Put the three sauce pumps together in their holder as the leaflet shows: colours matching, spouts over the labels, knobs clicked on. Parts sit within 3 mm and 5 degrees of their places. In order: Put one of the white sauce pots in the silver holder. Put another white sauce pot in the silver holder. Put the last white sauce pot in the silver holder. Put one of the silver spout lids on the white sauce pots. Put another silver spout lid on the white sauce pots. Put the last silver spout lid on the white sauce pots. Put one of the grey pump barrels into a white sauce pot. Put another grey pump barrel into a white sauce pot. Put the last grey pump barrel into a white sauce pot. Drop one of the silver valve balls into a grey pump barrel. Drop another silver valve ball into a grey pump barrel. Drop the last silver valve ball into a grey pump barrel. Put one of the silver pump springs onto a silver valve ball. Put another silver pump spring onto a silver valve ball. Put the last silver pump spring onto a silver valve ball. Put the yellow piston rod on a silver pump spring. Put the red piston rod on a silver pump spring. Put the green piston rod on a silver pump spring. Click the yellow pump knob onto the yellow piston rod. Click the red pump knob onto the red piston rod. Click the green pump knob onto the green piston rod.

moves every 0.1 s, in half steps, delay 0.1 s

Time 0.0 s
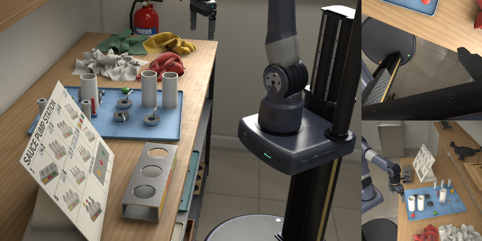C529 R518640677500600501449500586110e570560614

hold
B500500496
B500499487
B501498475
R500500500 B501498463
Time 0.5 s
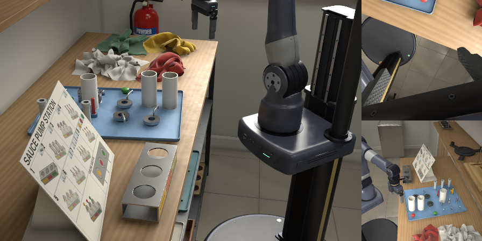C529 R520640680500600501452499587110e570560615

B501498452
B501497442
B502496435
B502496430
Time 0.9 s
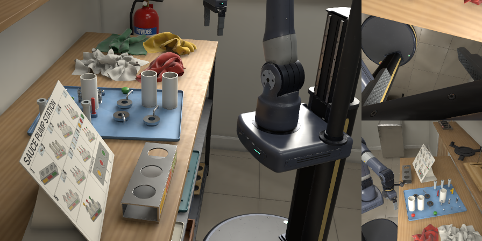C529 R532640691500600501466500594110e570560619

B502496425
B502495425
B502495427
B501496429
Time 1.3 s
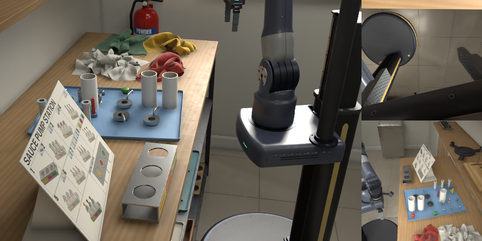C529 R551640705500600500488500599110e572560626

B501497434
B501497442
B501497450
B501497461
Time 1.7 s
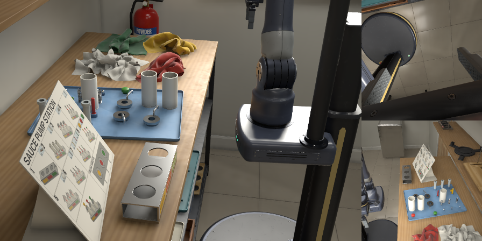C529 R569640713500600500507500600110e575560631

B501498473
B501499486
hold
hold
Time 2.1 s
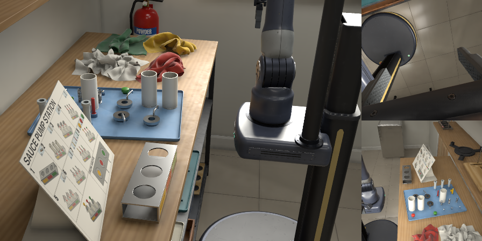C529 R576640715500600500514500599110e577560634

hold
hold
R477504486500500500477
R451510471
R429514458
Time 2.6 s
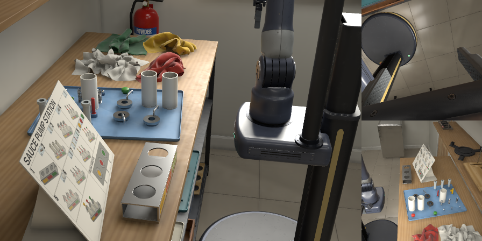C529 R574641714500600500514500599106e576559633

R414518450
R409518447
R409518447
R409520447498500501500
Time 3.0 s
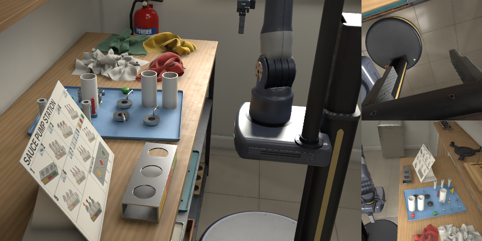C529 R556644704501600501514499599087e574558626

R409520447
R407518448
R407518448
R409520447
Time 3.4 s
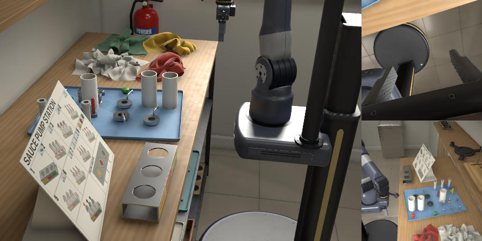C529 R536649692501600500514499599087e572558623

R410520449
R407520448
R407520448
R409518447
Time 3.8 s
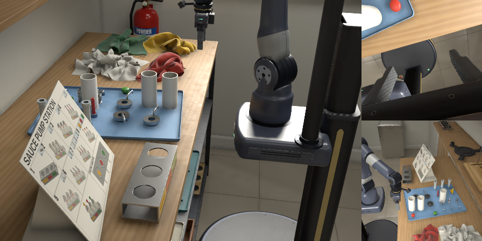C529 R516653681501600501514499599087e567559625

R410518449
R408520450
R407520448
R408520450
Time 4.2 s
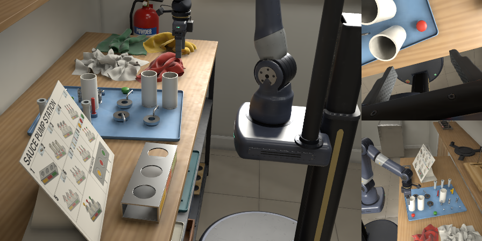C529 R496657670500600501514499599087e557561627

R411520450
R418522455
R428522460
R448522471
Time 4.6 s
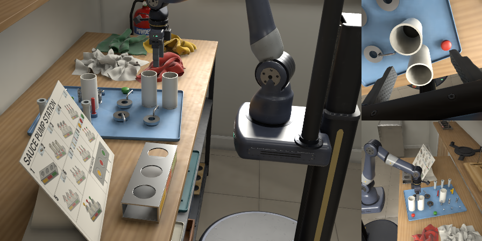C529 R476662659500600500514500599087e544565628

R467522481500500500500
R485512492
hold
R501498502
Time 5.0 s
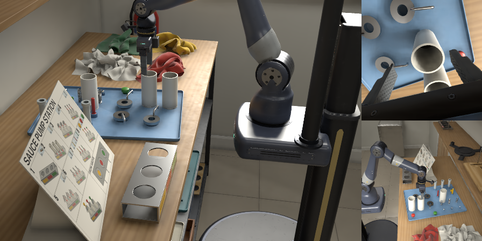C529 R468667654501600500514499599087e537568628

hold
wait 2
R503498500
R504498502
hold
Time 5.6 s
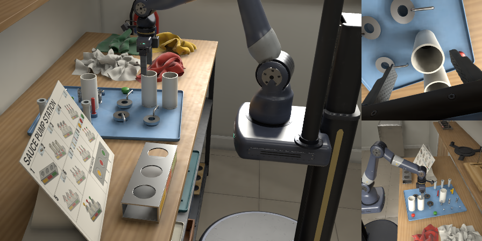C529 R468666654500600500514500599087e537568628

hold
hold
R508512506
R513528512498500501500
R511538509
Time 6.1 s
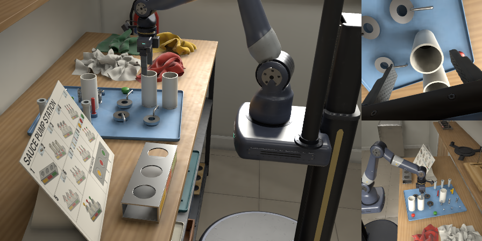C529 R468667655500600500514500599087e537568628

R504540505
R501538502
R501530502
R503518500
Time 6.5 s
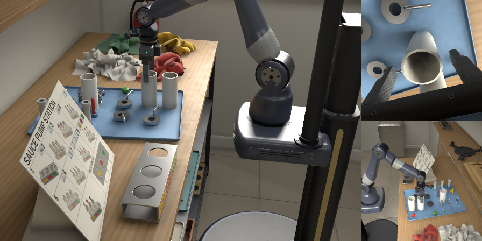C529 R470676656500600500514500599087e534570630

hold
hold
R503498500500500500460
R503498500500500500460
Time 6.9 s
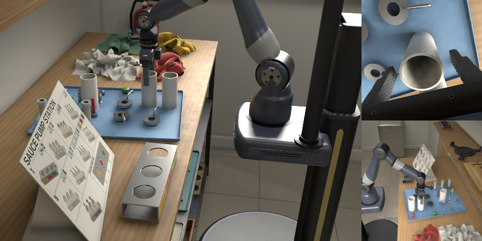C529 R470678656500600500514500599087e533571631

R502500499500500500460
R500500500500500500460
R501498502500500500460
R501498502500500500460
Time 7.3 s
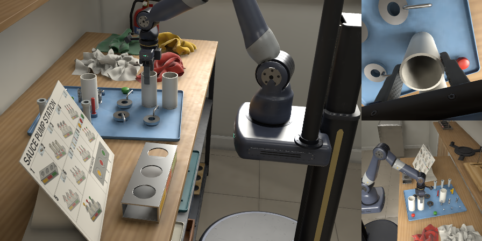C529 R470679656500600500514500599060e533571631

R502498499501500502490
R502498499501500502490
R503498500500500500490
hold
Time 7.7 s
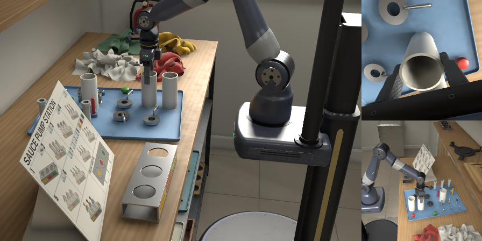C529 R470678656499600500514500599058e533570631

hold
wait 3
R502472496
R502444487
R506436458
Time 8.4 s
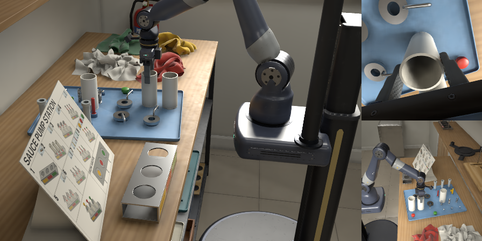C529 R470676656500600500514500599058e534570630

R511442427
R513458406
R514474397
R513484393
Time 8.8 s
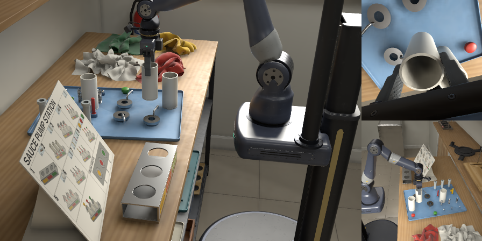C529 R472664642500600501514500599058e543565622

R514490395
R514492395
R514492395
R514492395
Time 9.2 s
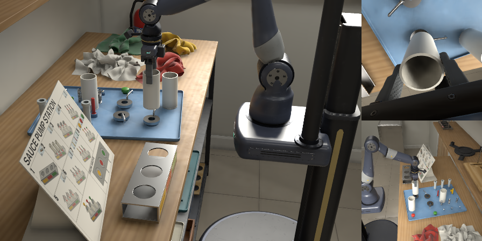C529 R474662618499600501514499599058e548562615

R516492393
R514492395
R514492395
R513492393
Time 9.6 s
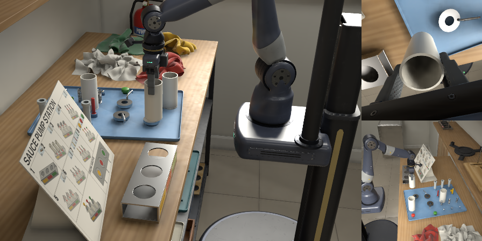C529 R477660595499600501514500599058e550562608

R513492393
R514494395
R515494396
R514496403
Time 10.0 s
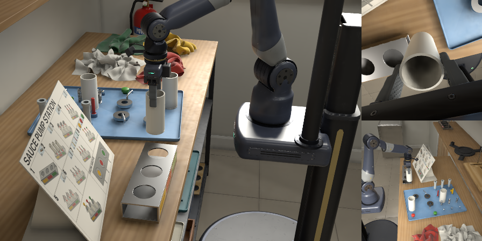C529 R480659571499600500514500599058e549563601

R510500414
R508506437
R506510458
R503508482
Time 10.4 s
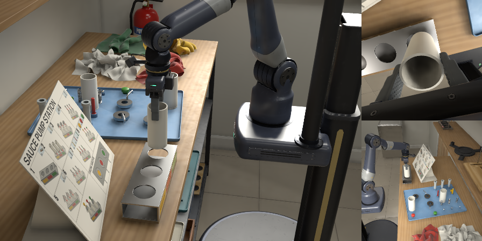C529 R482659552499600500514500599058e547565593

hold
hold
hold
R501498502
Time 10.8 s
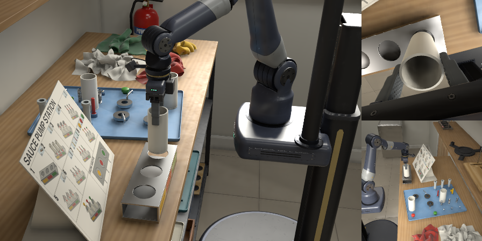C529 R482660549499600500514500599058e546566592

hold
R503504503
R501516504
R500524506
R501522504
R501526502
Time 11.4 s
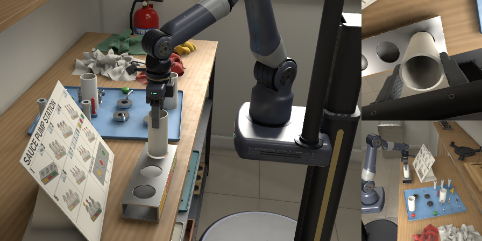C529 R482664550499600500514500599058e545566591

R501540502
R501548502
R501546502
R503530503
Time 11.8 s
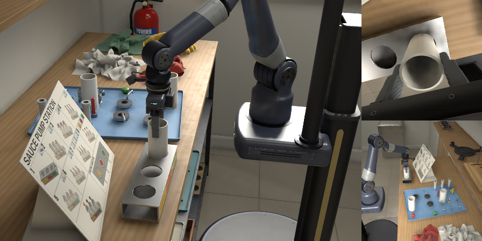C529 R482672549499600500514500599058e541568589

R501512502
R500500503
hold
hold
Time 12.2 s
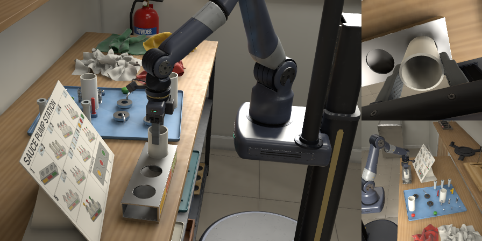C529 R482676549499600500514500599058e540569588

hold
hold
hold
R500498503
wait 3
R501498502500502500510
hold
hold
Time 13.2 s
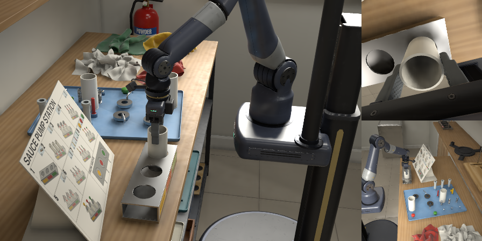C529 R482676550499600500515500599060e540569588

hold
R501486502
R501462502
R495444512500498500505
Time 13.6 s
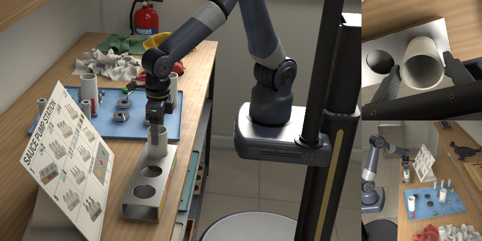C529 R482675550499600500515500599068e540569588

R481438533
R462448554500500500500
R450470576500502503500
R440488587
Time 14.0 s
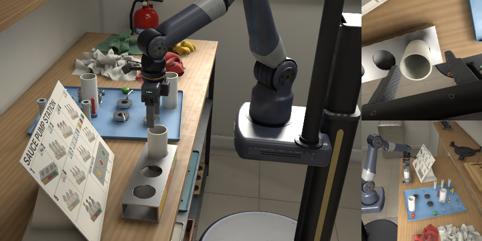C529 R478663556499600500514500599073e543566594

R437496592500500503500
R436500594501500504500
R438500594
R439502591503500503500
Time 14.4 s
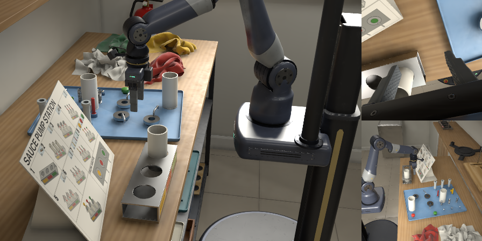C529 R464662576497600500515501599073e538567600

R437502592501500504500
R437502592
R437500592501500504500
R437502592
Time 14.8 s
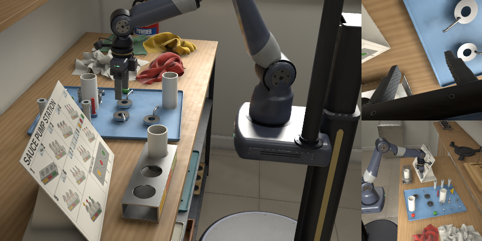C529 R452662593495600500515501599073e529571606

R439502591501500504500
R439502591
R440500592501500504500
R437500592501500504500
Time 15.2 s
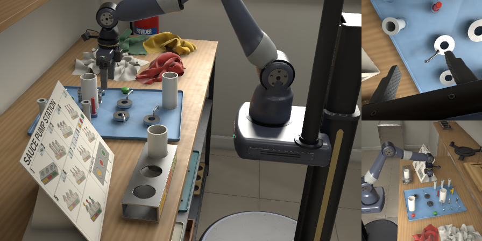C529 R436663616493600501515500599073e520578614

R439502591501500504500
R440504590
R446506581501500504500
R456510565
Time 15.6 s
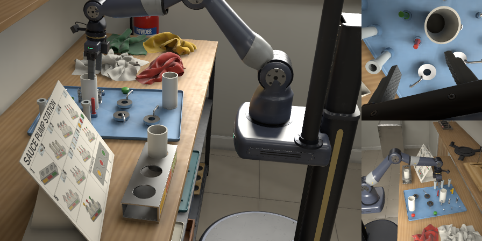C529 R422664636491600501515500599073e509589623

R470514548
R483512529
hold
R500500500
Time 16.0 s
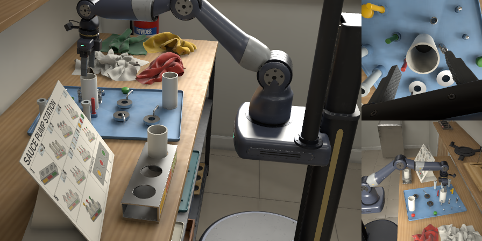C529 R414666647490599501515500599073e502598629

hold
hold
R503498500
hold
R504498499
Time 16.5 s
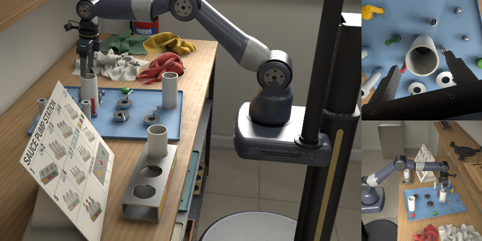C529 R414667647490599501515500599073e502599629

R504498499
hold
hold
R503514500
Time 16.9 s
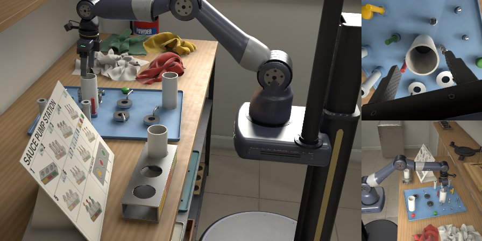C529 R414667647490599501515500599073e503598629

R503530500
R503536500
R503536500
R502532499
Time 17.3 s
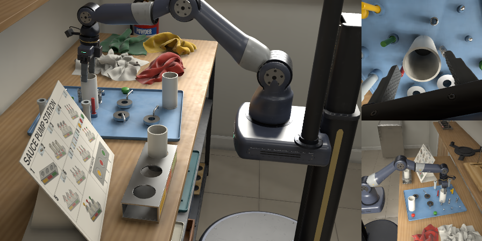C529 R415673647490599501515500599073e502599629

R502528499
R503516500
hold
hold
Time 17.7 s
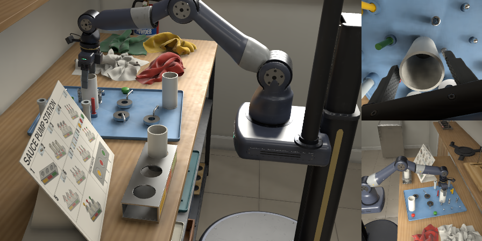C529 R415678647490599501515500599073e501601629

R503498500501500502460
R503498500500500500460
R502498499500500500460
R501498502500500500460
R503498500498500501490
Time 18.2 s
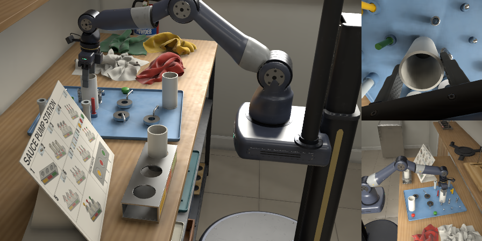C529 R415678646489599502515500599059e501600629

R503498500498500501490
R503498500500500500490
hold
hold
hold
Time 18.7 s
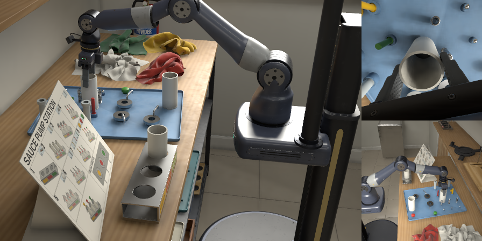C529 R415678646489599501515500599059e501600629

hold
R500470500
R503440497
R508414488
R516402476
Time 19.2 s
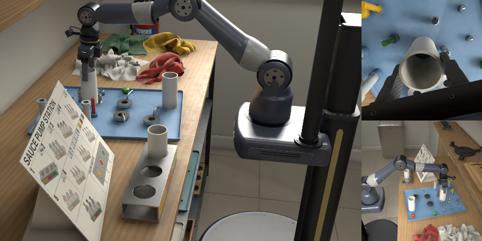C529 R415670646489599501515500599059e502598629

R524408455
R537424436
R545446418
R550464411
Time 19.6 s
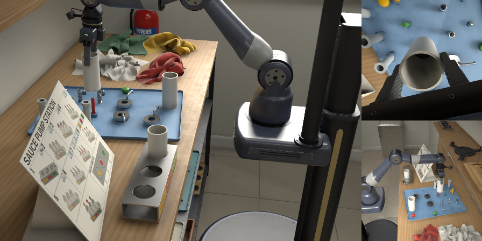C529 R421652634489599502515500599059e509588623

R552478407
R554484407
R552486407
R553484406
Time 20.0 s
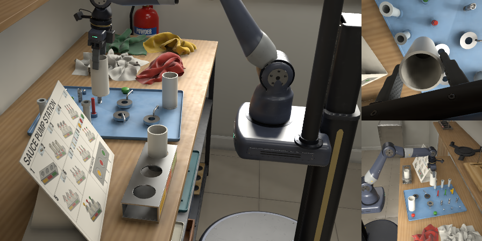C529 R432647614489599502515500599059e520577614

R553484406
R555484404
R553484406
R553484409
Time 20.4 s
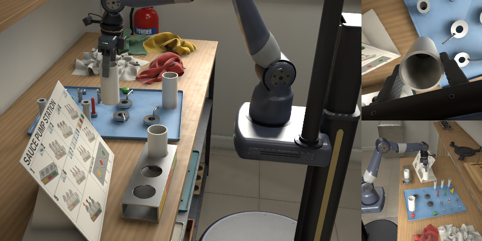C529 R443644592489599502515500599059e530571606

R553486409
R553484406
R553484406
R553484406
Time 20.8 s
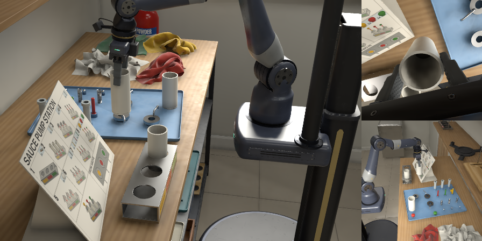C529 R455641571489599501515500599059e538567600

R553486406
R553486406
R552488407500500500500
R551492410
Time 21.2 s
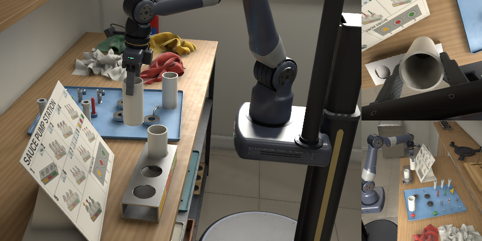C529 R466639550489599502515500599059e543566593

R551506413
R545524421
R534542441
R522552462
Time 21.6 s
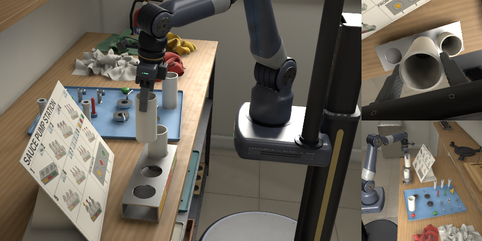C529 R475641533489599502515500599059e545568586

R514562477
R509564486
R506556498
R503544500
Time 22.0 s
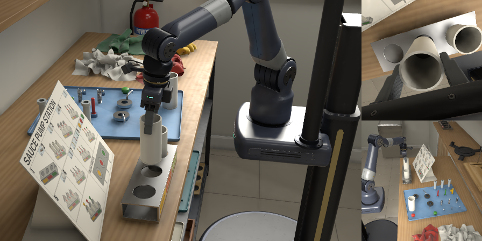C529 R478656526489599502515500599059e543570581

R501522502
R501506502
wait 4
R500498503
hold
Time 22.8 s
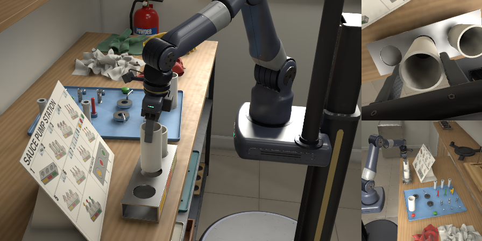C529 R478660526489599501515500599059e542571580

R500498503
hold
hold
R503510503
R503522503
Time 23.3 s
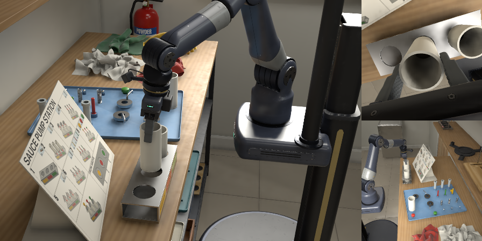C529 R478660526489599501515500599059e542571580

R501524502
R501522502
R501534502
R501548502
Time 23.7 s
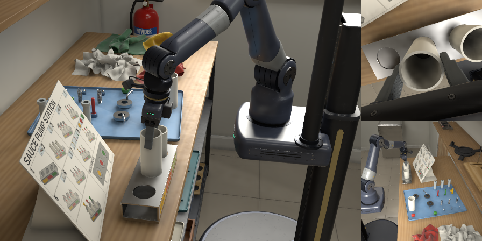C529 R478666526489599501515500599059e541572578

R501548502
R501536502
R501520502
hold
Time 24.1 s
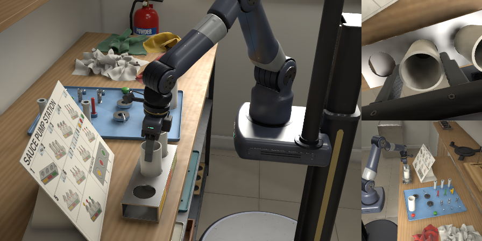C529 R478675526489599501515500599059e538575576

hold
R501498502500500500510
hold
hold
hold
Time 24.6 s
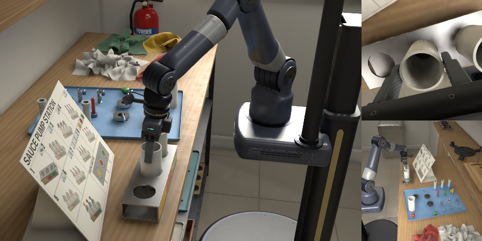C529 R478676526489599502515500599067e538576575

R503494503
R503474503
R502452506500500500505
R501440523
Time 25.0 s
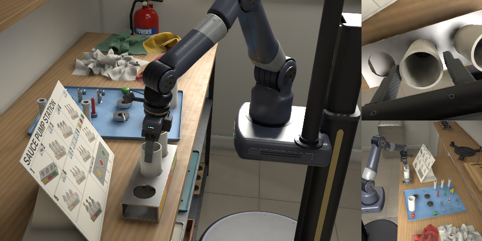C529 R478675526489599502515500599069e538575576

R504442547499500498500
R506458577500500497500
R508476600500500497500
R510492608500500497500
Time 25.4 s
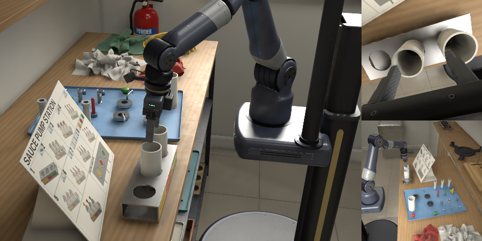C529 R479663536490599501514500599074e543569585

R511498610500500497500
R511500610500500497500
R508500610500500497500
R510500611
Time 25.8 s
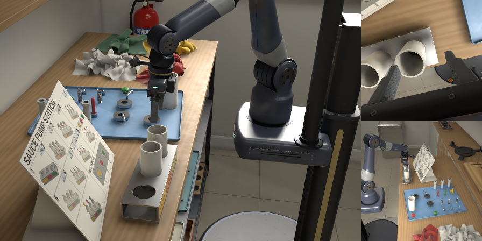C529 R481662560492600501514500599074e550563597

R511502610500500497500
R510502608
R508500610500500497500
R508500610
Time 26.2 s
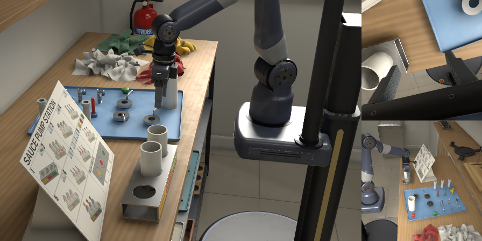C529 R483663584494600500514501599074e555560606

R510502608502500499500
R510502611500500497500
R508500610
R508500610503500497500
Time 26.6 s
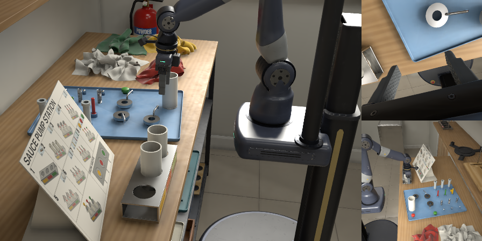C529 R485663608496600500514501599074e559559612

R510502611503500497500
R508502610500500497500
R508502607500500497500
R507506603
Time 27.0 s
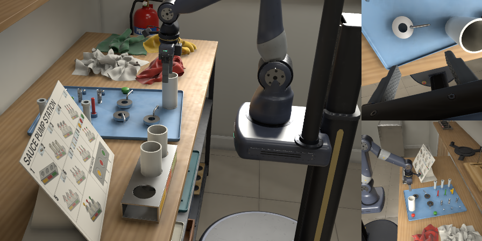C529 R488663632498600499514501599074e558559617

R505508591502500499500
R504514568
R503516546502500499500
R501510523
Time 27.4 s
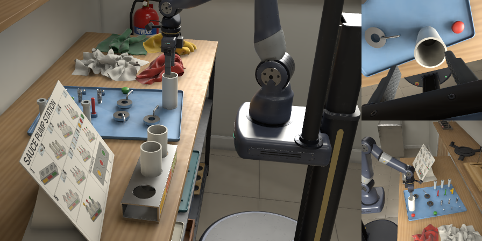C529 R489665651499600499514501599074e554561623

hold
hold
hold
hold
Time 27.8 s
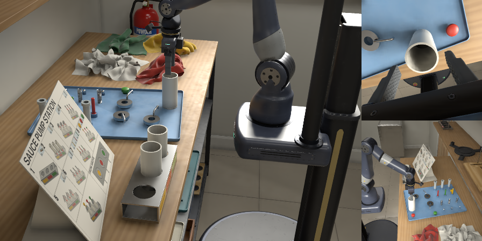C529 R489667654499600500514500599074e553561624

R502500499
hold
R502500499
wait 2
R500514500
R500530500
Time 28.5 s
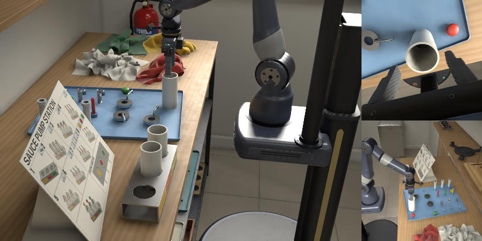C529 R489667653499600500514500599074e553561624

R501538502
R503538500
R503534500
R500530500
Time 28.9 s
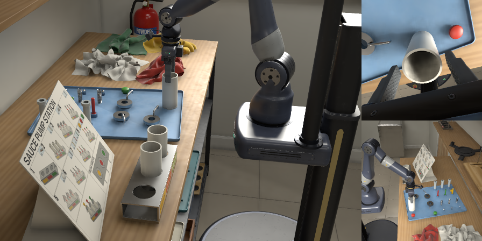C529 R489675653499600500514500599074e549563626

R500516500
hold
R501500502
R501500502500500500460
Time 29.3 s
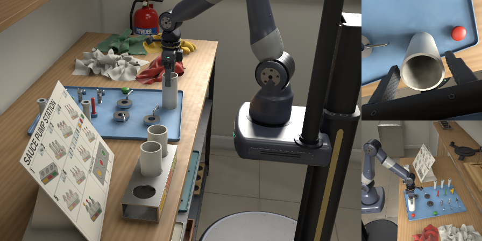C529 R489678653499600500514500599074e547564627

R500500500500500500460
R500498500500500500460
R501498502500500500460
R501498502500500500490
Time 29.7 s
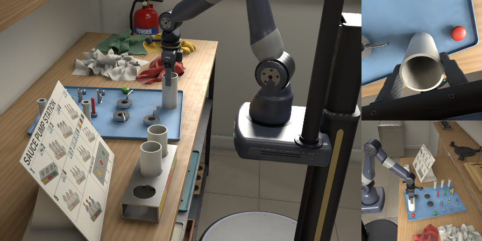C529 R489679653500600500514500599058e546564627

R502498499500500500490
R502500499500500500490
hold
hold
hold
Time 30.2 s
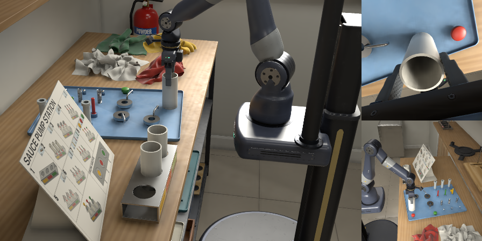C529 R489679653500600500514500599058e546564627

hold
R500472497
R499444490
R498428464
R496428437
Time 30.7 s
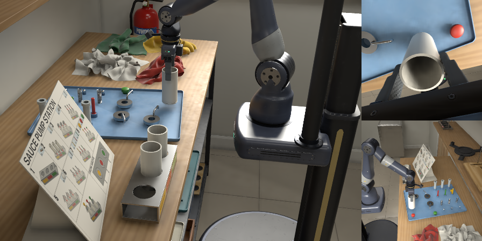C529 R489671651500600500514500599058e550562625

R494440417
R492452406
R492462400
R492468400
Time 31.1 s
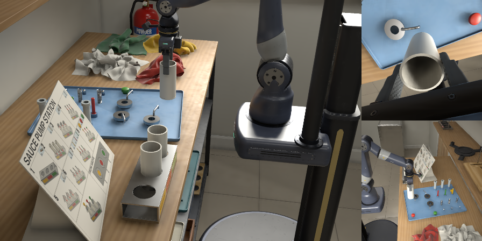C529 R487658633500600501514500599058e559559618

R493468397
R491470399
R491470396
R492470400
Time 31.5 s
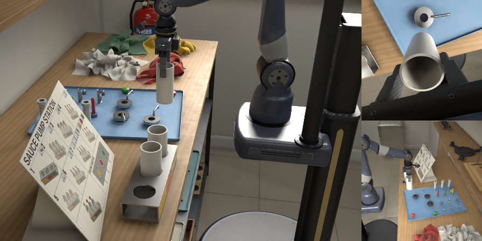C529 R485652610499600500514500599058e562559613

R493468397
R491470399
R491472399500500500500
R491472399
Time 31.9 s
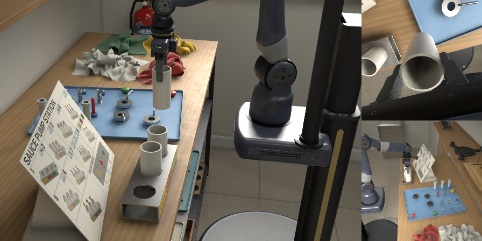C529 R483645588499600500514500599058e561559609

R493470397
R492470400
R492470400
R492470400
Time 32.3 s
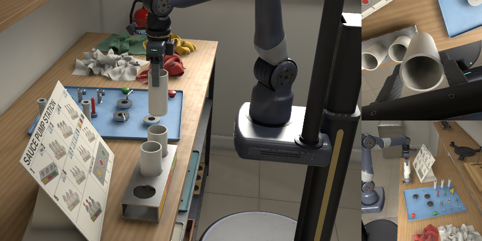C529 R482638565499600501514499599058e556560603

R492468400
R492468400
R492470400
R492470400
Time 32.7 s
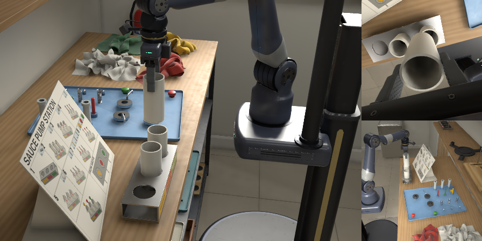C529 R480632542499600501514499599058e549564593

R492470400
R492474403
R492490403
R492508409
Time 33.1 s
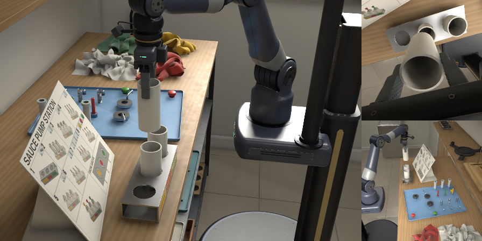C529 R477626520499600500515500599058e540572579

R493528429
R495544451
R498556470
R498564483
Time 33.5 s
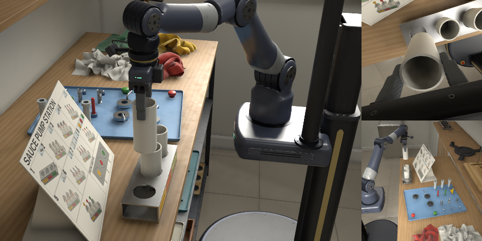C529 R476634505499600500514500599058e534583567

R499566493
R499566498
R500568500
R500566500
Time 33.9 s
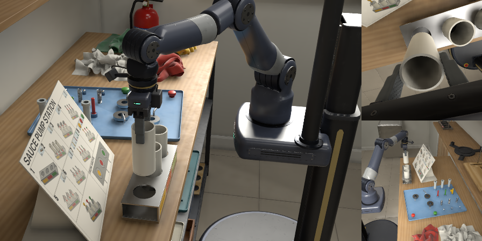C529 R475649503499600500514500599058e533585565

R500554500
R501540502
R501522502
hold
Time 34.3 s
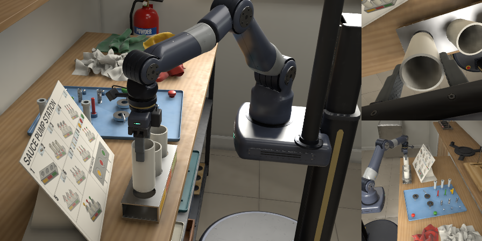C529 R475660503499600500514500599058e532587564

hold
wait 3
R501496504
hold
hold
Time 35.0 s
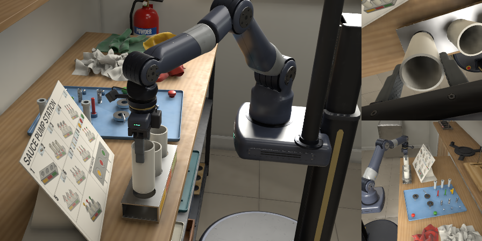C529 R475660503499600500514500599058e532587564

hold
R501512502
R501522502
R501524502
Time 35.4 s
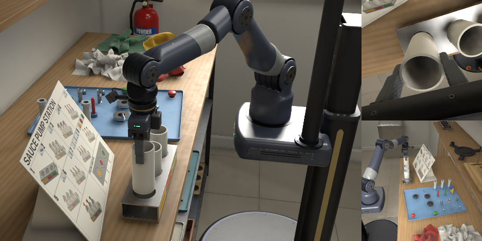C529 R475662503499600500514500599058e532587564

R501522502
R503532503
R503546503
R501546502
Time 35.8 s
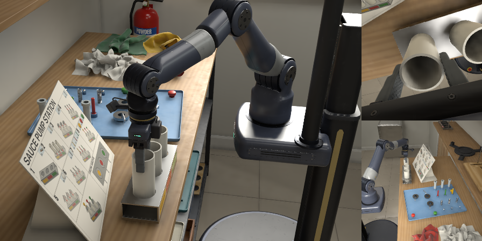C529 R475669503499600500514500599058e531588563

R501538502
R501520502
hold
hold
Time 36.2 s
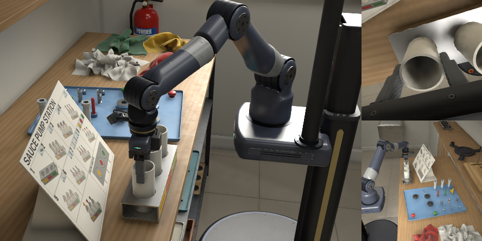C529 R475676503499600500514500599058e530590562

R501498502
R501498502500500500511
hold
hold
hold
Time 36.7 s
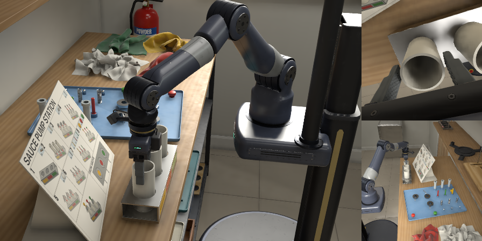C529 R475676503499600500514500599069e530590561

R501496502
R501476502
R501452504
R501434513500502500500
R494428527500502500505
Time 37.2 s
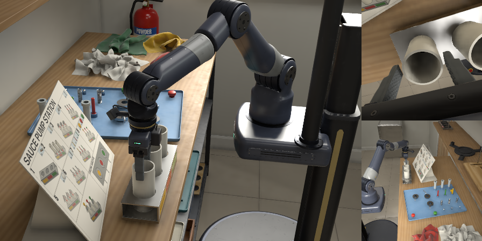C529 R475671503499600500514500599069e530589562

R486450557500504500500
R480476587500506500500
R479500601500508500500
R479516603500508500500
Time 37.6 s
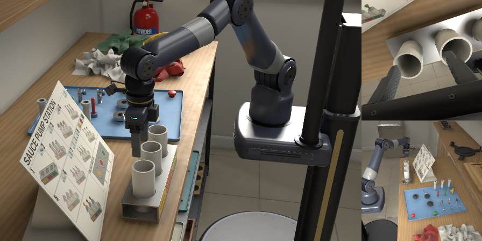C529 R472661514499600500517500598074e532582571

R478522602500506500500
R478524599500506500500
R476524600500508500500
R478524599500508500500
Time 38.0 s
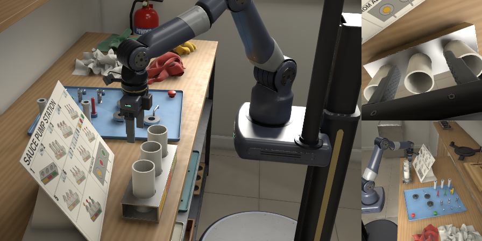C529 R467665537499600500523501597074e532576582

R479524601501508502500
R479526601503508500500
R478526602502506499500
R478524602500506500500
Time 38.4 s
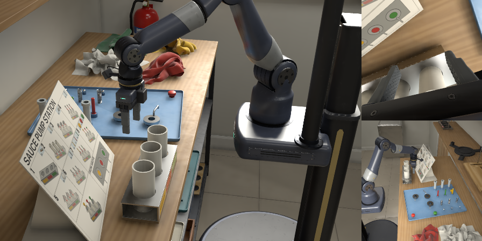C529 R462671558499600500529500596074e530574591

R479524601501508502500
R478524599501508502500
R478526599500508500500
R478524599500508500500
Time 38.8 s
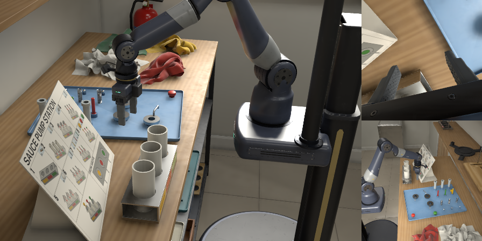C529 R457677580499600500534500594074e526574599

R479524601500506500500
R479524601501506502500
R478526599501508502500
R478528599500508500500
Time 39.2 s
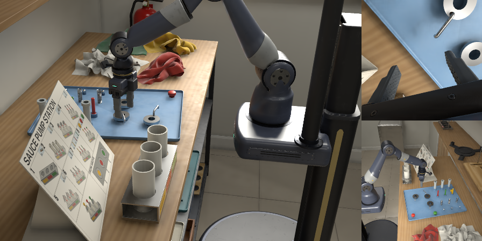C529 R452683602500600500538500592074e521577608

R480526589500506500500
R484526575501506502500
R488526556
R493522535500502500500
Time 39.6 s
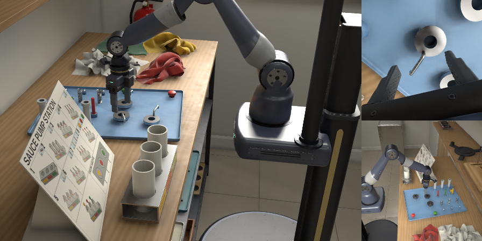C529 R447689622500600500543500590074e515581617

R499512517
hold
hold
hold
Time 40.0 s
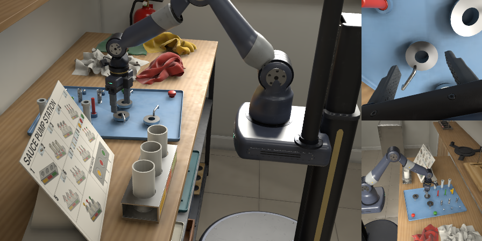C529 R446693627500600500544500590074e513584620

hold
hold
hold
R502500499
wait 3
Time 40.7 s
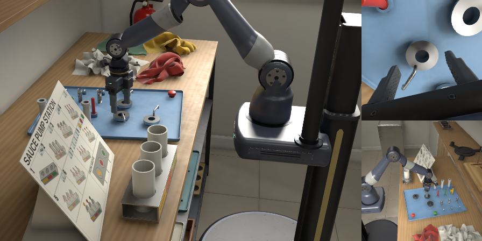C529 R446693626500600500544500590074e513584620

R503518500
R504536502
R504542502
R501536502
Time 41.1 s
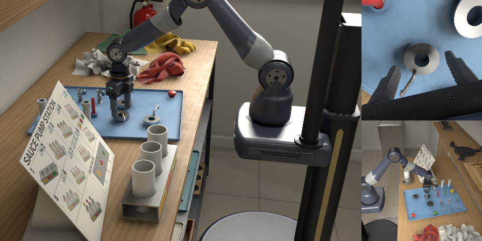C529 R446698626500600500544500590074e511585620

R503522500
hold
hold
R500498500500500500460
R500498500500500500460
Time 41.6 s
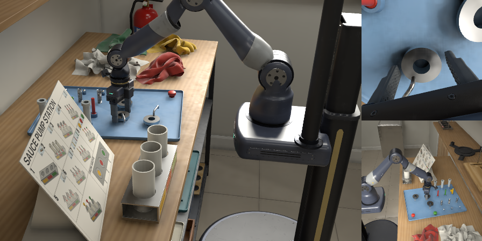C529 R446702626500600500544500590074e509588620

R503498500500500500460
hold
hold
R501498502501500502460
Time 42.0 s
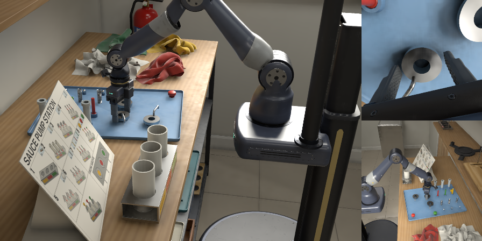C529 R446702626500600500544500590066e509588620

R501498502501500502460
R501498502500500500490
R503498500500500500490
R503498500500500500490
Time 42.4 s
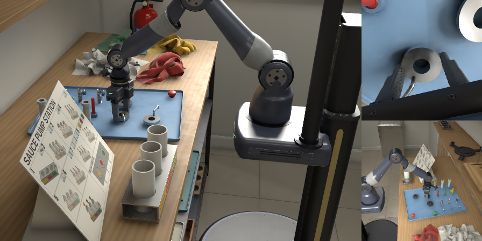C529 R446702626499600501544500590058e509588620

hold
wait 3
R502472499
R503442495500498500500
R508420479500494500500
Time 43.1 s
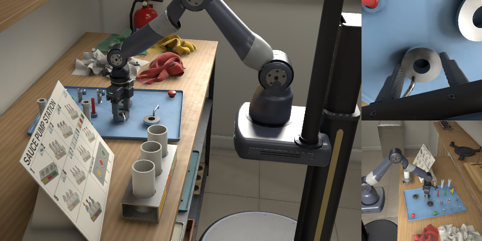C529 R446700626500600501544500590058e510587620

R514414461500488500500
R521420439500480500500
R526438424499474498500
R531454411499470498500
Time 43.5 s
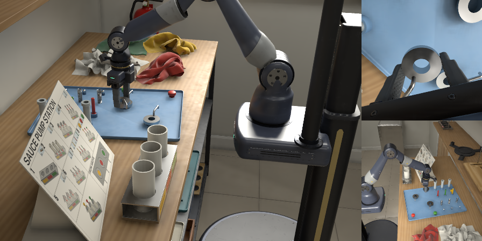C529 R449683618499600501536500593058e519578615

R533464407498470501500
R535470406498468501500
R533472404500468500500
R533474404499468498500
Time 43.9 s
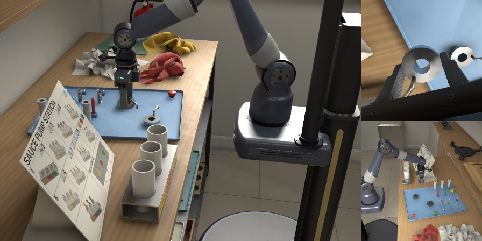C529 R455674598499600500513500599058e528572607

R533474404499468498500
R533472404500468500500
R533472404498468501500
R535472406497468500500
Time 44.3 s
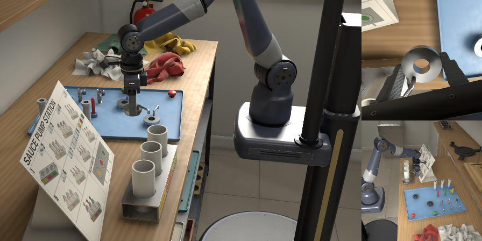C529 R462669576499600501488499599058e533570599

R533472407499468498500
R533474404500468500500
R532474403500468500500
R533476404499468498500
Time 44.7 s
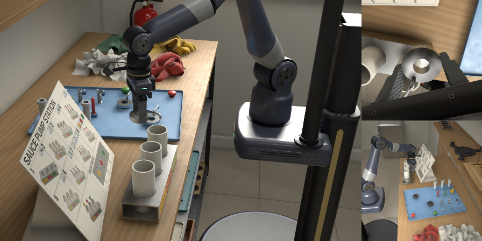C529 R469663555499600500464499593058e537569591

R535480406499468498500
R531490414498472501500
R526500429498476501500
R517514453499484498500
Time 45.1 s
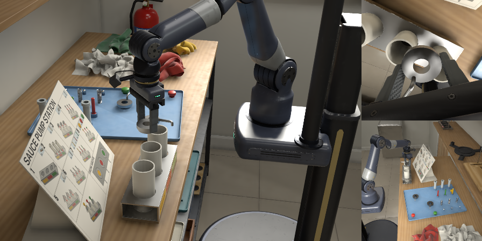C529 R476659534499600500443499582058e539572583

R510522475499492498500
R505516490
R502504499498498501500
hold
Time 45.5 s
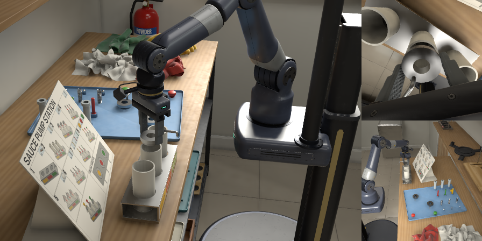C529 R479663526500600500437500577058e538574578

hold
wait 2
R501498504
hold
R500498503
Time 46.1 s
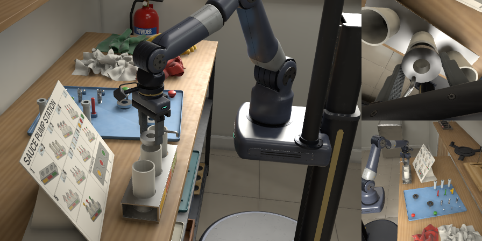C529 R479663526499600499436500577058e538574579

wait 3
R503500503
R503504503
R501508502500502500500
R501510502
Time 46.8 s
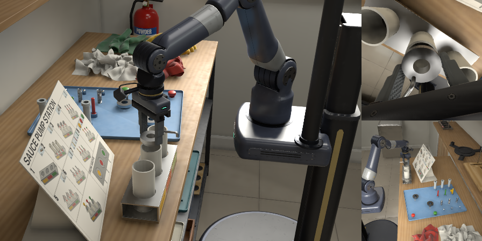C529 R479663526499600499436500577058e538574579

R501510502
R501510502
R501510502
R501510502
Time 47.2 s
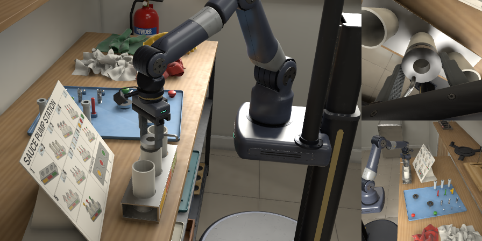C529 R479666526499600500437500578058e537574578

R503508503
R503508503
R503508503
hold
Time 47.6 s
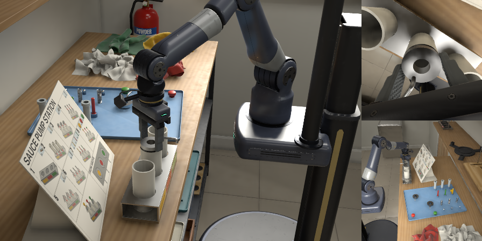C529 R479669526499600499437500578058e537575578

R501500502
hold
hold
R501498502500500500510
hold
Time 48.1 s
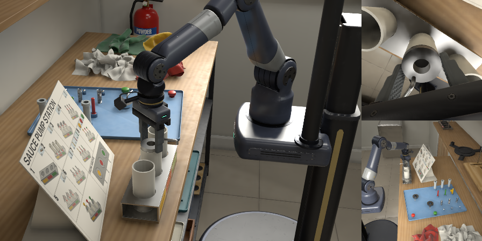C529 R479669526500600500437500578058e536575577

hold
hold
R501494502
R501474502
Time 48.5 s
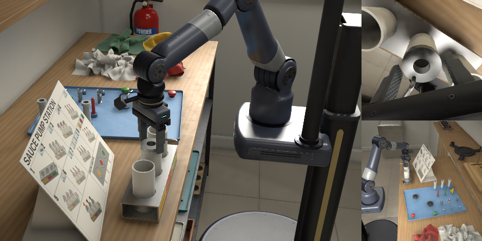C529 R479669526500600500437500578068e536575577

R500452506
R497440518
R492444536500500500505
R483470565
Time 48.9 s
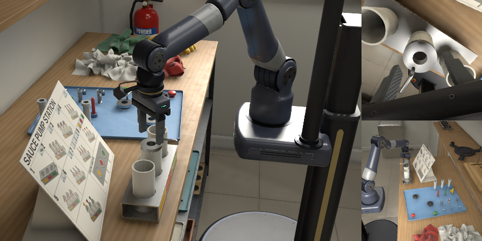C529 R478661528499600500437500578068e539573580

R478500591
R476516600
R475524602
R475526599
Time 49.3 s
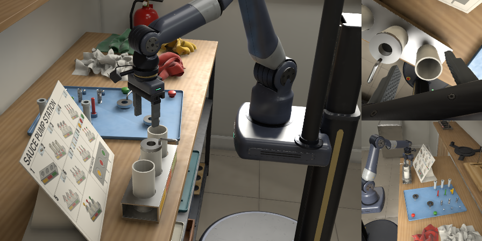C529 R474659546500600499437500578073e540569589

R475528602
R475528602
R476528600
R475526599
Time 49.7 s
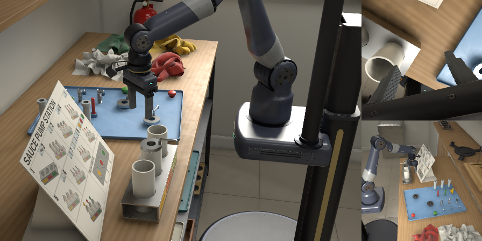C529 R468665568500600499437500577073e537568597

R475526599
R476528600
R476528600
R475526599
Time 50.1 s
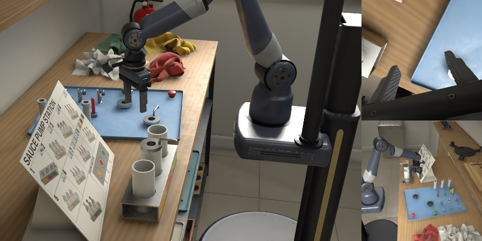C529 R462672589500600500437500577073e533569604

R475528599
R476528600
R475528602
R475526599
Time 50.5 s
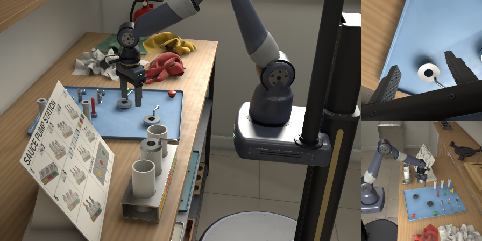C529 R457678611500600500437500577073e527573612

R475528599
R475528599
R478528596500498500500
R480530589
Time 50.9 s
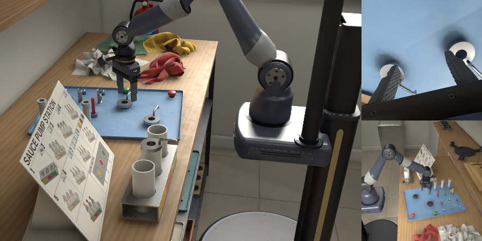C529 R451684633500600500437500577073e519578622

R482530577501500502500
R488526553
R492522533
R498512515
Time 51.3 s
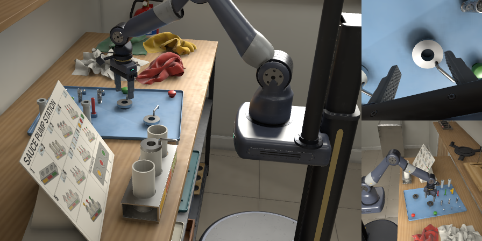C529 R447691650500600500436500577073e514585631

hold
hold
R502498499
hold
hold
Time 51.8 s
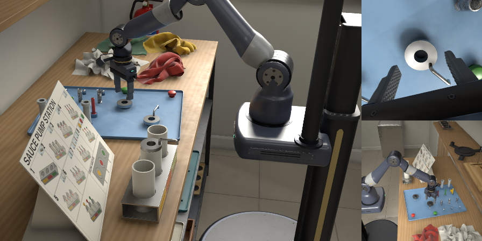C529 R446693652500600500436500577073e513586632

R503498497
hold
hold
R503502500
R503518500
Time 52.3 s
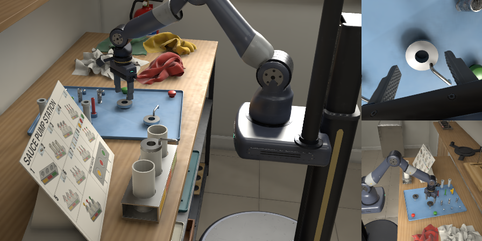C529 R446693651500600500436500577073e513586632

R502536499
R500542500
R503536500
R503520500
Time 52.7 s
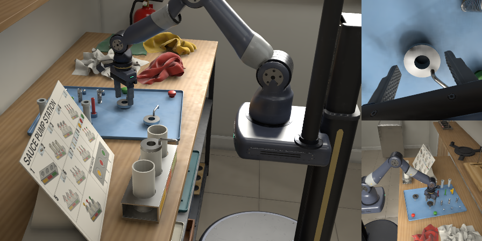C529 R446699651500600500436500577073e510589632

hold
hold
R503498500500500500460
R503498500500500500460
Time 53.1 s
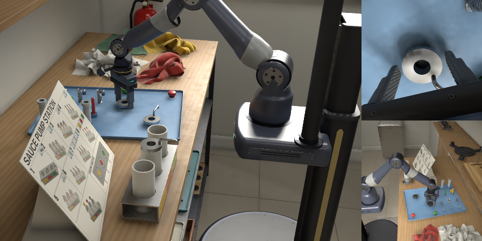C529 R446702651500600500436500577073e509591633

R501498502500500500460
R501498502500500500460
R503498500500500500490
R502498499500500500490
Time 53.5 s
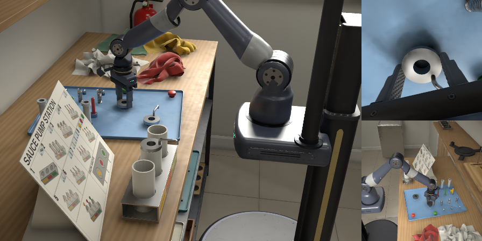C529 R446702651500600500436500577057e509591633

R502498499500500500490
hold
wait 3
R503472497
R505444490500504500500
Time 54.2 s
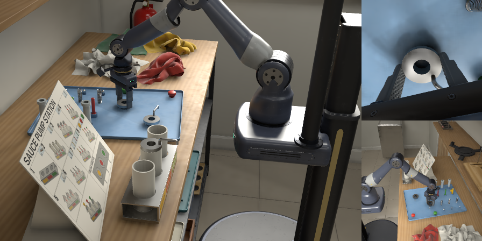C529 R446702651501600500436500577057e509591633

R515430466500514500500
R522430441500524500500
R528442422500530500500
R533454413500534500500
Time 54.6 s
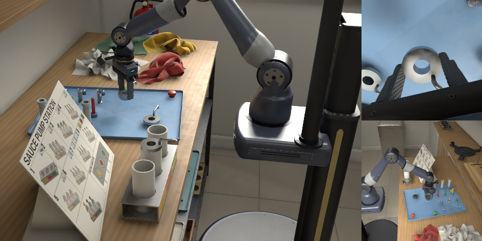C529 R450687642500600500447500585057e516582628

R533466410500536500500
R533472410500536500500
R534474409499534498500
R534472409499536498500
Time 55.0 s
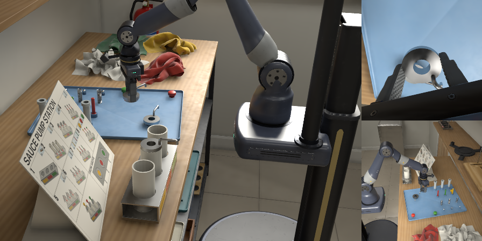C529 R457680621500600501472499596057e525574618

R534472412500536500500
R534474412498536501500
R534474412497536500500
R533474410499536498500
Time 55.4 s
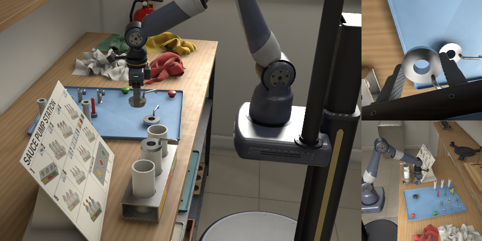C529 R464675601499600500499500600057e533569609

R534472409500536500500
R533472410500536500500
R536474410499536498500
R534474412499536498500
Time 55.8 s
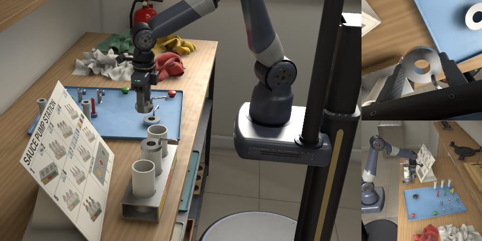C529 R471669581500600501526499597057e539566602

R534474409500536500500
R531476411500536500500
R530478418498534501500
R529484427497530500500
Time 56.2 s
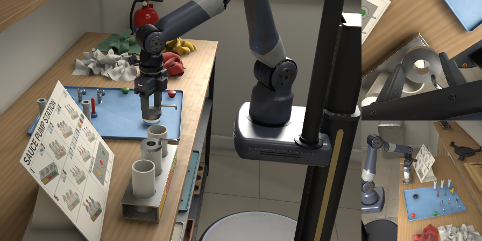C529 R477664563500600501548499588057e543566596

R522494446499522498500
R515504463500516500500
R507504483
R503500497
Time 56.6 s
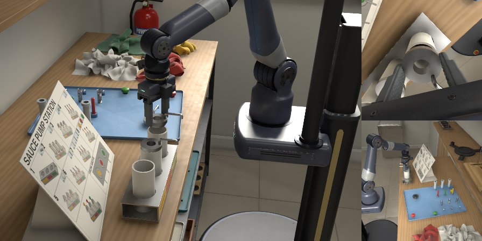C529 R482663550500600501564500577057e544566592

hold
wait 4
R501498504
hold
hold
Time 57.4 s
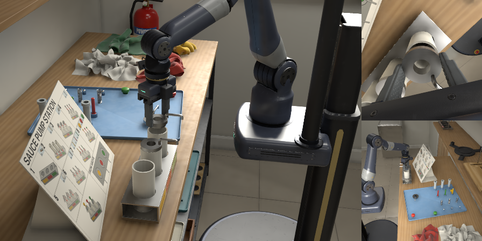C529 R482663550500600500564500577057e545566591

hold
R501502502
R501506502
R501508502
R501510502
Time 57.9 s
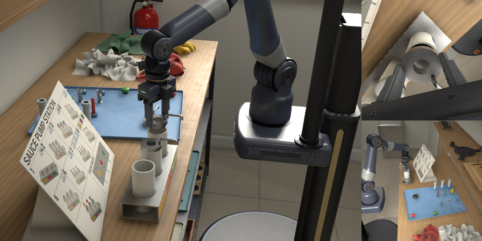C529 R482664550500600500564500577057e544566591

R501510502
R501510502499500498500
R501510502
R501510504
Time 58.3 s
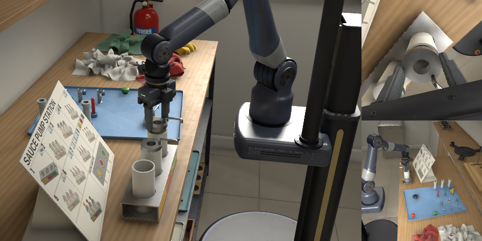C529 R482666550500600500564500577057e543567591

R503510503
R503510503
R501508502
hold
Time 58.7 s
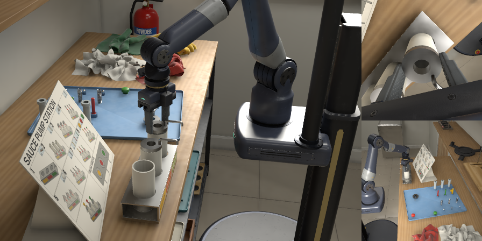C529 R482669550500600500564500577057e542567590

hold
R503500503500500500512
hold
R501500502
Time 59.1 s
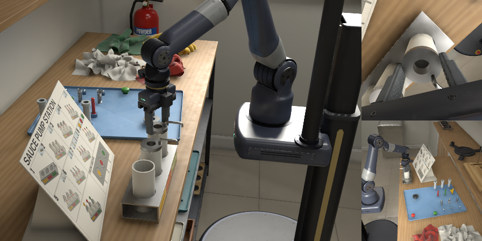C529 R482670550500600500564500577061e542568590

hold
R501494502
R501472502
R501452504500498500500
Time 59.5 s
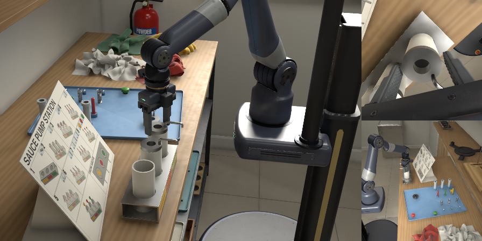C529 R482669550500600500564500577069e542568590

R499442514500494500500
R497446530500488500505
R495478549500476500500
R494508569500468500500
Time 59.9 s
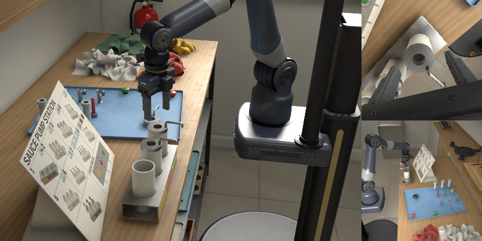C529 R481658554500600500558500582074e546565594

R492526576500464500500
R492534579500464500500
R492536576500464500500
R492536576498464501500
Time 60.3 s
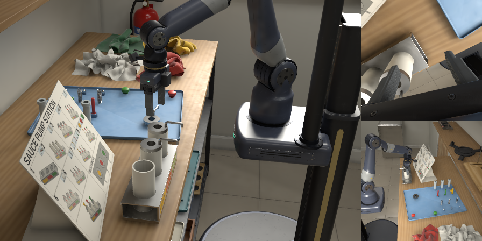C529 R480664570500600500534500594074e547564599

R491538577500464503500
R491538577501464502500
R492538576500464500500
R492538576500464500500
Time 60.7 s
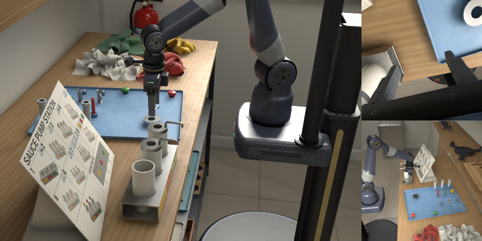C529 R477673587500600500507500600074e544564604

R492538576501464502500
R492538576501464502500
R492538576500464500500
R492538573500466500500
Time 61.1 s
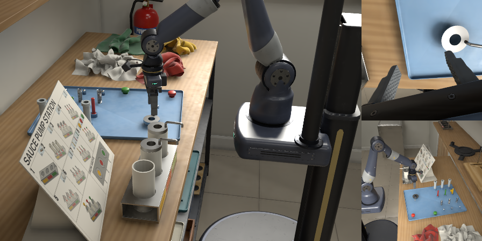C529 R476681604500600500479500598074e539566609

R493538568501468502500
R496536559501472502500
R497532545500478500500
R498528528500486500500
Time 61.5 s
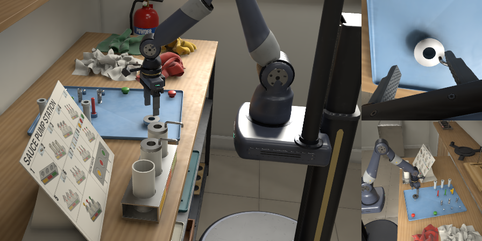C529 R474690618500600499458500591074e532569615

R501516513
hold
hold
R500498500
R500504500
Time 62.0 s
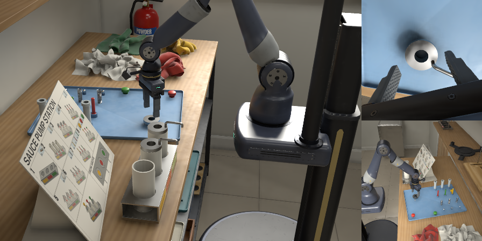C529 R474693620500600500454500589074e529571617

R502520499
R503536500
R501542502
R500534500
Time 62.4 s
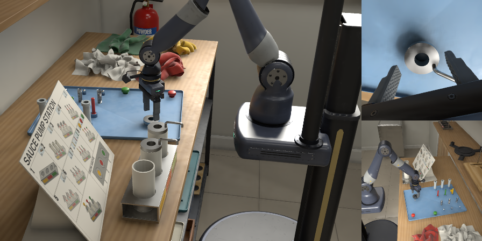C529 R474697620500600500454500589074e526573617

R502520499
hold
hold
R501498502501500502460
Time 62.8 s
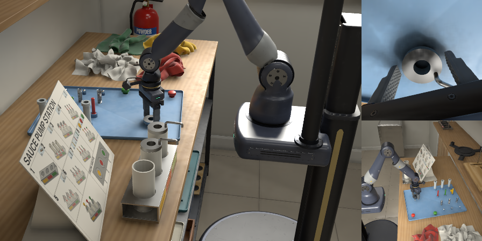C529 R474702620500600500454500589074e523575617

R501498502500500500460
R501498502500500500460
R501498502500500500460
R503498500500500500490
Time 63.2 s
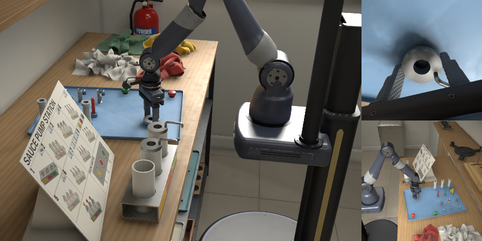C529 R473702620500600500454500589059e523575617

R500498500500500500490
R500498500500500500490
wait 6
R503500500
hold
R503498500
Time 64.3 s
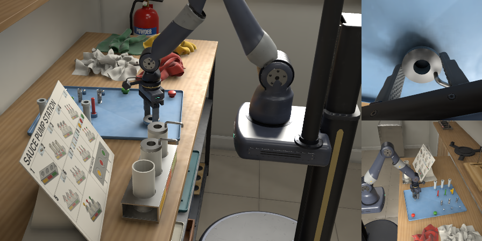C529 R474702620500600500454500589058e523575617

hold
hold
R502470499
R502438499
R502414499
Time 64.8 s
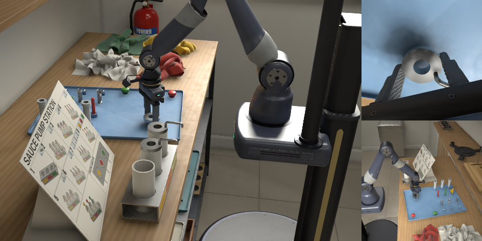C529 R474698619500600500454500589058e525574616

R501400492500502500500
R502394475500510500500
R502404456500516500500
R502422432500524500500
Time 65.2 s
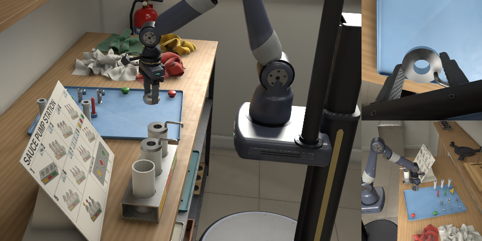C529 R474679617500600500457500590058e538566615

R502440414500530500500
R502460402499534498500
R504474398499536498500
R501482398500536500500
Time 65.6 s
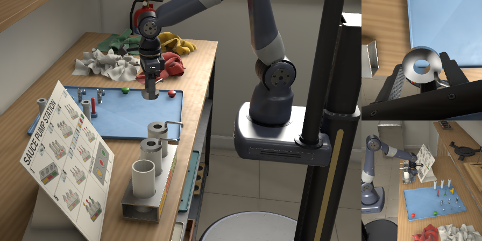C529 R474665596500600501481499598058e545563609

R501484395498538501500
R503484394498538501500
R504484398499538498500
R503482397499538498500
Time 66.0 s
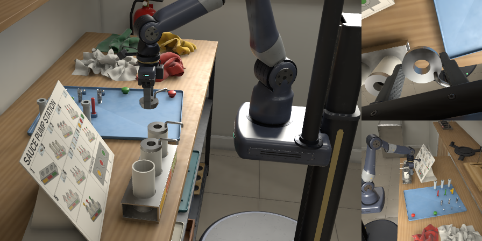C529 R474661576499600501506499600058e545564601

R501484398498536501500
R503484397498538501500
R504484398500538500500
R503482397500536500500
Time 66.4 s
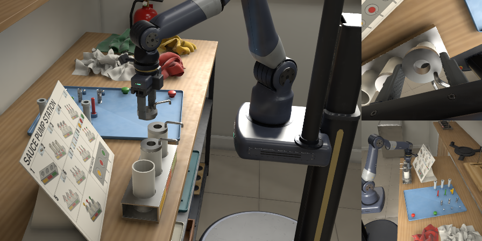C529 R475658550500600501537500593058e542567592

R503482397497536500500
R504482398497538500500
R502484400500538500500
R501492398500538500500
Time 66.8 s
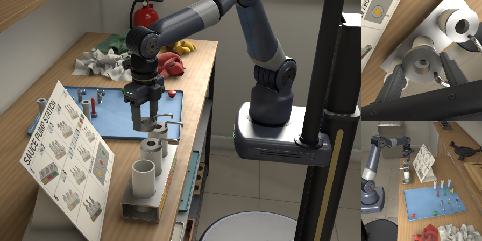C529 R475654529500600500559500581058e538573581

R502502402500536500500
R502518421498528501500
R503532439498522501500
R502538466498514501500
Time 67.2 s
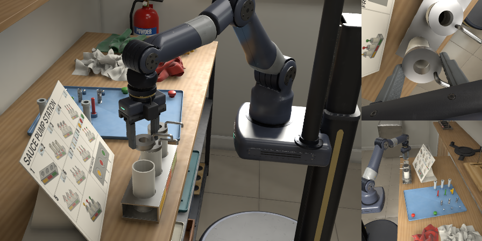C529 R475656507500600501579500561058e533583568

R502538485
R503524497500502500500
R501506502
hold
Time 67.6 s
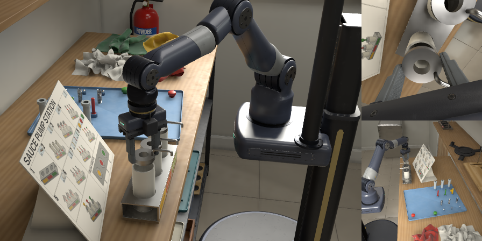C529 R475663503500600501582500558058e531587563

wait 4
R501498504
hold
hold
hold
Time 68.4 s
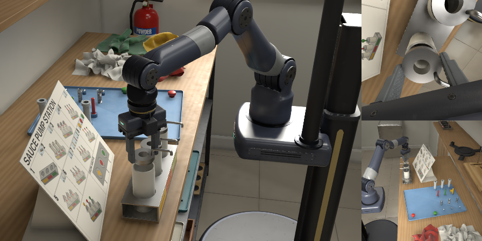C529 R475663503500600501582500558058e531587564

R501500502
R501504502
R501508502
R501510502499500498500
R501510502
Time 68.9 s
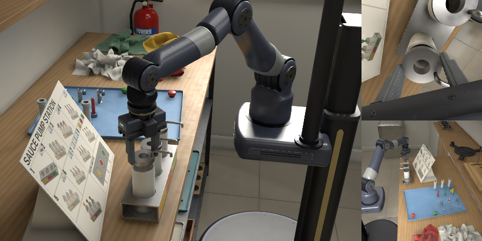C529 R475664503500600501582500558058e531587563

R501510502
R501510502
R501508502
R501508502
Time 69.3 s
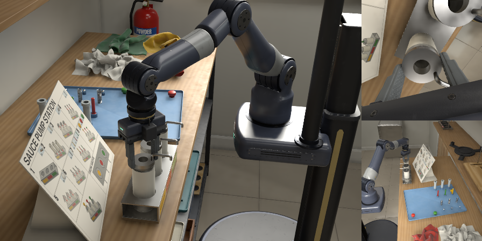C529 R475667503501600500582499558058e531588563

R501510502
R503508503
R503502503
R501498502
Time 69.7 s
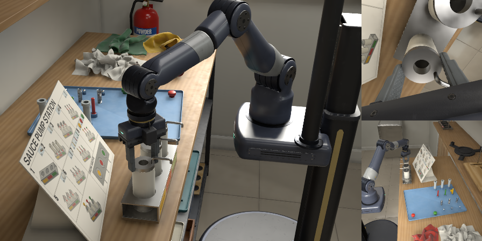C529 R475669503501600500582499558058e530589563

hold
hold
R501498502498500501510
hold
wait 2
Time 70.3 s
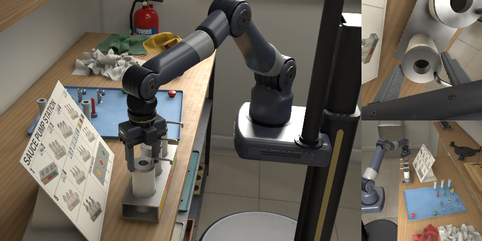C529 R475669503500600500582500558063e530588563

R501494502
R503474503
R501452504500498500500
R496438511
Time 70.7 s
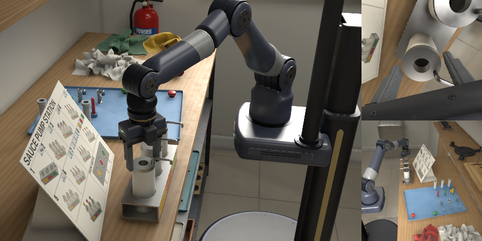C529 R475667503500600500582500558068e531588563

R487440527500494500478
R472460556500488500500
R458482579500482500500
R451498590500480500500
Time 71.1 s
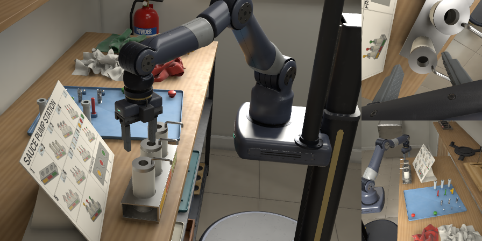C529 R472656509500600500579500562060e531584568

R453506592500480500500
R451510593500480500500
R453512592500480500500
R454512590501480502500
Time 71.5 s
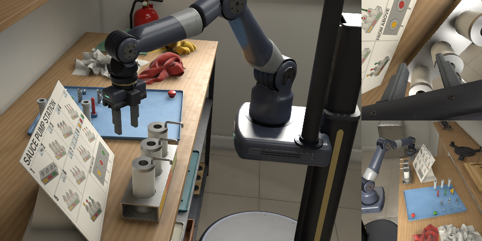C529 R461657529500600500568500573046e528581578

R454512590501480502500
R453512592500480500500
R451512590500480500500
R453512589501480502500
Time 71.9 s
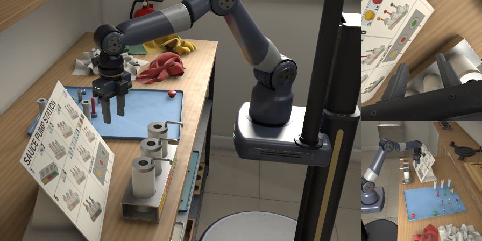C529 R450660549500600500556500583046e523580586

R453512592501480502500
R454512590500480500500
R454512590500480500500
R453512589500480503500
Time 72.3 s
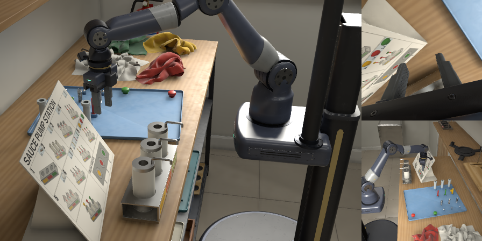C529 R439663569500600500542500591046e517583594

R454512590500480503500
R454512590500480500500
R454514590500480500500
R459516581501482502500
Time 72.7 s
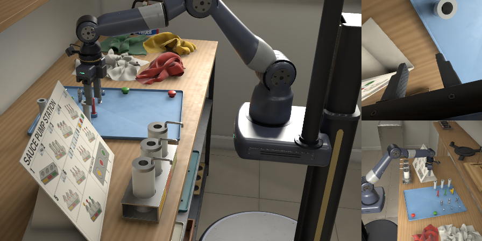C529 R429666589500600500528500596046e510588602

R466516570501484502500
R474518549501488502500
R485516532500494500500
R495510515500496500500
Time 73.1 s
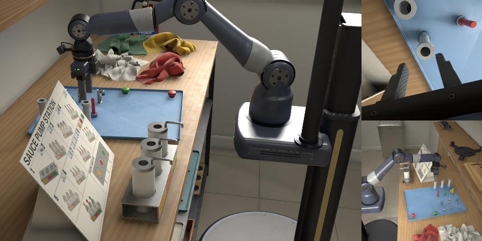C529 R420670604500600500516500599046e503595608

hold
hold
hold
hold
hold
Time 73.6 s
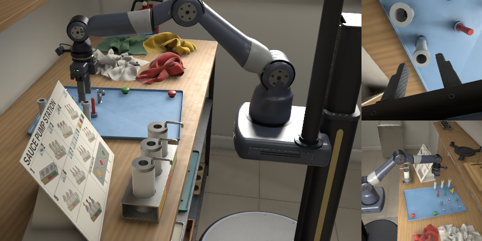C529 R419672605500600500514500599046e502596609

R503498500
R504498499
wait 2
R501500502
R501512502
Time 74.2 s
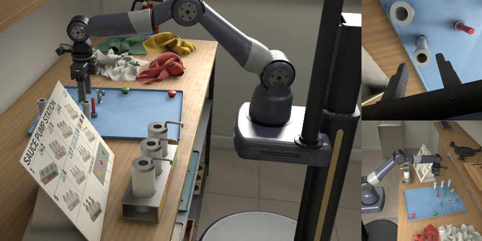C529 R420672605500600500514500599046e502596609

R501526502
R501530502
R503526503
R504516502
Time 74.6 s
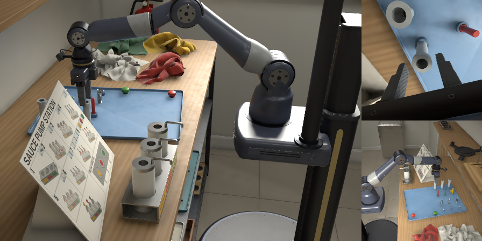C529 R419677605500600500514500599046e501598609

hold
hold
R501496502498500501460
R501498502498500501460
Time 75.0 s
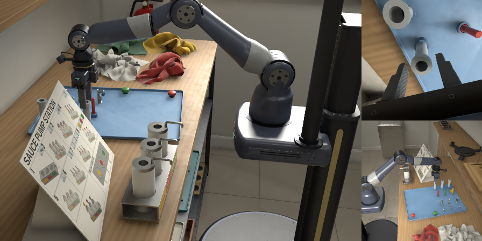C529 R420679605500600500514500599046e501598609

R501498502500500500460
R503498500500500500465
hold
hold
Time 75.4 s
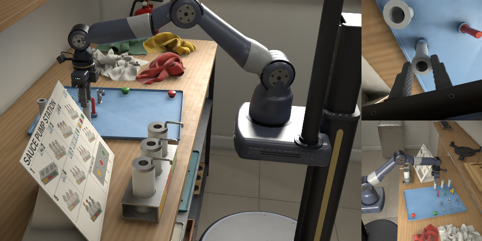C529 R420678605500600500514500599031e501598609

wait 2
R501476502
R502452499
R509436486
R521434469
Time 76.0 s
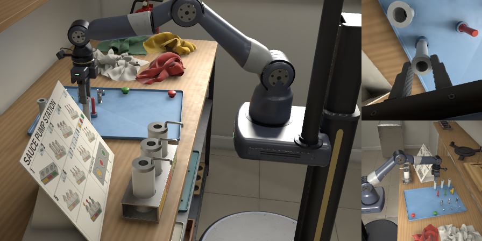C529 R420673605499600500514500599031e502596609

R532440445
R543454428
R548464418
R550470414
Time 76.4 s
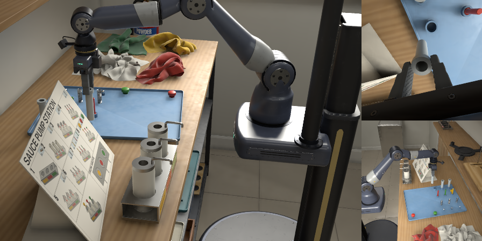C529 R425662596499600500514500599031e509589604

R550472414
R550474414
R550474414
R550472414
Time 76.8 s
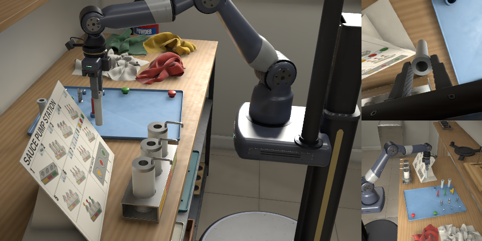C529 R436655574499600500514500599031e517582596

R552472414500500500500
R551472416
R550474414
R550474414
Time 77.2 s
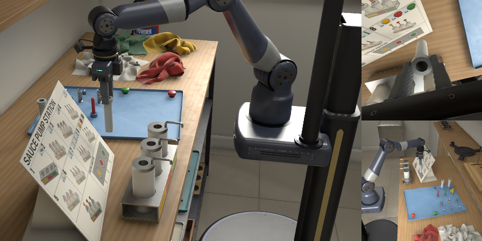C529 R447650555499600500514500599031e524579589

R550474414
R550472414
R551474416
R549474417
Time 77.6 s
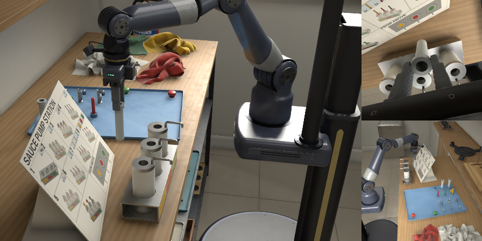C529 R458644535499600500514500599031e528578581

R548474415
R548476415
R546480422
R543484431
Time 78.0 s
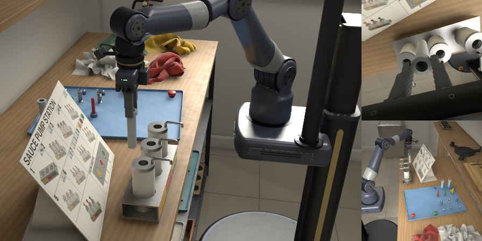C529 R468639516499600500514500599031e531581572

R532496448
R521504466
R511504485
hold
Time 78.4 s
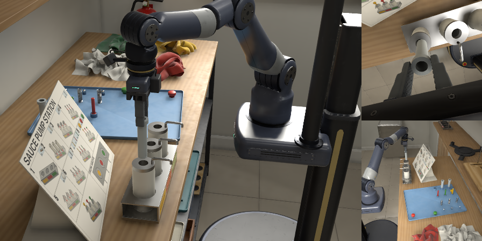C529 R475638504499600500514500599031e533585565

R501498502
hold
R501500502
R501508502
R501518502
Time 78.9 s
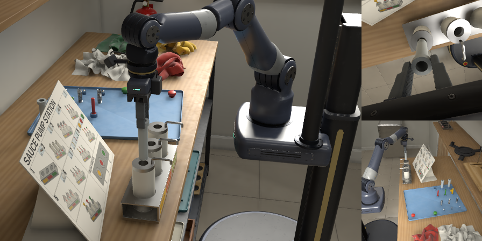C529 R475638503499600500515500599031e533585565

R501522502
R501522502
R501532502
R501544502
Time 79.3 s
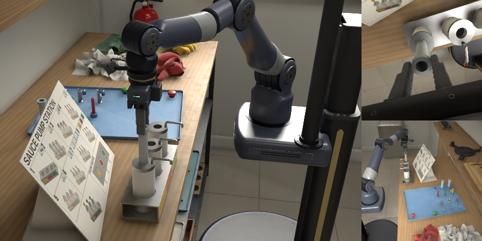C529 R475642503499600500514500599031e533585565

R501554502
R501558502
R503558503
R503556503
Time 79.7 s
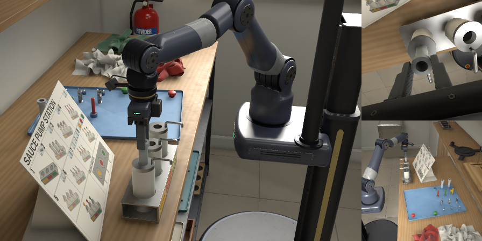C529 R475655503499600500514500599031e532586564

R503550503
R501538502
R501520502
hold
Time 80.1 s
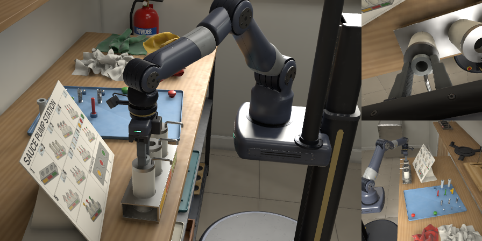C529 R475666503499600500514500599031e531587563

hold
R503498503501500502511
hold
R501498502
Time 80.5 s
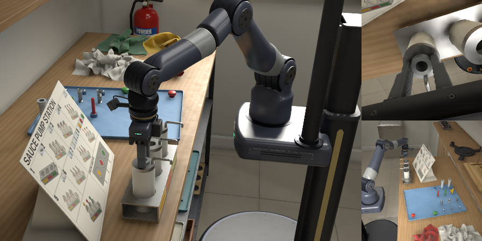C529 R475667503499600500514500599036e531588563

hold
R500494503
R498474507
R495454518500500500505
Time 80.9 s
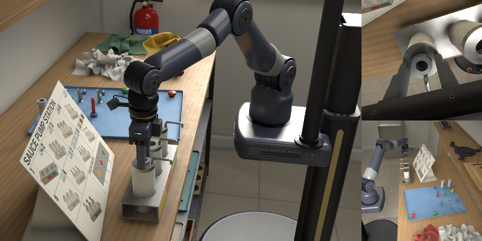C529 R475666503499600500514500599042e531588563

R481456548
R466472580500500503500
R458488595500500506500
R458498598500500506500
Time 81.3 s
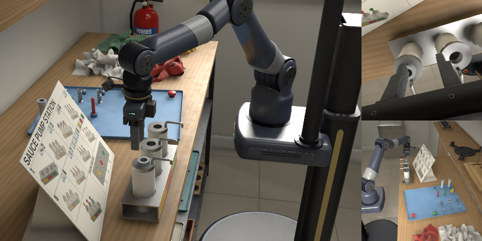C529 R470658515497600500514500599047e532583570

R458504598501500504500
R458508595502500506500
R458508595
R457508596501502504500
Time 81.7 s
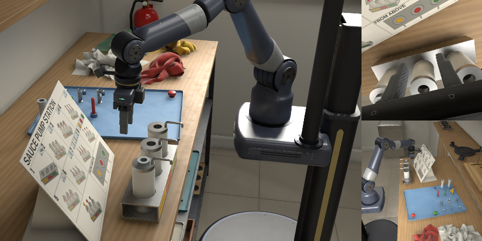C529 R460660536493600501514500599047e531577580

R454508596501502507500
R453508592
R450506589501500504500
R446508590502500506500
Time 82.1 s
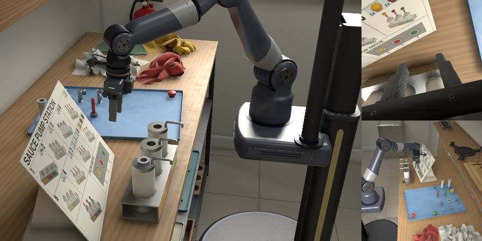C529 R451661554490600501515500599047e528576589

R443508590501500507500
R442508585500500506500
R438508584501500504500
R435508581502500506500
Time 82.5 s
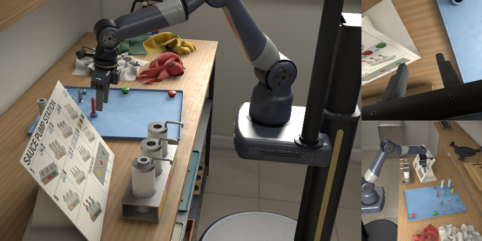C529 R436664576486599502515500599047e522578596

R431508576501500507500
R426508573
R423508567501500504500
R419508565502500506500
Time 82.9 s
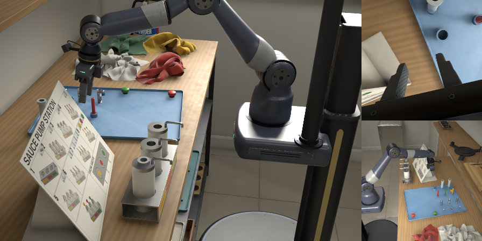C529 R420666592483599502515500599047e512585602

R421510559501500507500
R429514549
R448516535500500503500
R469518522500500503500
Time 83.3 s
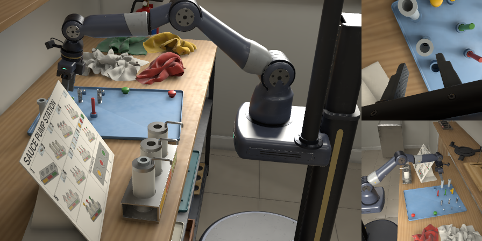C529 R404669604480598503515500599047e500600607

R486510512
hold
hold
hold
R503512500
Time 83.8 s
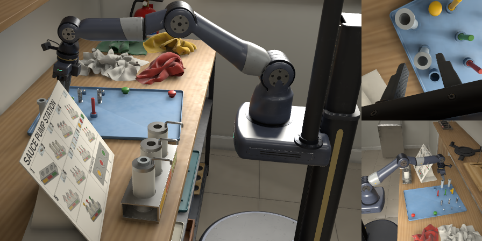C529 R401671606479598503515500599047e497605609

R503528500
R503532500
R501524502
R501512502
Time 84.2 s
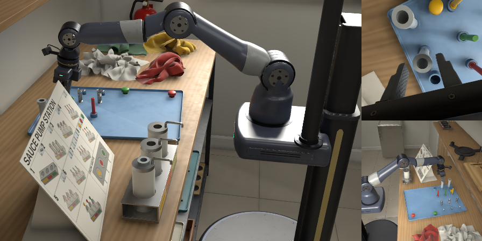C529 R401676606479598503515500599047e496606609

R503504500
hold
R503498500501500502460
R503498503500500500460
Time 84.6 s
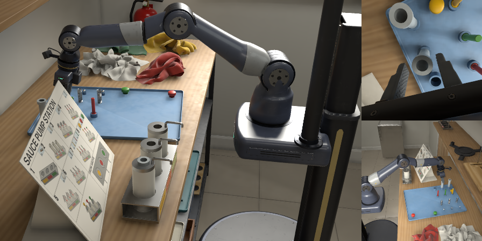C529 R401678606479598503515500599047e496607609

R503498503500500500460
R501498502500500500465
hold
hold
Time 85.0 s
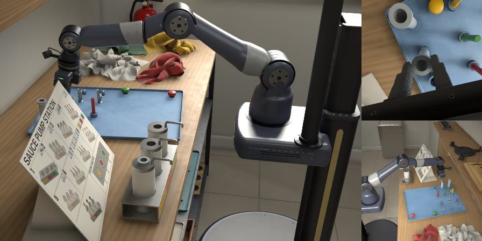C529 R401678606479598503515500599031e496607609

hold
hold
R503474503
R504450499
R517434486
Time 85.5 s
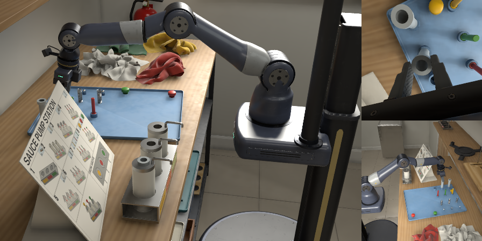C529 R401674606479598503515500599031e496606609

R532430470
R553436451
R567452436
R573462431
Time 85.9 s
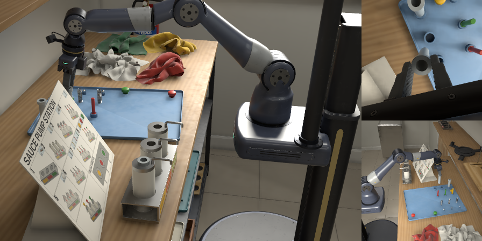C529 R409661597479598503515500599031e503596606

R574468427
R574470427
R577470427
R577470427
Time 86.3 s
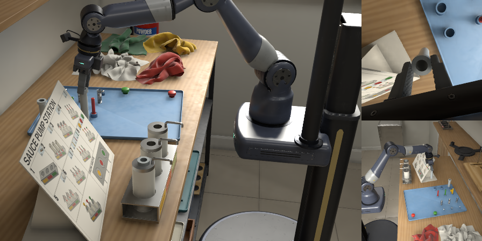C529 R425654581479598503515500599031e516582599

R576470426
R574472430
R576472429
R576472429
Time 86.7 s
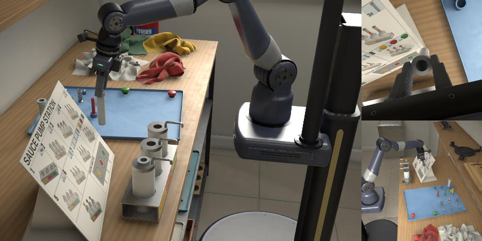C529 R441648565479598503515500599031e528574594

R573472428
R574470427
R576470429
R577470427
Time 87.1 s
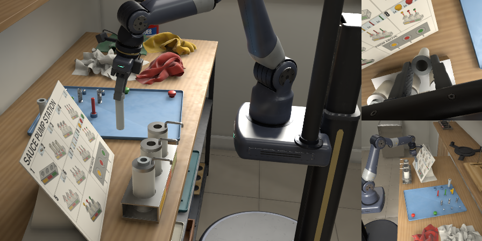C529 R457642548479598503515500599031e539569590

R576474429
R571478432
R564482439
R547492454
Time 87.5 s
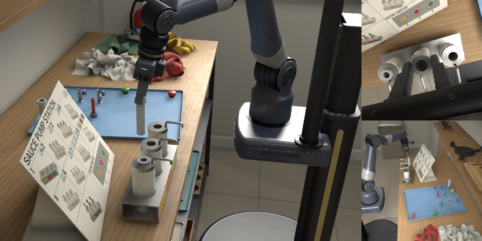C529 R473637532479598503515500599031e547567587

R532502470
R516504488
hold
R501498502
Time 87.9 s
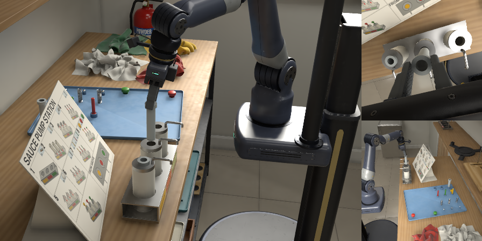C529 R479637526479598503515500599031e549567584

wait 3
R500500503
hold
R500500503
hold
hold
R501508502
R501520502
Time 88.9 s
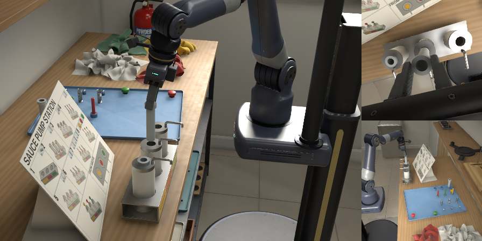C529 R478638526479598503515500599031e549567584

R501522502
R501522502
R501532502
R501546502
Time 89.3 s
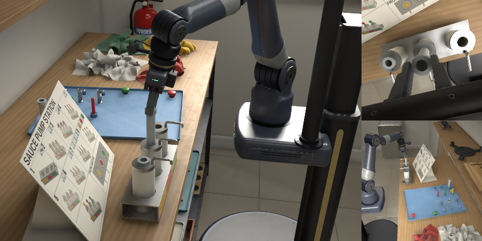C529 R478642526479598503515500599031e548567584

R501554502
R501558502500500500500
R500558503
R501558502
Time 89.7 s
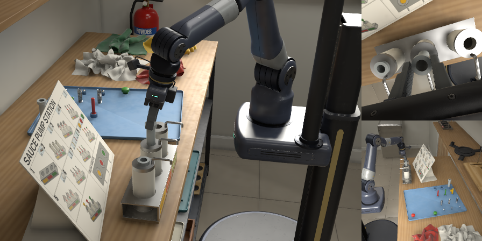C529 R478654526479598503515500599031e546569581

R501548502
R503536503
R503520503
hold
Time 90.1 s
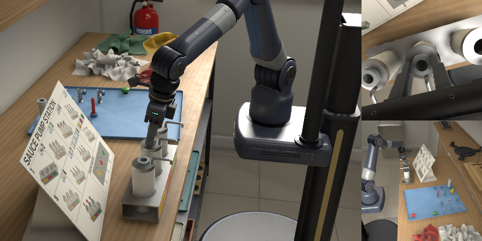C529 R478665526479598503514500599031e544571579

hold
hold
R501498502500500500511
hold
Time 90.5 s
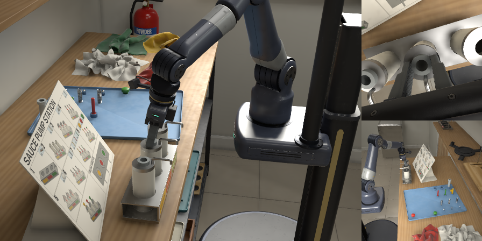C529 R478666526479598503515500599032e543571579

hold
hold
R498486504
R495462507
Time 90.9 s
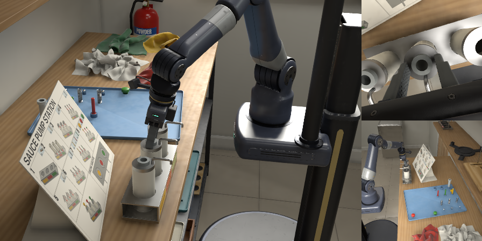C529 R479666526479598503514500599042e544571579

R487452527500500503505
R469460562501500504500
R455480585502500506500
R447496589501500507500
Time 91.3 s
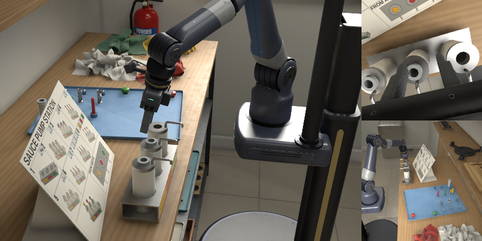C529 R473657535477597503515500599047e545568584

R443504590501500507500
R438508587501500507500
R432510583502500509500
R430510578502500509500
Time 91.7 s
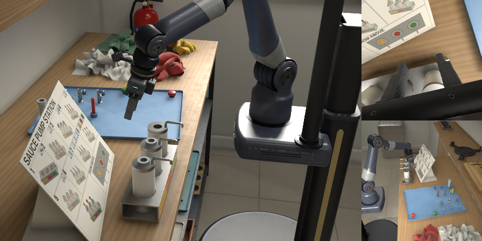C529 R460659554472596504514500599047e543567591

R427508575501500507500
R423508573499500508500
R420508567501502510500
R418508564502502509500
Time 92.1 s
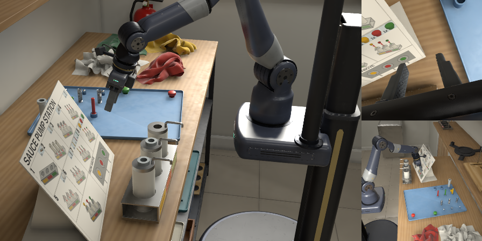C529 R443661570466594504514500599047e535570595

R415508561502500509500
R414508559501500507500
R413506558501500507500
R411508554501500510500
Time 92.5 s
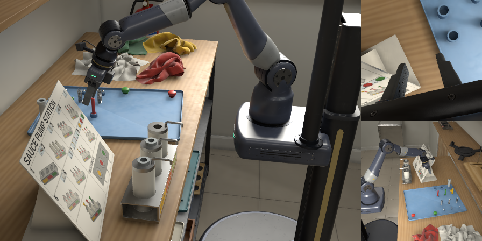C529 R426663582462592506515500599047e524576599

R410508552501500510500
R407508552502500509500
R409506551502500509500
R409508548501500510500
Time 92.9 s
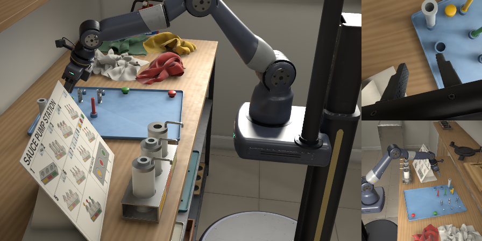C529 R403665595456590507515500599047e511587602

R415510545499500508500
R423510543501500507500
R440512534501500507500
R457516524
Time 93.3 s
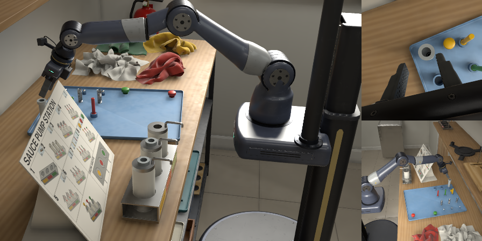C529 R385668604452587507515500599047e498603606

R475512514
R491504505500500503500
R501498502
R504498502
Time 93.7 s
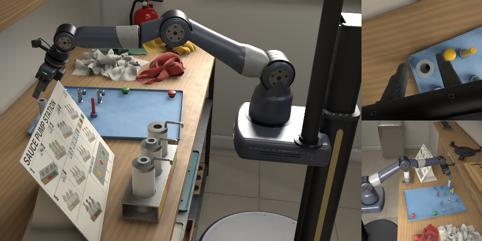C529 R380670607450586507515500599047e494612608

hold
R501506502
R501520502
R503530500
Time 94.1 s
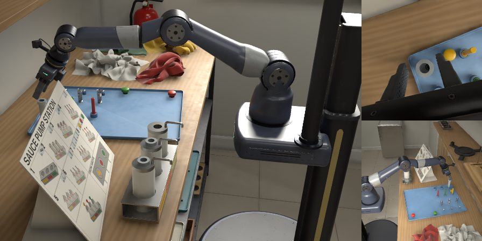C529 R380671607450586507515500599047e494612608

R503530500
R503518500
R504506502
hold
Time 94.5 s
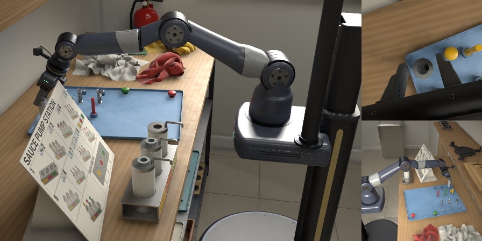C529 R380677607450586507515500599047e493613608

R501498502
R501498502500500500460
R501498502500500500460
R503498500500500500460
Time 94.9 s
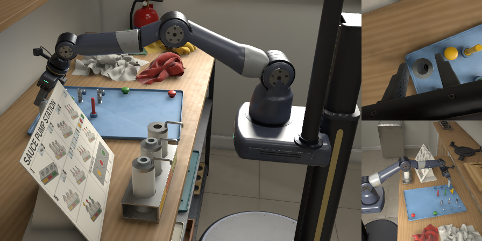C529 R380677607450586507515500599040e493613608

R503498500500500500465
hold
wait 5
R504498502
hold
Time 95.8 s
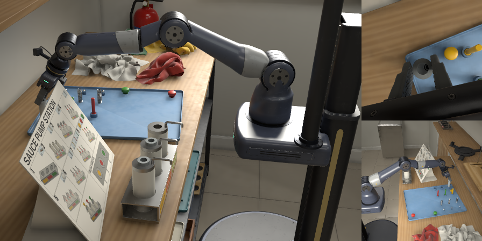C529 R380677607450586507515500599031e493613608

hold
hold
R501472502
R506448500
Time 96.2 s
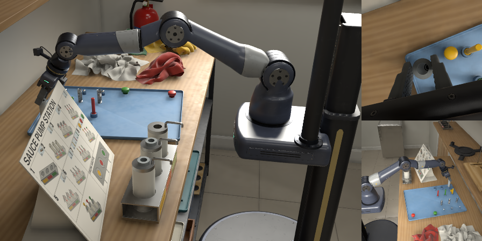C529 R380677607450586507515500599031e493613608

R523432490
R544430477
R568436462
R585452455
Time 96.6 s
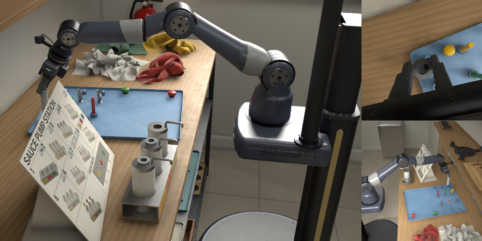C529 R385664604450586507515500599031e498603607

R593464451
R596468448
R594472450
R595472451
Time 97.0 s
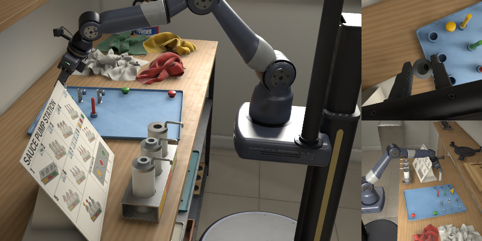C529 R404656593450586507515500599031e514583602

R597472450
R596470448
R596472448
R596472448
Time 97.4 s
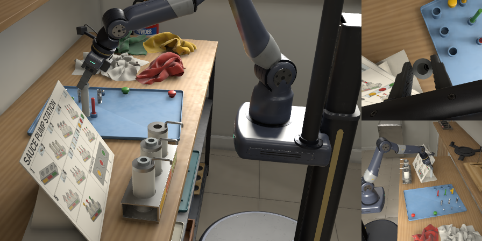C529 R425650582449586507515500599031e531571600

R596472448
R596472448
R594472450
R594472450
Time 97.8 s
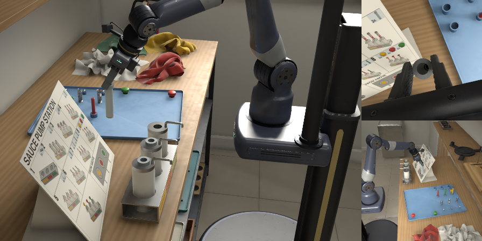C529 R446644570450586507515500599031e547564599

R594472450
R594474450
R590478454
R579484457
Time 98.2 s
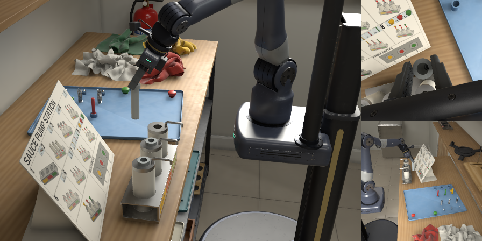C529 R466638558449586507515500599031e560560601

R560494466
R540502479502500499500
R519504491
R506500498
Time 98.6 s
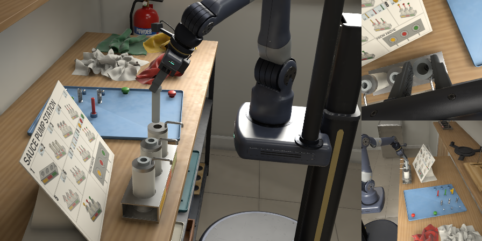C529 R480637551450586508515500599031e566559602

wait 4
R500500503
hold
hold
hold
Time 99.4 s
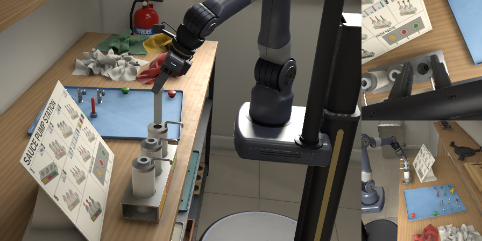C529 R481637550450586508515500599031e566559602

R498510501
R497520503
R500522503
R503522503
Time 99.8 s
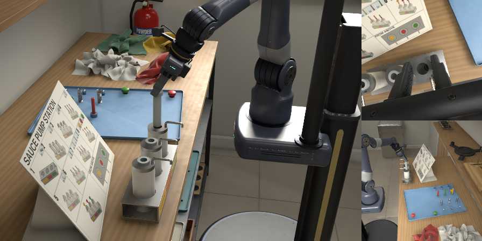C529 R480640550450586508515500599031e565559601

R501534502
R501558502
R500582503
R495594504
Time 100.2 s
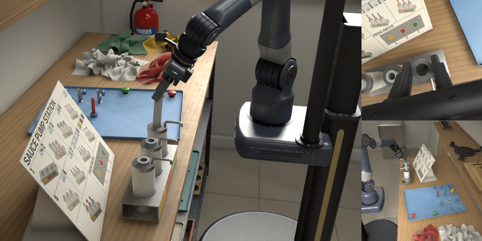C529 R481645550449586508515500599031e564559600

R497568503
R503556503
R501546502
R501536502
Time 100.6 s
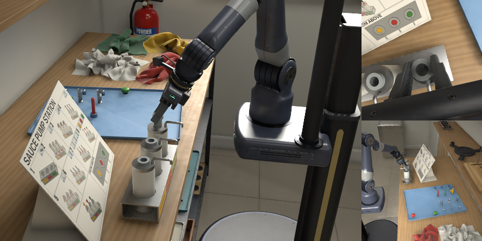C529 R480662550450586508515499599031e558561594

R503520503
hold
R501498502
hold
R501498502499500498511
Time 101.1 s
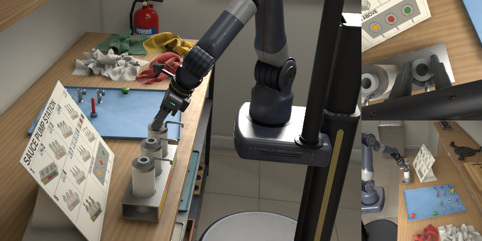C529 R480666550450586508514500599031e556562592

hold
hold
hold
R500494503
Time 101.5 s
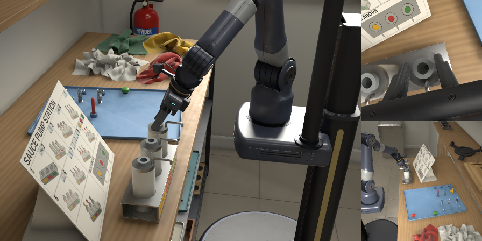C529 R480665550451587507514500599042e556562592

R497474508
R492456521499500498483
R477464552498500494500
R463488583499500490500
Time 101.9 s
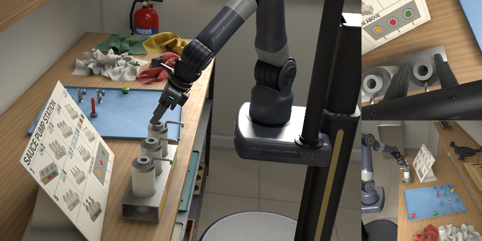C529 R479660552451587507515500599041e558561595

R457506596499500490500
R457516596499500490500
R457522596498500489500
R455522595498500489500
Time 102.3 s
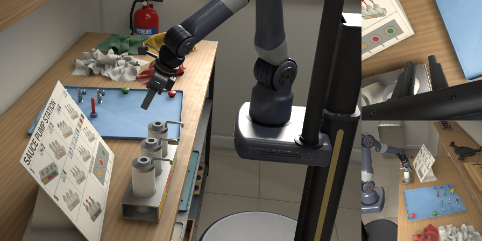C529 R470661571458591506514500599025e556561602

R455522598499500490500
R457522596499500490500
R458524595499500490500
R455524595499500490500
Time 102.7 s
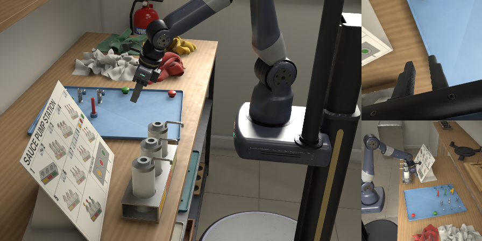C529 R461666592466594504514500599025e548563606

R457522596499500490500
R458522595499500490500
R458522595499500490500
R457522594501500489500
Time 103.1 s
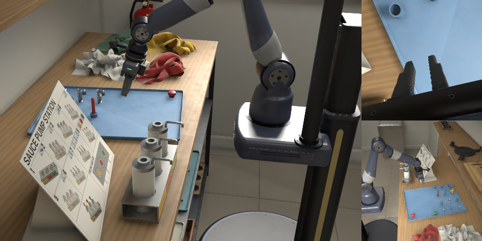C529 R451671613474597503514501599025e536567613

R457522594499500487500
R458522595498500489500
R457524596499500490500
R457522596499502490500
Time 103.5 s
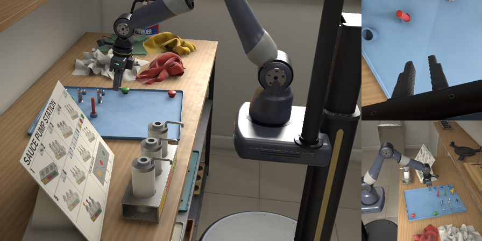C529 R441676634483599502514500599025e523576622

R458522592499500490500
R458522595499500490500
R458526592499500490500
R460528588499500490500
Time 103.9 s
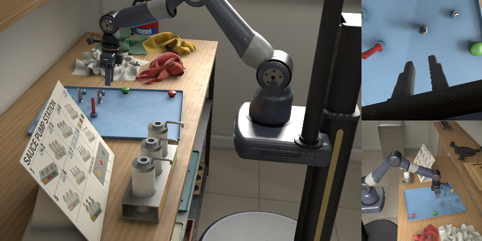C529 R431682655492600501515500599025e510590633

R465534578499500493500
R473536563500500494500
R483534539
R492534521502500499500
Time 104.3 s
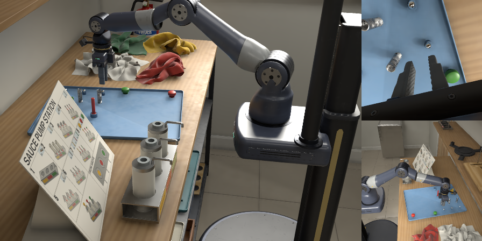C529 R424689672499600500514500599025e500609643

R497520508
hold
hold
hold
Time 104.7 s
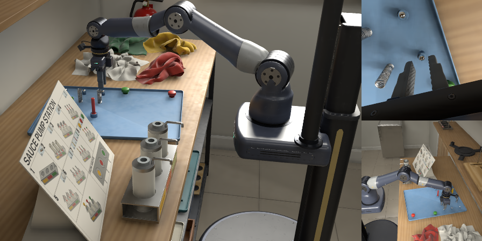C529 R422694675500600500514500599025e498615644

hold
hold
hold
R504498499
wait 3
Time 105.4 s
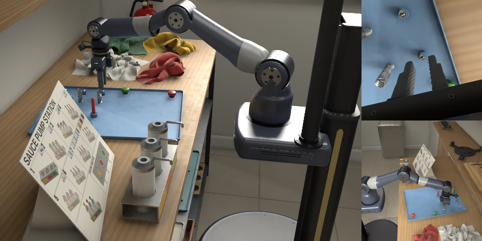C529 R422694675500600500514500599025e499614644

R500512500
R500528500
R503532500
R503526500
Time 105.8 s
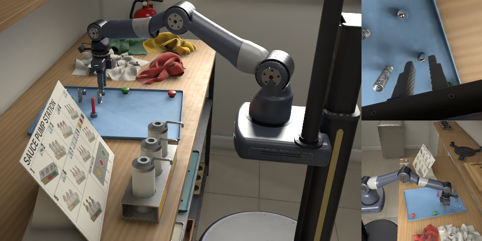C529 R422697675499600501514500599025e498616645

R503512500
hold
hold
R500500500500500500476
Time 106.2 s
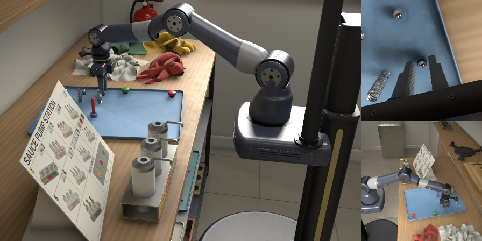C529 R422701675499600501514500599025e497617645

hold
R503498500
hold
hold
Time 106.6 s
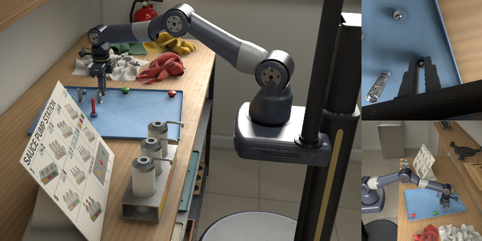C529 R422701675500600501514500599011e497617645

hold
hold
hold
R503472495
R505442485
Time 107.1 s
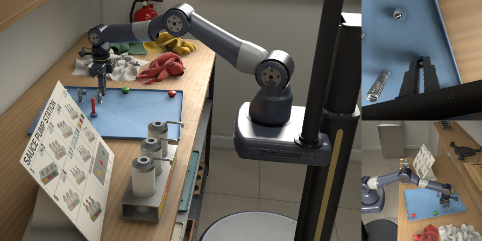C529 R422700675500600500514500599010e497617645

R514430458
R523436432
R527446410
R532462403
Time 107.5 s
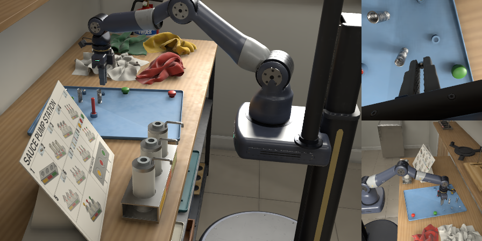C529 R426686664499600501515499599010e502604639

R535472397
R535478397
R534480396
R532478397
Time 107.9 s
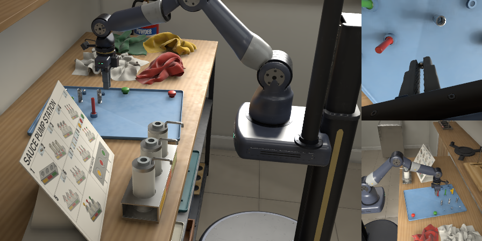C529 R433681641499600501514499599010e508590628

R534478399
R535480397
R534478396
R534478399
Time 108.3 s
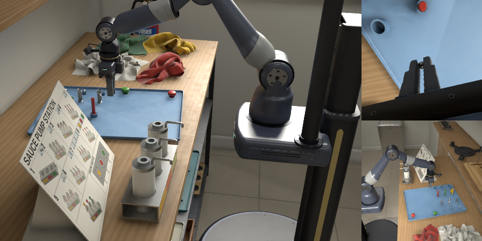C529 R440677618499600501514499599010e515582617

R534478399
R534480399
R534480399
R534478399
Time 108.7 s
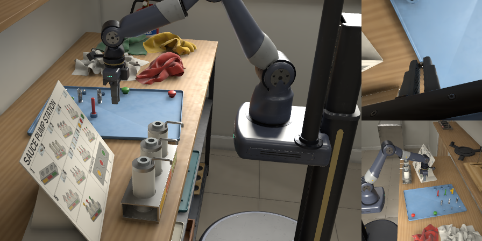C529 R447672595499600501514499599010e521577607

R532480400
R534480399
R534480399
R532478400
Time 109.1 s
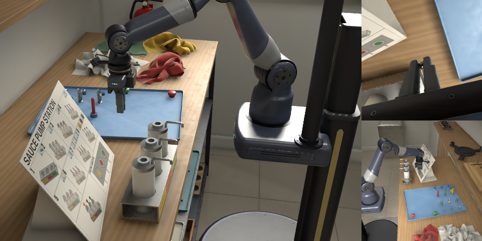C529 R454668572499600501514499599010e526574597

R532478400
R535480400
R534480399
R534480399
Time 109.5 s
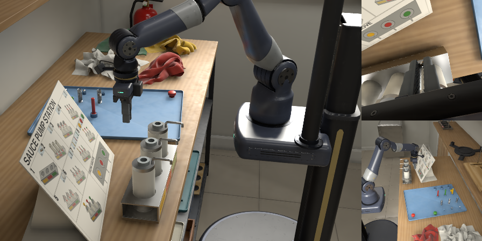C529 R461664550499600501514500599010e530574589

R534480399
R533480402
R534480399
R534480399
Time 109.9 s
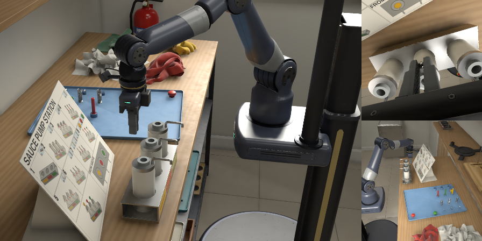C529 R467660530499600501515500599010e532577579

R532486406
R528490417
R521498436
R514506458
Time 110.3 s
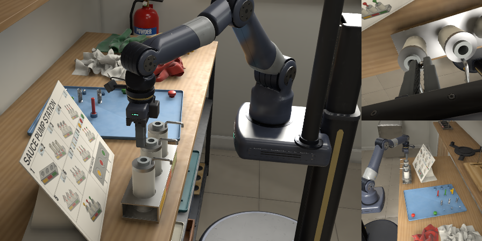C529 R474657507499600500515500599010e532583568

R507506481
hold
R501498502
hold
hold
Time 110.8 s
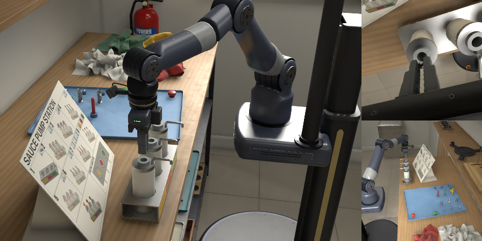C529 R475658503499600500515500599010e532586564

hold
hold
R501498504
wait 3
R501512502
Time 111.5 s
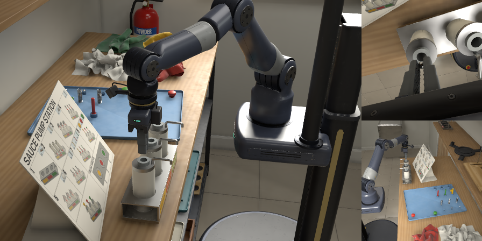C529 R475658503499600500514500599010e532586564

R501524502
R501526502
R503522503
R501512502
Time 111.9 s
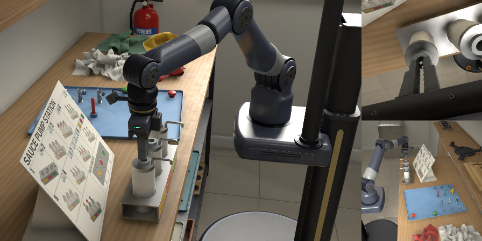C529 R475663503499600500514500599010e532587564

R501504502
hold
hold
R501498502500500500512
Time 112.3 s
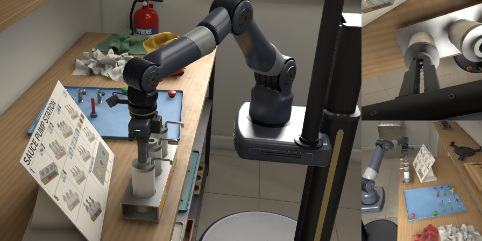C529 R475664503499600500514500599010e531587563

hold
hold
hold
R501494504
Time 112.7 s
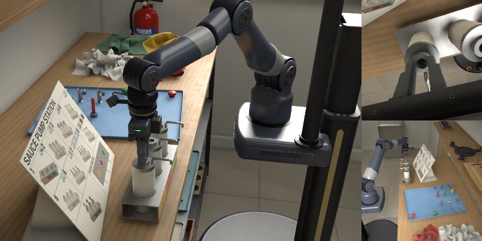C529 R475664503499600500514500599022e531587563

R496478517
R488464535501500502503
R475470562500500503500
R464490587501500504500
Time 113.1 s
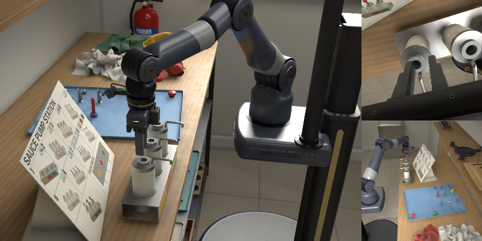C529 R473659508498600500514500599025e532585566

R459502599501500504500
R459510599500500506500
R459514599500500506500
R459514599502500506500
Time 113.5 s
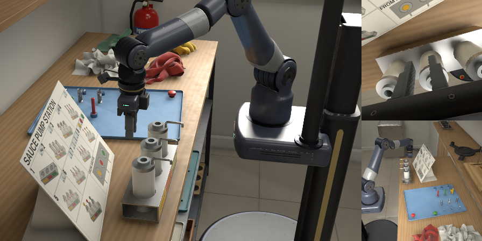C529 R464661529495600500514500599025e531579577

R459516599502500506500
R461514598500500506500
R459514599500500506500
R459514599502502506500
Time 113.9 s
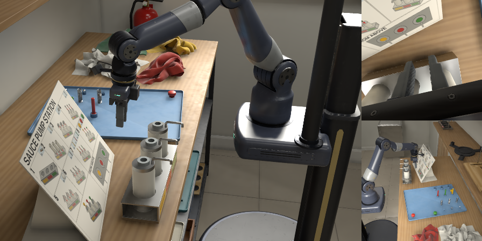C529 R455664551491600501514501599025e530576586

R460516597502500506500
R461516598500500506500
R461514601500500506500
R459514599502500506500
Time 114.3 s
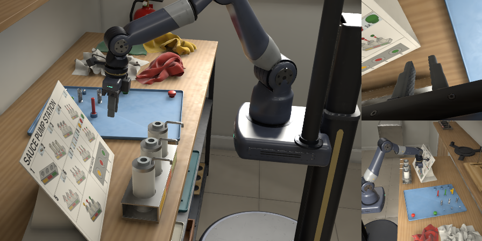C529 R446668572487599501515501599025e526575595

R461516598502500506500
R461514598502500506500
R461514598500500506500
R459516599500500506500
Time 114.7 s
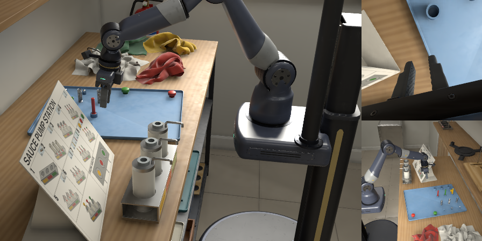C529 R437672593484599502514500599025e522577603

R459514599502502506500
R462514597502500506500
R461514598501500507500
R459516599
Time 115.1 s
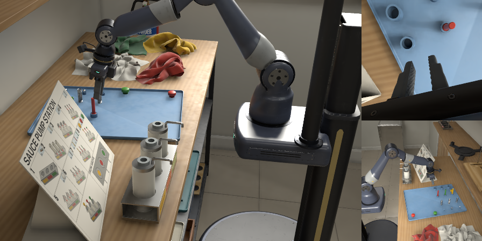C529 R427675615480598503514500599025e516581612

R461516598501500504500
R461516598502500506500
R461514598501500507500
R461514598501500507500
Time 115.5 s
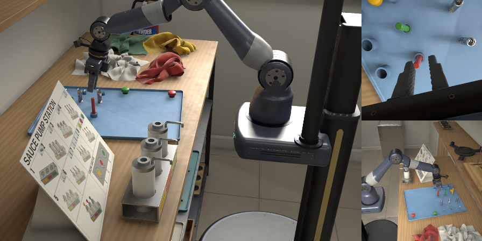C529 R418679637476597504515500599025e510588622

R461514595501500507500
R461516595
R462518597501500504500
R463522594502500506500
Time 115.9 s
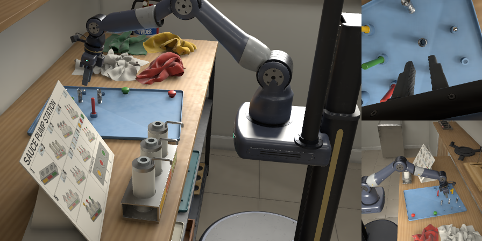C529 R409683658473596504514500599025e503599633

R468528579501500507500
R475532562
R483534541
R491532524501502502500
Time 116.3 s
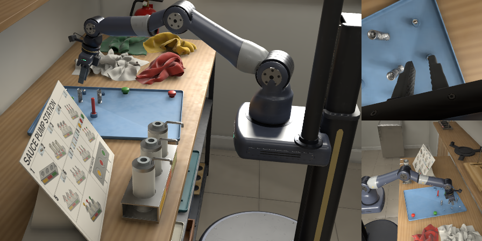C529 R403688673470595504514501599025e498614642

R497518508
R501504502501500502500
hold
hold
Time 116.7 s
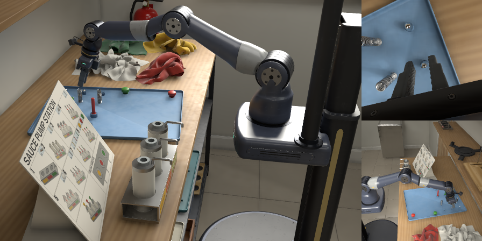C529 R402693676469595504515500599025e496619644

hold
hold
hold
R503498497
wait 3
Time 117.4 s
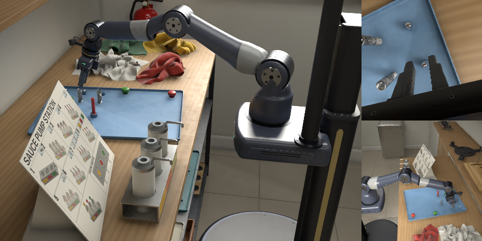C529 R402693676469595505515500599025e497618644

R503514500
R503528500
R502530499
R502524499
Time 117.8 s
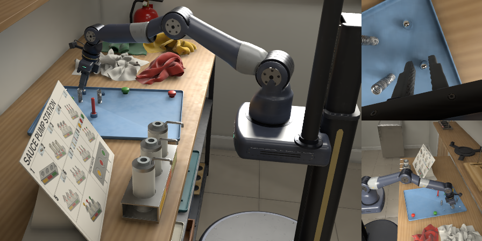C529 R402697676469595505515500599025e496620644

R503516500
hold
hold
R502496499500500500476
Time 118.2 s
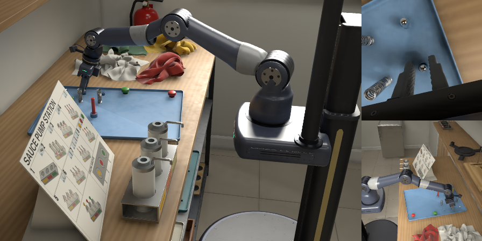C529 R402700676469595505515500599025e496621644

hold
hold
hold
hold
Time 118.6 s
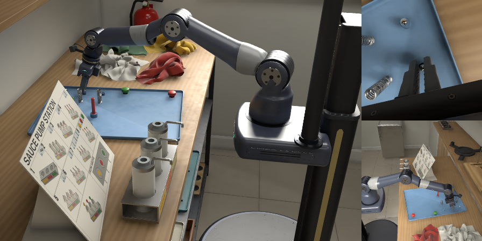C529 R402700676469595505515500599010e496621644

hold
R505472496
R508444488
R520428462
R534434436499500496500
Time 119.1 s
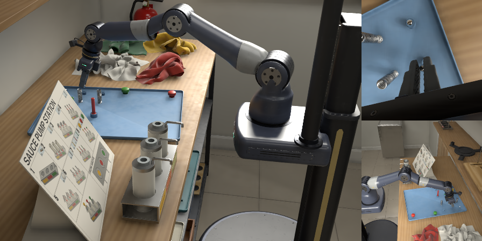C529 R403692674469595505515500599010e497617643

R544446419499500493500
R549462410499500493500
R550472406499500493500
R550476406
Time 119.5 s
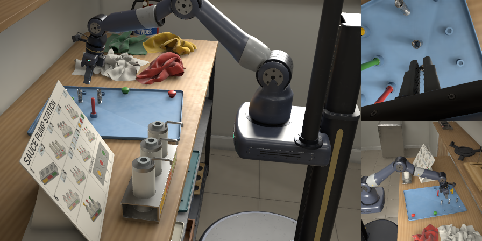C529 R412682655473596504515500599010e504599634

R550480406498500494500
R550478403499500493500
R549478404499500493500
R550478406498500494500
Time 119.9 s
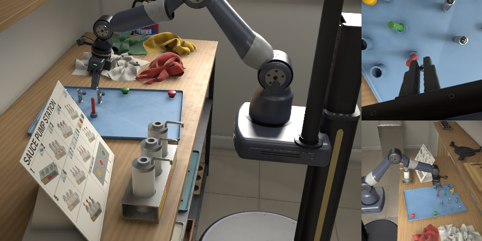C529 R423677634477597504515499599010e511586623

R552478407498500494500
R550478406499500493500
R550478406499500493500
R550478406498500494500
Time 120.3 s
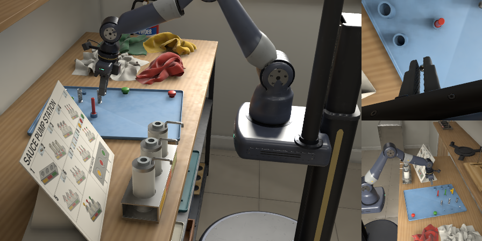C529 R433673613482598503515500599010e519578613

R550478406498500494500
R550478406499500493500
R552478404499498493500
R550478406498498494500
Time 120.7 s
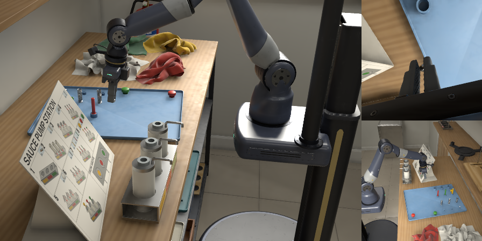C529 R444669592486599503515500599010e526574605

R550478406498500494500
R550478406498500494500
R549478407499500493500
R550478406499500493500
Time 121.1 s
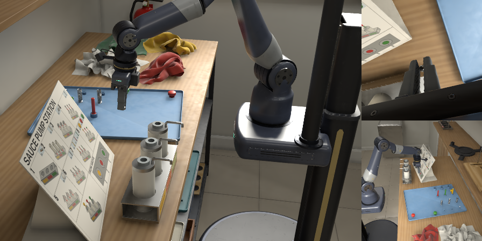C529 R455664570490600502514500599010e532571597

R550478406498500494500
R550478406498500494500
R550478406498500494500
R550480406499500496500
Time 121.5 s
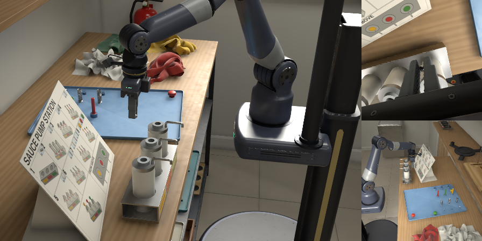C529 R465659549495600501515500599010e536571590

R547484414499500496500
R543490422499500493500
R532498443
R521504460
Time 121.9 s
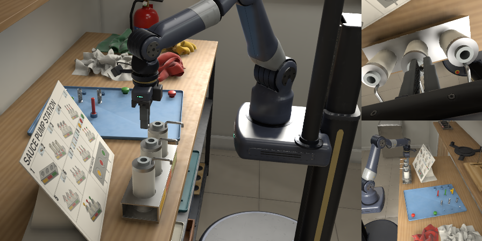C529 R475657530499600501515499599010e538572582

R511506482499500498500
R505502496
hold
hold
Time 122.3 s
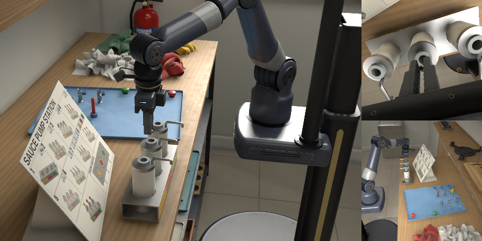C529 R477658526499600500515500599010e538574579

hold
hold
R500500503
R500500506
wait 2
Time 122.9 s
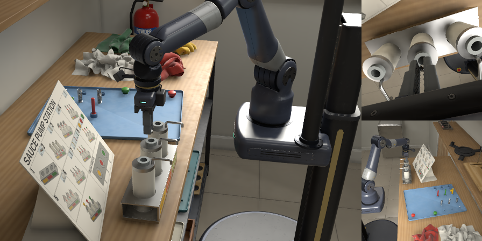C529 R477658527499600500515500599010e538574579

hold
R503510500
R503524500
R501528502
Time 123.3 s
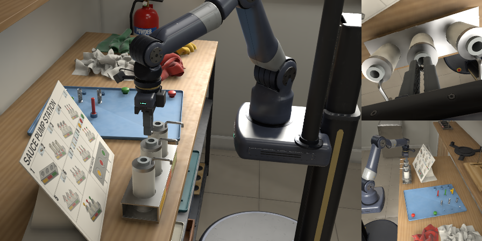C529 R477660527500600500515500599010e538574579

R501524502
R501514502
hold
hold
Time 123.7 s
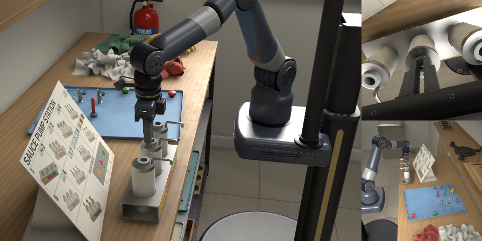C529 R477664527499600500515500599010e537575578

hold
R501498502500500500512
hold
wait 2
R498488510498500501500
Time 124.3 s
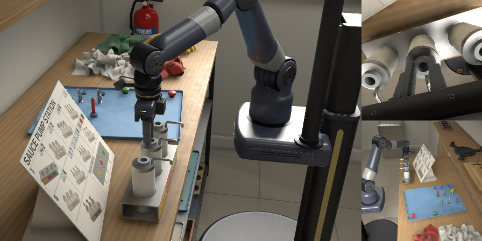C529 R477664527499600500515500599022e536575578

R490470522500500503500
R476468542501500504503
R457482567501500507500
R448500586501500510500
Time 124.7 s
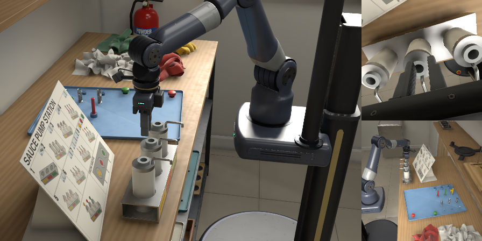C529 R475660530498600500515500599022e537573581

R443510593501500513500
R446516590502500511500
R446518590502500511500
R447518589502500511500
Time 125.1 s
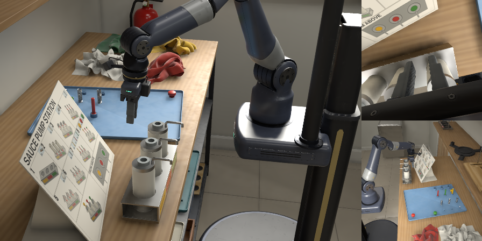C529 R462661550490599501515500599025e535571589

R446518590502500511500
R446520590502500511500
R446518590502500511500
R447518589502500511500
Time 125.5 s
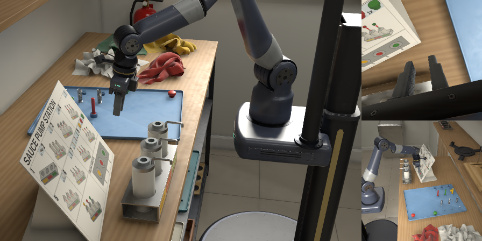C529 R450666570482598502514500599025e531572596

R446518590502500511500
R446518590502500511500
R447518589502500511500
R446516590502500511500
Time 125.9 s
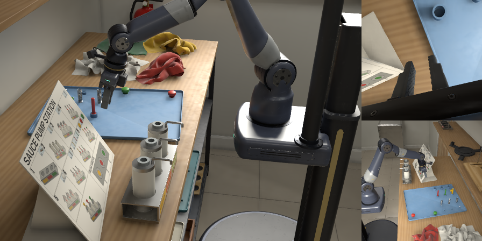C529 R437670589474596504514500599025e525574602

R446518590502502511500
R446518590502502511500
R447518589502500511500
R447518589502500511500
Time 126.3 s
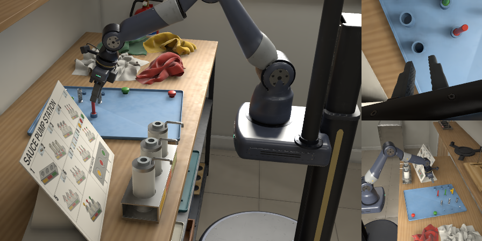C529 R425675609466594505515500599025e518579610

R447518589502500511500
R447516589502500511500
R449516587502500511500
R447516589502500511500
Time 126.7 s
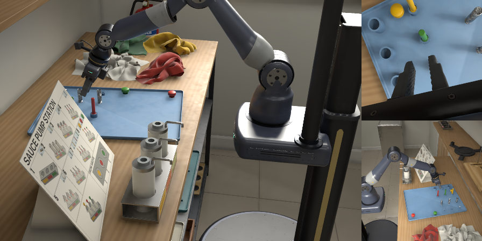C529 R413679628459591506514500599025e511586619

R446518590502500511500
R447518589501500513500
R448516586501500513500
R447516589502500511500
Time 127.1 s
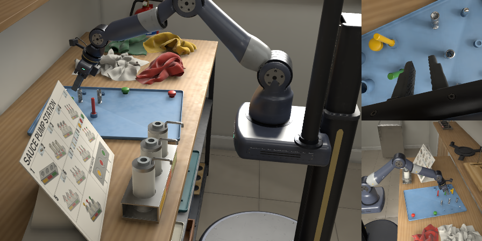C529 R402683646453588507514500599025e504596628

R448518586502500511500
R451520583501502510500
R457520575501502510500
R466520559502500509500
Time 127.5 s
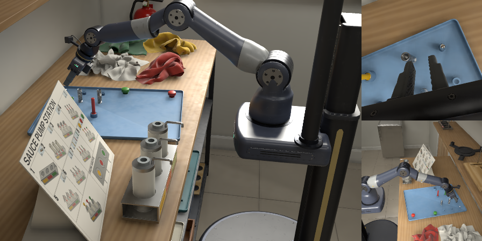C529 R389688667445583508515500599025e497612638

R475520541
R486516523501500504500
hold
hold
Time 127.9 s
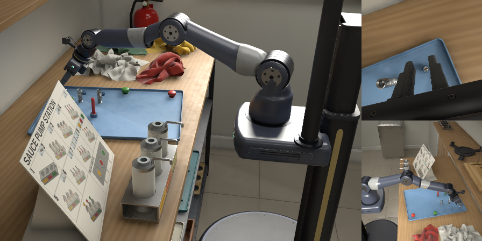C529 R383692677442581508515500599025e494625643

hold
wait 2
R502498499
hold
R503498497
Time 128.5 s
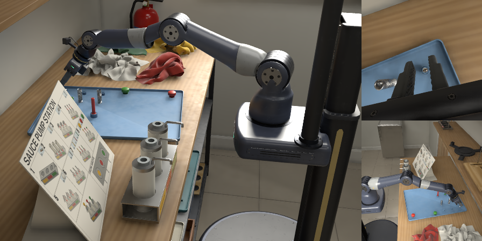C529 R383692677441581509515500599025e494625643

hold
hold
hold
R503512500
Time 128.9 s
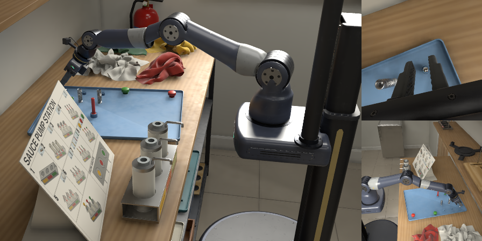C529 R383692677441581509515500599025e494624643

R503528500
R502532499
R502526499
R502514499
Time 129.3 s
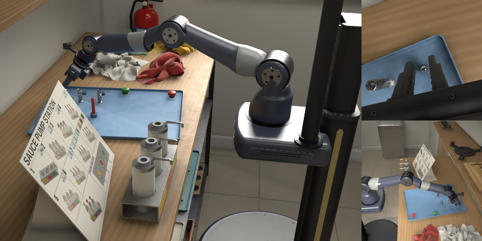C529 R383698677441581509515500599025e494627644

hold
R503498500
R503498500500500500476
hold
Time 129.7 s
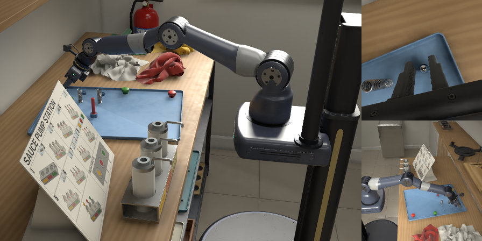C529 R383699677441580509515500599024e493628644

hold
hold
hold
hold
R505470496
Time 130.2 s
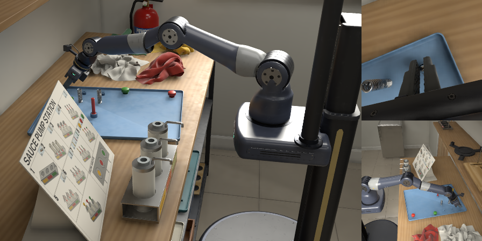C529 R383699677441581509515500599010e493628644

R511442488499500498500
R528426465499500496500
R546434444499500490500
R559444425499500487500
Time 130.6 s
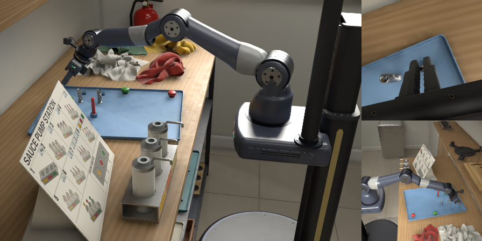C529 R386690673442581508515500599010e496618641

R565462416498500489500
R568472414498500489500
R568476414498500486500
R570478410498500486500
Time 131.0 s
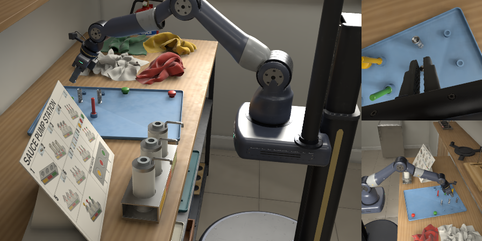C529 R399680656449586508515500599010e504597632

R571480411498500486500
R570478413497500487500
R570478413497498487500
R568478414498498486500
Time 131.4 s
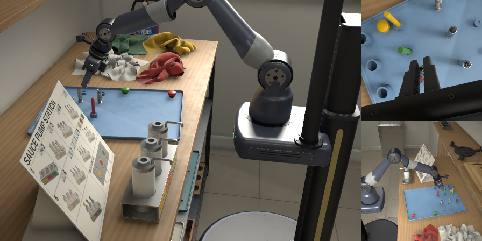C529 R414676636458590507515500599010e513584622

R568478414498500486500
R570478410497500487500
R570478413497500487500
R570476413498500486500
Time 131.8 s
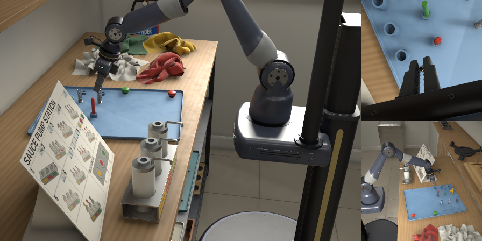C529 R429671617467594505515500599010e522576613

R568476414498500486500
R567478415498500489500
R571478414497500487500
R571478414497500487500
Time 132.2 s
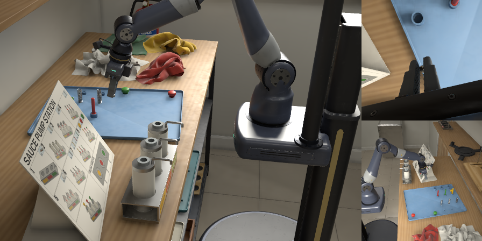C529 R443667598476597504515500599010e531570606

R570476413497500487500
R568478414498500486500
R568476414498498486500
R567478415497498487500
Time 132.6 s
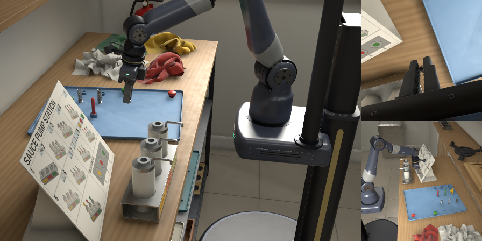C529 R459662578485599502515500599010e539567600

R567478415497500487500
R565482419498500489500
R559488427498500489500
R545496445498500491500
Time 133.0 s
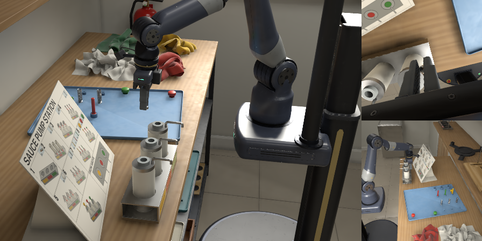C529 R473658559495600501514499599010e544565595

R529504464498500494500
R517504483
R506502498
hold
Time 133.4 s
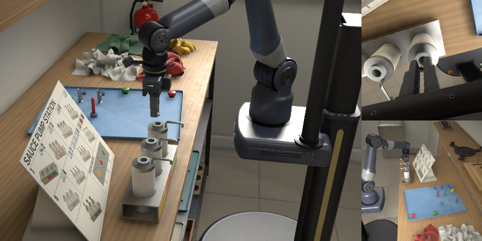C529 R480658550499600500514500599010e545566592

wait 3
R500500503
hold
hold
R500498503
hold
R503500503
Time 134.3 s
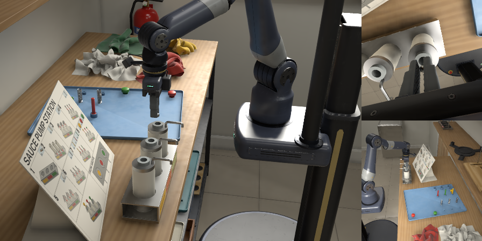C529 R480658550499600500514500599010e545566592

R503512503
R501522502
R500526503
R501522502
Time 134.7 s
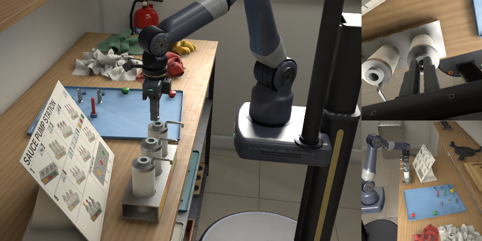C529 R480662550499600500514500599010e544566592

R503512503
R503504503
hold
hold
R501498502500500500512
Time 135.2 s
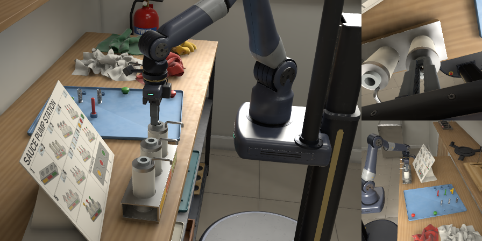C529 R480664551499600500514500599010e543567591

hold
hold
hold
R497488508
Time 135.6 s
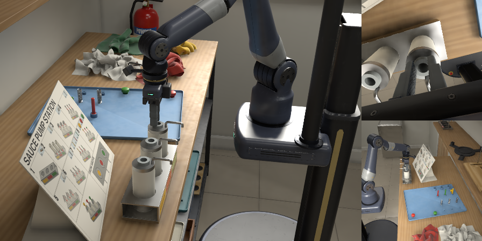C529 R480664550499600500514500599022e543567591

R489470523
R477468547500500500509
R461484574
R451504590
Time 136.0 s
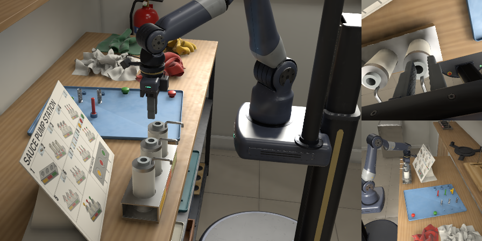C529 R477660555499600500514500599023e544566594

R450516597
R451520596
R450520594
R451522593
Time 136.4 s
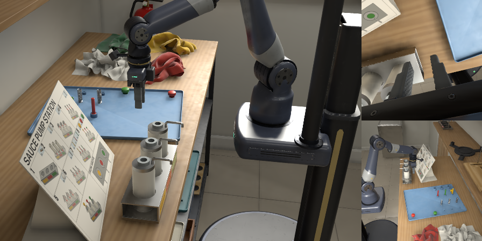C529 R468662573500600500514500599031e538567600

R451522593
R450520594
R451520593
R450522594
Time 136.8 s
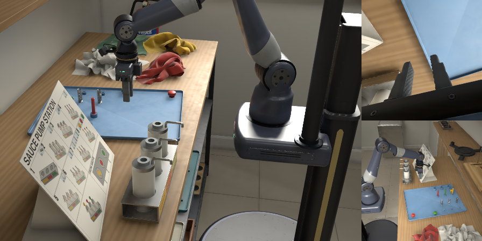C529 R457667593500600500514500599031e530571607

R450522594
R451522593
R453522592
R451522593
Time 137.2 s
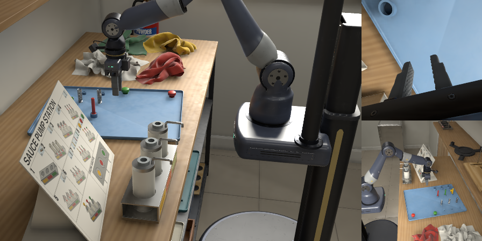C529 R445672614500600500514500599031e520577615

R451520593
R451522593
R453522592
R454522588
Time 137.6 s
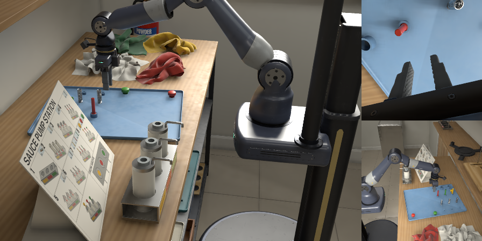C529 R433677637500600500514500599031e510588624

R458524579
R467524563
R477524544
R488518526
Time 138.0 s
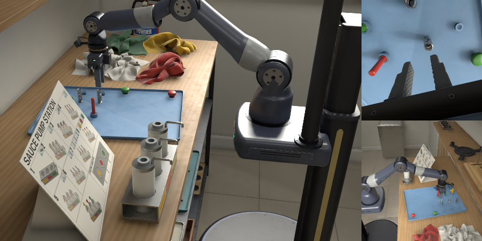C529 R423683654500600500514500599031e502601633

hold
hold
R502498499
hold
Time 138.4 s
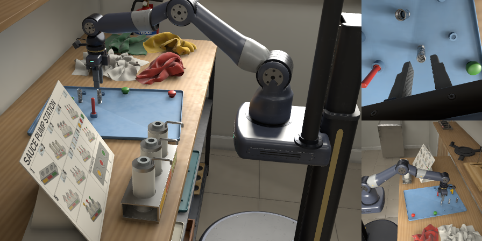C529 R422685658500600500514500599031e500605635

R500508500
R502524499
R503534500
R504534499
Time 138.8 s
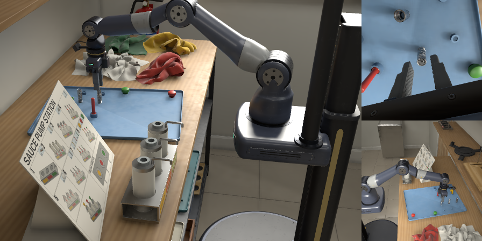C529 R421689658500600501514500599031e499606635

R503524500498500501500
R502510499
hold
hold
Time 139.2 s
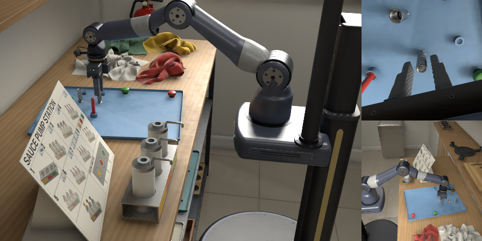C529 R421693658499600500514500599031e499608636

R503498500500500500470
hold
hold
hold
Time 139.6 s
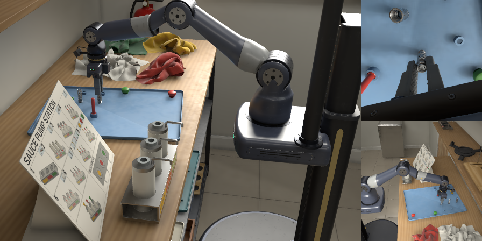C529 R422693657500600500514500599017e499607636

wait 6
R502498499
hold
hold
R503498500
hold
R503494500
R503474500
R503450495
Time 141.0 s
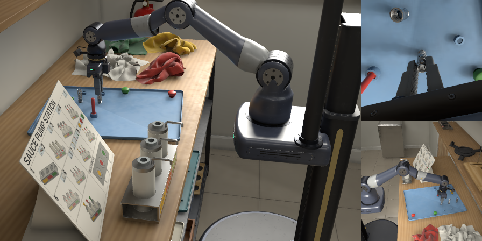C529 R422693657499600500514500599016e499607635

R512438468
R524438436
R531448414
R535462406
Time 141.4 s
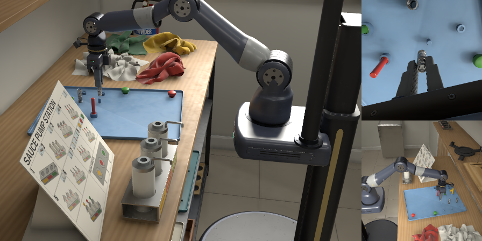C529 R424681650499600500514500599016e503598631

R536472402
R536476402
R538476400
R536476402
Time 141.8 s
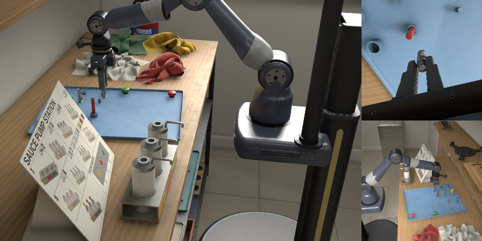C529 R432675629499600500514500599016e511587620

R536476402
R538478400
R538476400
R536476402
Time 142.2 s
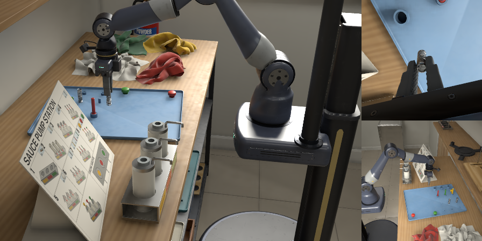C529 R439670607499600500514500599016e518579610

R538476400
R538478400
R536478402
R536476402500500500500
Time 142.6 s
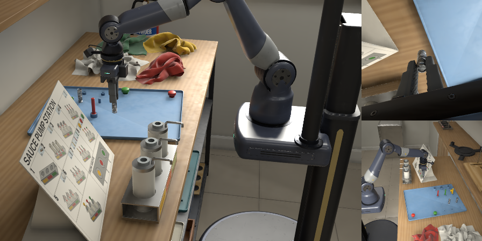C529 R447665584499600500514500599016e524575601

R535476403
R536478402
R536476402
R536476405
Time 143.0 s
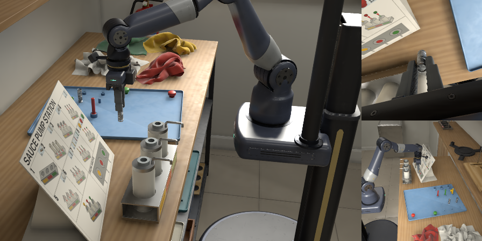C529 R455660562499600500515500599016e529574593

R536478402
R538478400
R536476402
R536476405
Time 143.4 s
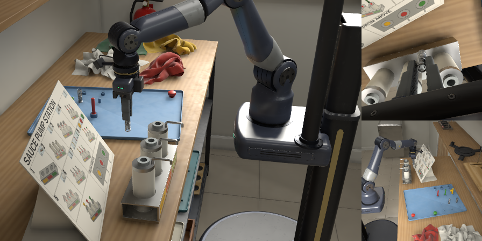C529 R462656540499600500514500599016e531575584

R536478402
R536480402
R534482409
R531488420
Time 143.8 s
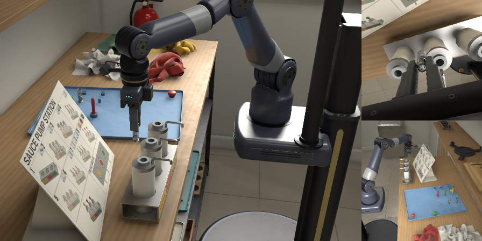C529 R470651518499600500515500599016e533580573

R524498439
R515504460
R510504481
hold
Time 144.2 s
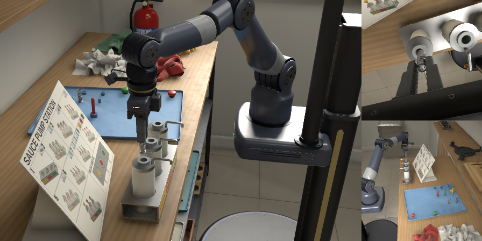C529 R475650504499600500515500599016e533585565

R501498502500500500500
hold
hold
hold
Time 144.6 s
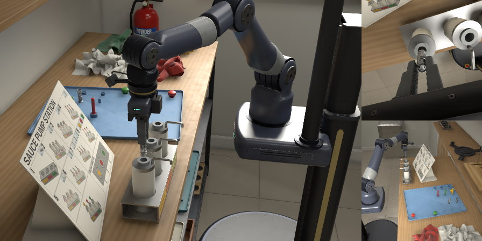C529 R475650503499600500515500599016e533585565

hold
R501498504
hold
R500498503
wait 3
R503502503
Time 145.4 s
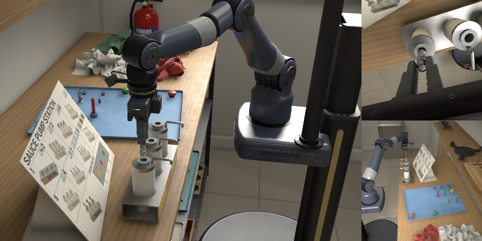C529 R475650503499600500515500599016e533585565

R503506503
R501508502
R501510502
R501510502
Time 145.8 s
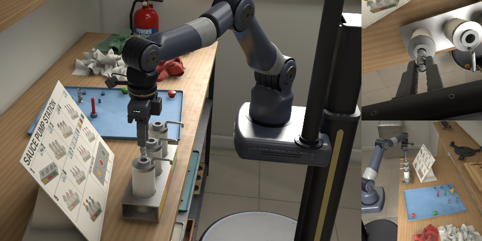C529 R475652503499600500515500599016e533585565

R503510503
R503510503
R501508502
R501512502
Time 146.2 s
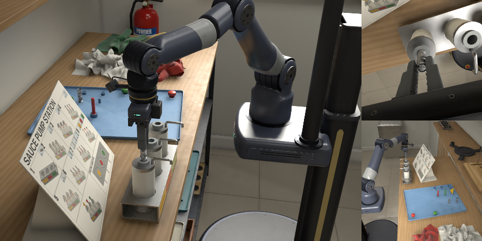C529 R475654503499600500515500599016e533586565

R501498502
hold
hold
hold
hold
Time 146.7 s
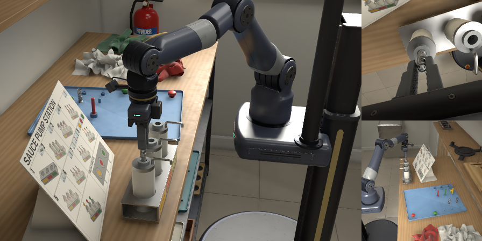C529 R475654503499600500515500599016e532586564

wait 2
R501494502
R501492502
R501492502
hold
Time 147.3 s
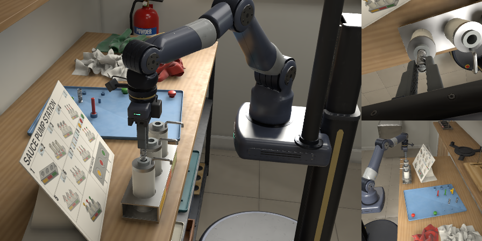C529 R475653503499600500515500599016e532586565

R501502502
R501508502
R501510502
R500510503
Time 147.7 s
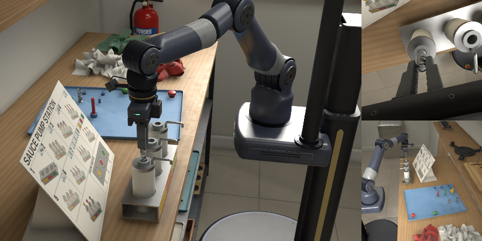C529 R475654503499600500515500599016e532586564

R501510504
R503510503
R501508502
R501510502
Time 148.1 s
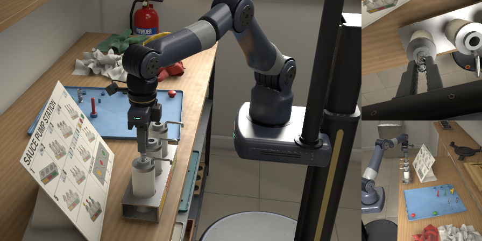C529 R475656503499600500515500599016e532586564

R501510502
R501508502
R501508502
R501510502
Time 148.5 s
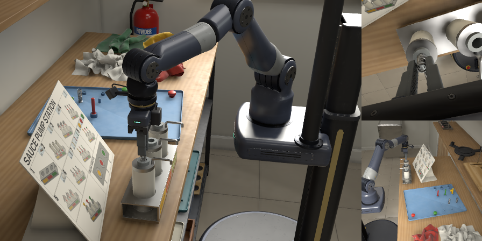C529 R475659503499600500515500599016e532586564

R501510502
R503510503
R503508503
R501508502
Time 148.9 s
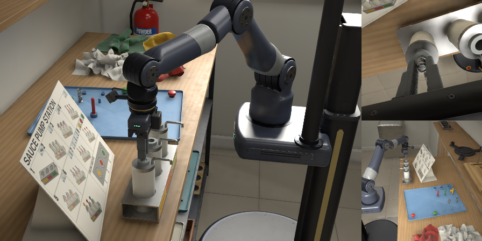C529 R475662503499600500515500599016e532587564

R501510502
R501508502
R501504502
hold
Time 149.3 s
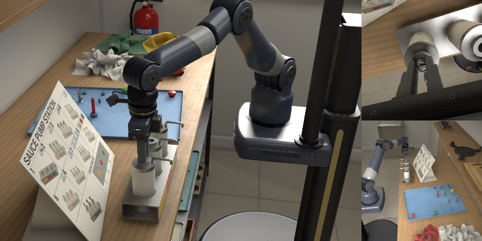C529 R475664503499600500515500599016e531587563

hold
R503498503500500500511
hold
hold
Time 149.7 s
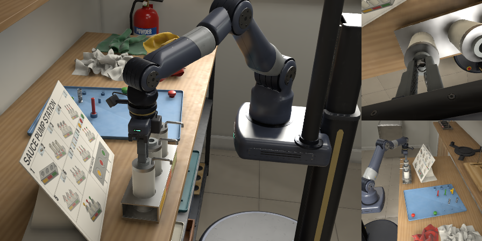C529 R475664503499600500515500599017e531587563

hold
hold
R496486511
R490466525500500500504
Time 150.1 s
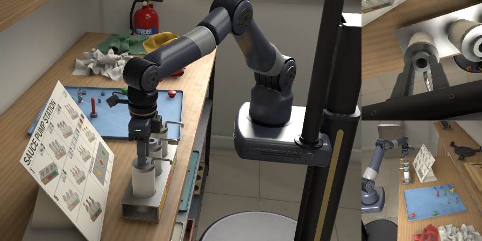C529 R475664503499600500515500599027e531587563

R478464551500500503500
R465482578
R457498596500500503500
R455508600501500504500
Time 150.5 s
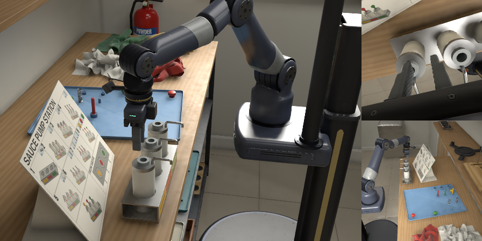C529 R470659513498600500514500599031e531583570

R457512599501500504500
R454514599501500504500
R454514599501500504500
R457514599501500504500
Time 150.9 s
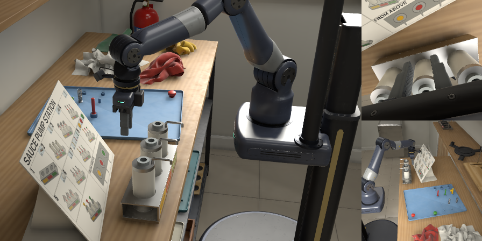C529 R460661535495600501514500599031e529578580

R457514599501500504500
R457514599501500504500
R457514599501500504500
R457514599501502504500
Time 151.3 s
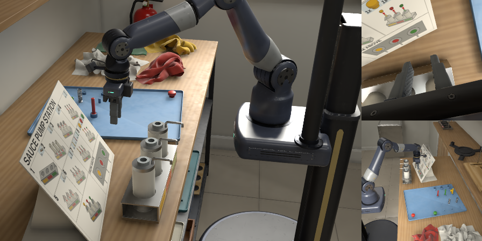C529 R450665556492600501514500599031e526577589

R458514598501502504500
R457514596501500504500
R455514600501500504500
R457514599500500506500
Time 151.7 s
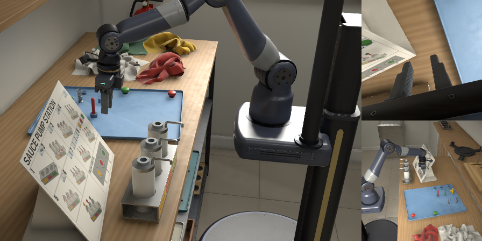C529 R440668578490599502515500599031e521578598

R458514598
R455514598501500504500
R455516598501500504500
R457514596501500504500
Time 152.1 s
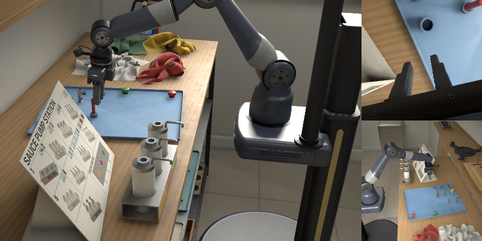C529 R430672600487599502515500599031e515582607

R458514598501500504500
R458514598501500504500
R457514599501500504500
R457514596501500504500
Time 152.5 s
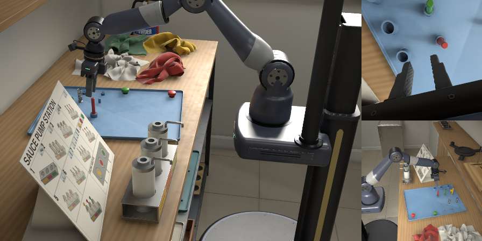C529 R420676621484599502515500599031e508589616

R458516598501500504500
R458516598501500507500
R458516592
R462516584501500504500
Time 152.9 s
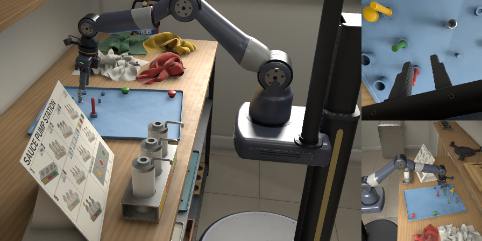C529 R410679643481598502514500599031e501599627

R472520565
R483520544
R490516525
hold
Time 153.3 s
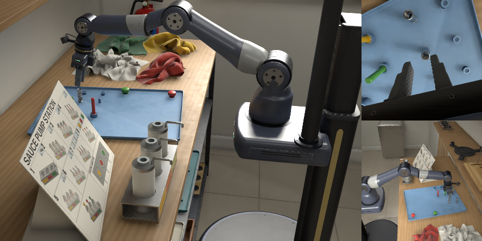C529 R403684657480598503514500599031e496613634

hold
hold
hold
hold
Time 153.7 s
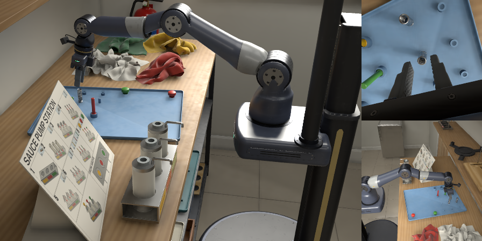C529 R403685659480598503515500599031e495614635

R503498497
hold
hold
R502500499
R502514499
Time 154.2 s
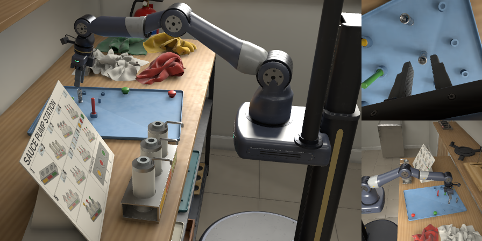C529 R403685658480598503515500599031e495614635

R503530500
R503536500
R503532500
R503518500
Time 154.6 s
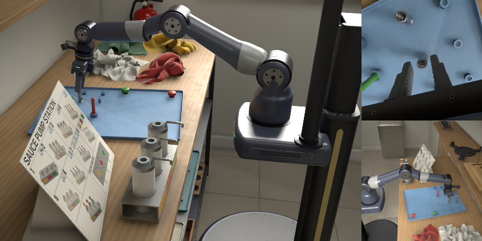C529 R403691658480598503515500599031e495616635

hold
hold
R503496500501500502470
hold
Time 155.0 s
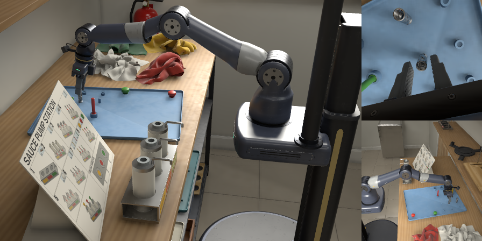C529 R403693658479598503514500599031e494617635

R502498499
hold
hold
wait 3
R503474500
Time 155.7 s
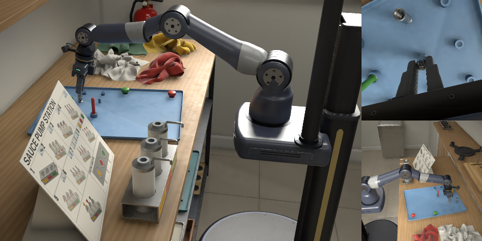C529 R403693658479598504514500599016e495616635

R503446497
R513424481
R525420459
R541430435
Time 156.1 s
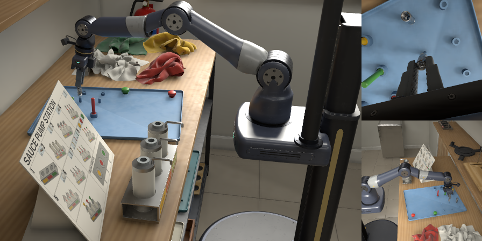C529 R404683656479598503514500599016e497610634

R549450417
R554464410
R554474410
R556476406
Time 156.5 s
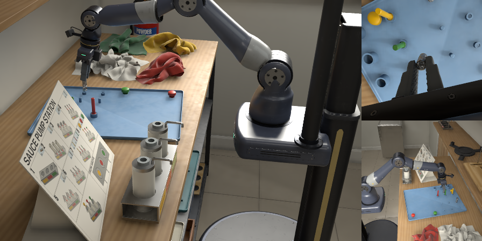C529 R413671640479598504515499599016e506592624

R557478405
R556478406
R556478409
R556478409
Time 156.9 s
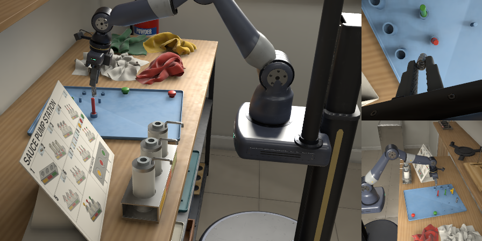C529 R425667618479598504514499599016e517580614

R557478407
R557478407
R556478409
R554478407
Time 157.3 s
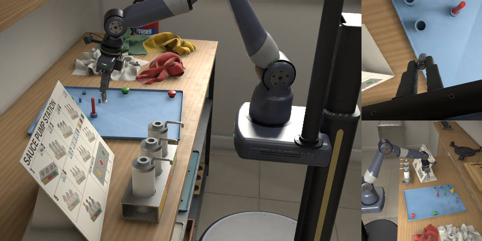C529 R438662598478598504514499599016e527572606

R557478407
R557478407
R557478407
R557478407
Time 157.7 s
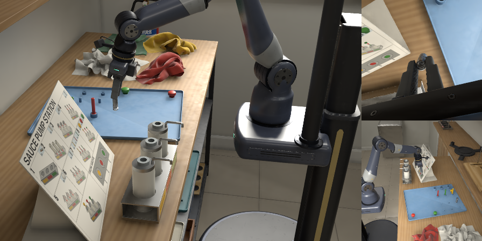C529 R449658577478598504514500599016e536568600

R554478407
R554478410
R554478410
R556478409
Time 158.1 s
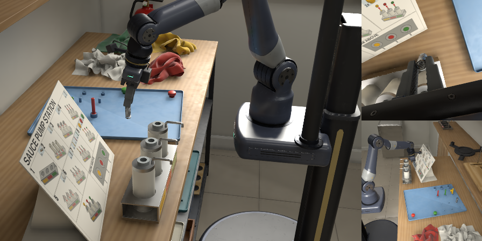C529 R460654559478598504515500599016e543566593

R556480409
R552484414
R546488422
R537498441
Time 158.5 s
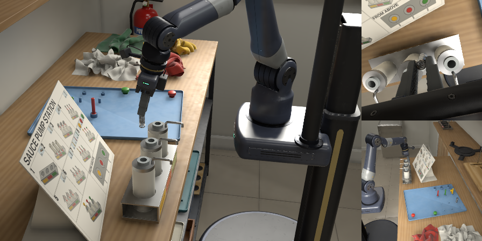C529 R473649536478598503515500599016e547567587

R525506462
R511506482
hold
hold
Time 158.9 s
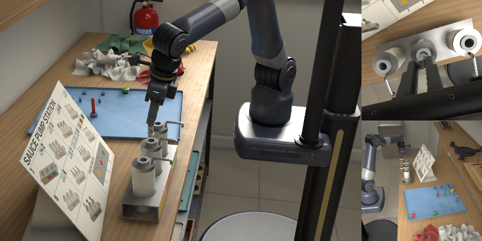C529 R479650526478598503514500599016e547568582

hold
R501498502
hold
R503498503
R501498504
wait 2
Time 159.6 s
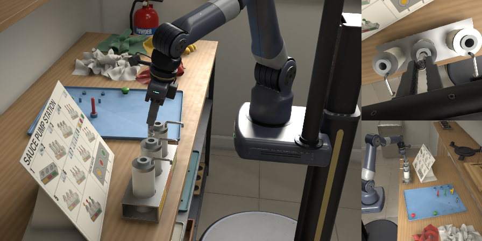C529 R479650526479598503514500599016e547568583

hold
R501502502
R501506502
R501508502
R500510503
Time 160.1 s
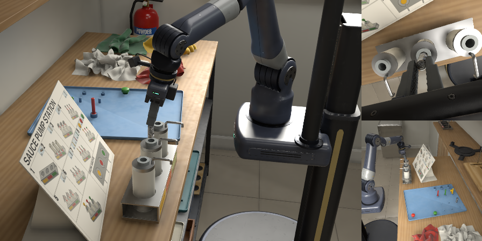C529 R479651526479598503514500599016e547568582

R501510504
R503510503
R501510502
R501510502
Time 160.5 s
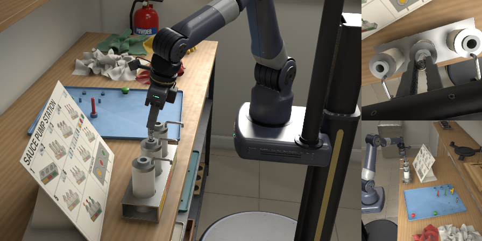C529 R479653526479598503514500599016e547568582

R501510502
R501510502
R501510502
R501510502
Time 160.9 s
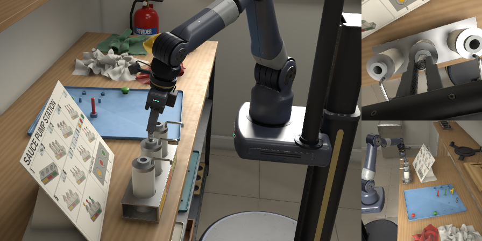C529 R479656526479598503514500599016e546569581

R501510502
R501510502
R501510504
R501510504
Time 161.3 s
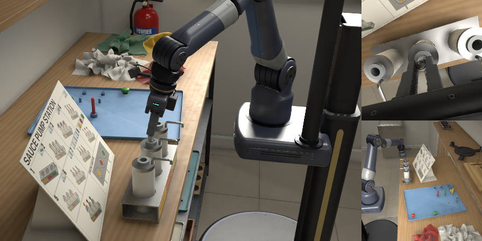C529 R479658526479598503514500599016e546569581

R501508502
R501508502
R501510502
R501510502
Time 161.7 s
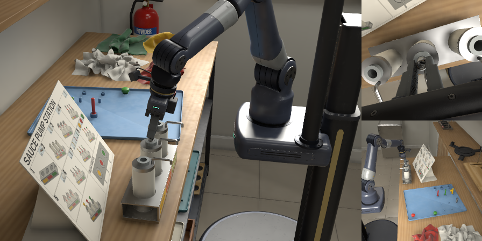C529 R479661526479598503514500599016e545570580

R501510502
R501510502
R501508502
hold
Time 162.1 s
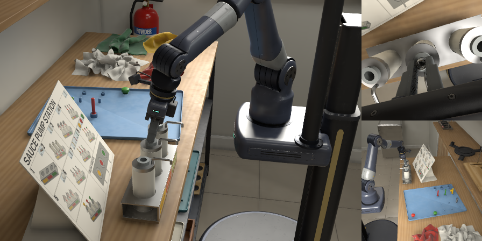C529 R479663526479598503514500599016e545570580

hold
R500498503500500500511
hold
R501498502
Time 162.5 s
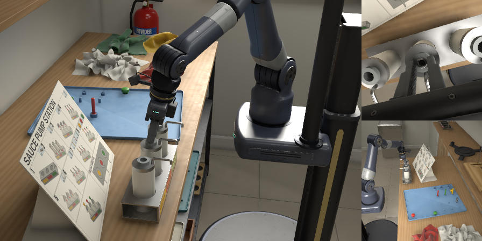C529 R479663526479598503514500599020e544570579

hold
hold
R495486510
R486466523500500500504
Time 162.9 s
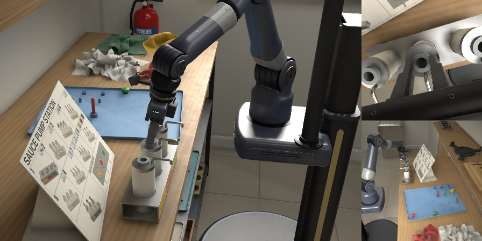C529 R479663526479598503514500599027e544570579

R468466549500500503500
R450484573500500506500
R439500588501500507500
R436510591501500507500
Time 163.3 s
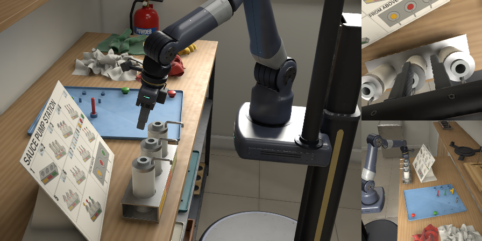C529 R470658539476597503514501599031e544568585

R437514589501500507500
R436516591502502506500
R437516592502502506500
R439516591501500507500
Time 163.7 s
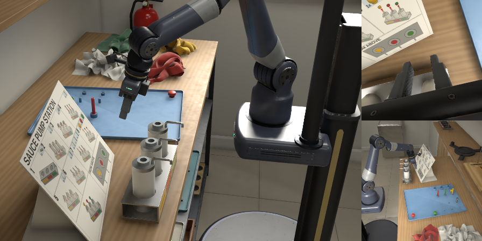C529 R457661556472596504515500599031e539568591

R439516591501500507500
R437516589501500507500
R437516589501500507500
R439514591501500507500
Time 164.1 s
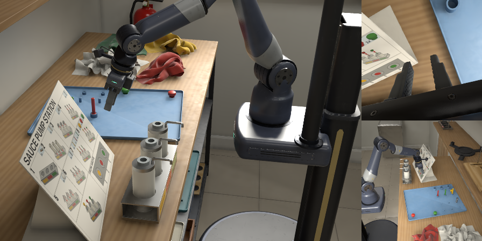C529 R442666578468594505515500599031e533570598

R439514591501500507500
R436516591501500507500
R439516588501500507500
R439514591501500507500
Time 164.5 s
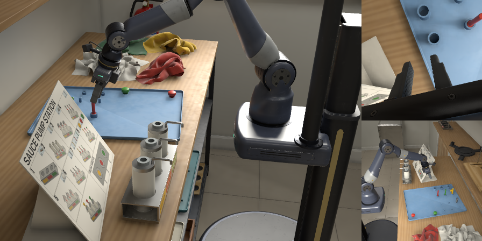C529 R427669598463593505514500599031e524575604

R439514591501500507500
R437516589501500507500
R439516588501500507500
R439514591501502507500
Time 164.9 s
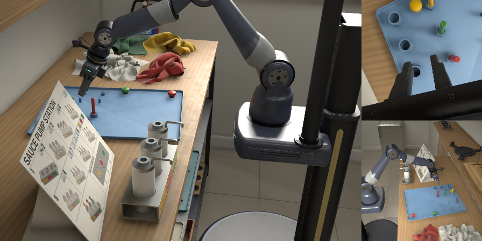C529 R413673617459591505514501599031e515582612

R439514588501502507500
R437516589501500507500
R439516588501500507500
R439516591501500507500
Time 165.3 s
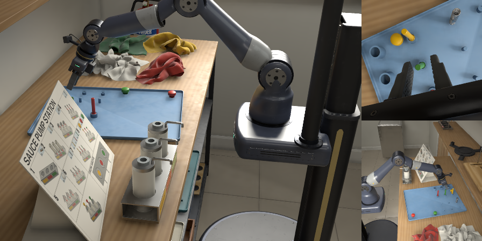C529 R399677637455589506515501599031e505593622

R442516583502500506500
R447518576502500506500
R459520560501500507500
R473520542
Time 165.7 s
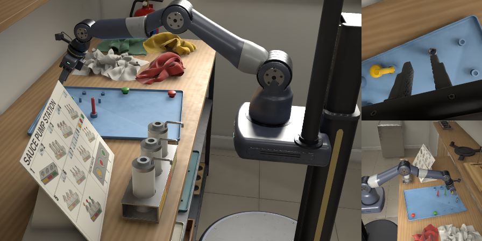C529 R387681655452587507514500599031e496610631

R486514523
R494506508501500502500
hold
hold
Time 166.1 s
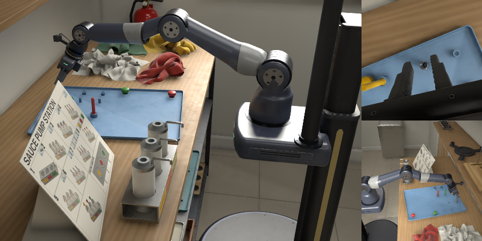C529 R384684659450586507514500599031e493619634

R503498500
hold
R503508500
R503524500
R502534499
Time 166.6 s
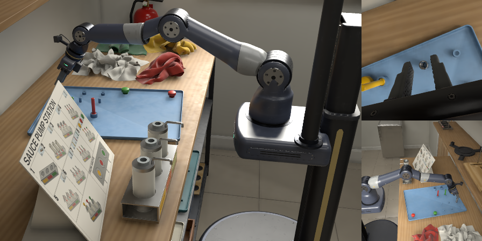C529 R384686659450586507515500599031e493618634

R502532499
R503522500
R503510500
hold
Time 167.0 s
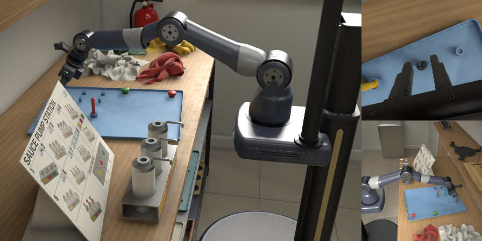C529 R384692659450586507515500599031e493621634

R503498500500500500470
hold
hold
hold
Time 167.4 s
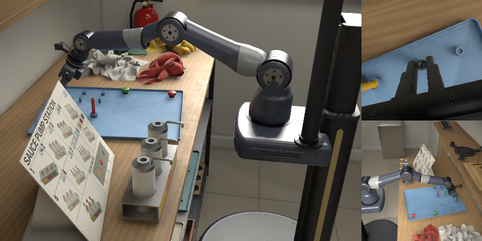C529 R384692659450586507515500599016e493621634

hold
hold
R502472499
R503446497
R517426486
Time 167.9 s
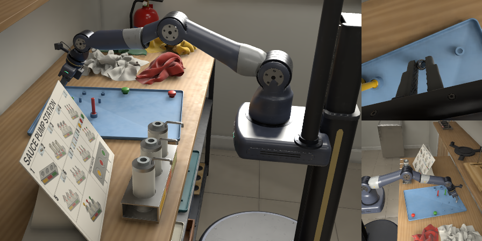C529 R384690659450586507515500599016e493620634

R530422468
R549430447
R561450433
R570462425
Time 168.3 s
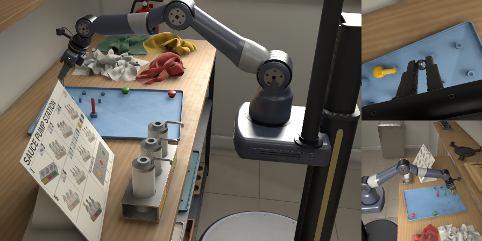C529 R390675652450586507515500599016e499604630

R573472423
R572478424
R572480424
R573478423
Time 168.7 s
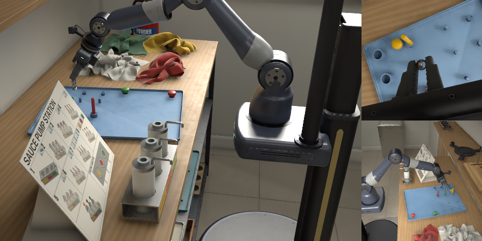C529 R405668635450586507514500599016e512585621

R573478423
R572478424
R572478424
R572478424
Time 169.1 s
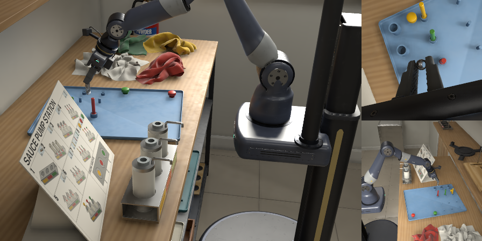C529 R421664618450586507514500599016e525574613

R570480425
R570480425
R573478423
R573478423
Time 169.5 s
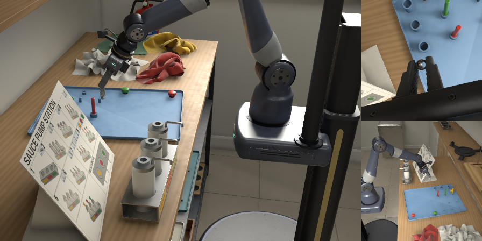C529 R436659601450586507515500599016e538567607

R572478424
R572478424
R572478424
R572480424
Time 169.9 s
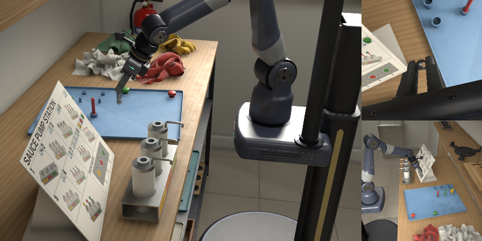C529 R452655583450586507514500599016e550562604

R570480422
R570480425
R570480425
R566484429
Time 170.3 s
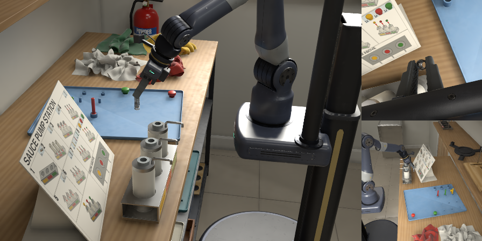C529 R468650566450586507515500599016e559560602

R558490436
R544500453
R529506469
R517506486
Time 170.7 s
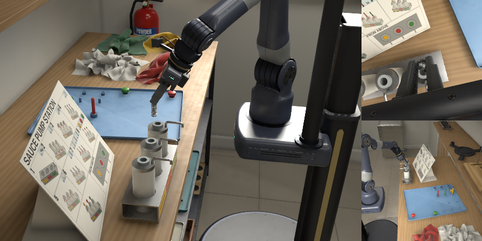C529 R480648552450586507515500599016e563559600

hold
hold
hold
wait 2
R500504503
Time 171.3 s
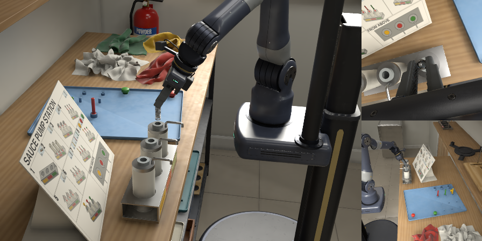C529 R482649550450586507514501599016e564559599

R498508501
R498512501502500499500
R501510502
R501510502
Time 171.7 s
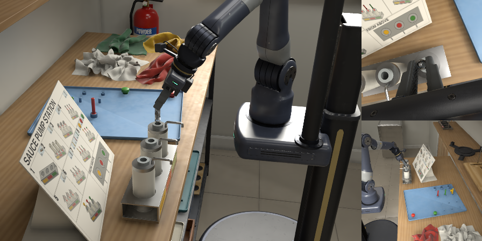C529 R482651550450586507514500599016e563560598

R501510502
R500510503
R500510503
R501510502
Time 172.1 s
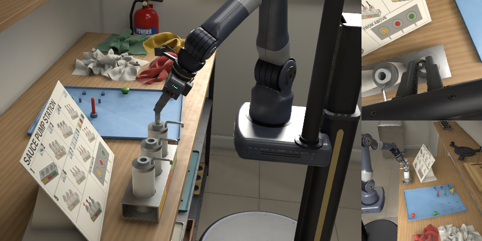C529 R482653550450587507514500599016e562560597

R501510502
R500510503
R501510504
R503510503
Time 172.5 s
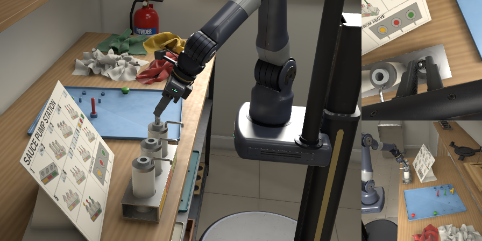C529 R482656550450587507514500599016e561560596

R501510502
R501510502
R501510502
R501508502
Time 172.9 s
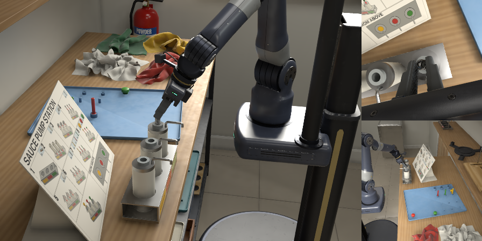C529 R482658550450587507514500599016e560561596

R500510503
R500510503
R500510503
R501510502
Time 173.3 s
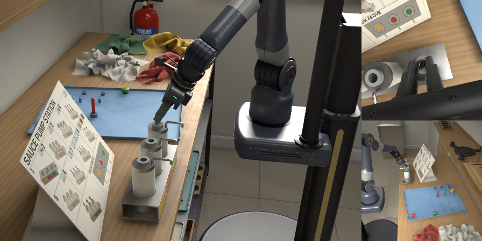C529 R482661550450587507514500599016e559561595

R501510502
hold
hold
hold
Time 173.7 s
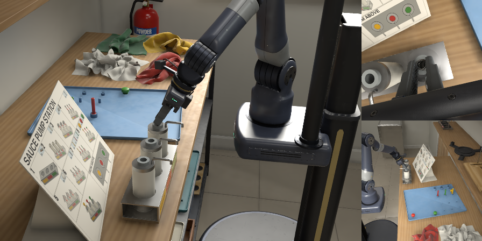C529 R482663550450587507514500599016e558562594

R501498502500500500511
hold
hold
R500500503
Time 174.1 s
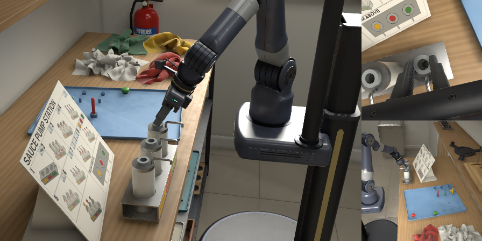C529 R482663550450587507514500599027e558562594

R494490508
R485470516
R465466530
R441480551
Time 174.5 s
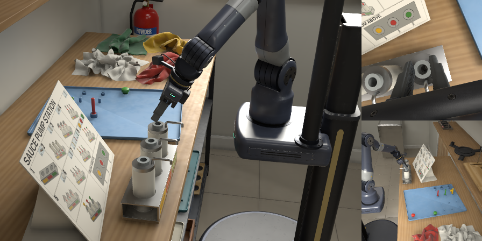C529 R479659552450587507514500599027e559561595

R423498564
R420510567498500501500
R422514566
R422516566
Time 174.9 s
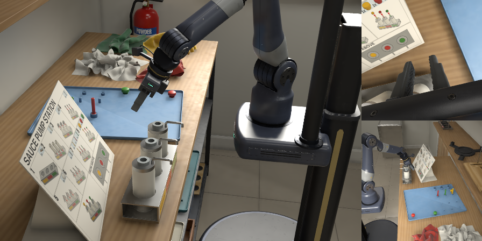C529 R463659565451587507514500599027e553562598

R420514567
R422514566
R422516568
R423518567
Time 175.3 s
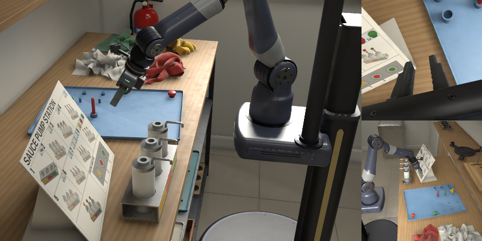C529 R445663580451587507514500599027e542565600

R422516566
R423516564
R422516566
R420516567
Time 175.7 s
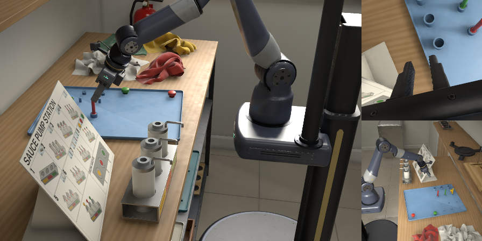C529 R428667594451587507514500599027e529572603

R422516566
R423516567
R425514566
R423514564
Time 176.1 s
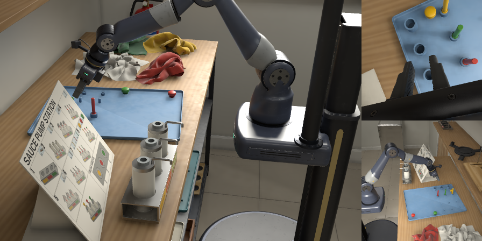C529 R410671609451587507514500599027e516581608

R425516563
R425518563
R428518563
R437518555500500503500
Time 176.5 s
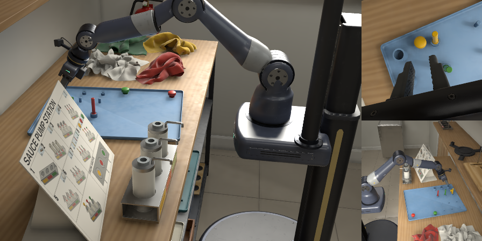C529 R393675623451587507514500599027e503595615

R449518545
R464520532
R480514517
hold
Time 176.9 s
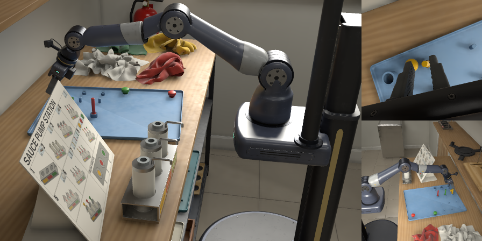C529 R382680631450587507515500599027e494610620

hold
R503498500
hold
R501506502
R501518502
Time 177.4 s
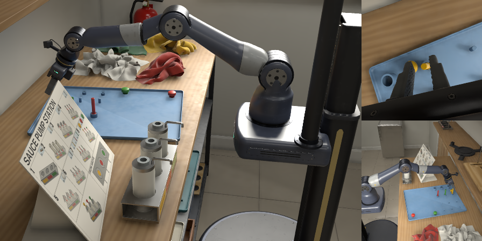C529 R382680632450586507515500599027e494612620

R503528500
R503532500
R502530499
R503526500
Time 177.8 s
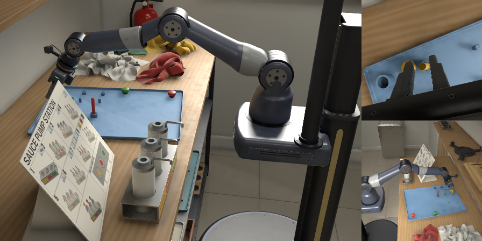C529 R382686632450586507514500599027e493614620

R503518500
hold
hold
R503496500500500500474
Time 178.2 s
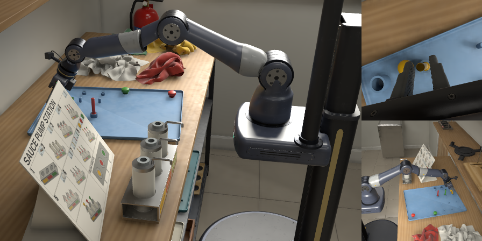C529 R382690632450586507514500599027e492616620

hold
hold
hold
R501498502
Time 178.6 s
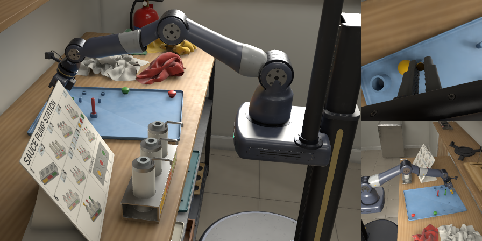C529 R382690631450586507514500599011e492616620

hold
hold
hold
R503474500
R507448496
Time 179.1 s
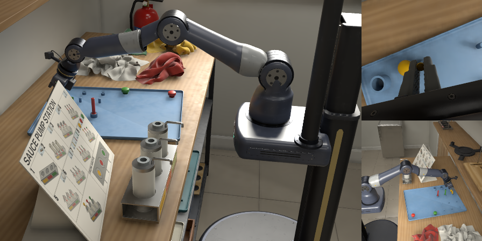C529 R382690632450586507514500599011e492616620

R530436479
R555440460
R575450445
R582466442
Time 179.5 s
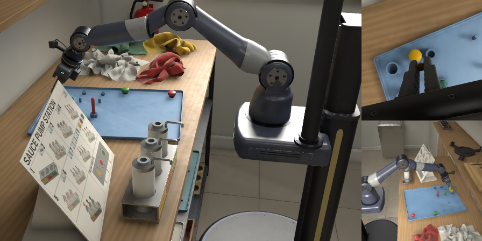C529 R390677625450586507514500599011e498603618

R582474439
R582476436
R581476432
R576478429
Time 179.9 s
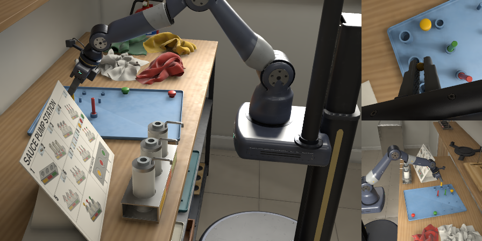C529 R408671611450586507514500599011e511585611

R571476427
R572476424
R570476422
R568476419
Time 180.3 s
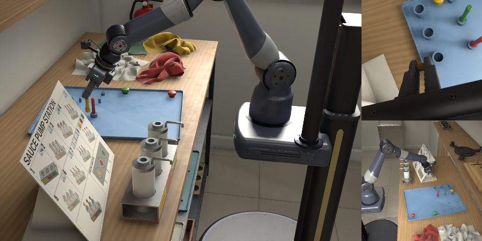C529 R423666594450586507514500599011e524575604

R564476418
R559476416
R557476416
R555476414
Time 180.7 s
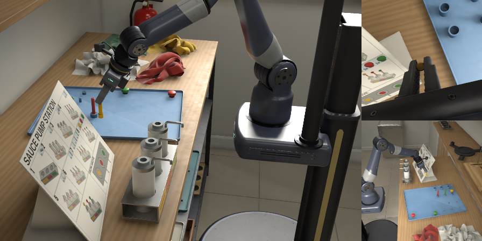C529 R437661576450586507514500599011e534570598

R553476411
R551478410
R550476408500500500500
R547476408
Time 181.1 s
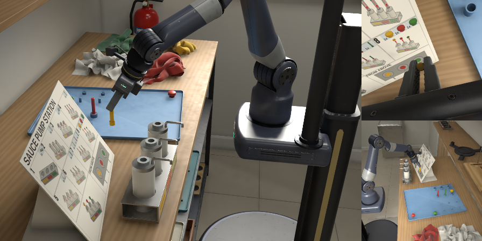C529 R448656556450586507515500599011e541568592

R547476408
R547478408
R547478408
R544478411
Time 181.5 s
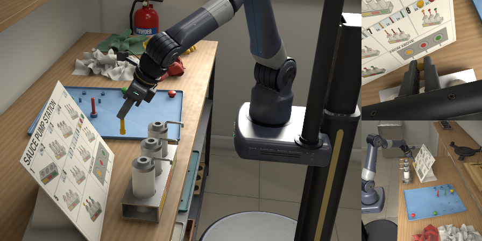C529 R458651535450586508515500599011e545568584

R546478410
R544478411
R544482414
R539488423
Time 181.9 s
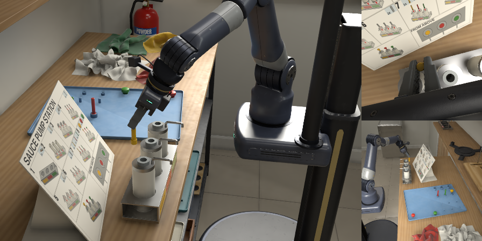C529 R468647515450586507515500599011e547571575

R529498442
R519506464
R510504484
hold
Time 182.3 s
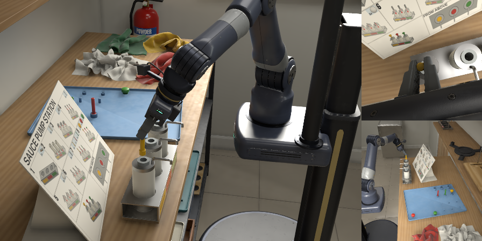C529 R473647504450586507515500599011e548575568

hold
hold
hold
R501508502502500499500
R501518502500500497500
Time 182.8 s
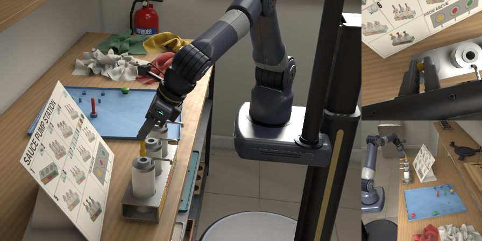C529 R474647503450586507515500599011e548575567

R501522502
R501520504
R501524504
R503532503
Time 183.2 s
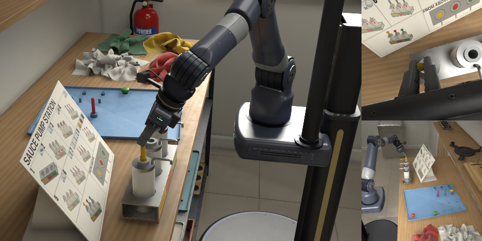C529 R474652503451587507515500599011e547576566

R501534502
R501530502
R501516502
R501504502
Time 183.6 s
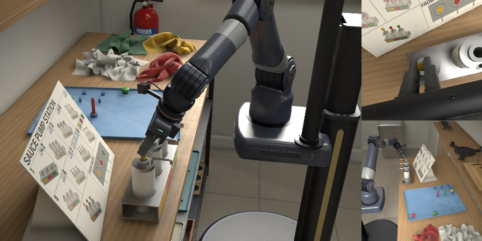C529 R474659503451587507515500599011e546578565

hold
hold
R500500503500500500511
hold
hold
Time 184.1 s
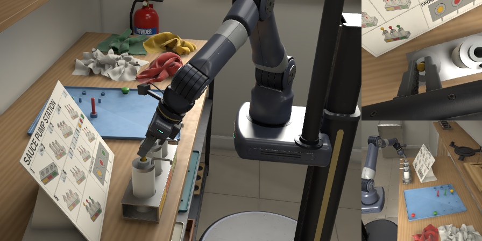C529 R474659503451587507515500599018e546578565

hold
R501484502
R501460502
R496450520499500498505
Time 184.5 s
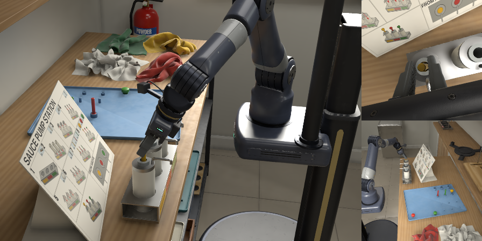C529 R474657503451587507515500599022e546578565

R482454550498500494500
R469472577499500490500
R461496592499500490500
R460514597499500490500
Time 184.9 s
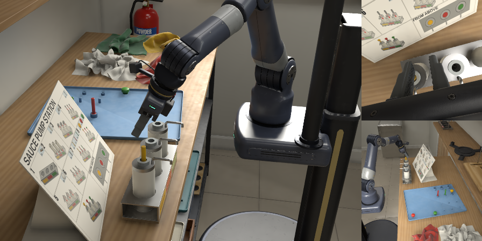C529 R469650515455589507514500599027e546573573

R460520597498500489500
R460522597498500489500
R459522599498500489500
R461524598499500490500
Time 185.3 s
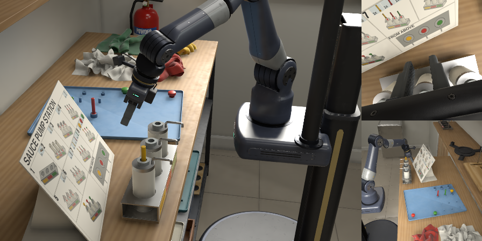C529 R460654536463593505514500599027e542570583

R462522597499500490500
R461522598498502489500
R459522599498502489500
R461522598499500490500
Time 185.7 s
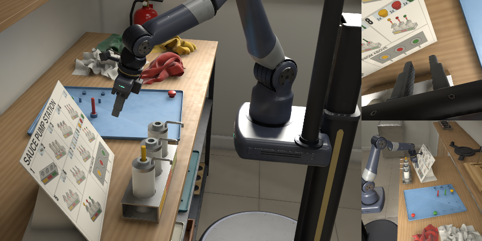C529 R451660558471596504515500599027e537570591

R461522595499500490500
R461522598499500490500
R461522598498500489500
R461520598498500489500
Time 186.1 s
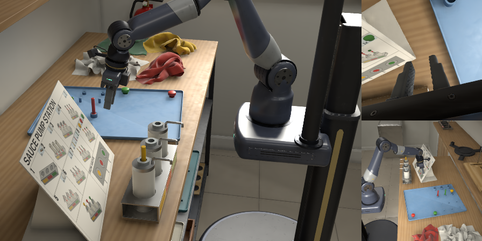C529 R442665579479598503515500599027e529573598

R461522598499500490500
R461522598499500490500
R462522597499500490500
R462524597499500490500
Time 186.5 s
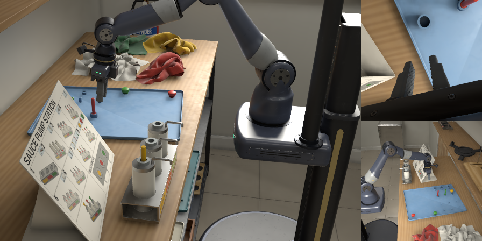C529 R433670600488599502515500599027e519579606

R462524597499500490500
R463524594499500490500
R467524584498500491500
R476524566499500493500
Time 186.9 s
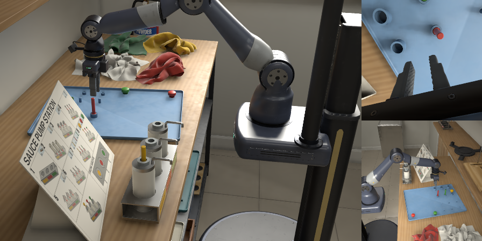C529 R424676621496600500514500599027e508589616

R484522546
R490516525500500497500
R496506511
hold
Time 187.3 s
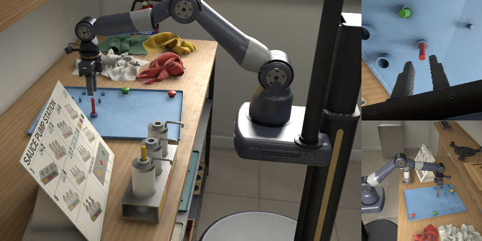C529 R420680630500600500514500599027e502598621

R503498500
hold
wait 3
R504498499
hold
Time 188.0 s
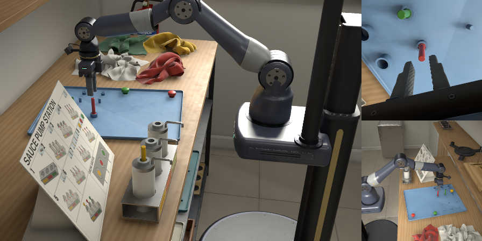C529 R421680630500600500514500599027e501598621

hold
R500498500
R500500500
R501512502
R501524502
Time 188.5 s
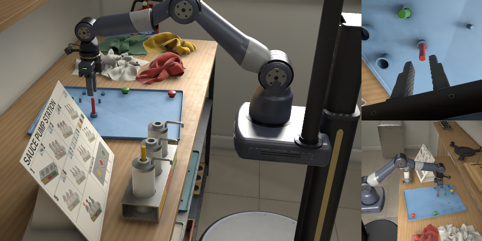C529 R421680630500600500514500599027e501598621

R501532502
R503534500
R503530500
R501522502
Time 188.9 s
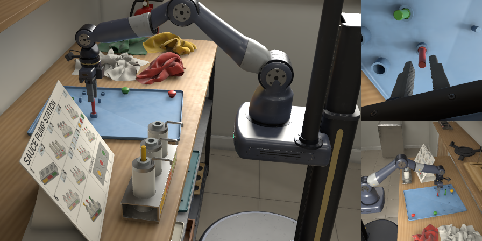C529 R421686630500600500514500599027e500601621

hold
R503502500
R503498500501500502474
hold
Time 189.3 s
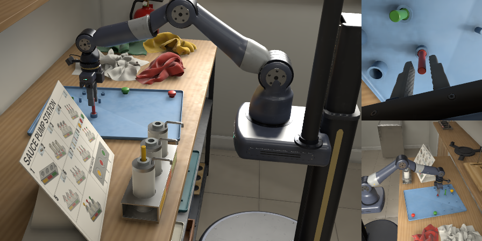C529 R420690630500600500514500599027e499602621

hold
hold
hold
hold
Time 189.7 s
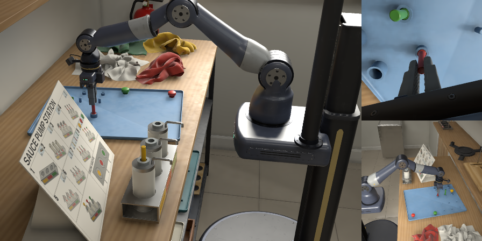C529 R421690630499600501514500599011e499601621

R503476500
R505452496
R516436473
R532438445
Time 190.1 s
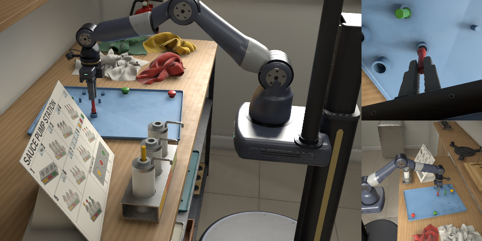C529 R421684629499600501514500599011e501599621

R542446429
R548456421
R549466417
R551468416
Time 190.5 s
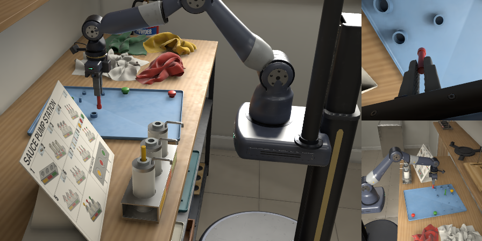C529 R430673613499600501514499599011e509588614

R549470417
R551470416
R551470413
R549470417
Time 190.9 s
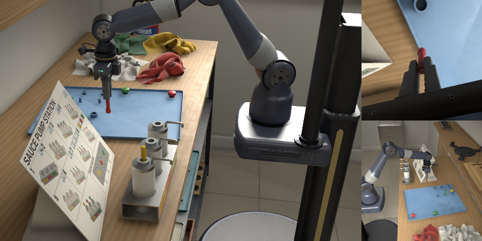C529 R441667594499600501514499599011e518579606

R549470417
R551470416
R551470416
R551470416
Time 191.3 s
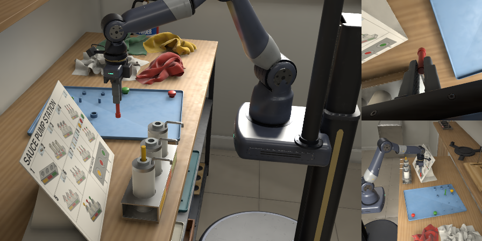C529 R452660574499600501514499599011e527574599

R549470417
R549470417
R548470418
R548470418
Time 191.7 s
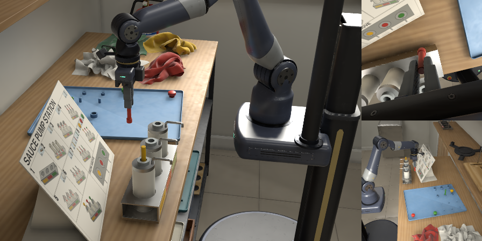C529 R462654555499600501514499599011e534571592

R549470417
R552472417
R546476422
R540484433
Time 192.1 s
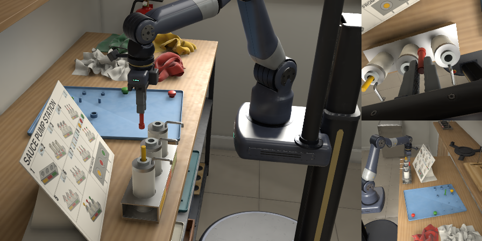C529 R473648537499600501514500599011e539570586

R530494450
R524502466
R512502484
hold
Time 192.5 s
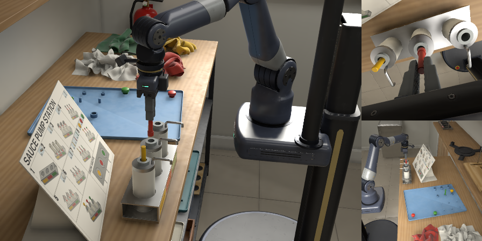C529 R479647526499600500514500599011e541571581

hold
R500500503
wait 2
R501498504
hold
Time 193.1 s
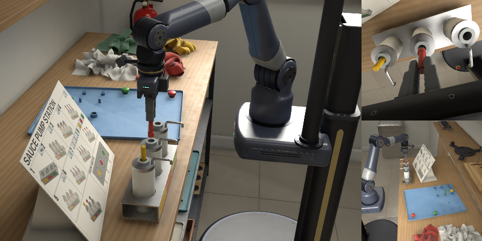C529 R479647526499600500514500599011e541571581

hold
R500500503
hold
hold
R501508502
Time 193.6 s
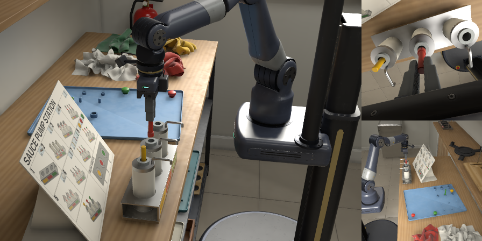C529 R478648526499600500514500599011e541571581

R503518500
R503520500
R501516502
R501524504
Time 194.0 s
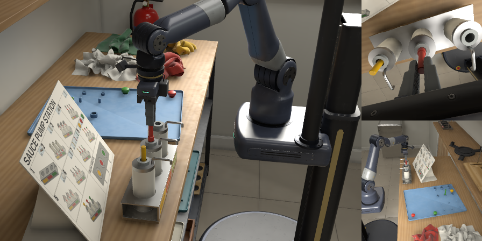C529 R479651526499600500514500599011e540572580

R501532504
R501534502
R501530502
R503516503
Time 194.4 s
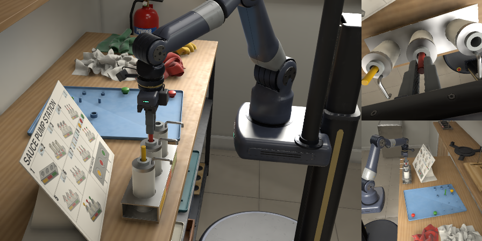C529 R479658526499600500514500599011e539573580

R503504503
hold
hold
R501498502499500498511
hold
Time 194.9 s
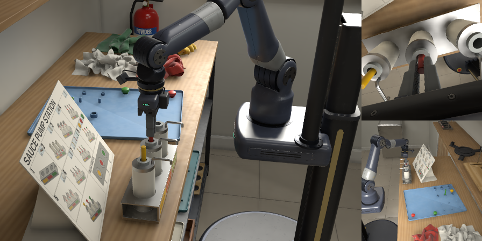C529 R479660526499600500514500599011e539573579

hold
hold
R501486502
R501462502
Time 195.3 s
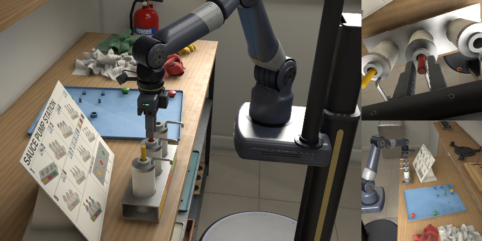C529 R479659526500600500514500599022e539573579

R489450518501500502505
R469454546
R450474570501500504500
R439498582500500506500
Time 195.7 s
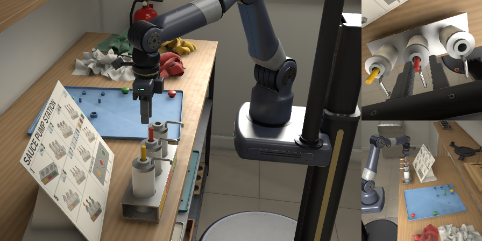C529 R474650533499600500515500599027e539571582

R436516588500500506500
R436524591501500504500
R437524589502500506500
R436524588501500507500
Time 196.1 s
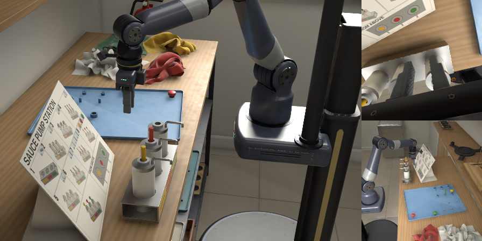C529 R460654552495600501514500599027e535571589

R436524588501500507500
R439524588
R439524588501500504500
R438524587501500507500
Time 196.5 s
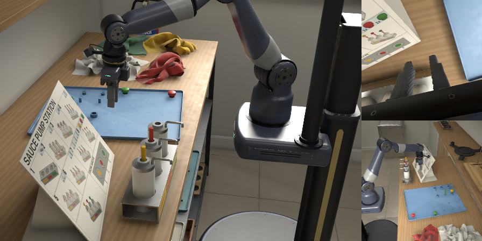C529 R446660571492600501514500599027e527574595

R438524587501500507500
R437524589501500507500
R437524589
R438522587501502504500
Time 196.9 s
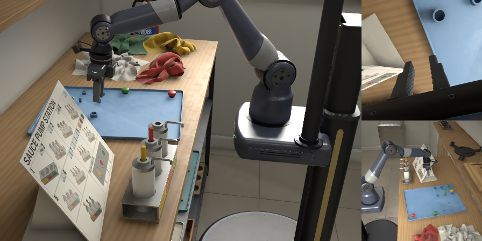C529 R431665590487599502514500599027e519579602

R438524587501502507500
R440524587501500507500
R439524588501500507500
R438524587501500507500
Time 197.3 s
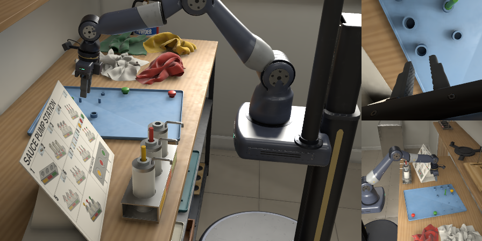C529 R417671609484599502515500599027e509588610

R442526583
R448526575501500504500
R458526561502500506500
R470524542501500504500
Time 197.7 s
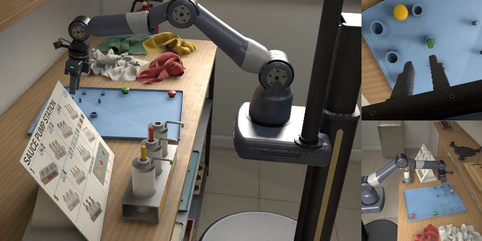C529 R405677626480598503515500599027e499601618

R484518524
hold
hold
hold
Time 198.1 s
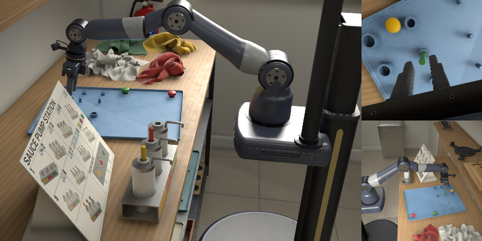C529 R401680631479598503515500599027e496607621

hold
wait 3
R503512500
R503524500
R502532499
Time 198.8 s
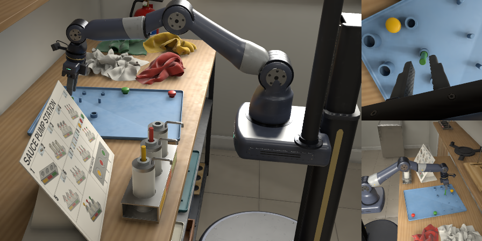C529 R401681631479598503515500599027e496607621

R502532499
R503528500
R503522500
R503512500
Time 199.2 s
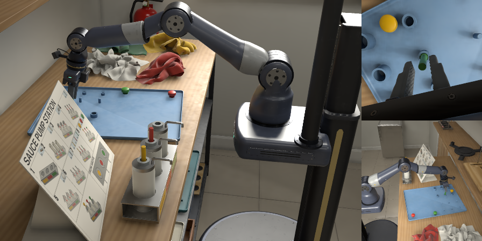C529 R401688630479598503515500599027e495610621

hold
hold
R503498500500500500474
hold
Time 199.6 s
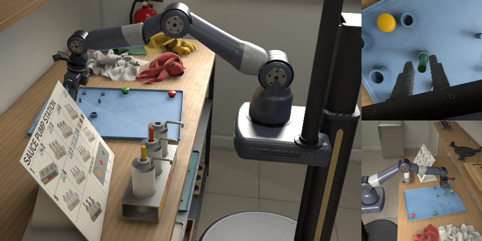C529 R401690630479598503515500599027e495610621

hold
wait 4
R501498502
hold
hold
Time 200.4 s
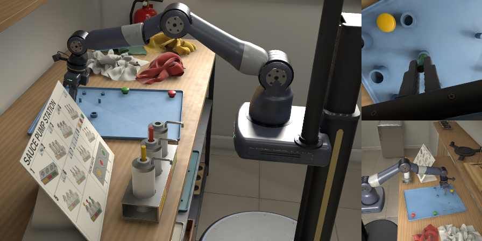C529 R401690630479598503515500599011e495610621

R503472500
R509448495
R529434475
R549436452
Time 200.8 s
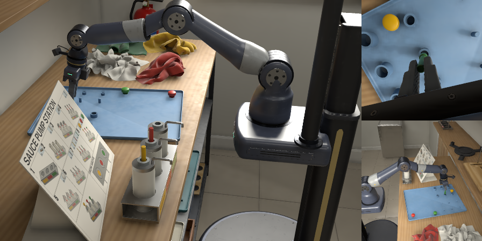C529 R403683629479598503515500599011e496607621

R562442438
R571454432500500500500
R574464430
R576466429
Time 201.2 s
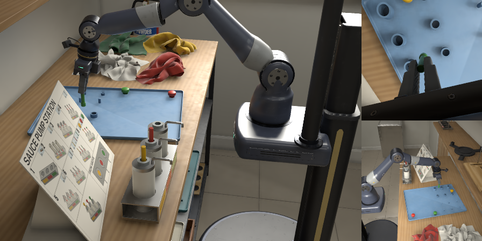C529 R416672615478598503515500599011e507590614

R574468430
R574468430
R574468430
R574468430
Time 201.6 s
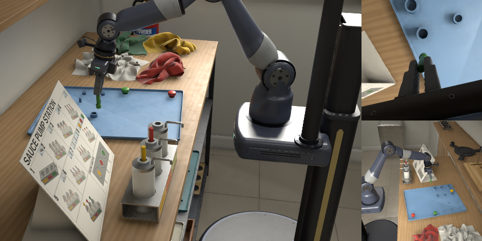C529 R433665599478598503515500599011e521577607

R573468428
R574466427
R574468430
R576468429
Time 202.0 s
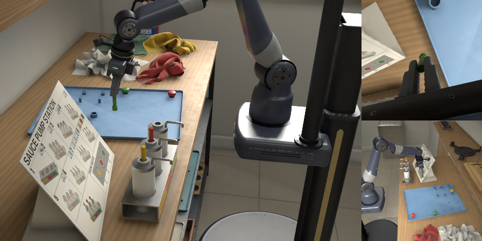C529 R448659583478598503515500599011e534569602

R576468429
R574468430
R573468431
R573470431
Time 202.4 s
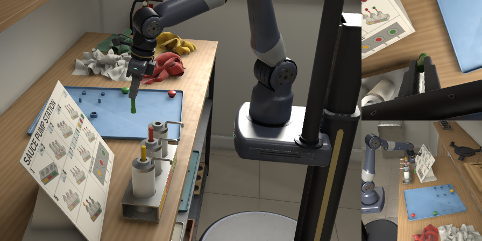C529 R465652567478598503515500599011e547564599

R570474434
R562480440
R550490454
R533500471500500497500
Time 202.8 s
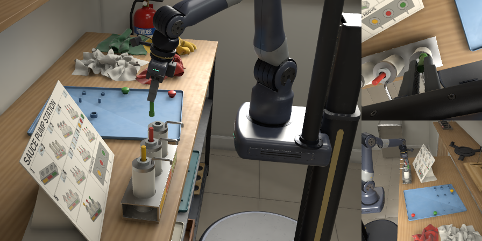C529 R479647553478598503515500599011e555561598

R515504487
hold
R501498502
hold
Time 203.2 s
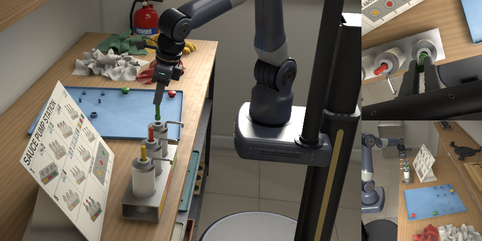C529 R482648550480598503515500599011e556561597

hold
hold
R500500503
R500500506
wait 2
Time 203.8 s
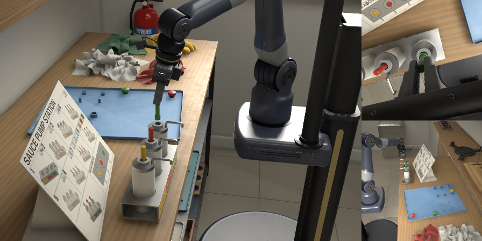C529 R482648550480598503515500599011e556561597

hold
R501508502
R501518502
R501520502
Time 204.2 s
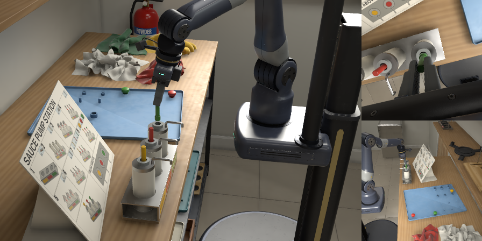C529 R482649550479598503515500599011e556561597

R501518502
R501526502
R501534502
R501534502
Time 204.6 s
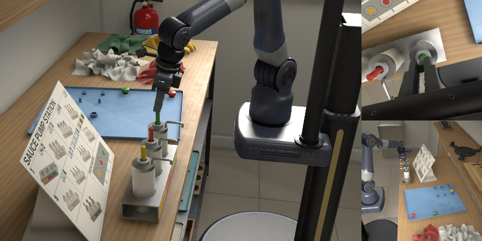C529 R482655550480598503515500599011e554562596

R503528500
R501518502
hold
hold
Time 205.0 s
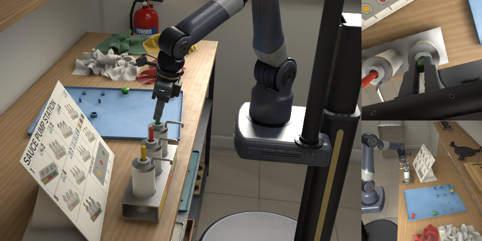C529 R482660550479598503515500599011e552563594

R503498503
hold
hold
R501498502500500500511
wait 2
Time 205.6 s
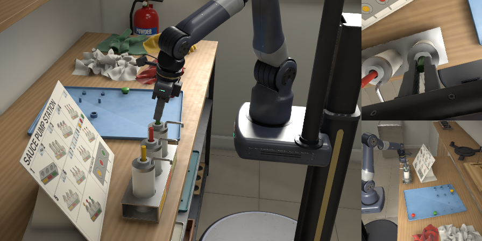C529 R482660550480598503515500599013e553563594

hold
R500486503
R500462503
R485454513498496501519
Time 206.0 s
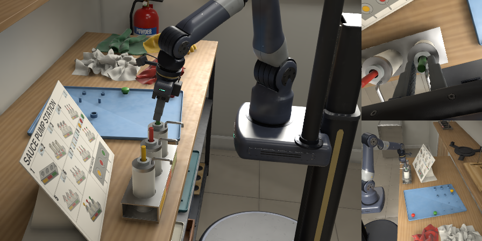C529 R482659550480598503515500599022e553563594

R455462534500490506500
R430484553499486508500
R418510561501484510500
R414526562501484510500
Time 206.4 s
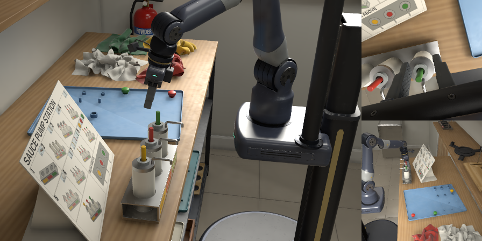C529 R473651556476597502508500600041e552562597

R414534562499482511500
R414536562499482511500
R416536562499484511500
R416536562499484511500
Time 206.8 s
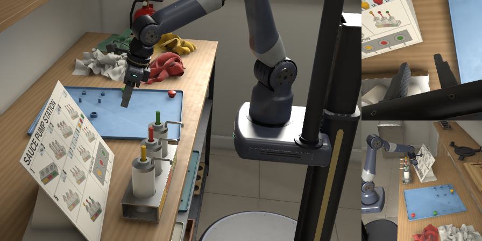C529 R454658570469595498495501600041e542565599

R416534562499482511500
R415534561499482511500
R417534560498484513500
R417536560498484513500
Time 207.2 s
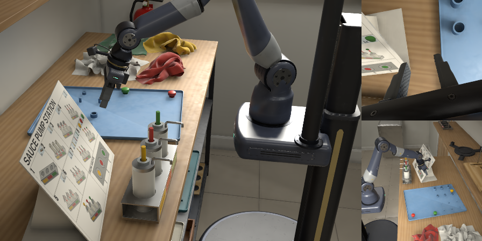C529 R435666583463593493481500598041e529572603

R418534561496482511500
R419534560496482511500
R418534558496484511500
R417534560496482511500
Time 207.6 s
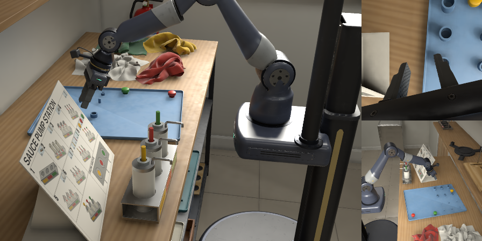C529 R417674596457589485469501595041e515581609

R418534558496482511500
R418534558496482511500
R420534557495484510500
R424534556495484510500
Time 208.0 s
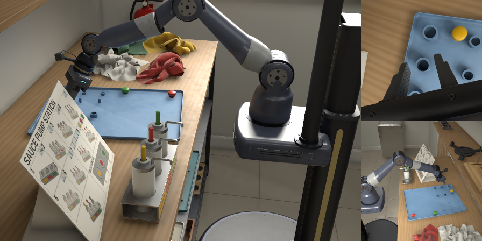C529 R398682609453585477456500590041e502597618

R432534549497486508500
R445532540497488508500
R463528527497492505500
R479518516498496504500
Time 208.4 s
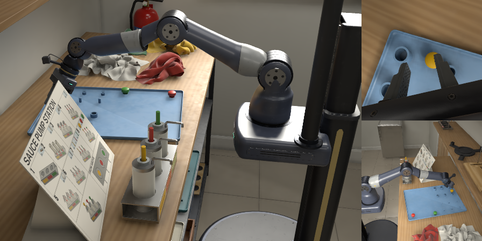C529 R382691620452582469446500584041e491620626

R492508507
hold
hold
hold
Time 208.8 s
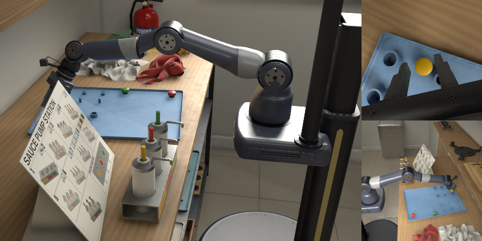C529 R379693622451581467445500583041e490627628

hold
hold
R503496497
hold
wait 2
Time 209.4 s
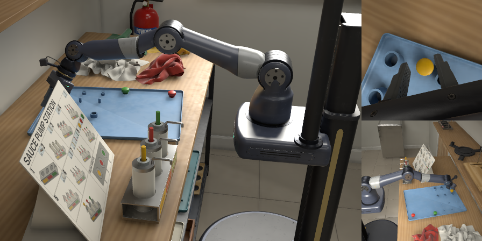C529 R380693622451581468445500583041e490626627

R503516500
R503534500
R503540500
R501532502
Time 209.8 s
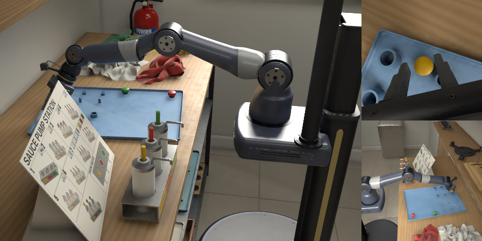C529 R380698622451581467445500583041e489628627

R501518502
hold
R503498500
R503498500500500500460
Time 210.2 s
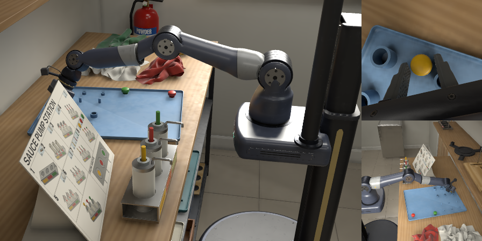C529 R379702622451581467445500583041e489631628

hold
hold
hold
hold
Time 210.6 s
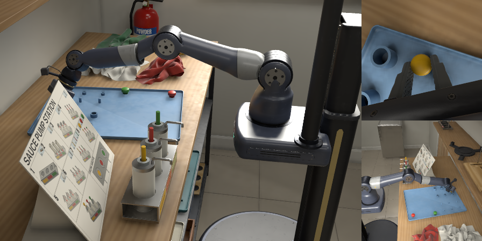C529 R379702622451581467445500583030e489631627

hold
R507474496
R518450490500502500500
R540438476500506500500
R562446462500510500500
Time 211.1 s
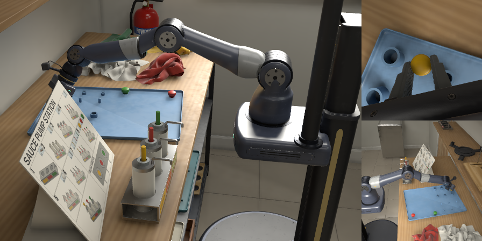C529 R382695620450581468446500584030e490625627

R577452451500512500500
R583462446502512499500
R582468445500512497500
R582468442499512498500
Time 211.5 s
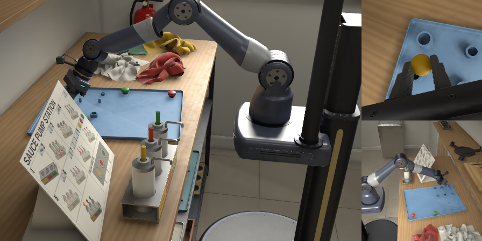C529 R398685609447581473454499589029e501599620

R581466437500512500500
R575466437502512499500
R572466434500514497500
R573466431499514498500
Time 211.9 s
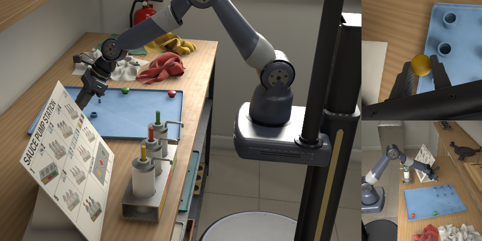C529 R415678595445581478463500593029e514583612

R568466429500512500500
R566466429500512500500
R565466425499514498500
R562466425499514498500
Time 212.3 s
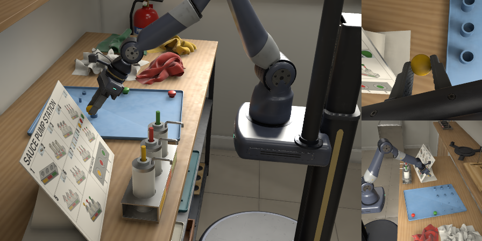C529 R430671579443581484472500596029e527573603

R559466422500514500500
R556466422500514500500
R554466419500514500500
R551466418499514498500
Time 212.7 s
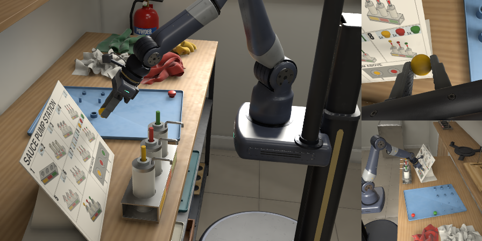C529 R442664561442581490482500598029e538568597

R549466417499514498500
R549466417500514500500
R549466417500514500500
R548466418498514501500
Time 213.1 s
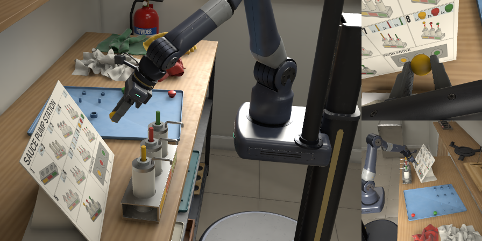C529 R453656542441581496493499600029e545567590

R548468415498514501500
R548468415500512500500
R548468415500512500500
R548468418500512500500
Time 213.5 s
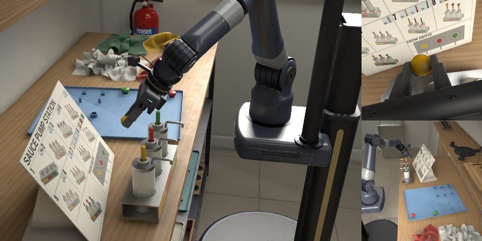C529 R462650526441580502502500600029e548568582

R546472422499512498500
R542478429499512498500
R532490445500508500500
R521500463500506500500
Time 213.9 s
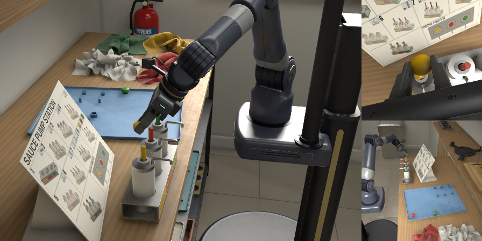C529 R473644506441581507513500599029e550572572

R511502482
hold
hold
hold
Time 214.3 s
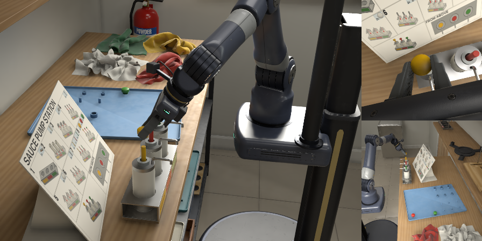C529 R475644503442581509515500599029e550574568

hold
R500500503
R500500506
hold
R500498503
hold
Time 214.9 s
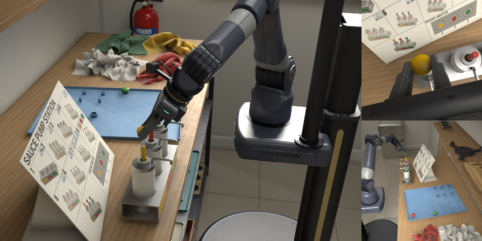C529 R475645503442581509515500599029e550574568

hold
R501512502
R501524502
R501528502
R501526502
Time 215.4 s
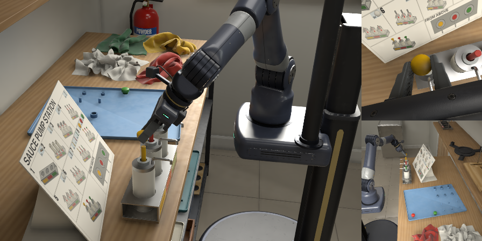C529 R475648503442581509515500599029e550575567

R500522503
R500516503
R501514502
R501514502
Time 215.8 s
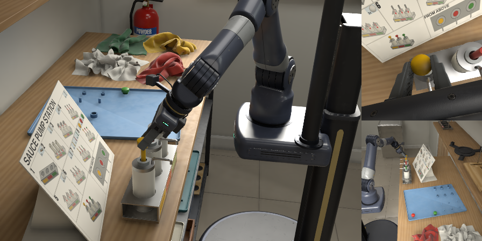C529 R475653503442581509515500599029e549576566

R501508502
R500502503
hold
R500502503500500500500
hold
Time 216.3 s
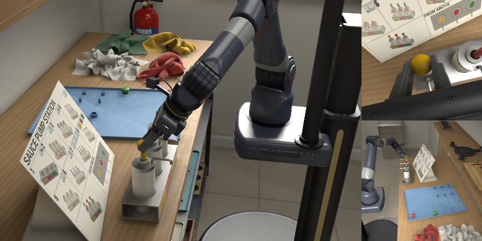C529 R474654503441580508514500599029e549576566

R501508502
R501514502
R500520503
R500526503
R501532504
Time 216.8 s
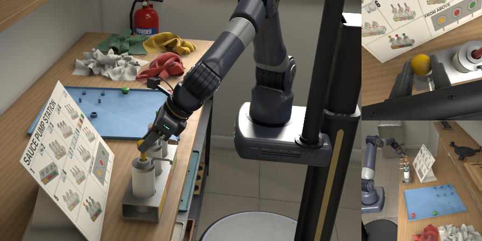C529 R475654503440580508514501599029e549576565

R501538504
hold
hold
R498538504
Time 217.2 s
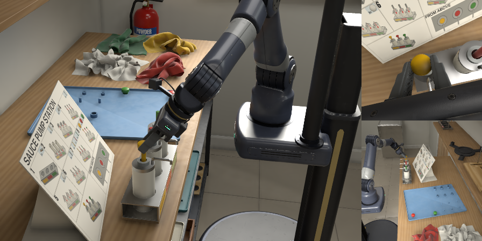C529 R475655503439579508514501599030e549576565

hold
R498534504
R498518504
R498504504
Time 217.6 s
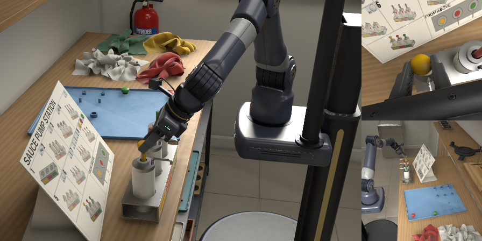C529 R475655503439579508514501599029e549576565

R498500504
R501500504500500497512
hold
hold
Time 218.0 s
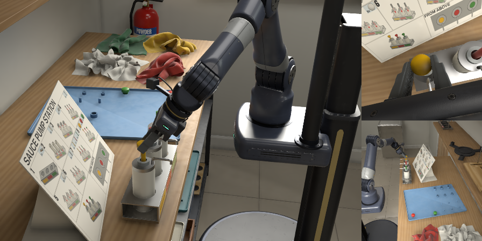C529 R475655503441580508514500599035e549576565

hold
R500494503
R500474503
R498454510500502500505
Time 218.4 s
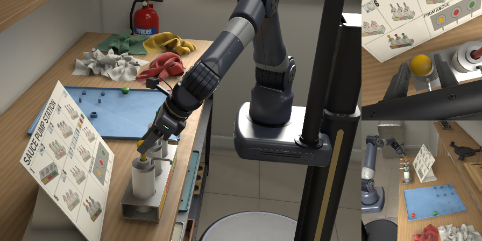C529 R474654503441581509514500599041e549576566

R491456545499506496500
R485474583498510491500
R482498604499510490500
R483518605499512490500
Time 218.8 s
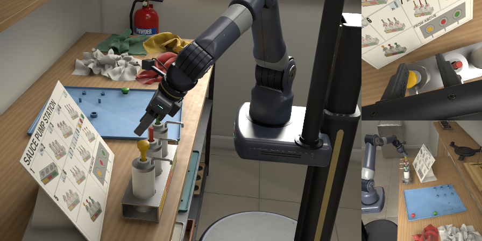C529 R472647515445583511519500598046e550571573

R485526604496514490500
R484526607496514490500
R489526608496512490500
R493528607498512489500
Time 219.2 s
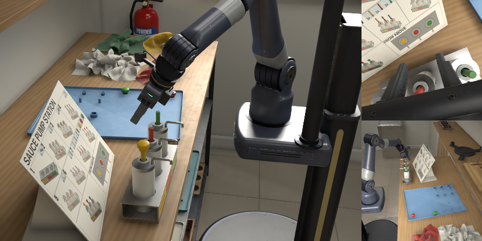C529 R468652538453587514529500596046e550567584

R497528606498514489500
R500528606496514490500
R503528606496512490500
R504526605496512490500
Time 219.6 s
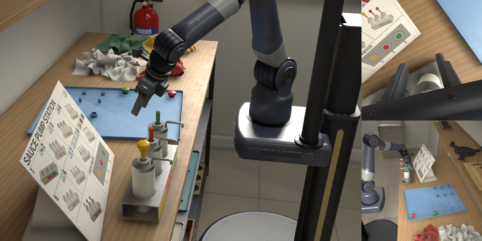C529 R468659561462591515538500593046e550564593

R507528608496514490500
R511528607495514491500
R514528604495512491500
R517526605495512491500
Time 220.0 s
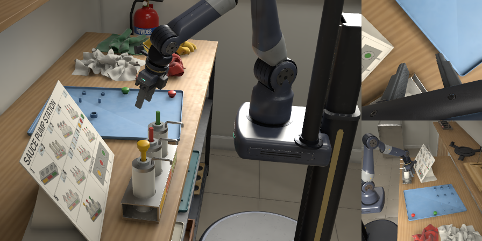C529 R470666585470594515547501588046e550562601

R520526605496514490500
R523528605496514490500
R523528602495512491500
R526526602495512491500
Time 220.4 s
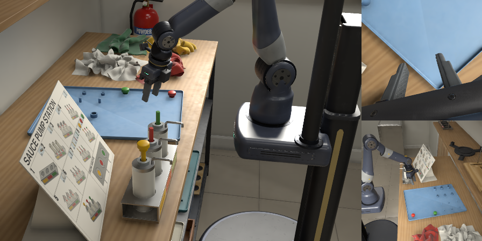C529 R474672607479597514555500583046e550561608

R527528604495514491500
R526528602493514492500
R527528601493512492500
R527526601495512491500
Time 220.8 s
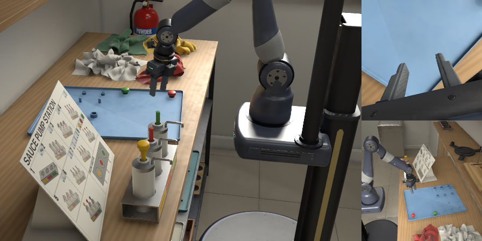C529 R479678630486599510563501578046e548562616

R527526601495514491500
R526528600493514492500
R526528600493512492500
R525528598493512492500
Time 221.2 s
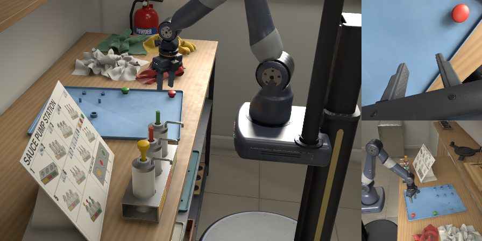C529 R485684652493600506571501571046e544565626

R524528591493512492500
R522530579495510494500
R514528559497506497500
R510524536500504497500
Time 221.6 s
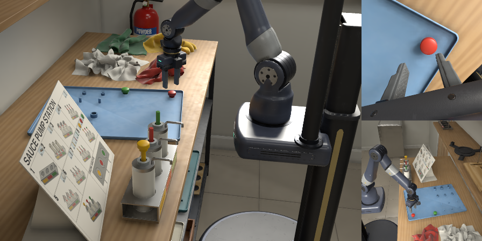C529 R490690669498600501576501565046e539570638

R506514516
R501504504
R500498500500500500500
hold
hold
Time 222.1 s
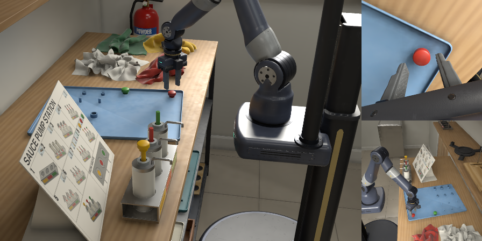C529 R491694674500600501577500564046e537572642

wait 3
R502498496
hold
R502500499
hold
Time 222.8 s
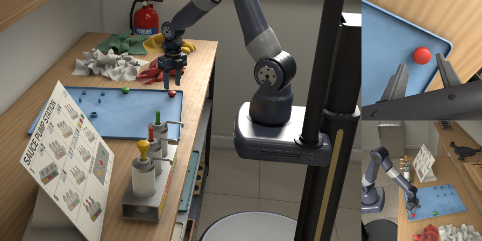C529 R491693674500600501577500564046e537572641

hold
R500516500
R500534500
R501540502
R501534502
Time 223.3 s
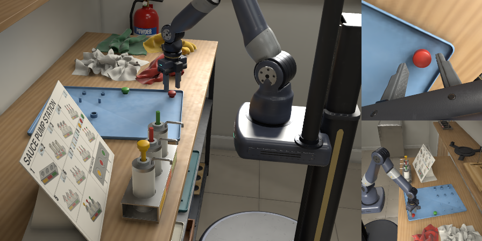C529 R491697674500600501577500564046e534574643

R503520500
hold
hold
R500498500500500500460
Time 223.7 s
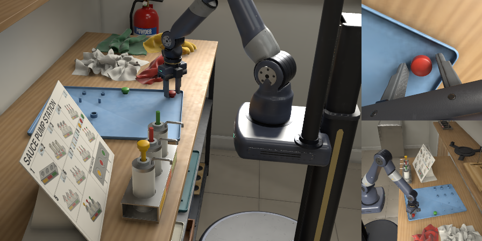C529 R491702674500600501577500564046e532576645

R500498500500500500460
R502500499500500500460
R502500499500500500466
hold
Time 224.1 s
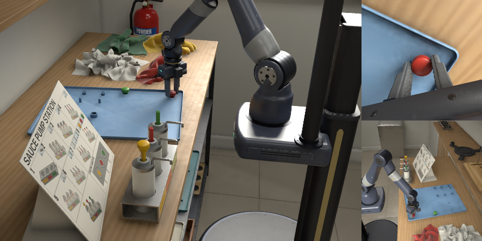C529 R491702674500600501577500564031e532576645

hold
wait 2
R499474490
R499448477500498500500
R498438449500492500500
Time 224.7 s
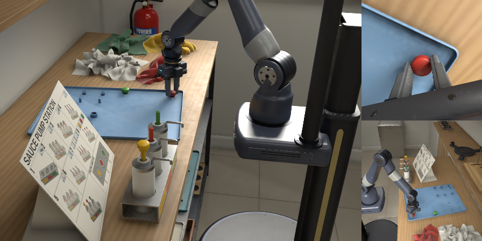C529 R491700673500600500577500564030e533575644

R495442422500488500500
R493448407500486500500
R494456402498486501500
R494460399497486500500
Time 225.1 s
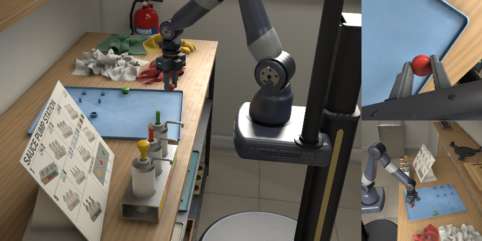C529 R490687658500600501571499570030e541567632

R493460397499486498500
R492462400500486500500
R492462400498486501500
R492462400497486500500
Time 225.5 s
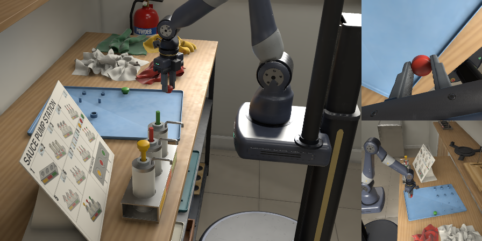C529 R488679636500600501563499577030e548562620

R493460397497486500500
R493460397499486498500
R493460397500484500500
R491462399498484501500
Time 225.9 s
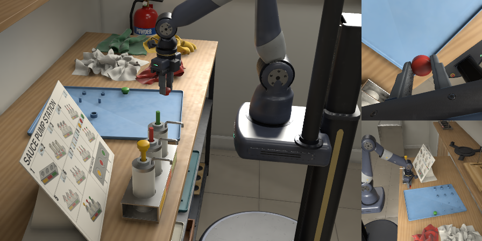C529 R486670613500600501555499584030e553561613

R491462399497486500500
R491462399499486498500
R492462400499486498500
R491462399497486500500
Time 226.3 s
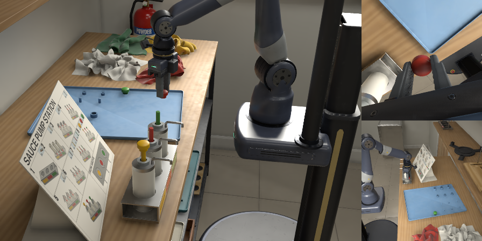C529 R485663594499600501546500589030e555560608

R491462402498486501500
R492462400500486500500
R493462397500486500500
R491462399497484500500
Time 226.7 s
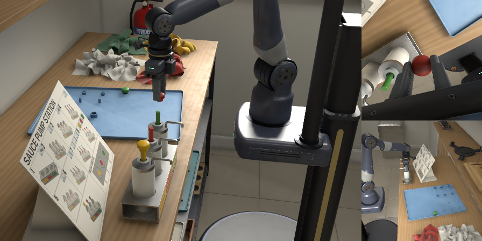C529 R482653568499600501535499594030e552562601

R494462402497484500500
R492462400500486500500
R492466400500486500500
R493476407497486500500
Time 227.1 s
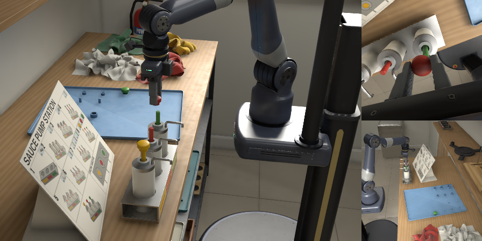C529 R481645546499600501524499597030e547565592

R495490422497488500500
R497508444500492500500
R498520467500496500500
R499516487
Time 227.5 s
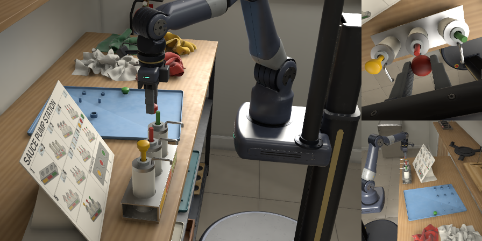C529 R479643528499600501516499599030e542570582

hold
hold
hold
hold
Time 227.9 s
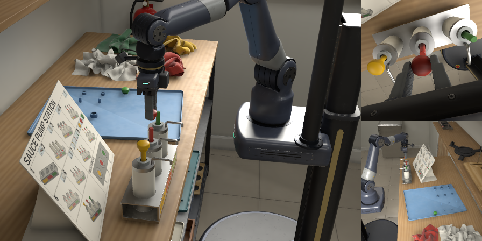C529 R479645526499600500515500599030e541571581

hold
R501498504
R502498506
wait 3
R501512502
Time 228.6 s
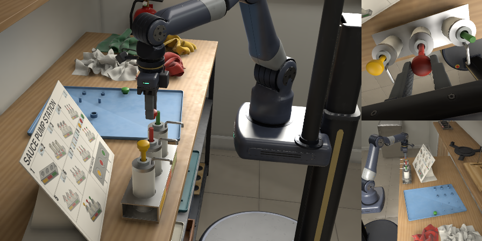C529 R479645527499600500515500599030e541571581

R501524502
R501528502
R501524502
R501520502
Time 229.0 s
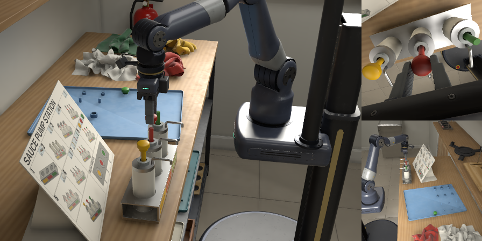C529 R479649526500600500515500599030e541571581

R501516502
R500514503
R500514503
R501510502
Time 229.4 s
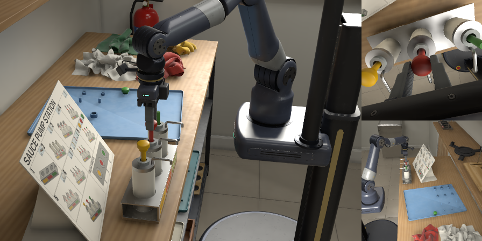C529 R479654526500600500515500599030e540572580

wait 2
R501506502
R501512502
R503518503
R503522503
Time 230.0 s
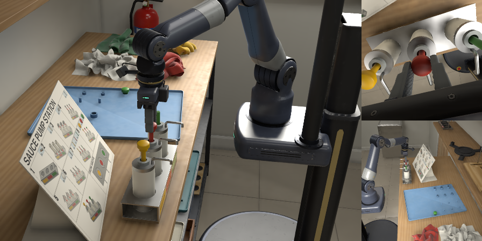C529 R479655526499600500515500599030e540572580

R501528502
R501532502
R503534503
hold
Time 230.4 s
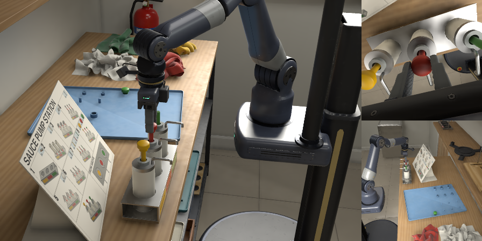C529 R479655526499600500515501599030e539572580

hold
R500516503
R500502503
R501498502
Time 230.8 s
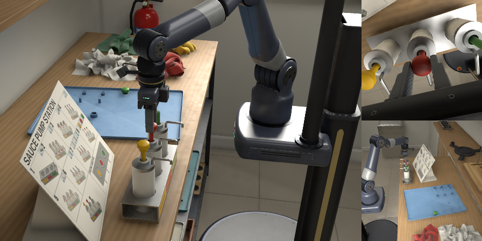C529 R479655526499600500515500599030e540572580

R501498502500500500512
hold
hold
hold
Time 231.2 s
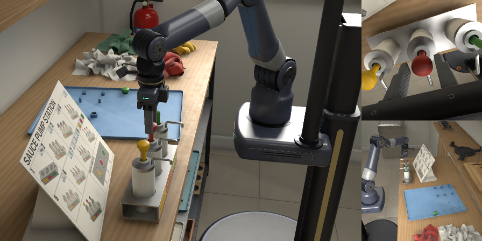C529 R479655526499600500515500599042e540573580

R503494503
R501474504
R499456511500502500505
R492460542500510500500
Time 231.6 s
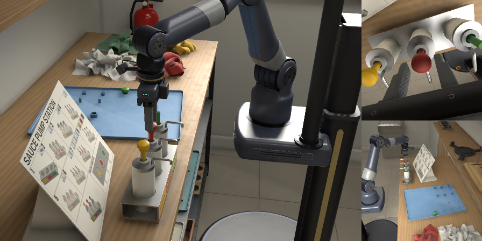C529 R479651527499600500515500599042e540572580

R483478578500520500500
R478500596500524500500
R479516601500524500500
R481526599500524500500
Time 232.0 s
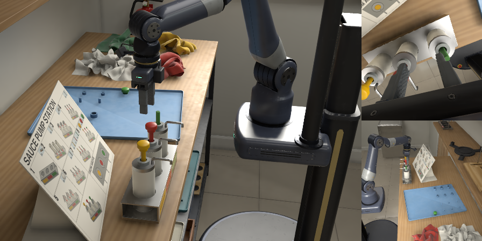C529 R475648541499600500527500596047e542568588

R479528601501526502500
R478530602501526502500
R478528599500524500500
R479530601500524500500
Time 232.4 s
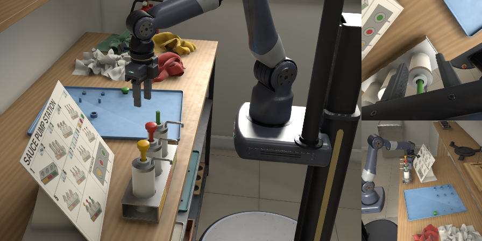C529 R471654563499600500545500589047e542566597

R479530601500526500500
R479530601501526502500
R478530599501524502500
R478528599500524500500
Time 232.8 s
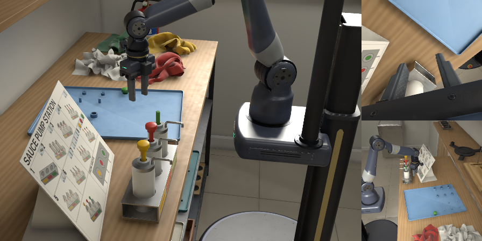C529 R465662587499600500563500577047e540566604

R479528601502526499500
R479528598503526500500
R479530598501524502500
R479530601500524500500
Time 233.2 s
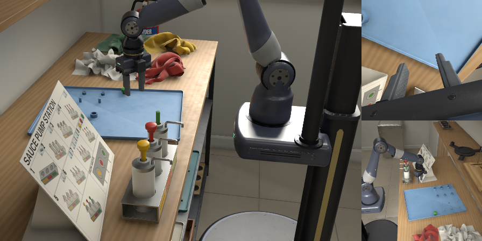C529 R460669609500600501577500564047e534568611

R479530601500526500500
R479528598501526502500
R479528598501524502500
R479528598501524502500
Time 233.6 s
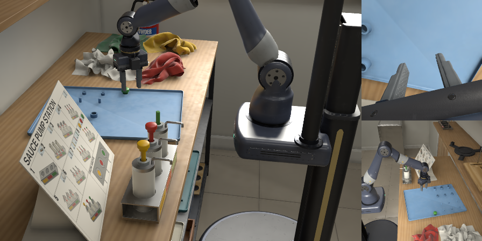C529 R455675631500600500588500547047e527572619

R479530598500524500500
R479530598500524500500
R479530598501526502500
R481528597503526500500
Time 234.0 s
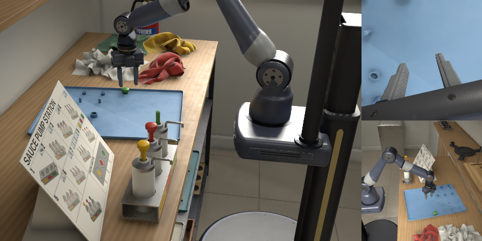C529 R450682653500600500595500530047e520579630

R481530597503524500500
R481530588500522500500
R484530575500520500500
R489528555501514502500
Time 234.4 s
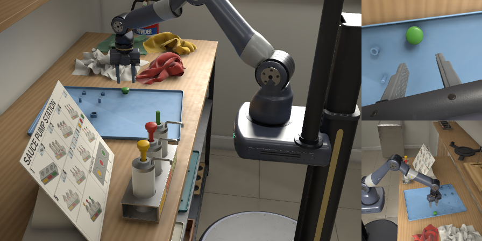C529 R446689673501600500599499512047e514589641

R493524535501508502500
R499512517501504502500
R501504504
hold
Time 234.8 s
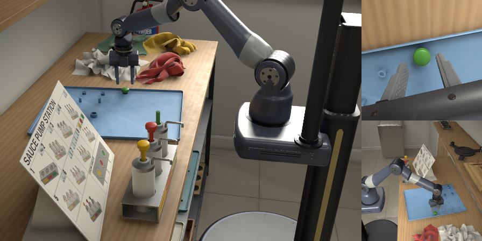C529 R444693680500600501600500506047e511595646

hold
R502498499
hold
R502496496
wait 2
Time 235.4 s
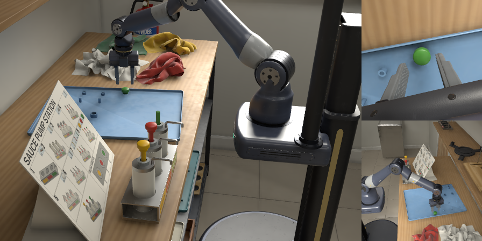C529 R444693680500600501600500506047e511595646

hold
R503518500
R503536500
R500540500
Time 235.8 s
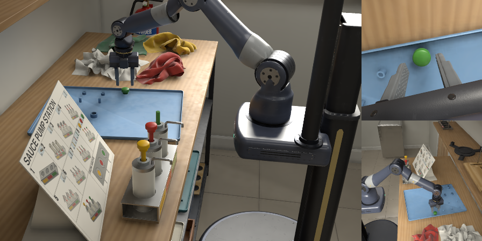C529 R444696680500600501600500507047e510596646

R500532500
R503518500
R503504500
hold
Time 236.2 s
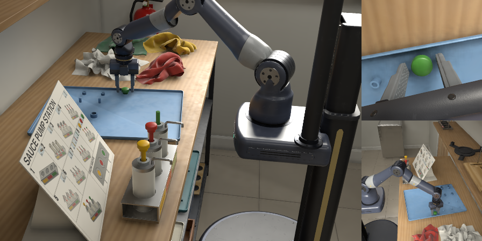C529 R444702680500600501600500507047e508599647

R502498499500500500460
R502498499500500500460
R502498499500500500460
R501498502500500500464
hold
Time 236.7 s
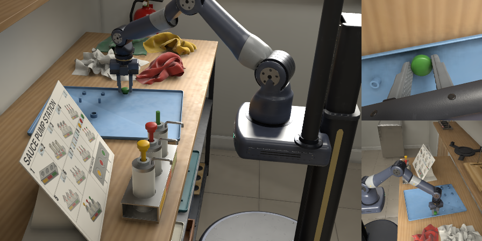C529 R444702680500600501600500506031e508599647

hold
hold
hold
R505474490500498500500
R507448478500494500500
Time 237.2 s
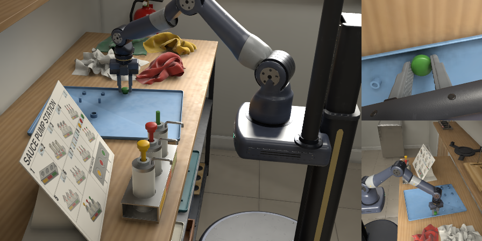C529 R444702680500600501600500507030e508599647

R516436451500486500500
R523442426500478500500
R529446411500474500500
R529456408499472498500
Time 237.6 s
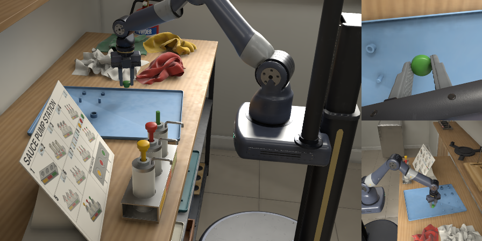C529 R447690670500600501599500517030e514589640

R529458406499472498500
R530460404500472500500
R530460404498472501500
R530460404497470500500
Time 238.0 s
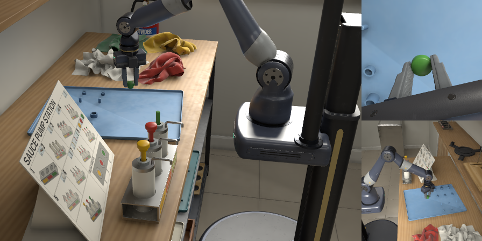C529 R454680646499600501592500540030e522578629

R530462407499472498500
R530462404500472500500
R529462406500472500500
R530462407499472498500
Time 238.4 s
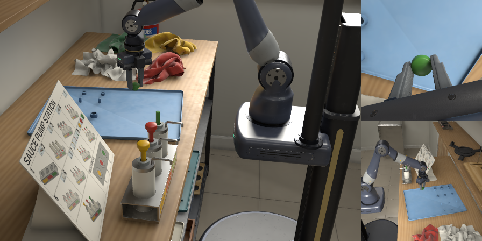C529 R460672625499600501581500559030e531570619

R530462407499472498500
R530460404498470501500
R529460406498470501500
R530462407499472498500
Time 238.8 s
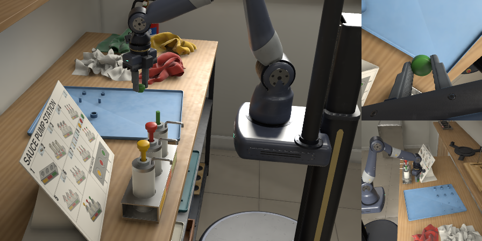C529 R466663604499600501566500576030e540565611

R529462406499472498500
R529462406500472500500
R529462406500472500500
R529460406499470498500
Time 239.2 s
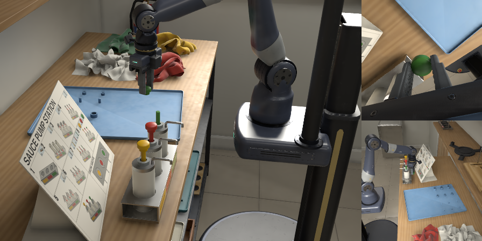C529 R473655583499600501548499588030e546563605

R529462406497470500500
R529464408497472500500
R529468411499474498500
R525476422500476500500
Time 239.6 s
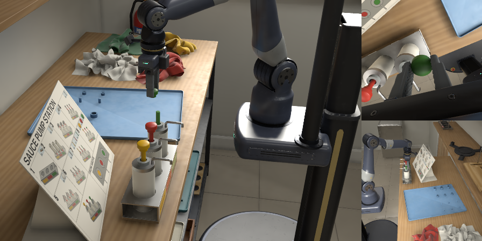C529 R479647562499600500527500596030e550562600

R520488440500482500500
R513498460499488498500
R507500481
R505500496498498501500
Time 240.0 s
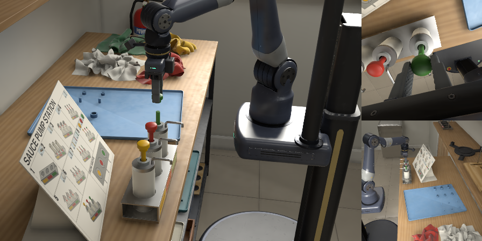C529 R482645550500600501515500599030e550563595

hold
R500498503
R500500503
R501512504
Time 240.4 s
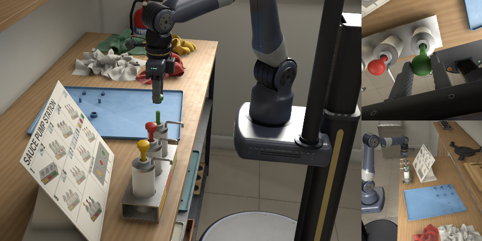C529 R482645549499600500515500599030e550563595

R501522504
R501526504
R501526504
R503522503
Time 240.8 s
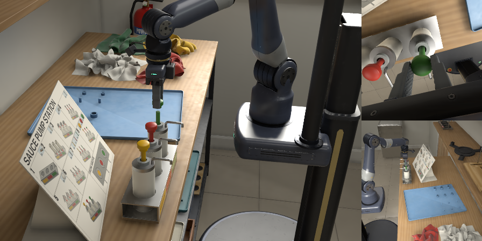C529 R482650550499600500515500599030e549564594

R501518502
R500514500
R501514502
hold
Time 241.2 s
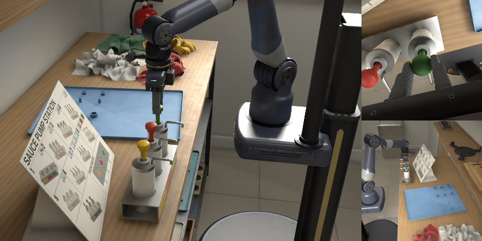C529 R482654550499600500515500599030e548564594

R501502502
R501500502
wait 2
R501506502
R500510503
R500516503
R501520502
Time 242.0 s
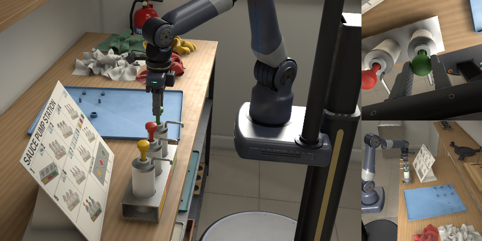C529 R482655550499600500515500599030e548564593

R503526503
R501530504500500497500
R501530504
hold
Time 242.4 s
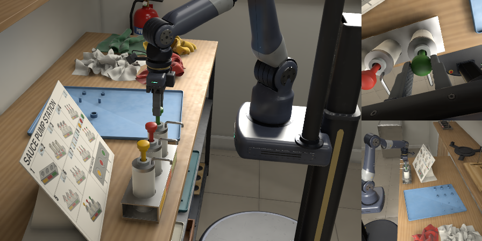C529 R482655550498600500515501599030e547564593

hold
R501514502
R501500502
R501498502
R501498502500500500511
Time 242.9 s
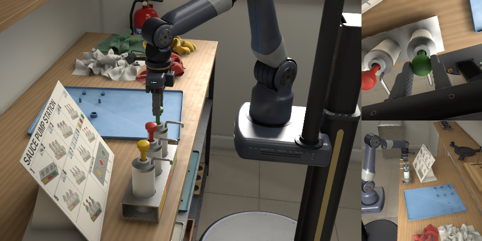C529 R482655550499600500515500599030e547565593

hold
hold
hold
R501494502
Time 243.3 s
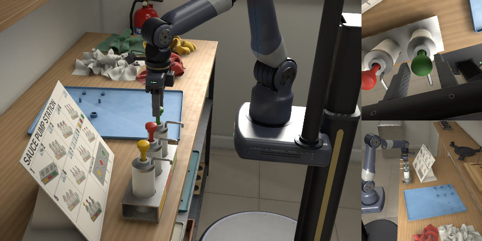C529 R482655550500600500515500599041e547565593

R501476502
R503454503
R508432506
R518418511
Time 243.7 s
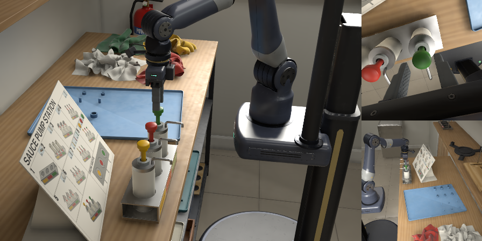C529 R483648550500600500515500599041e549564594

R540428524
R561444537
R575466543
R575484543
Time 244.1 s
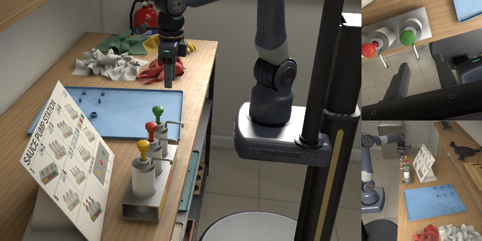C529 R493634556499600500515500599041e559560601

R559492534
R540494524
R519498513
hold
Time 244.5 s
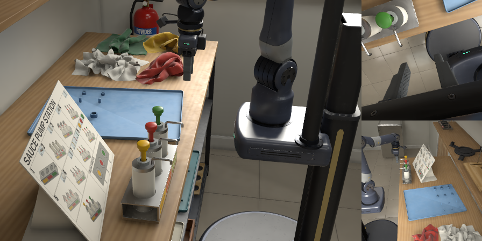C529 R504632562499600500515500599041e571558609

hold
hold
hold
hold
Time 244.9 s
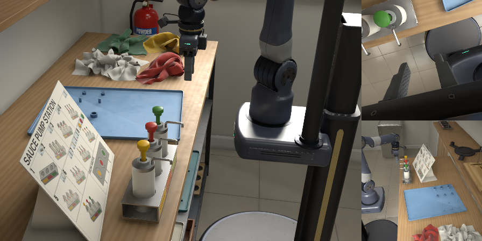C529 R504633562499600500515500599041e572558610

R500500503
hold
R500500503
hold
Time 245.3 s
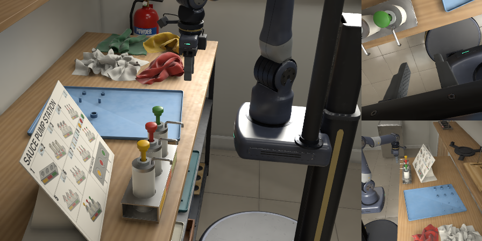C529 R504633562499600500515500599041e572558610

hold
hold
hold
hold
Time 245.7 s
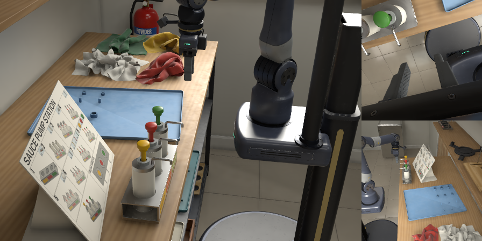C529 R504633562499600500515500599041e572558610

done
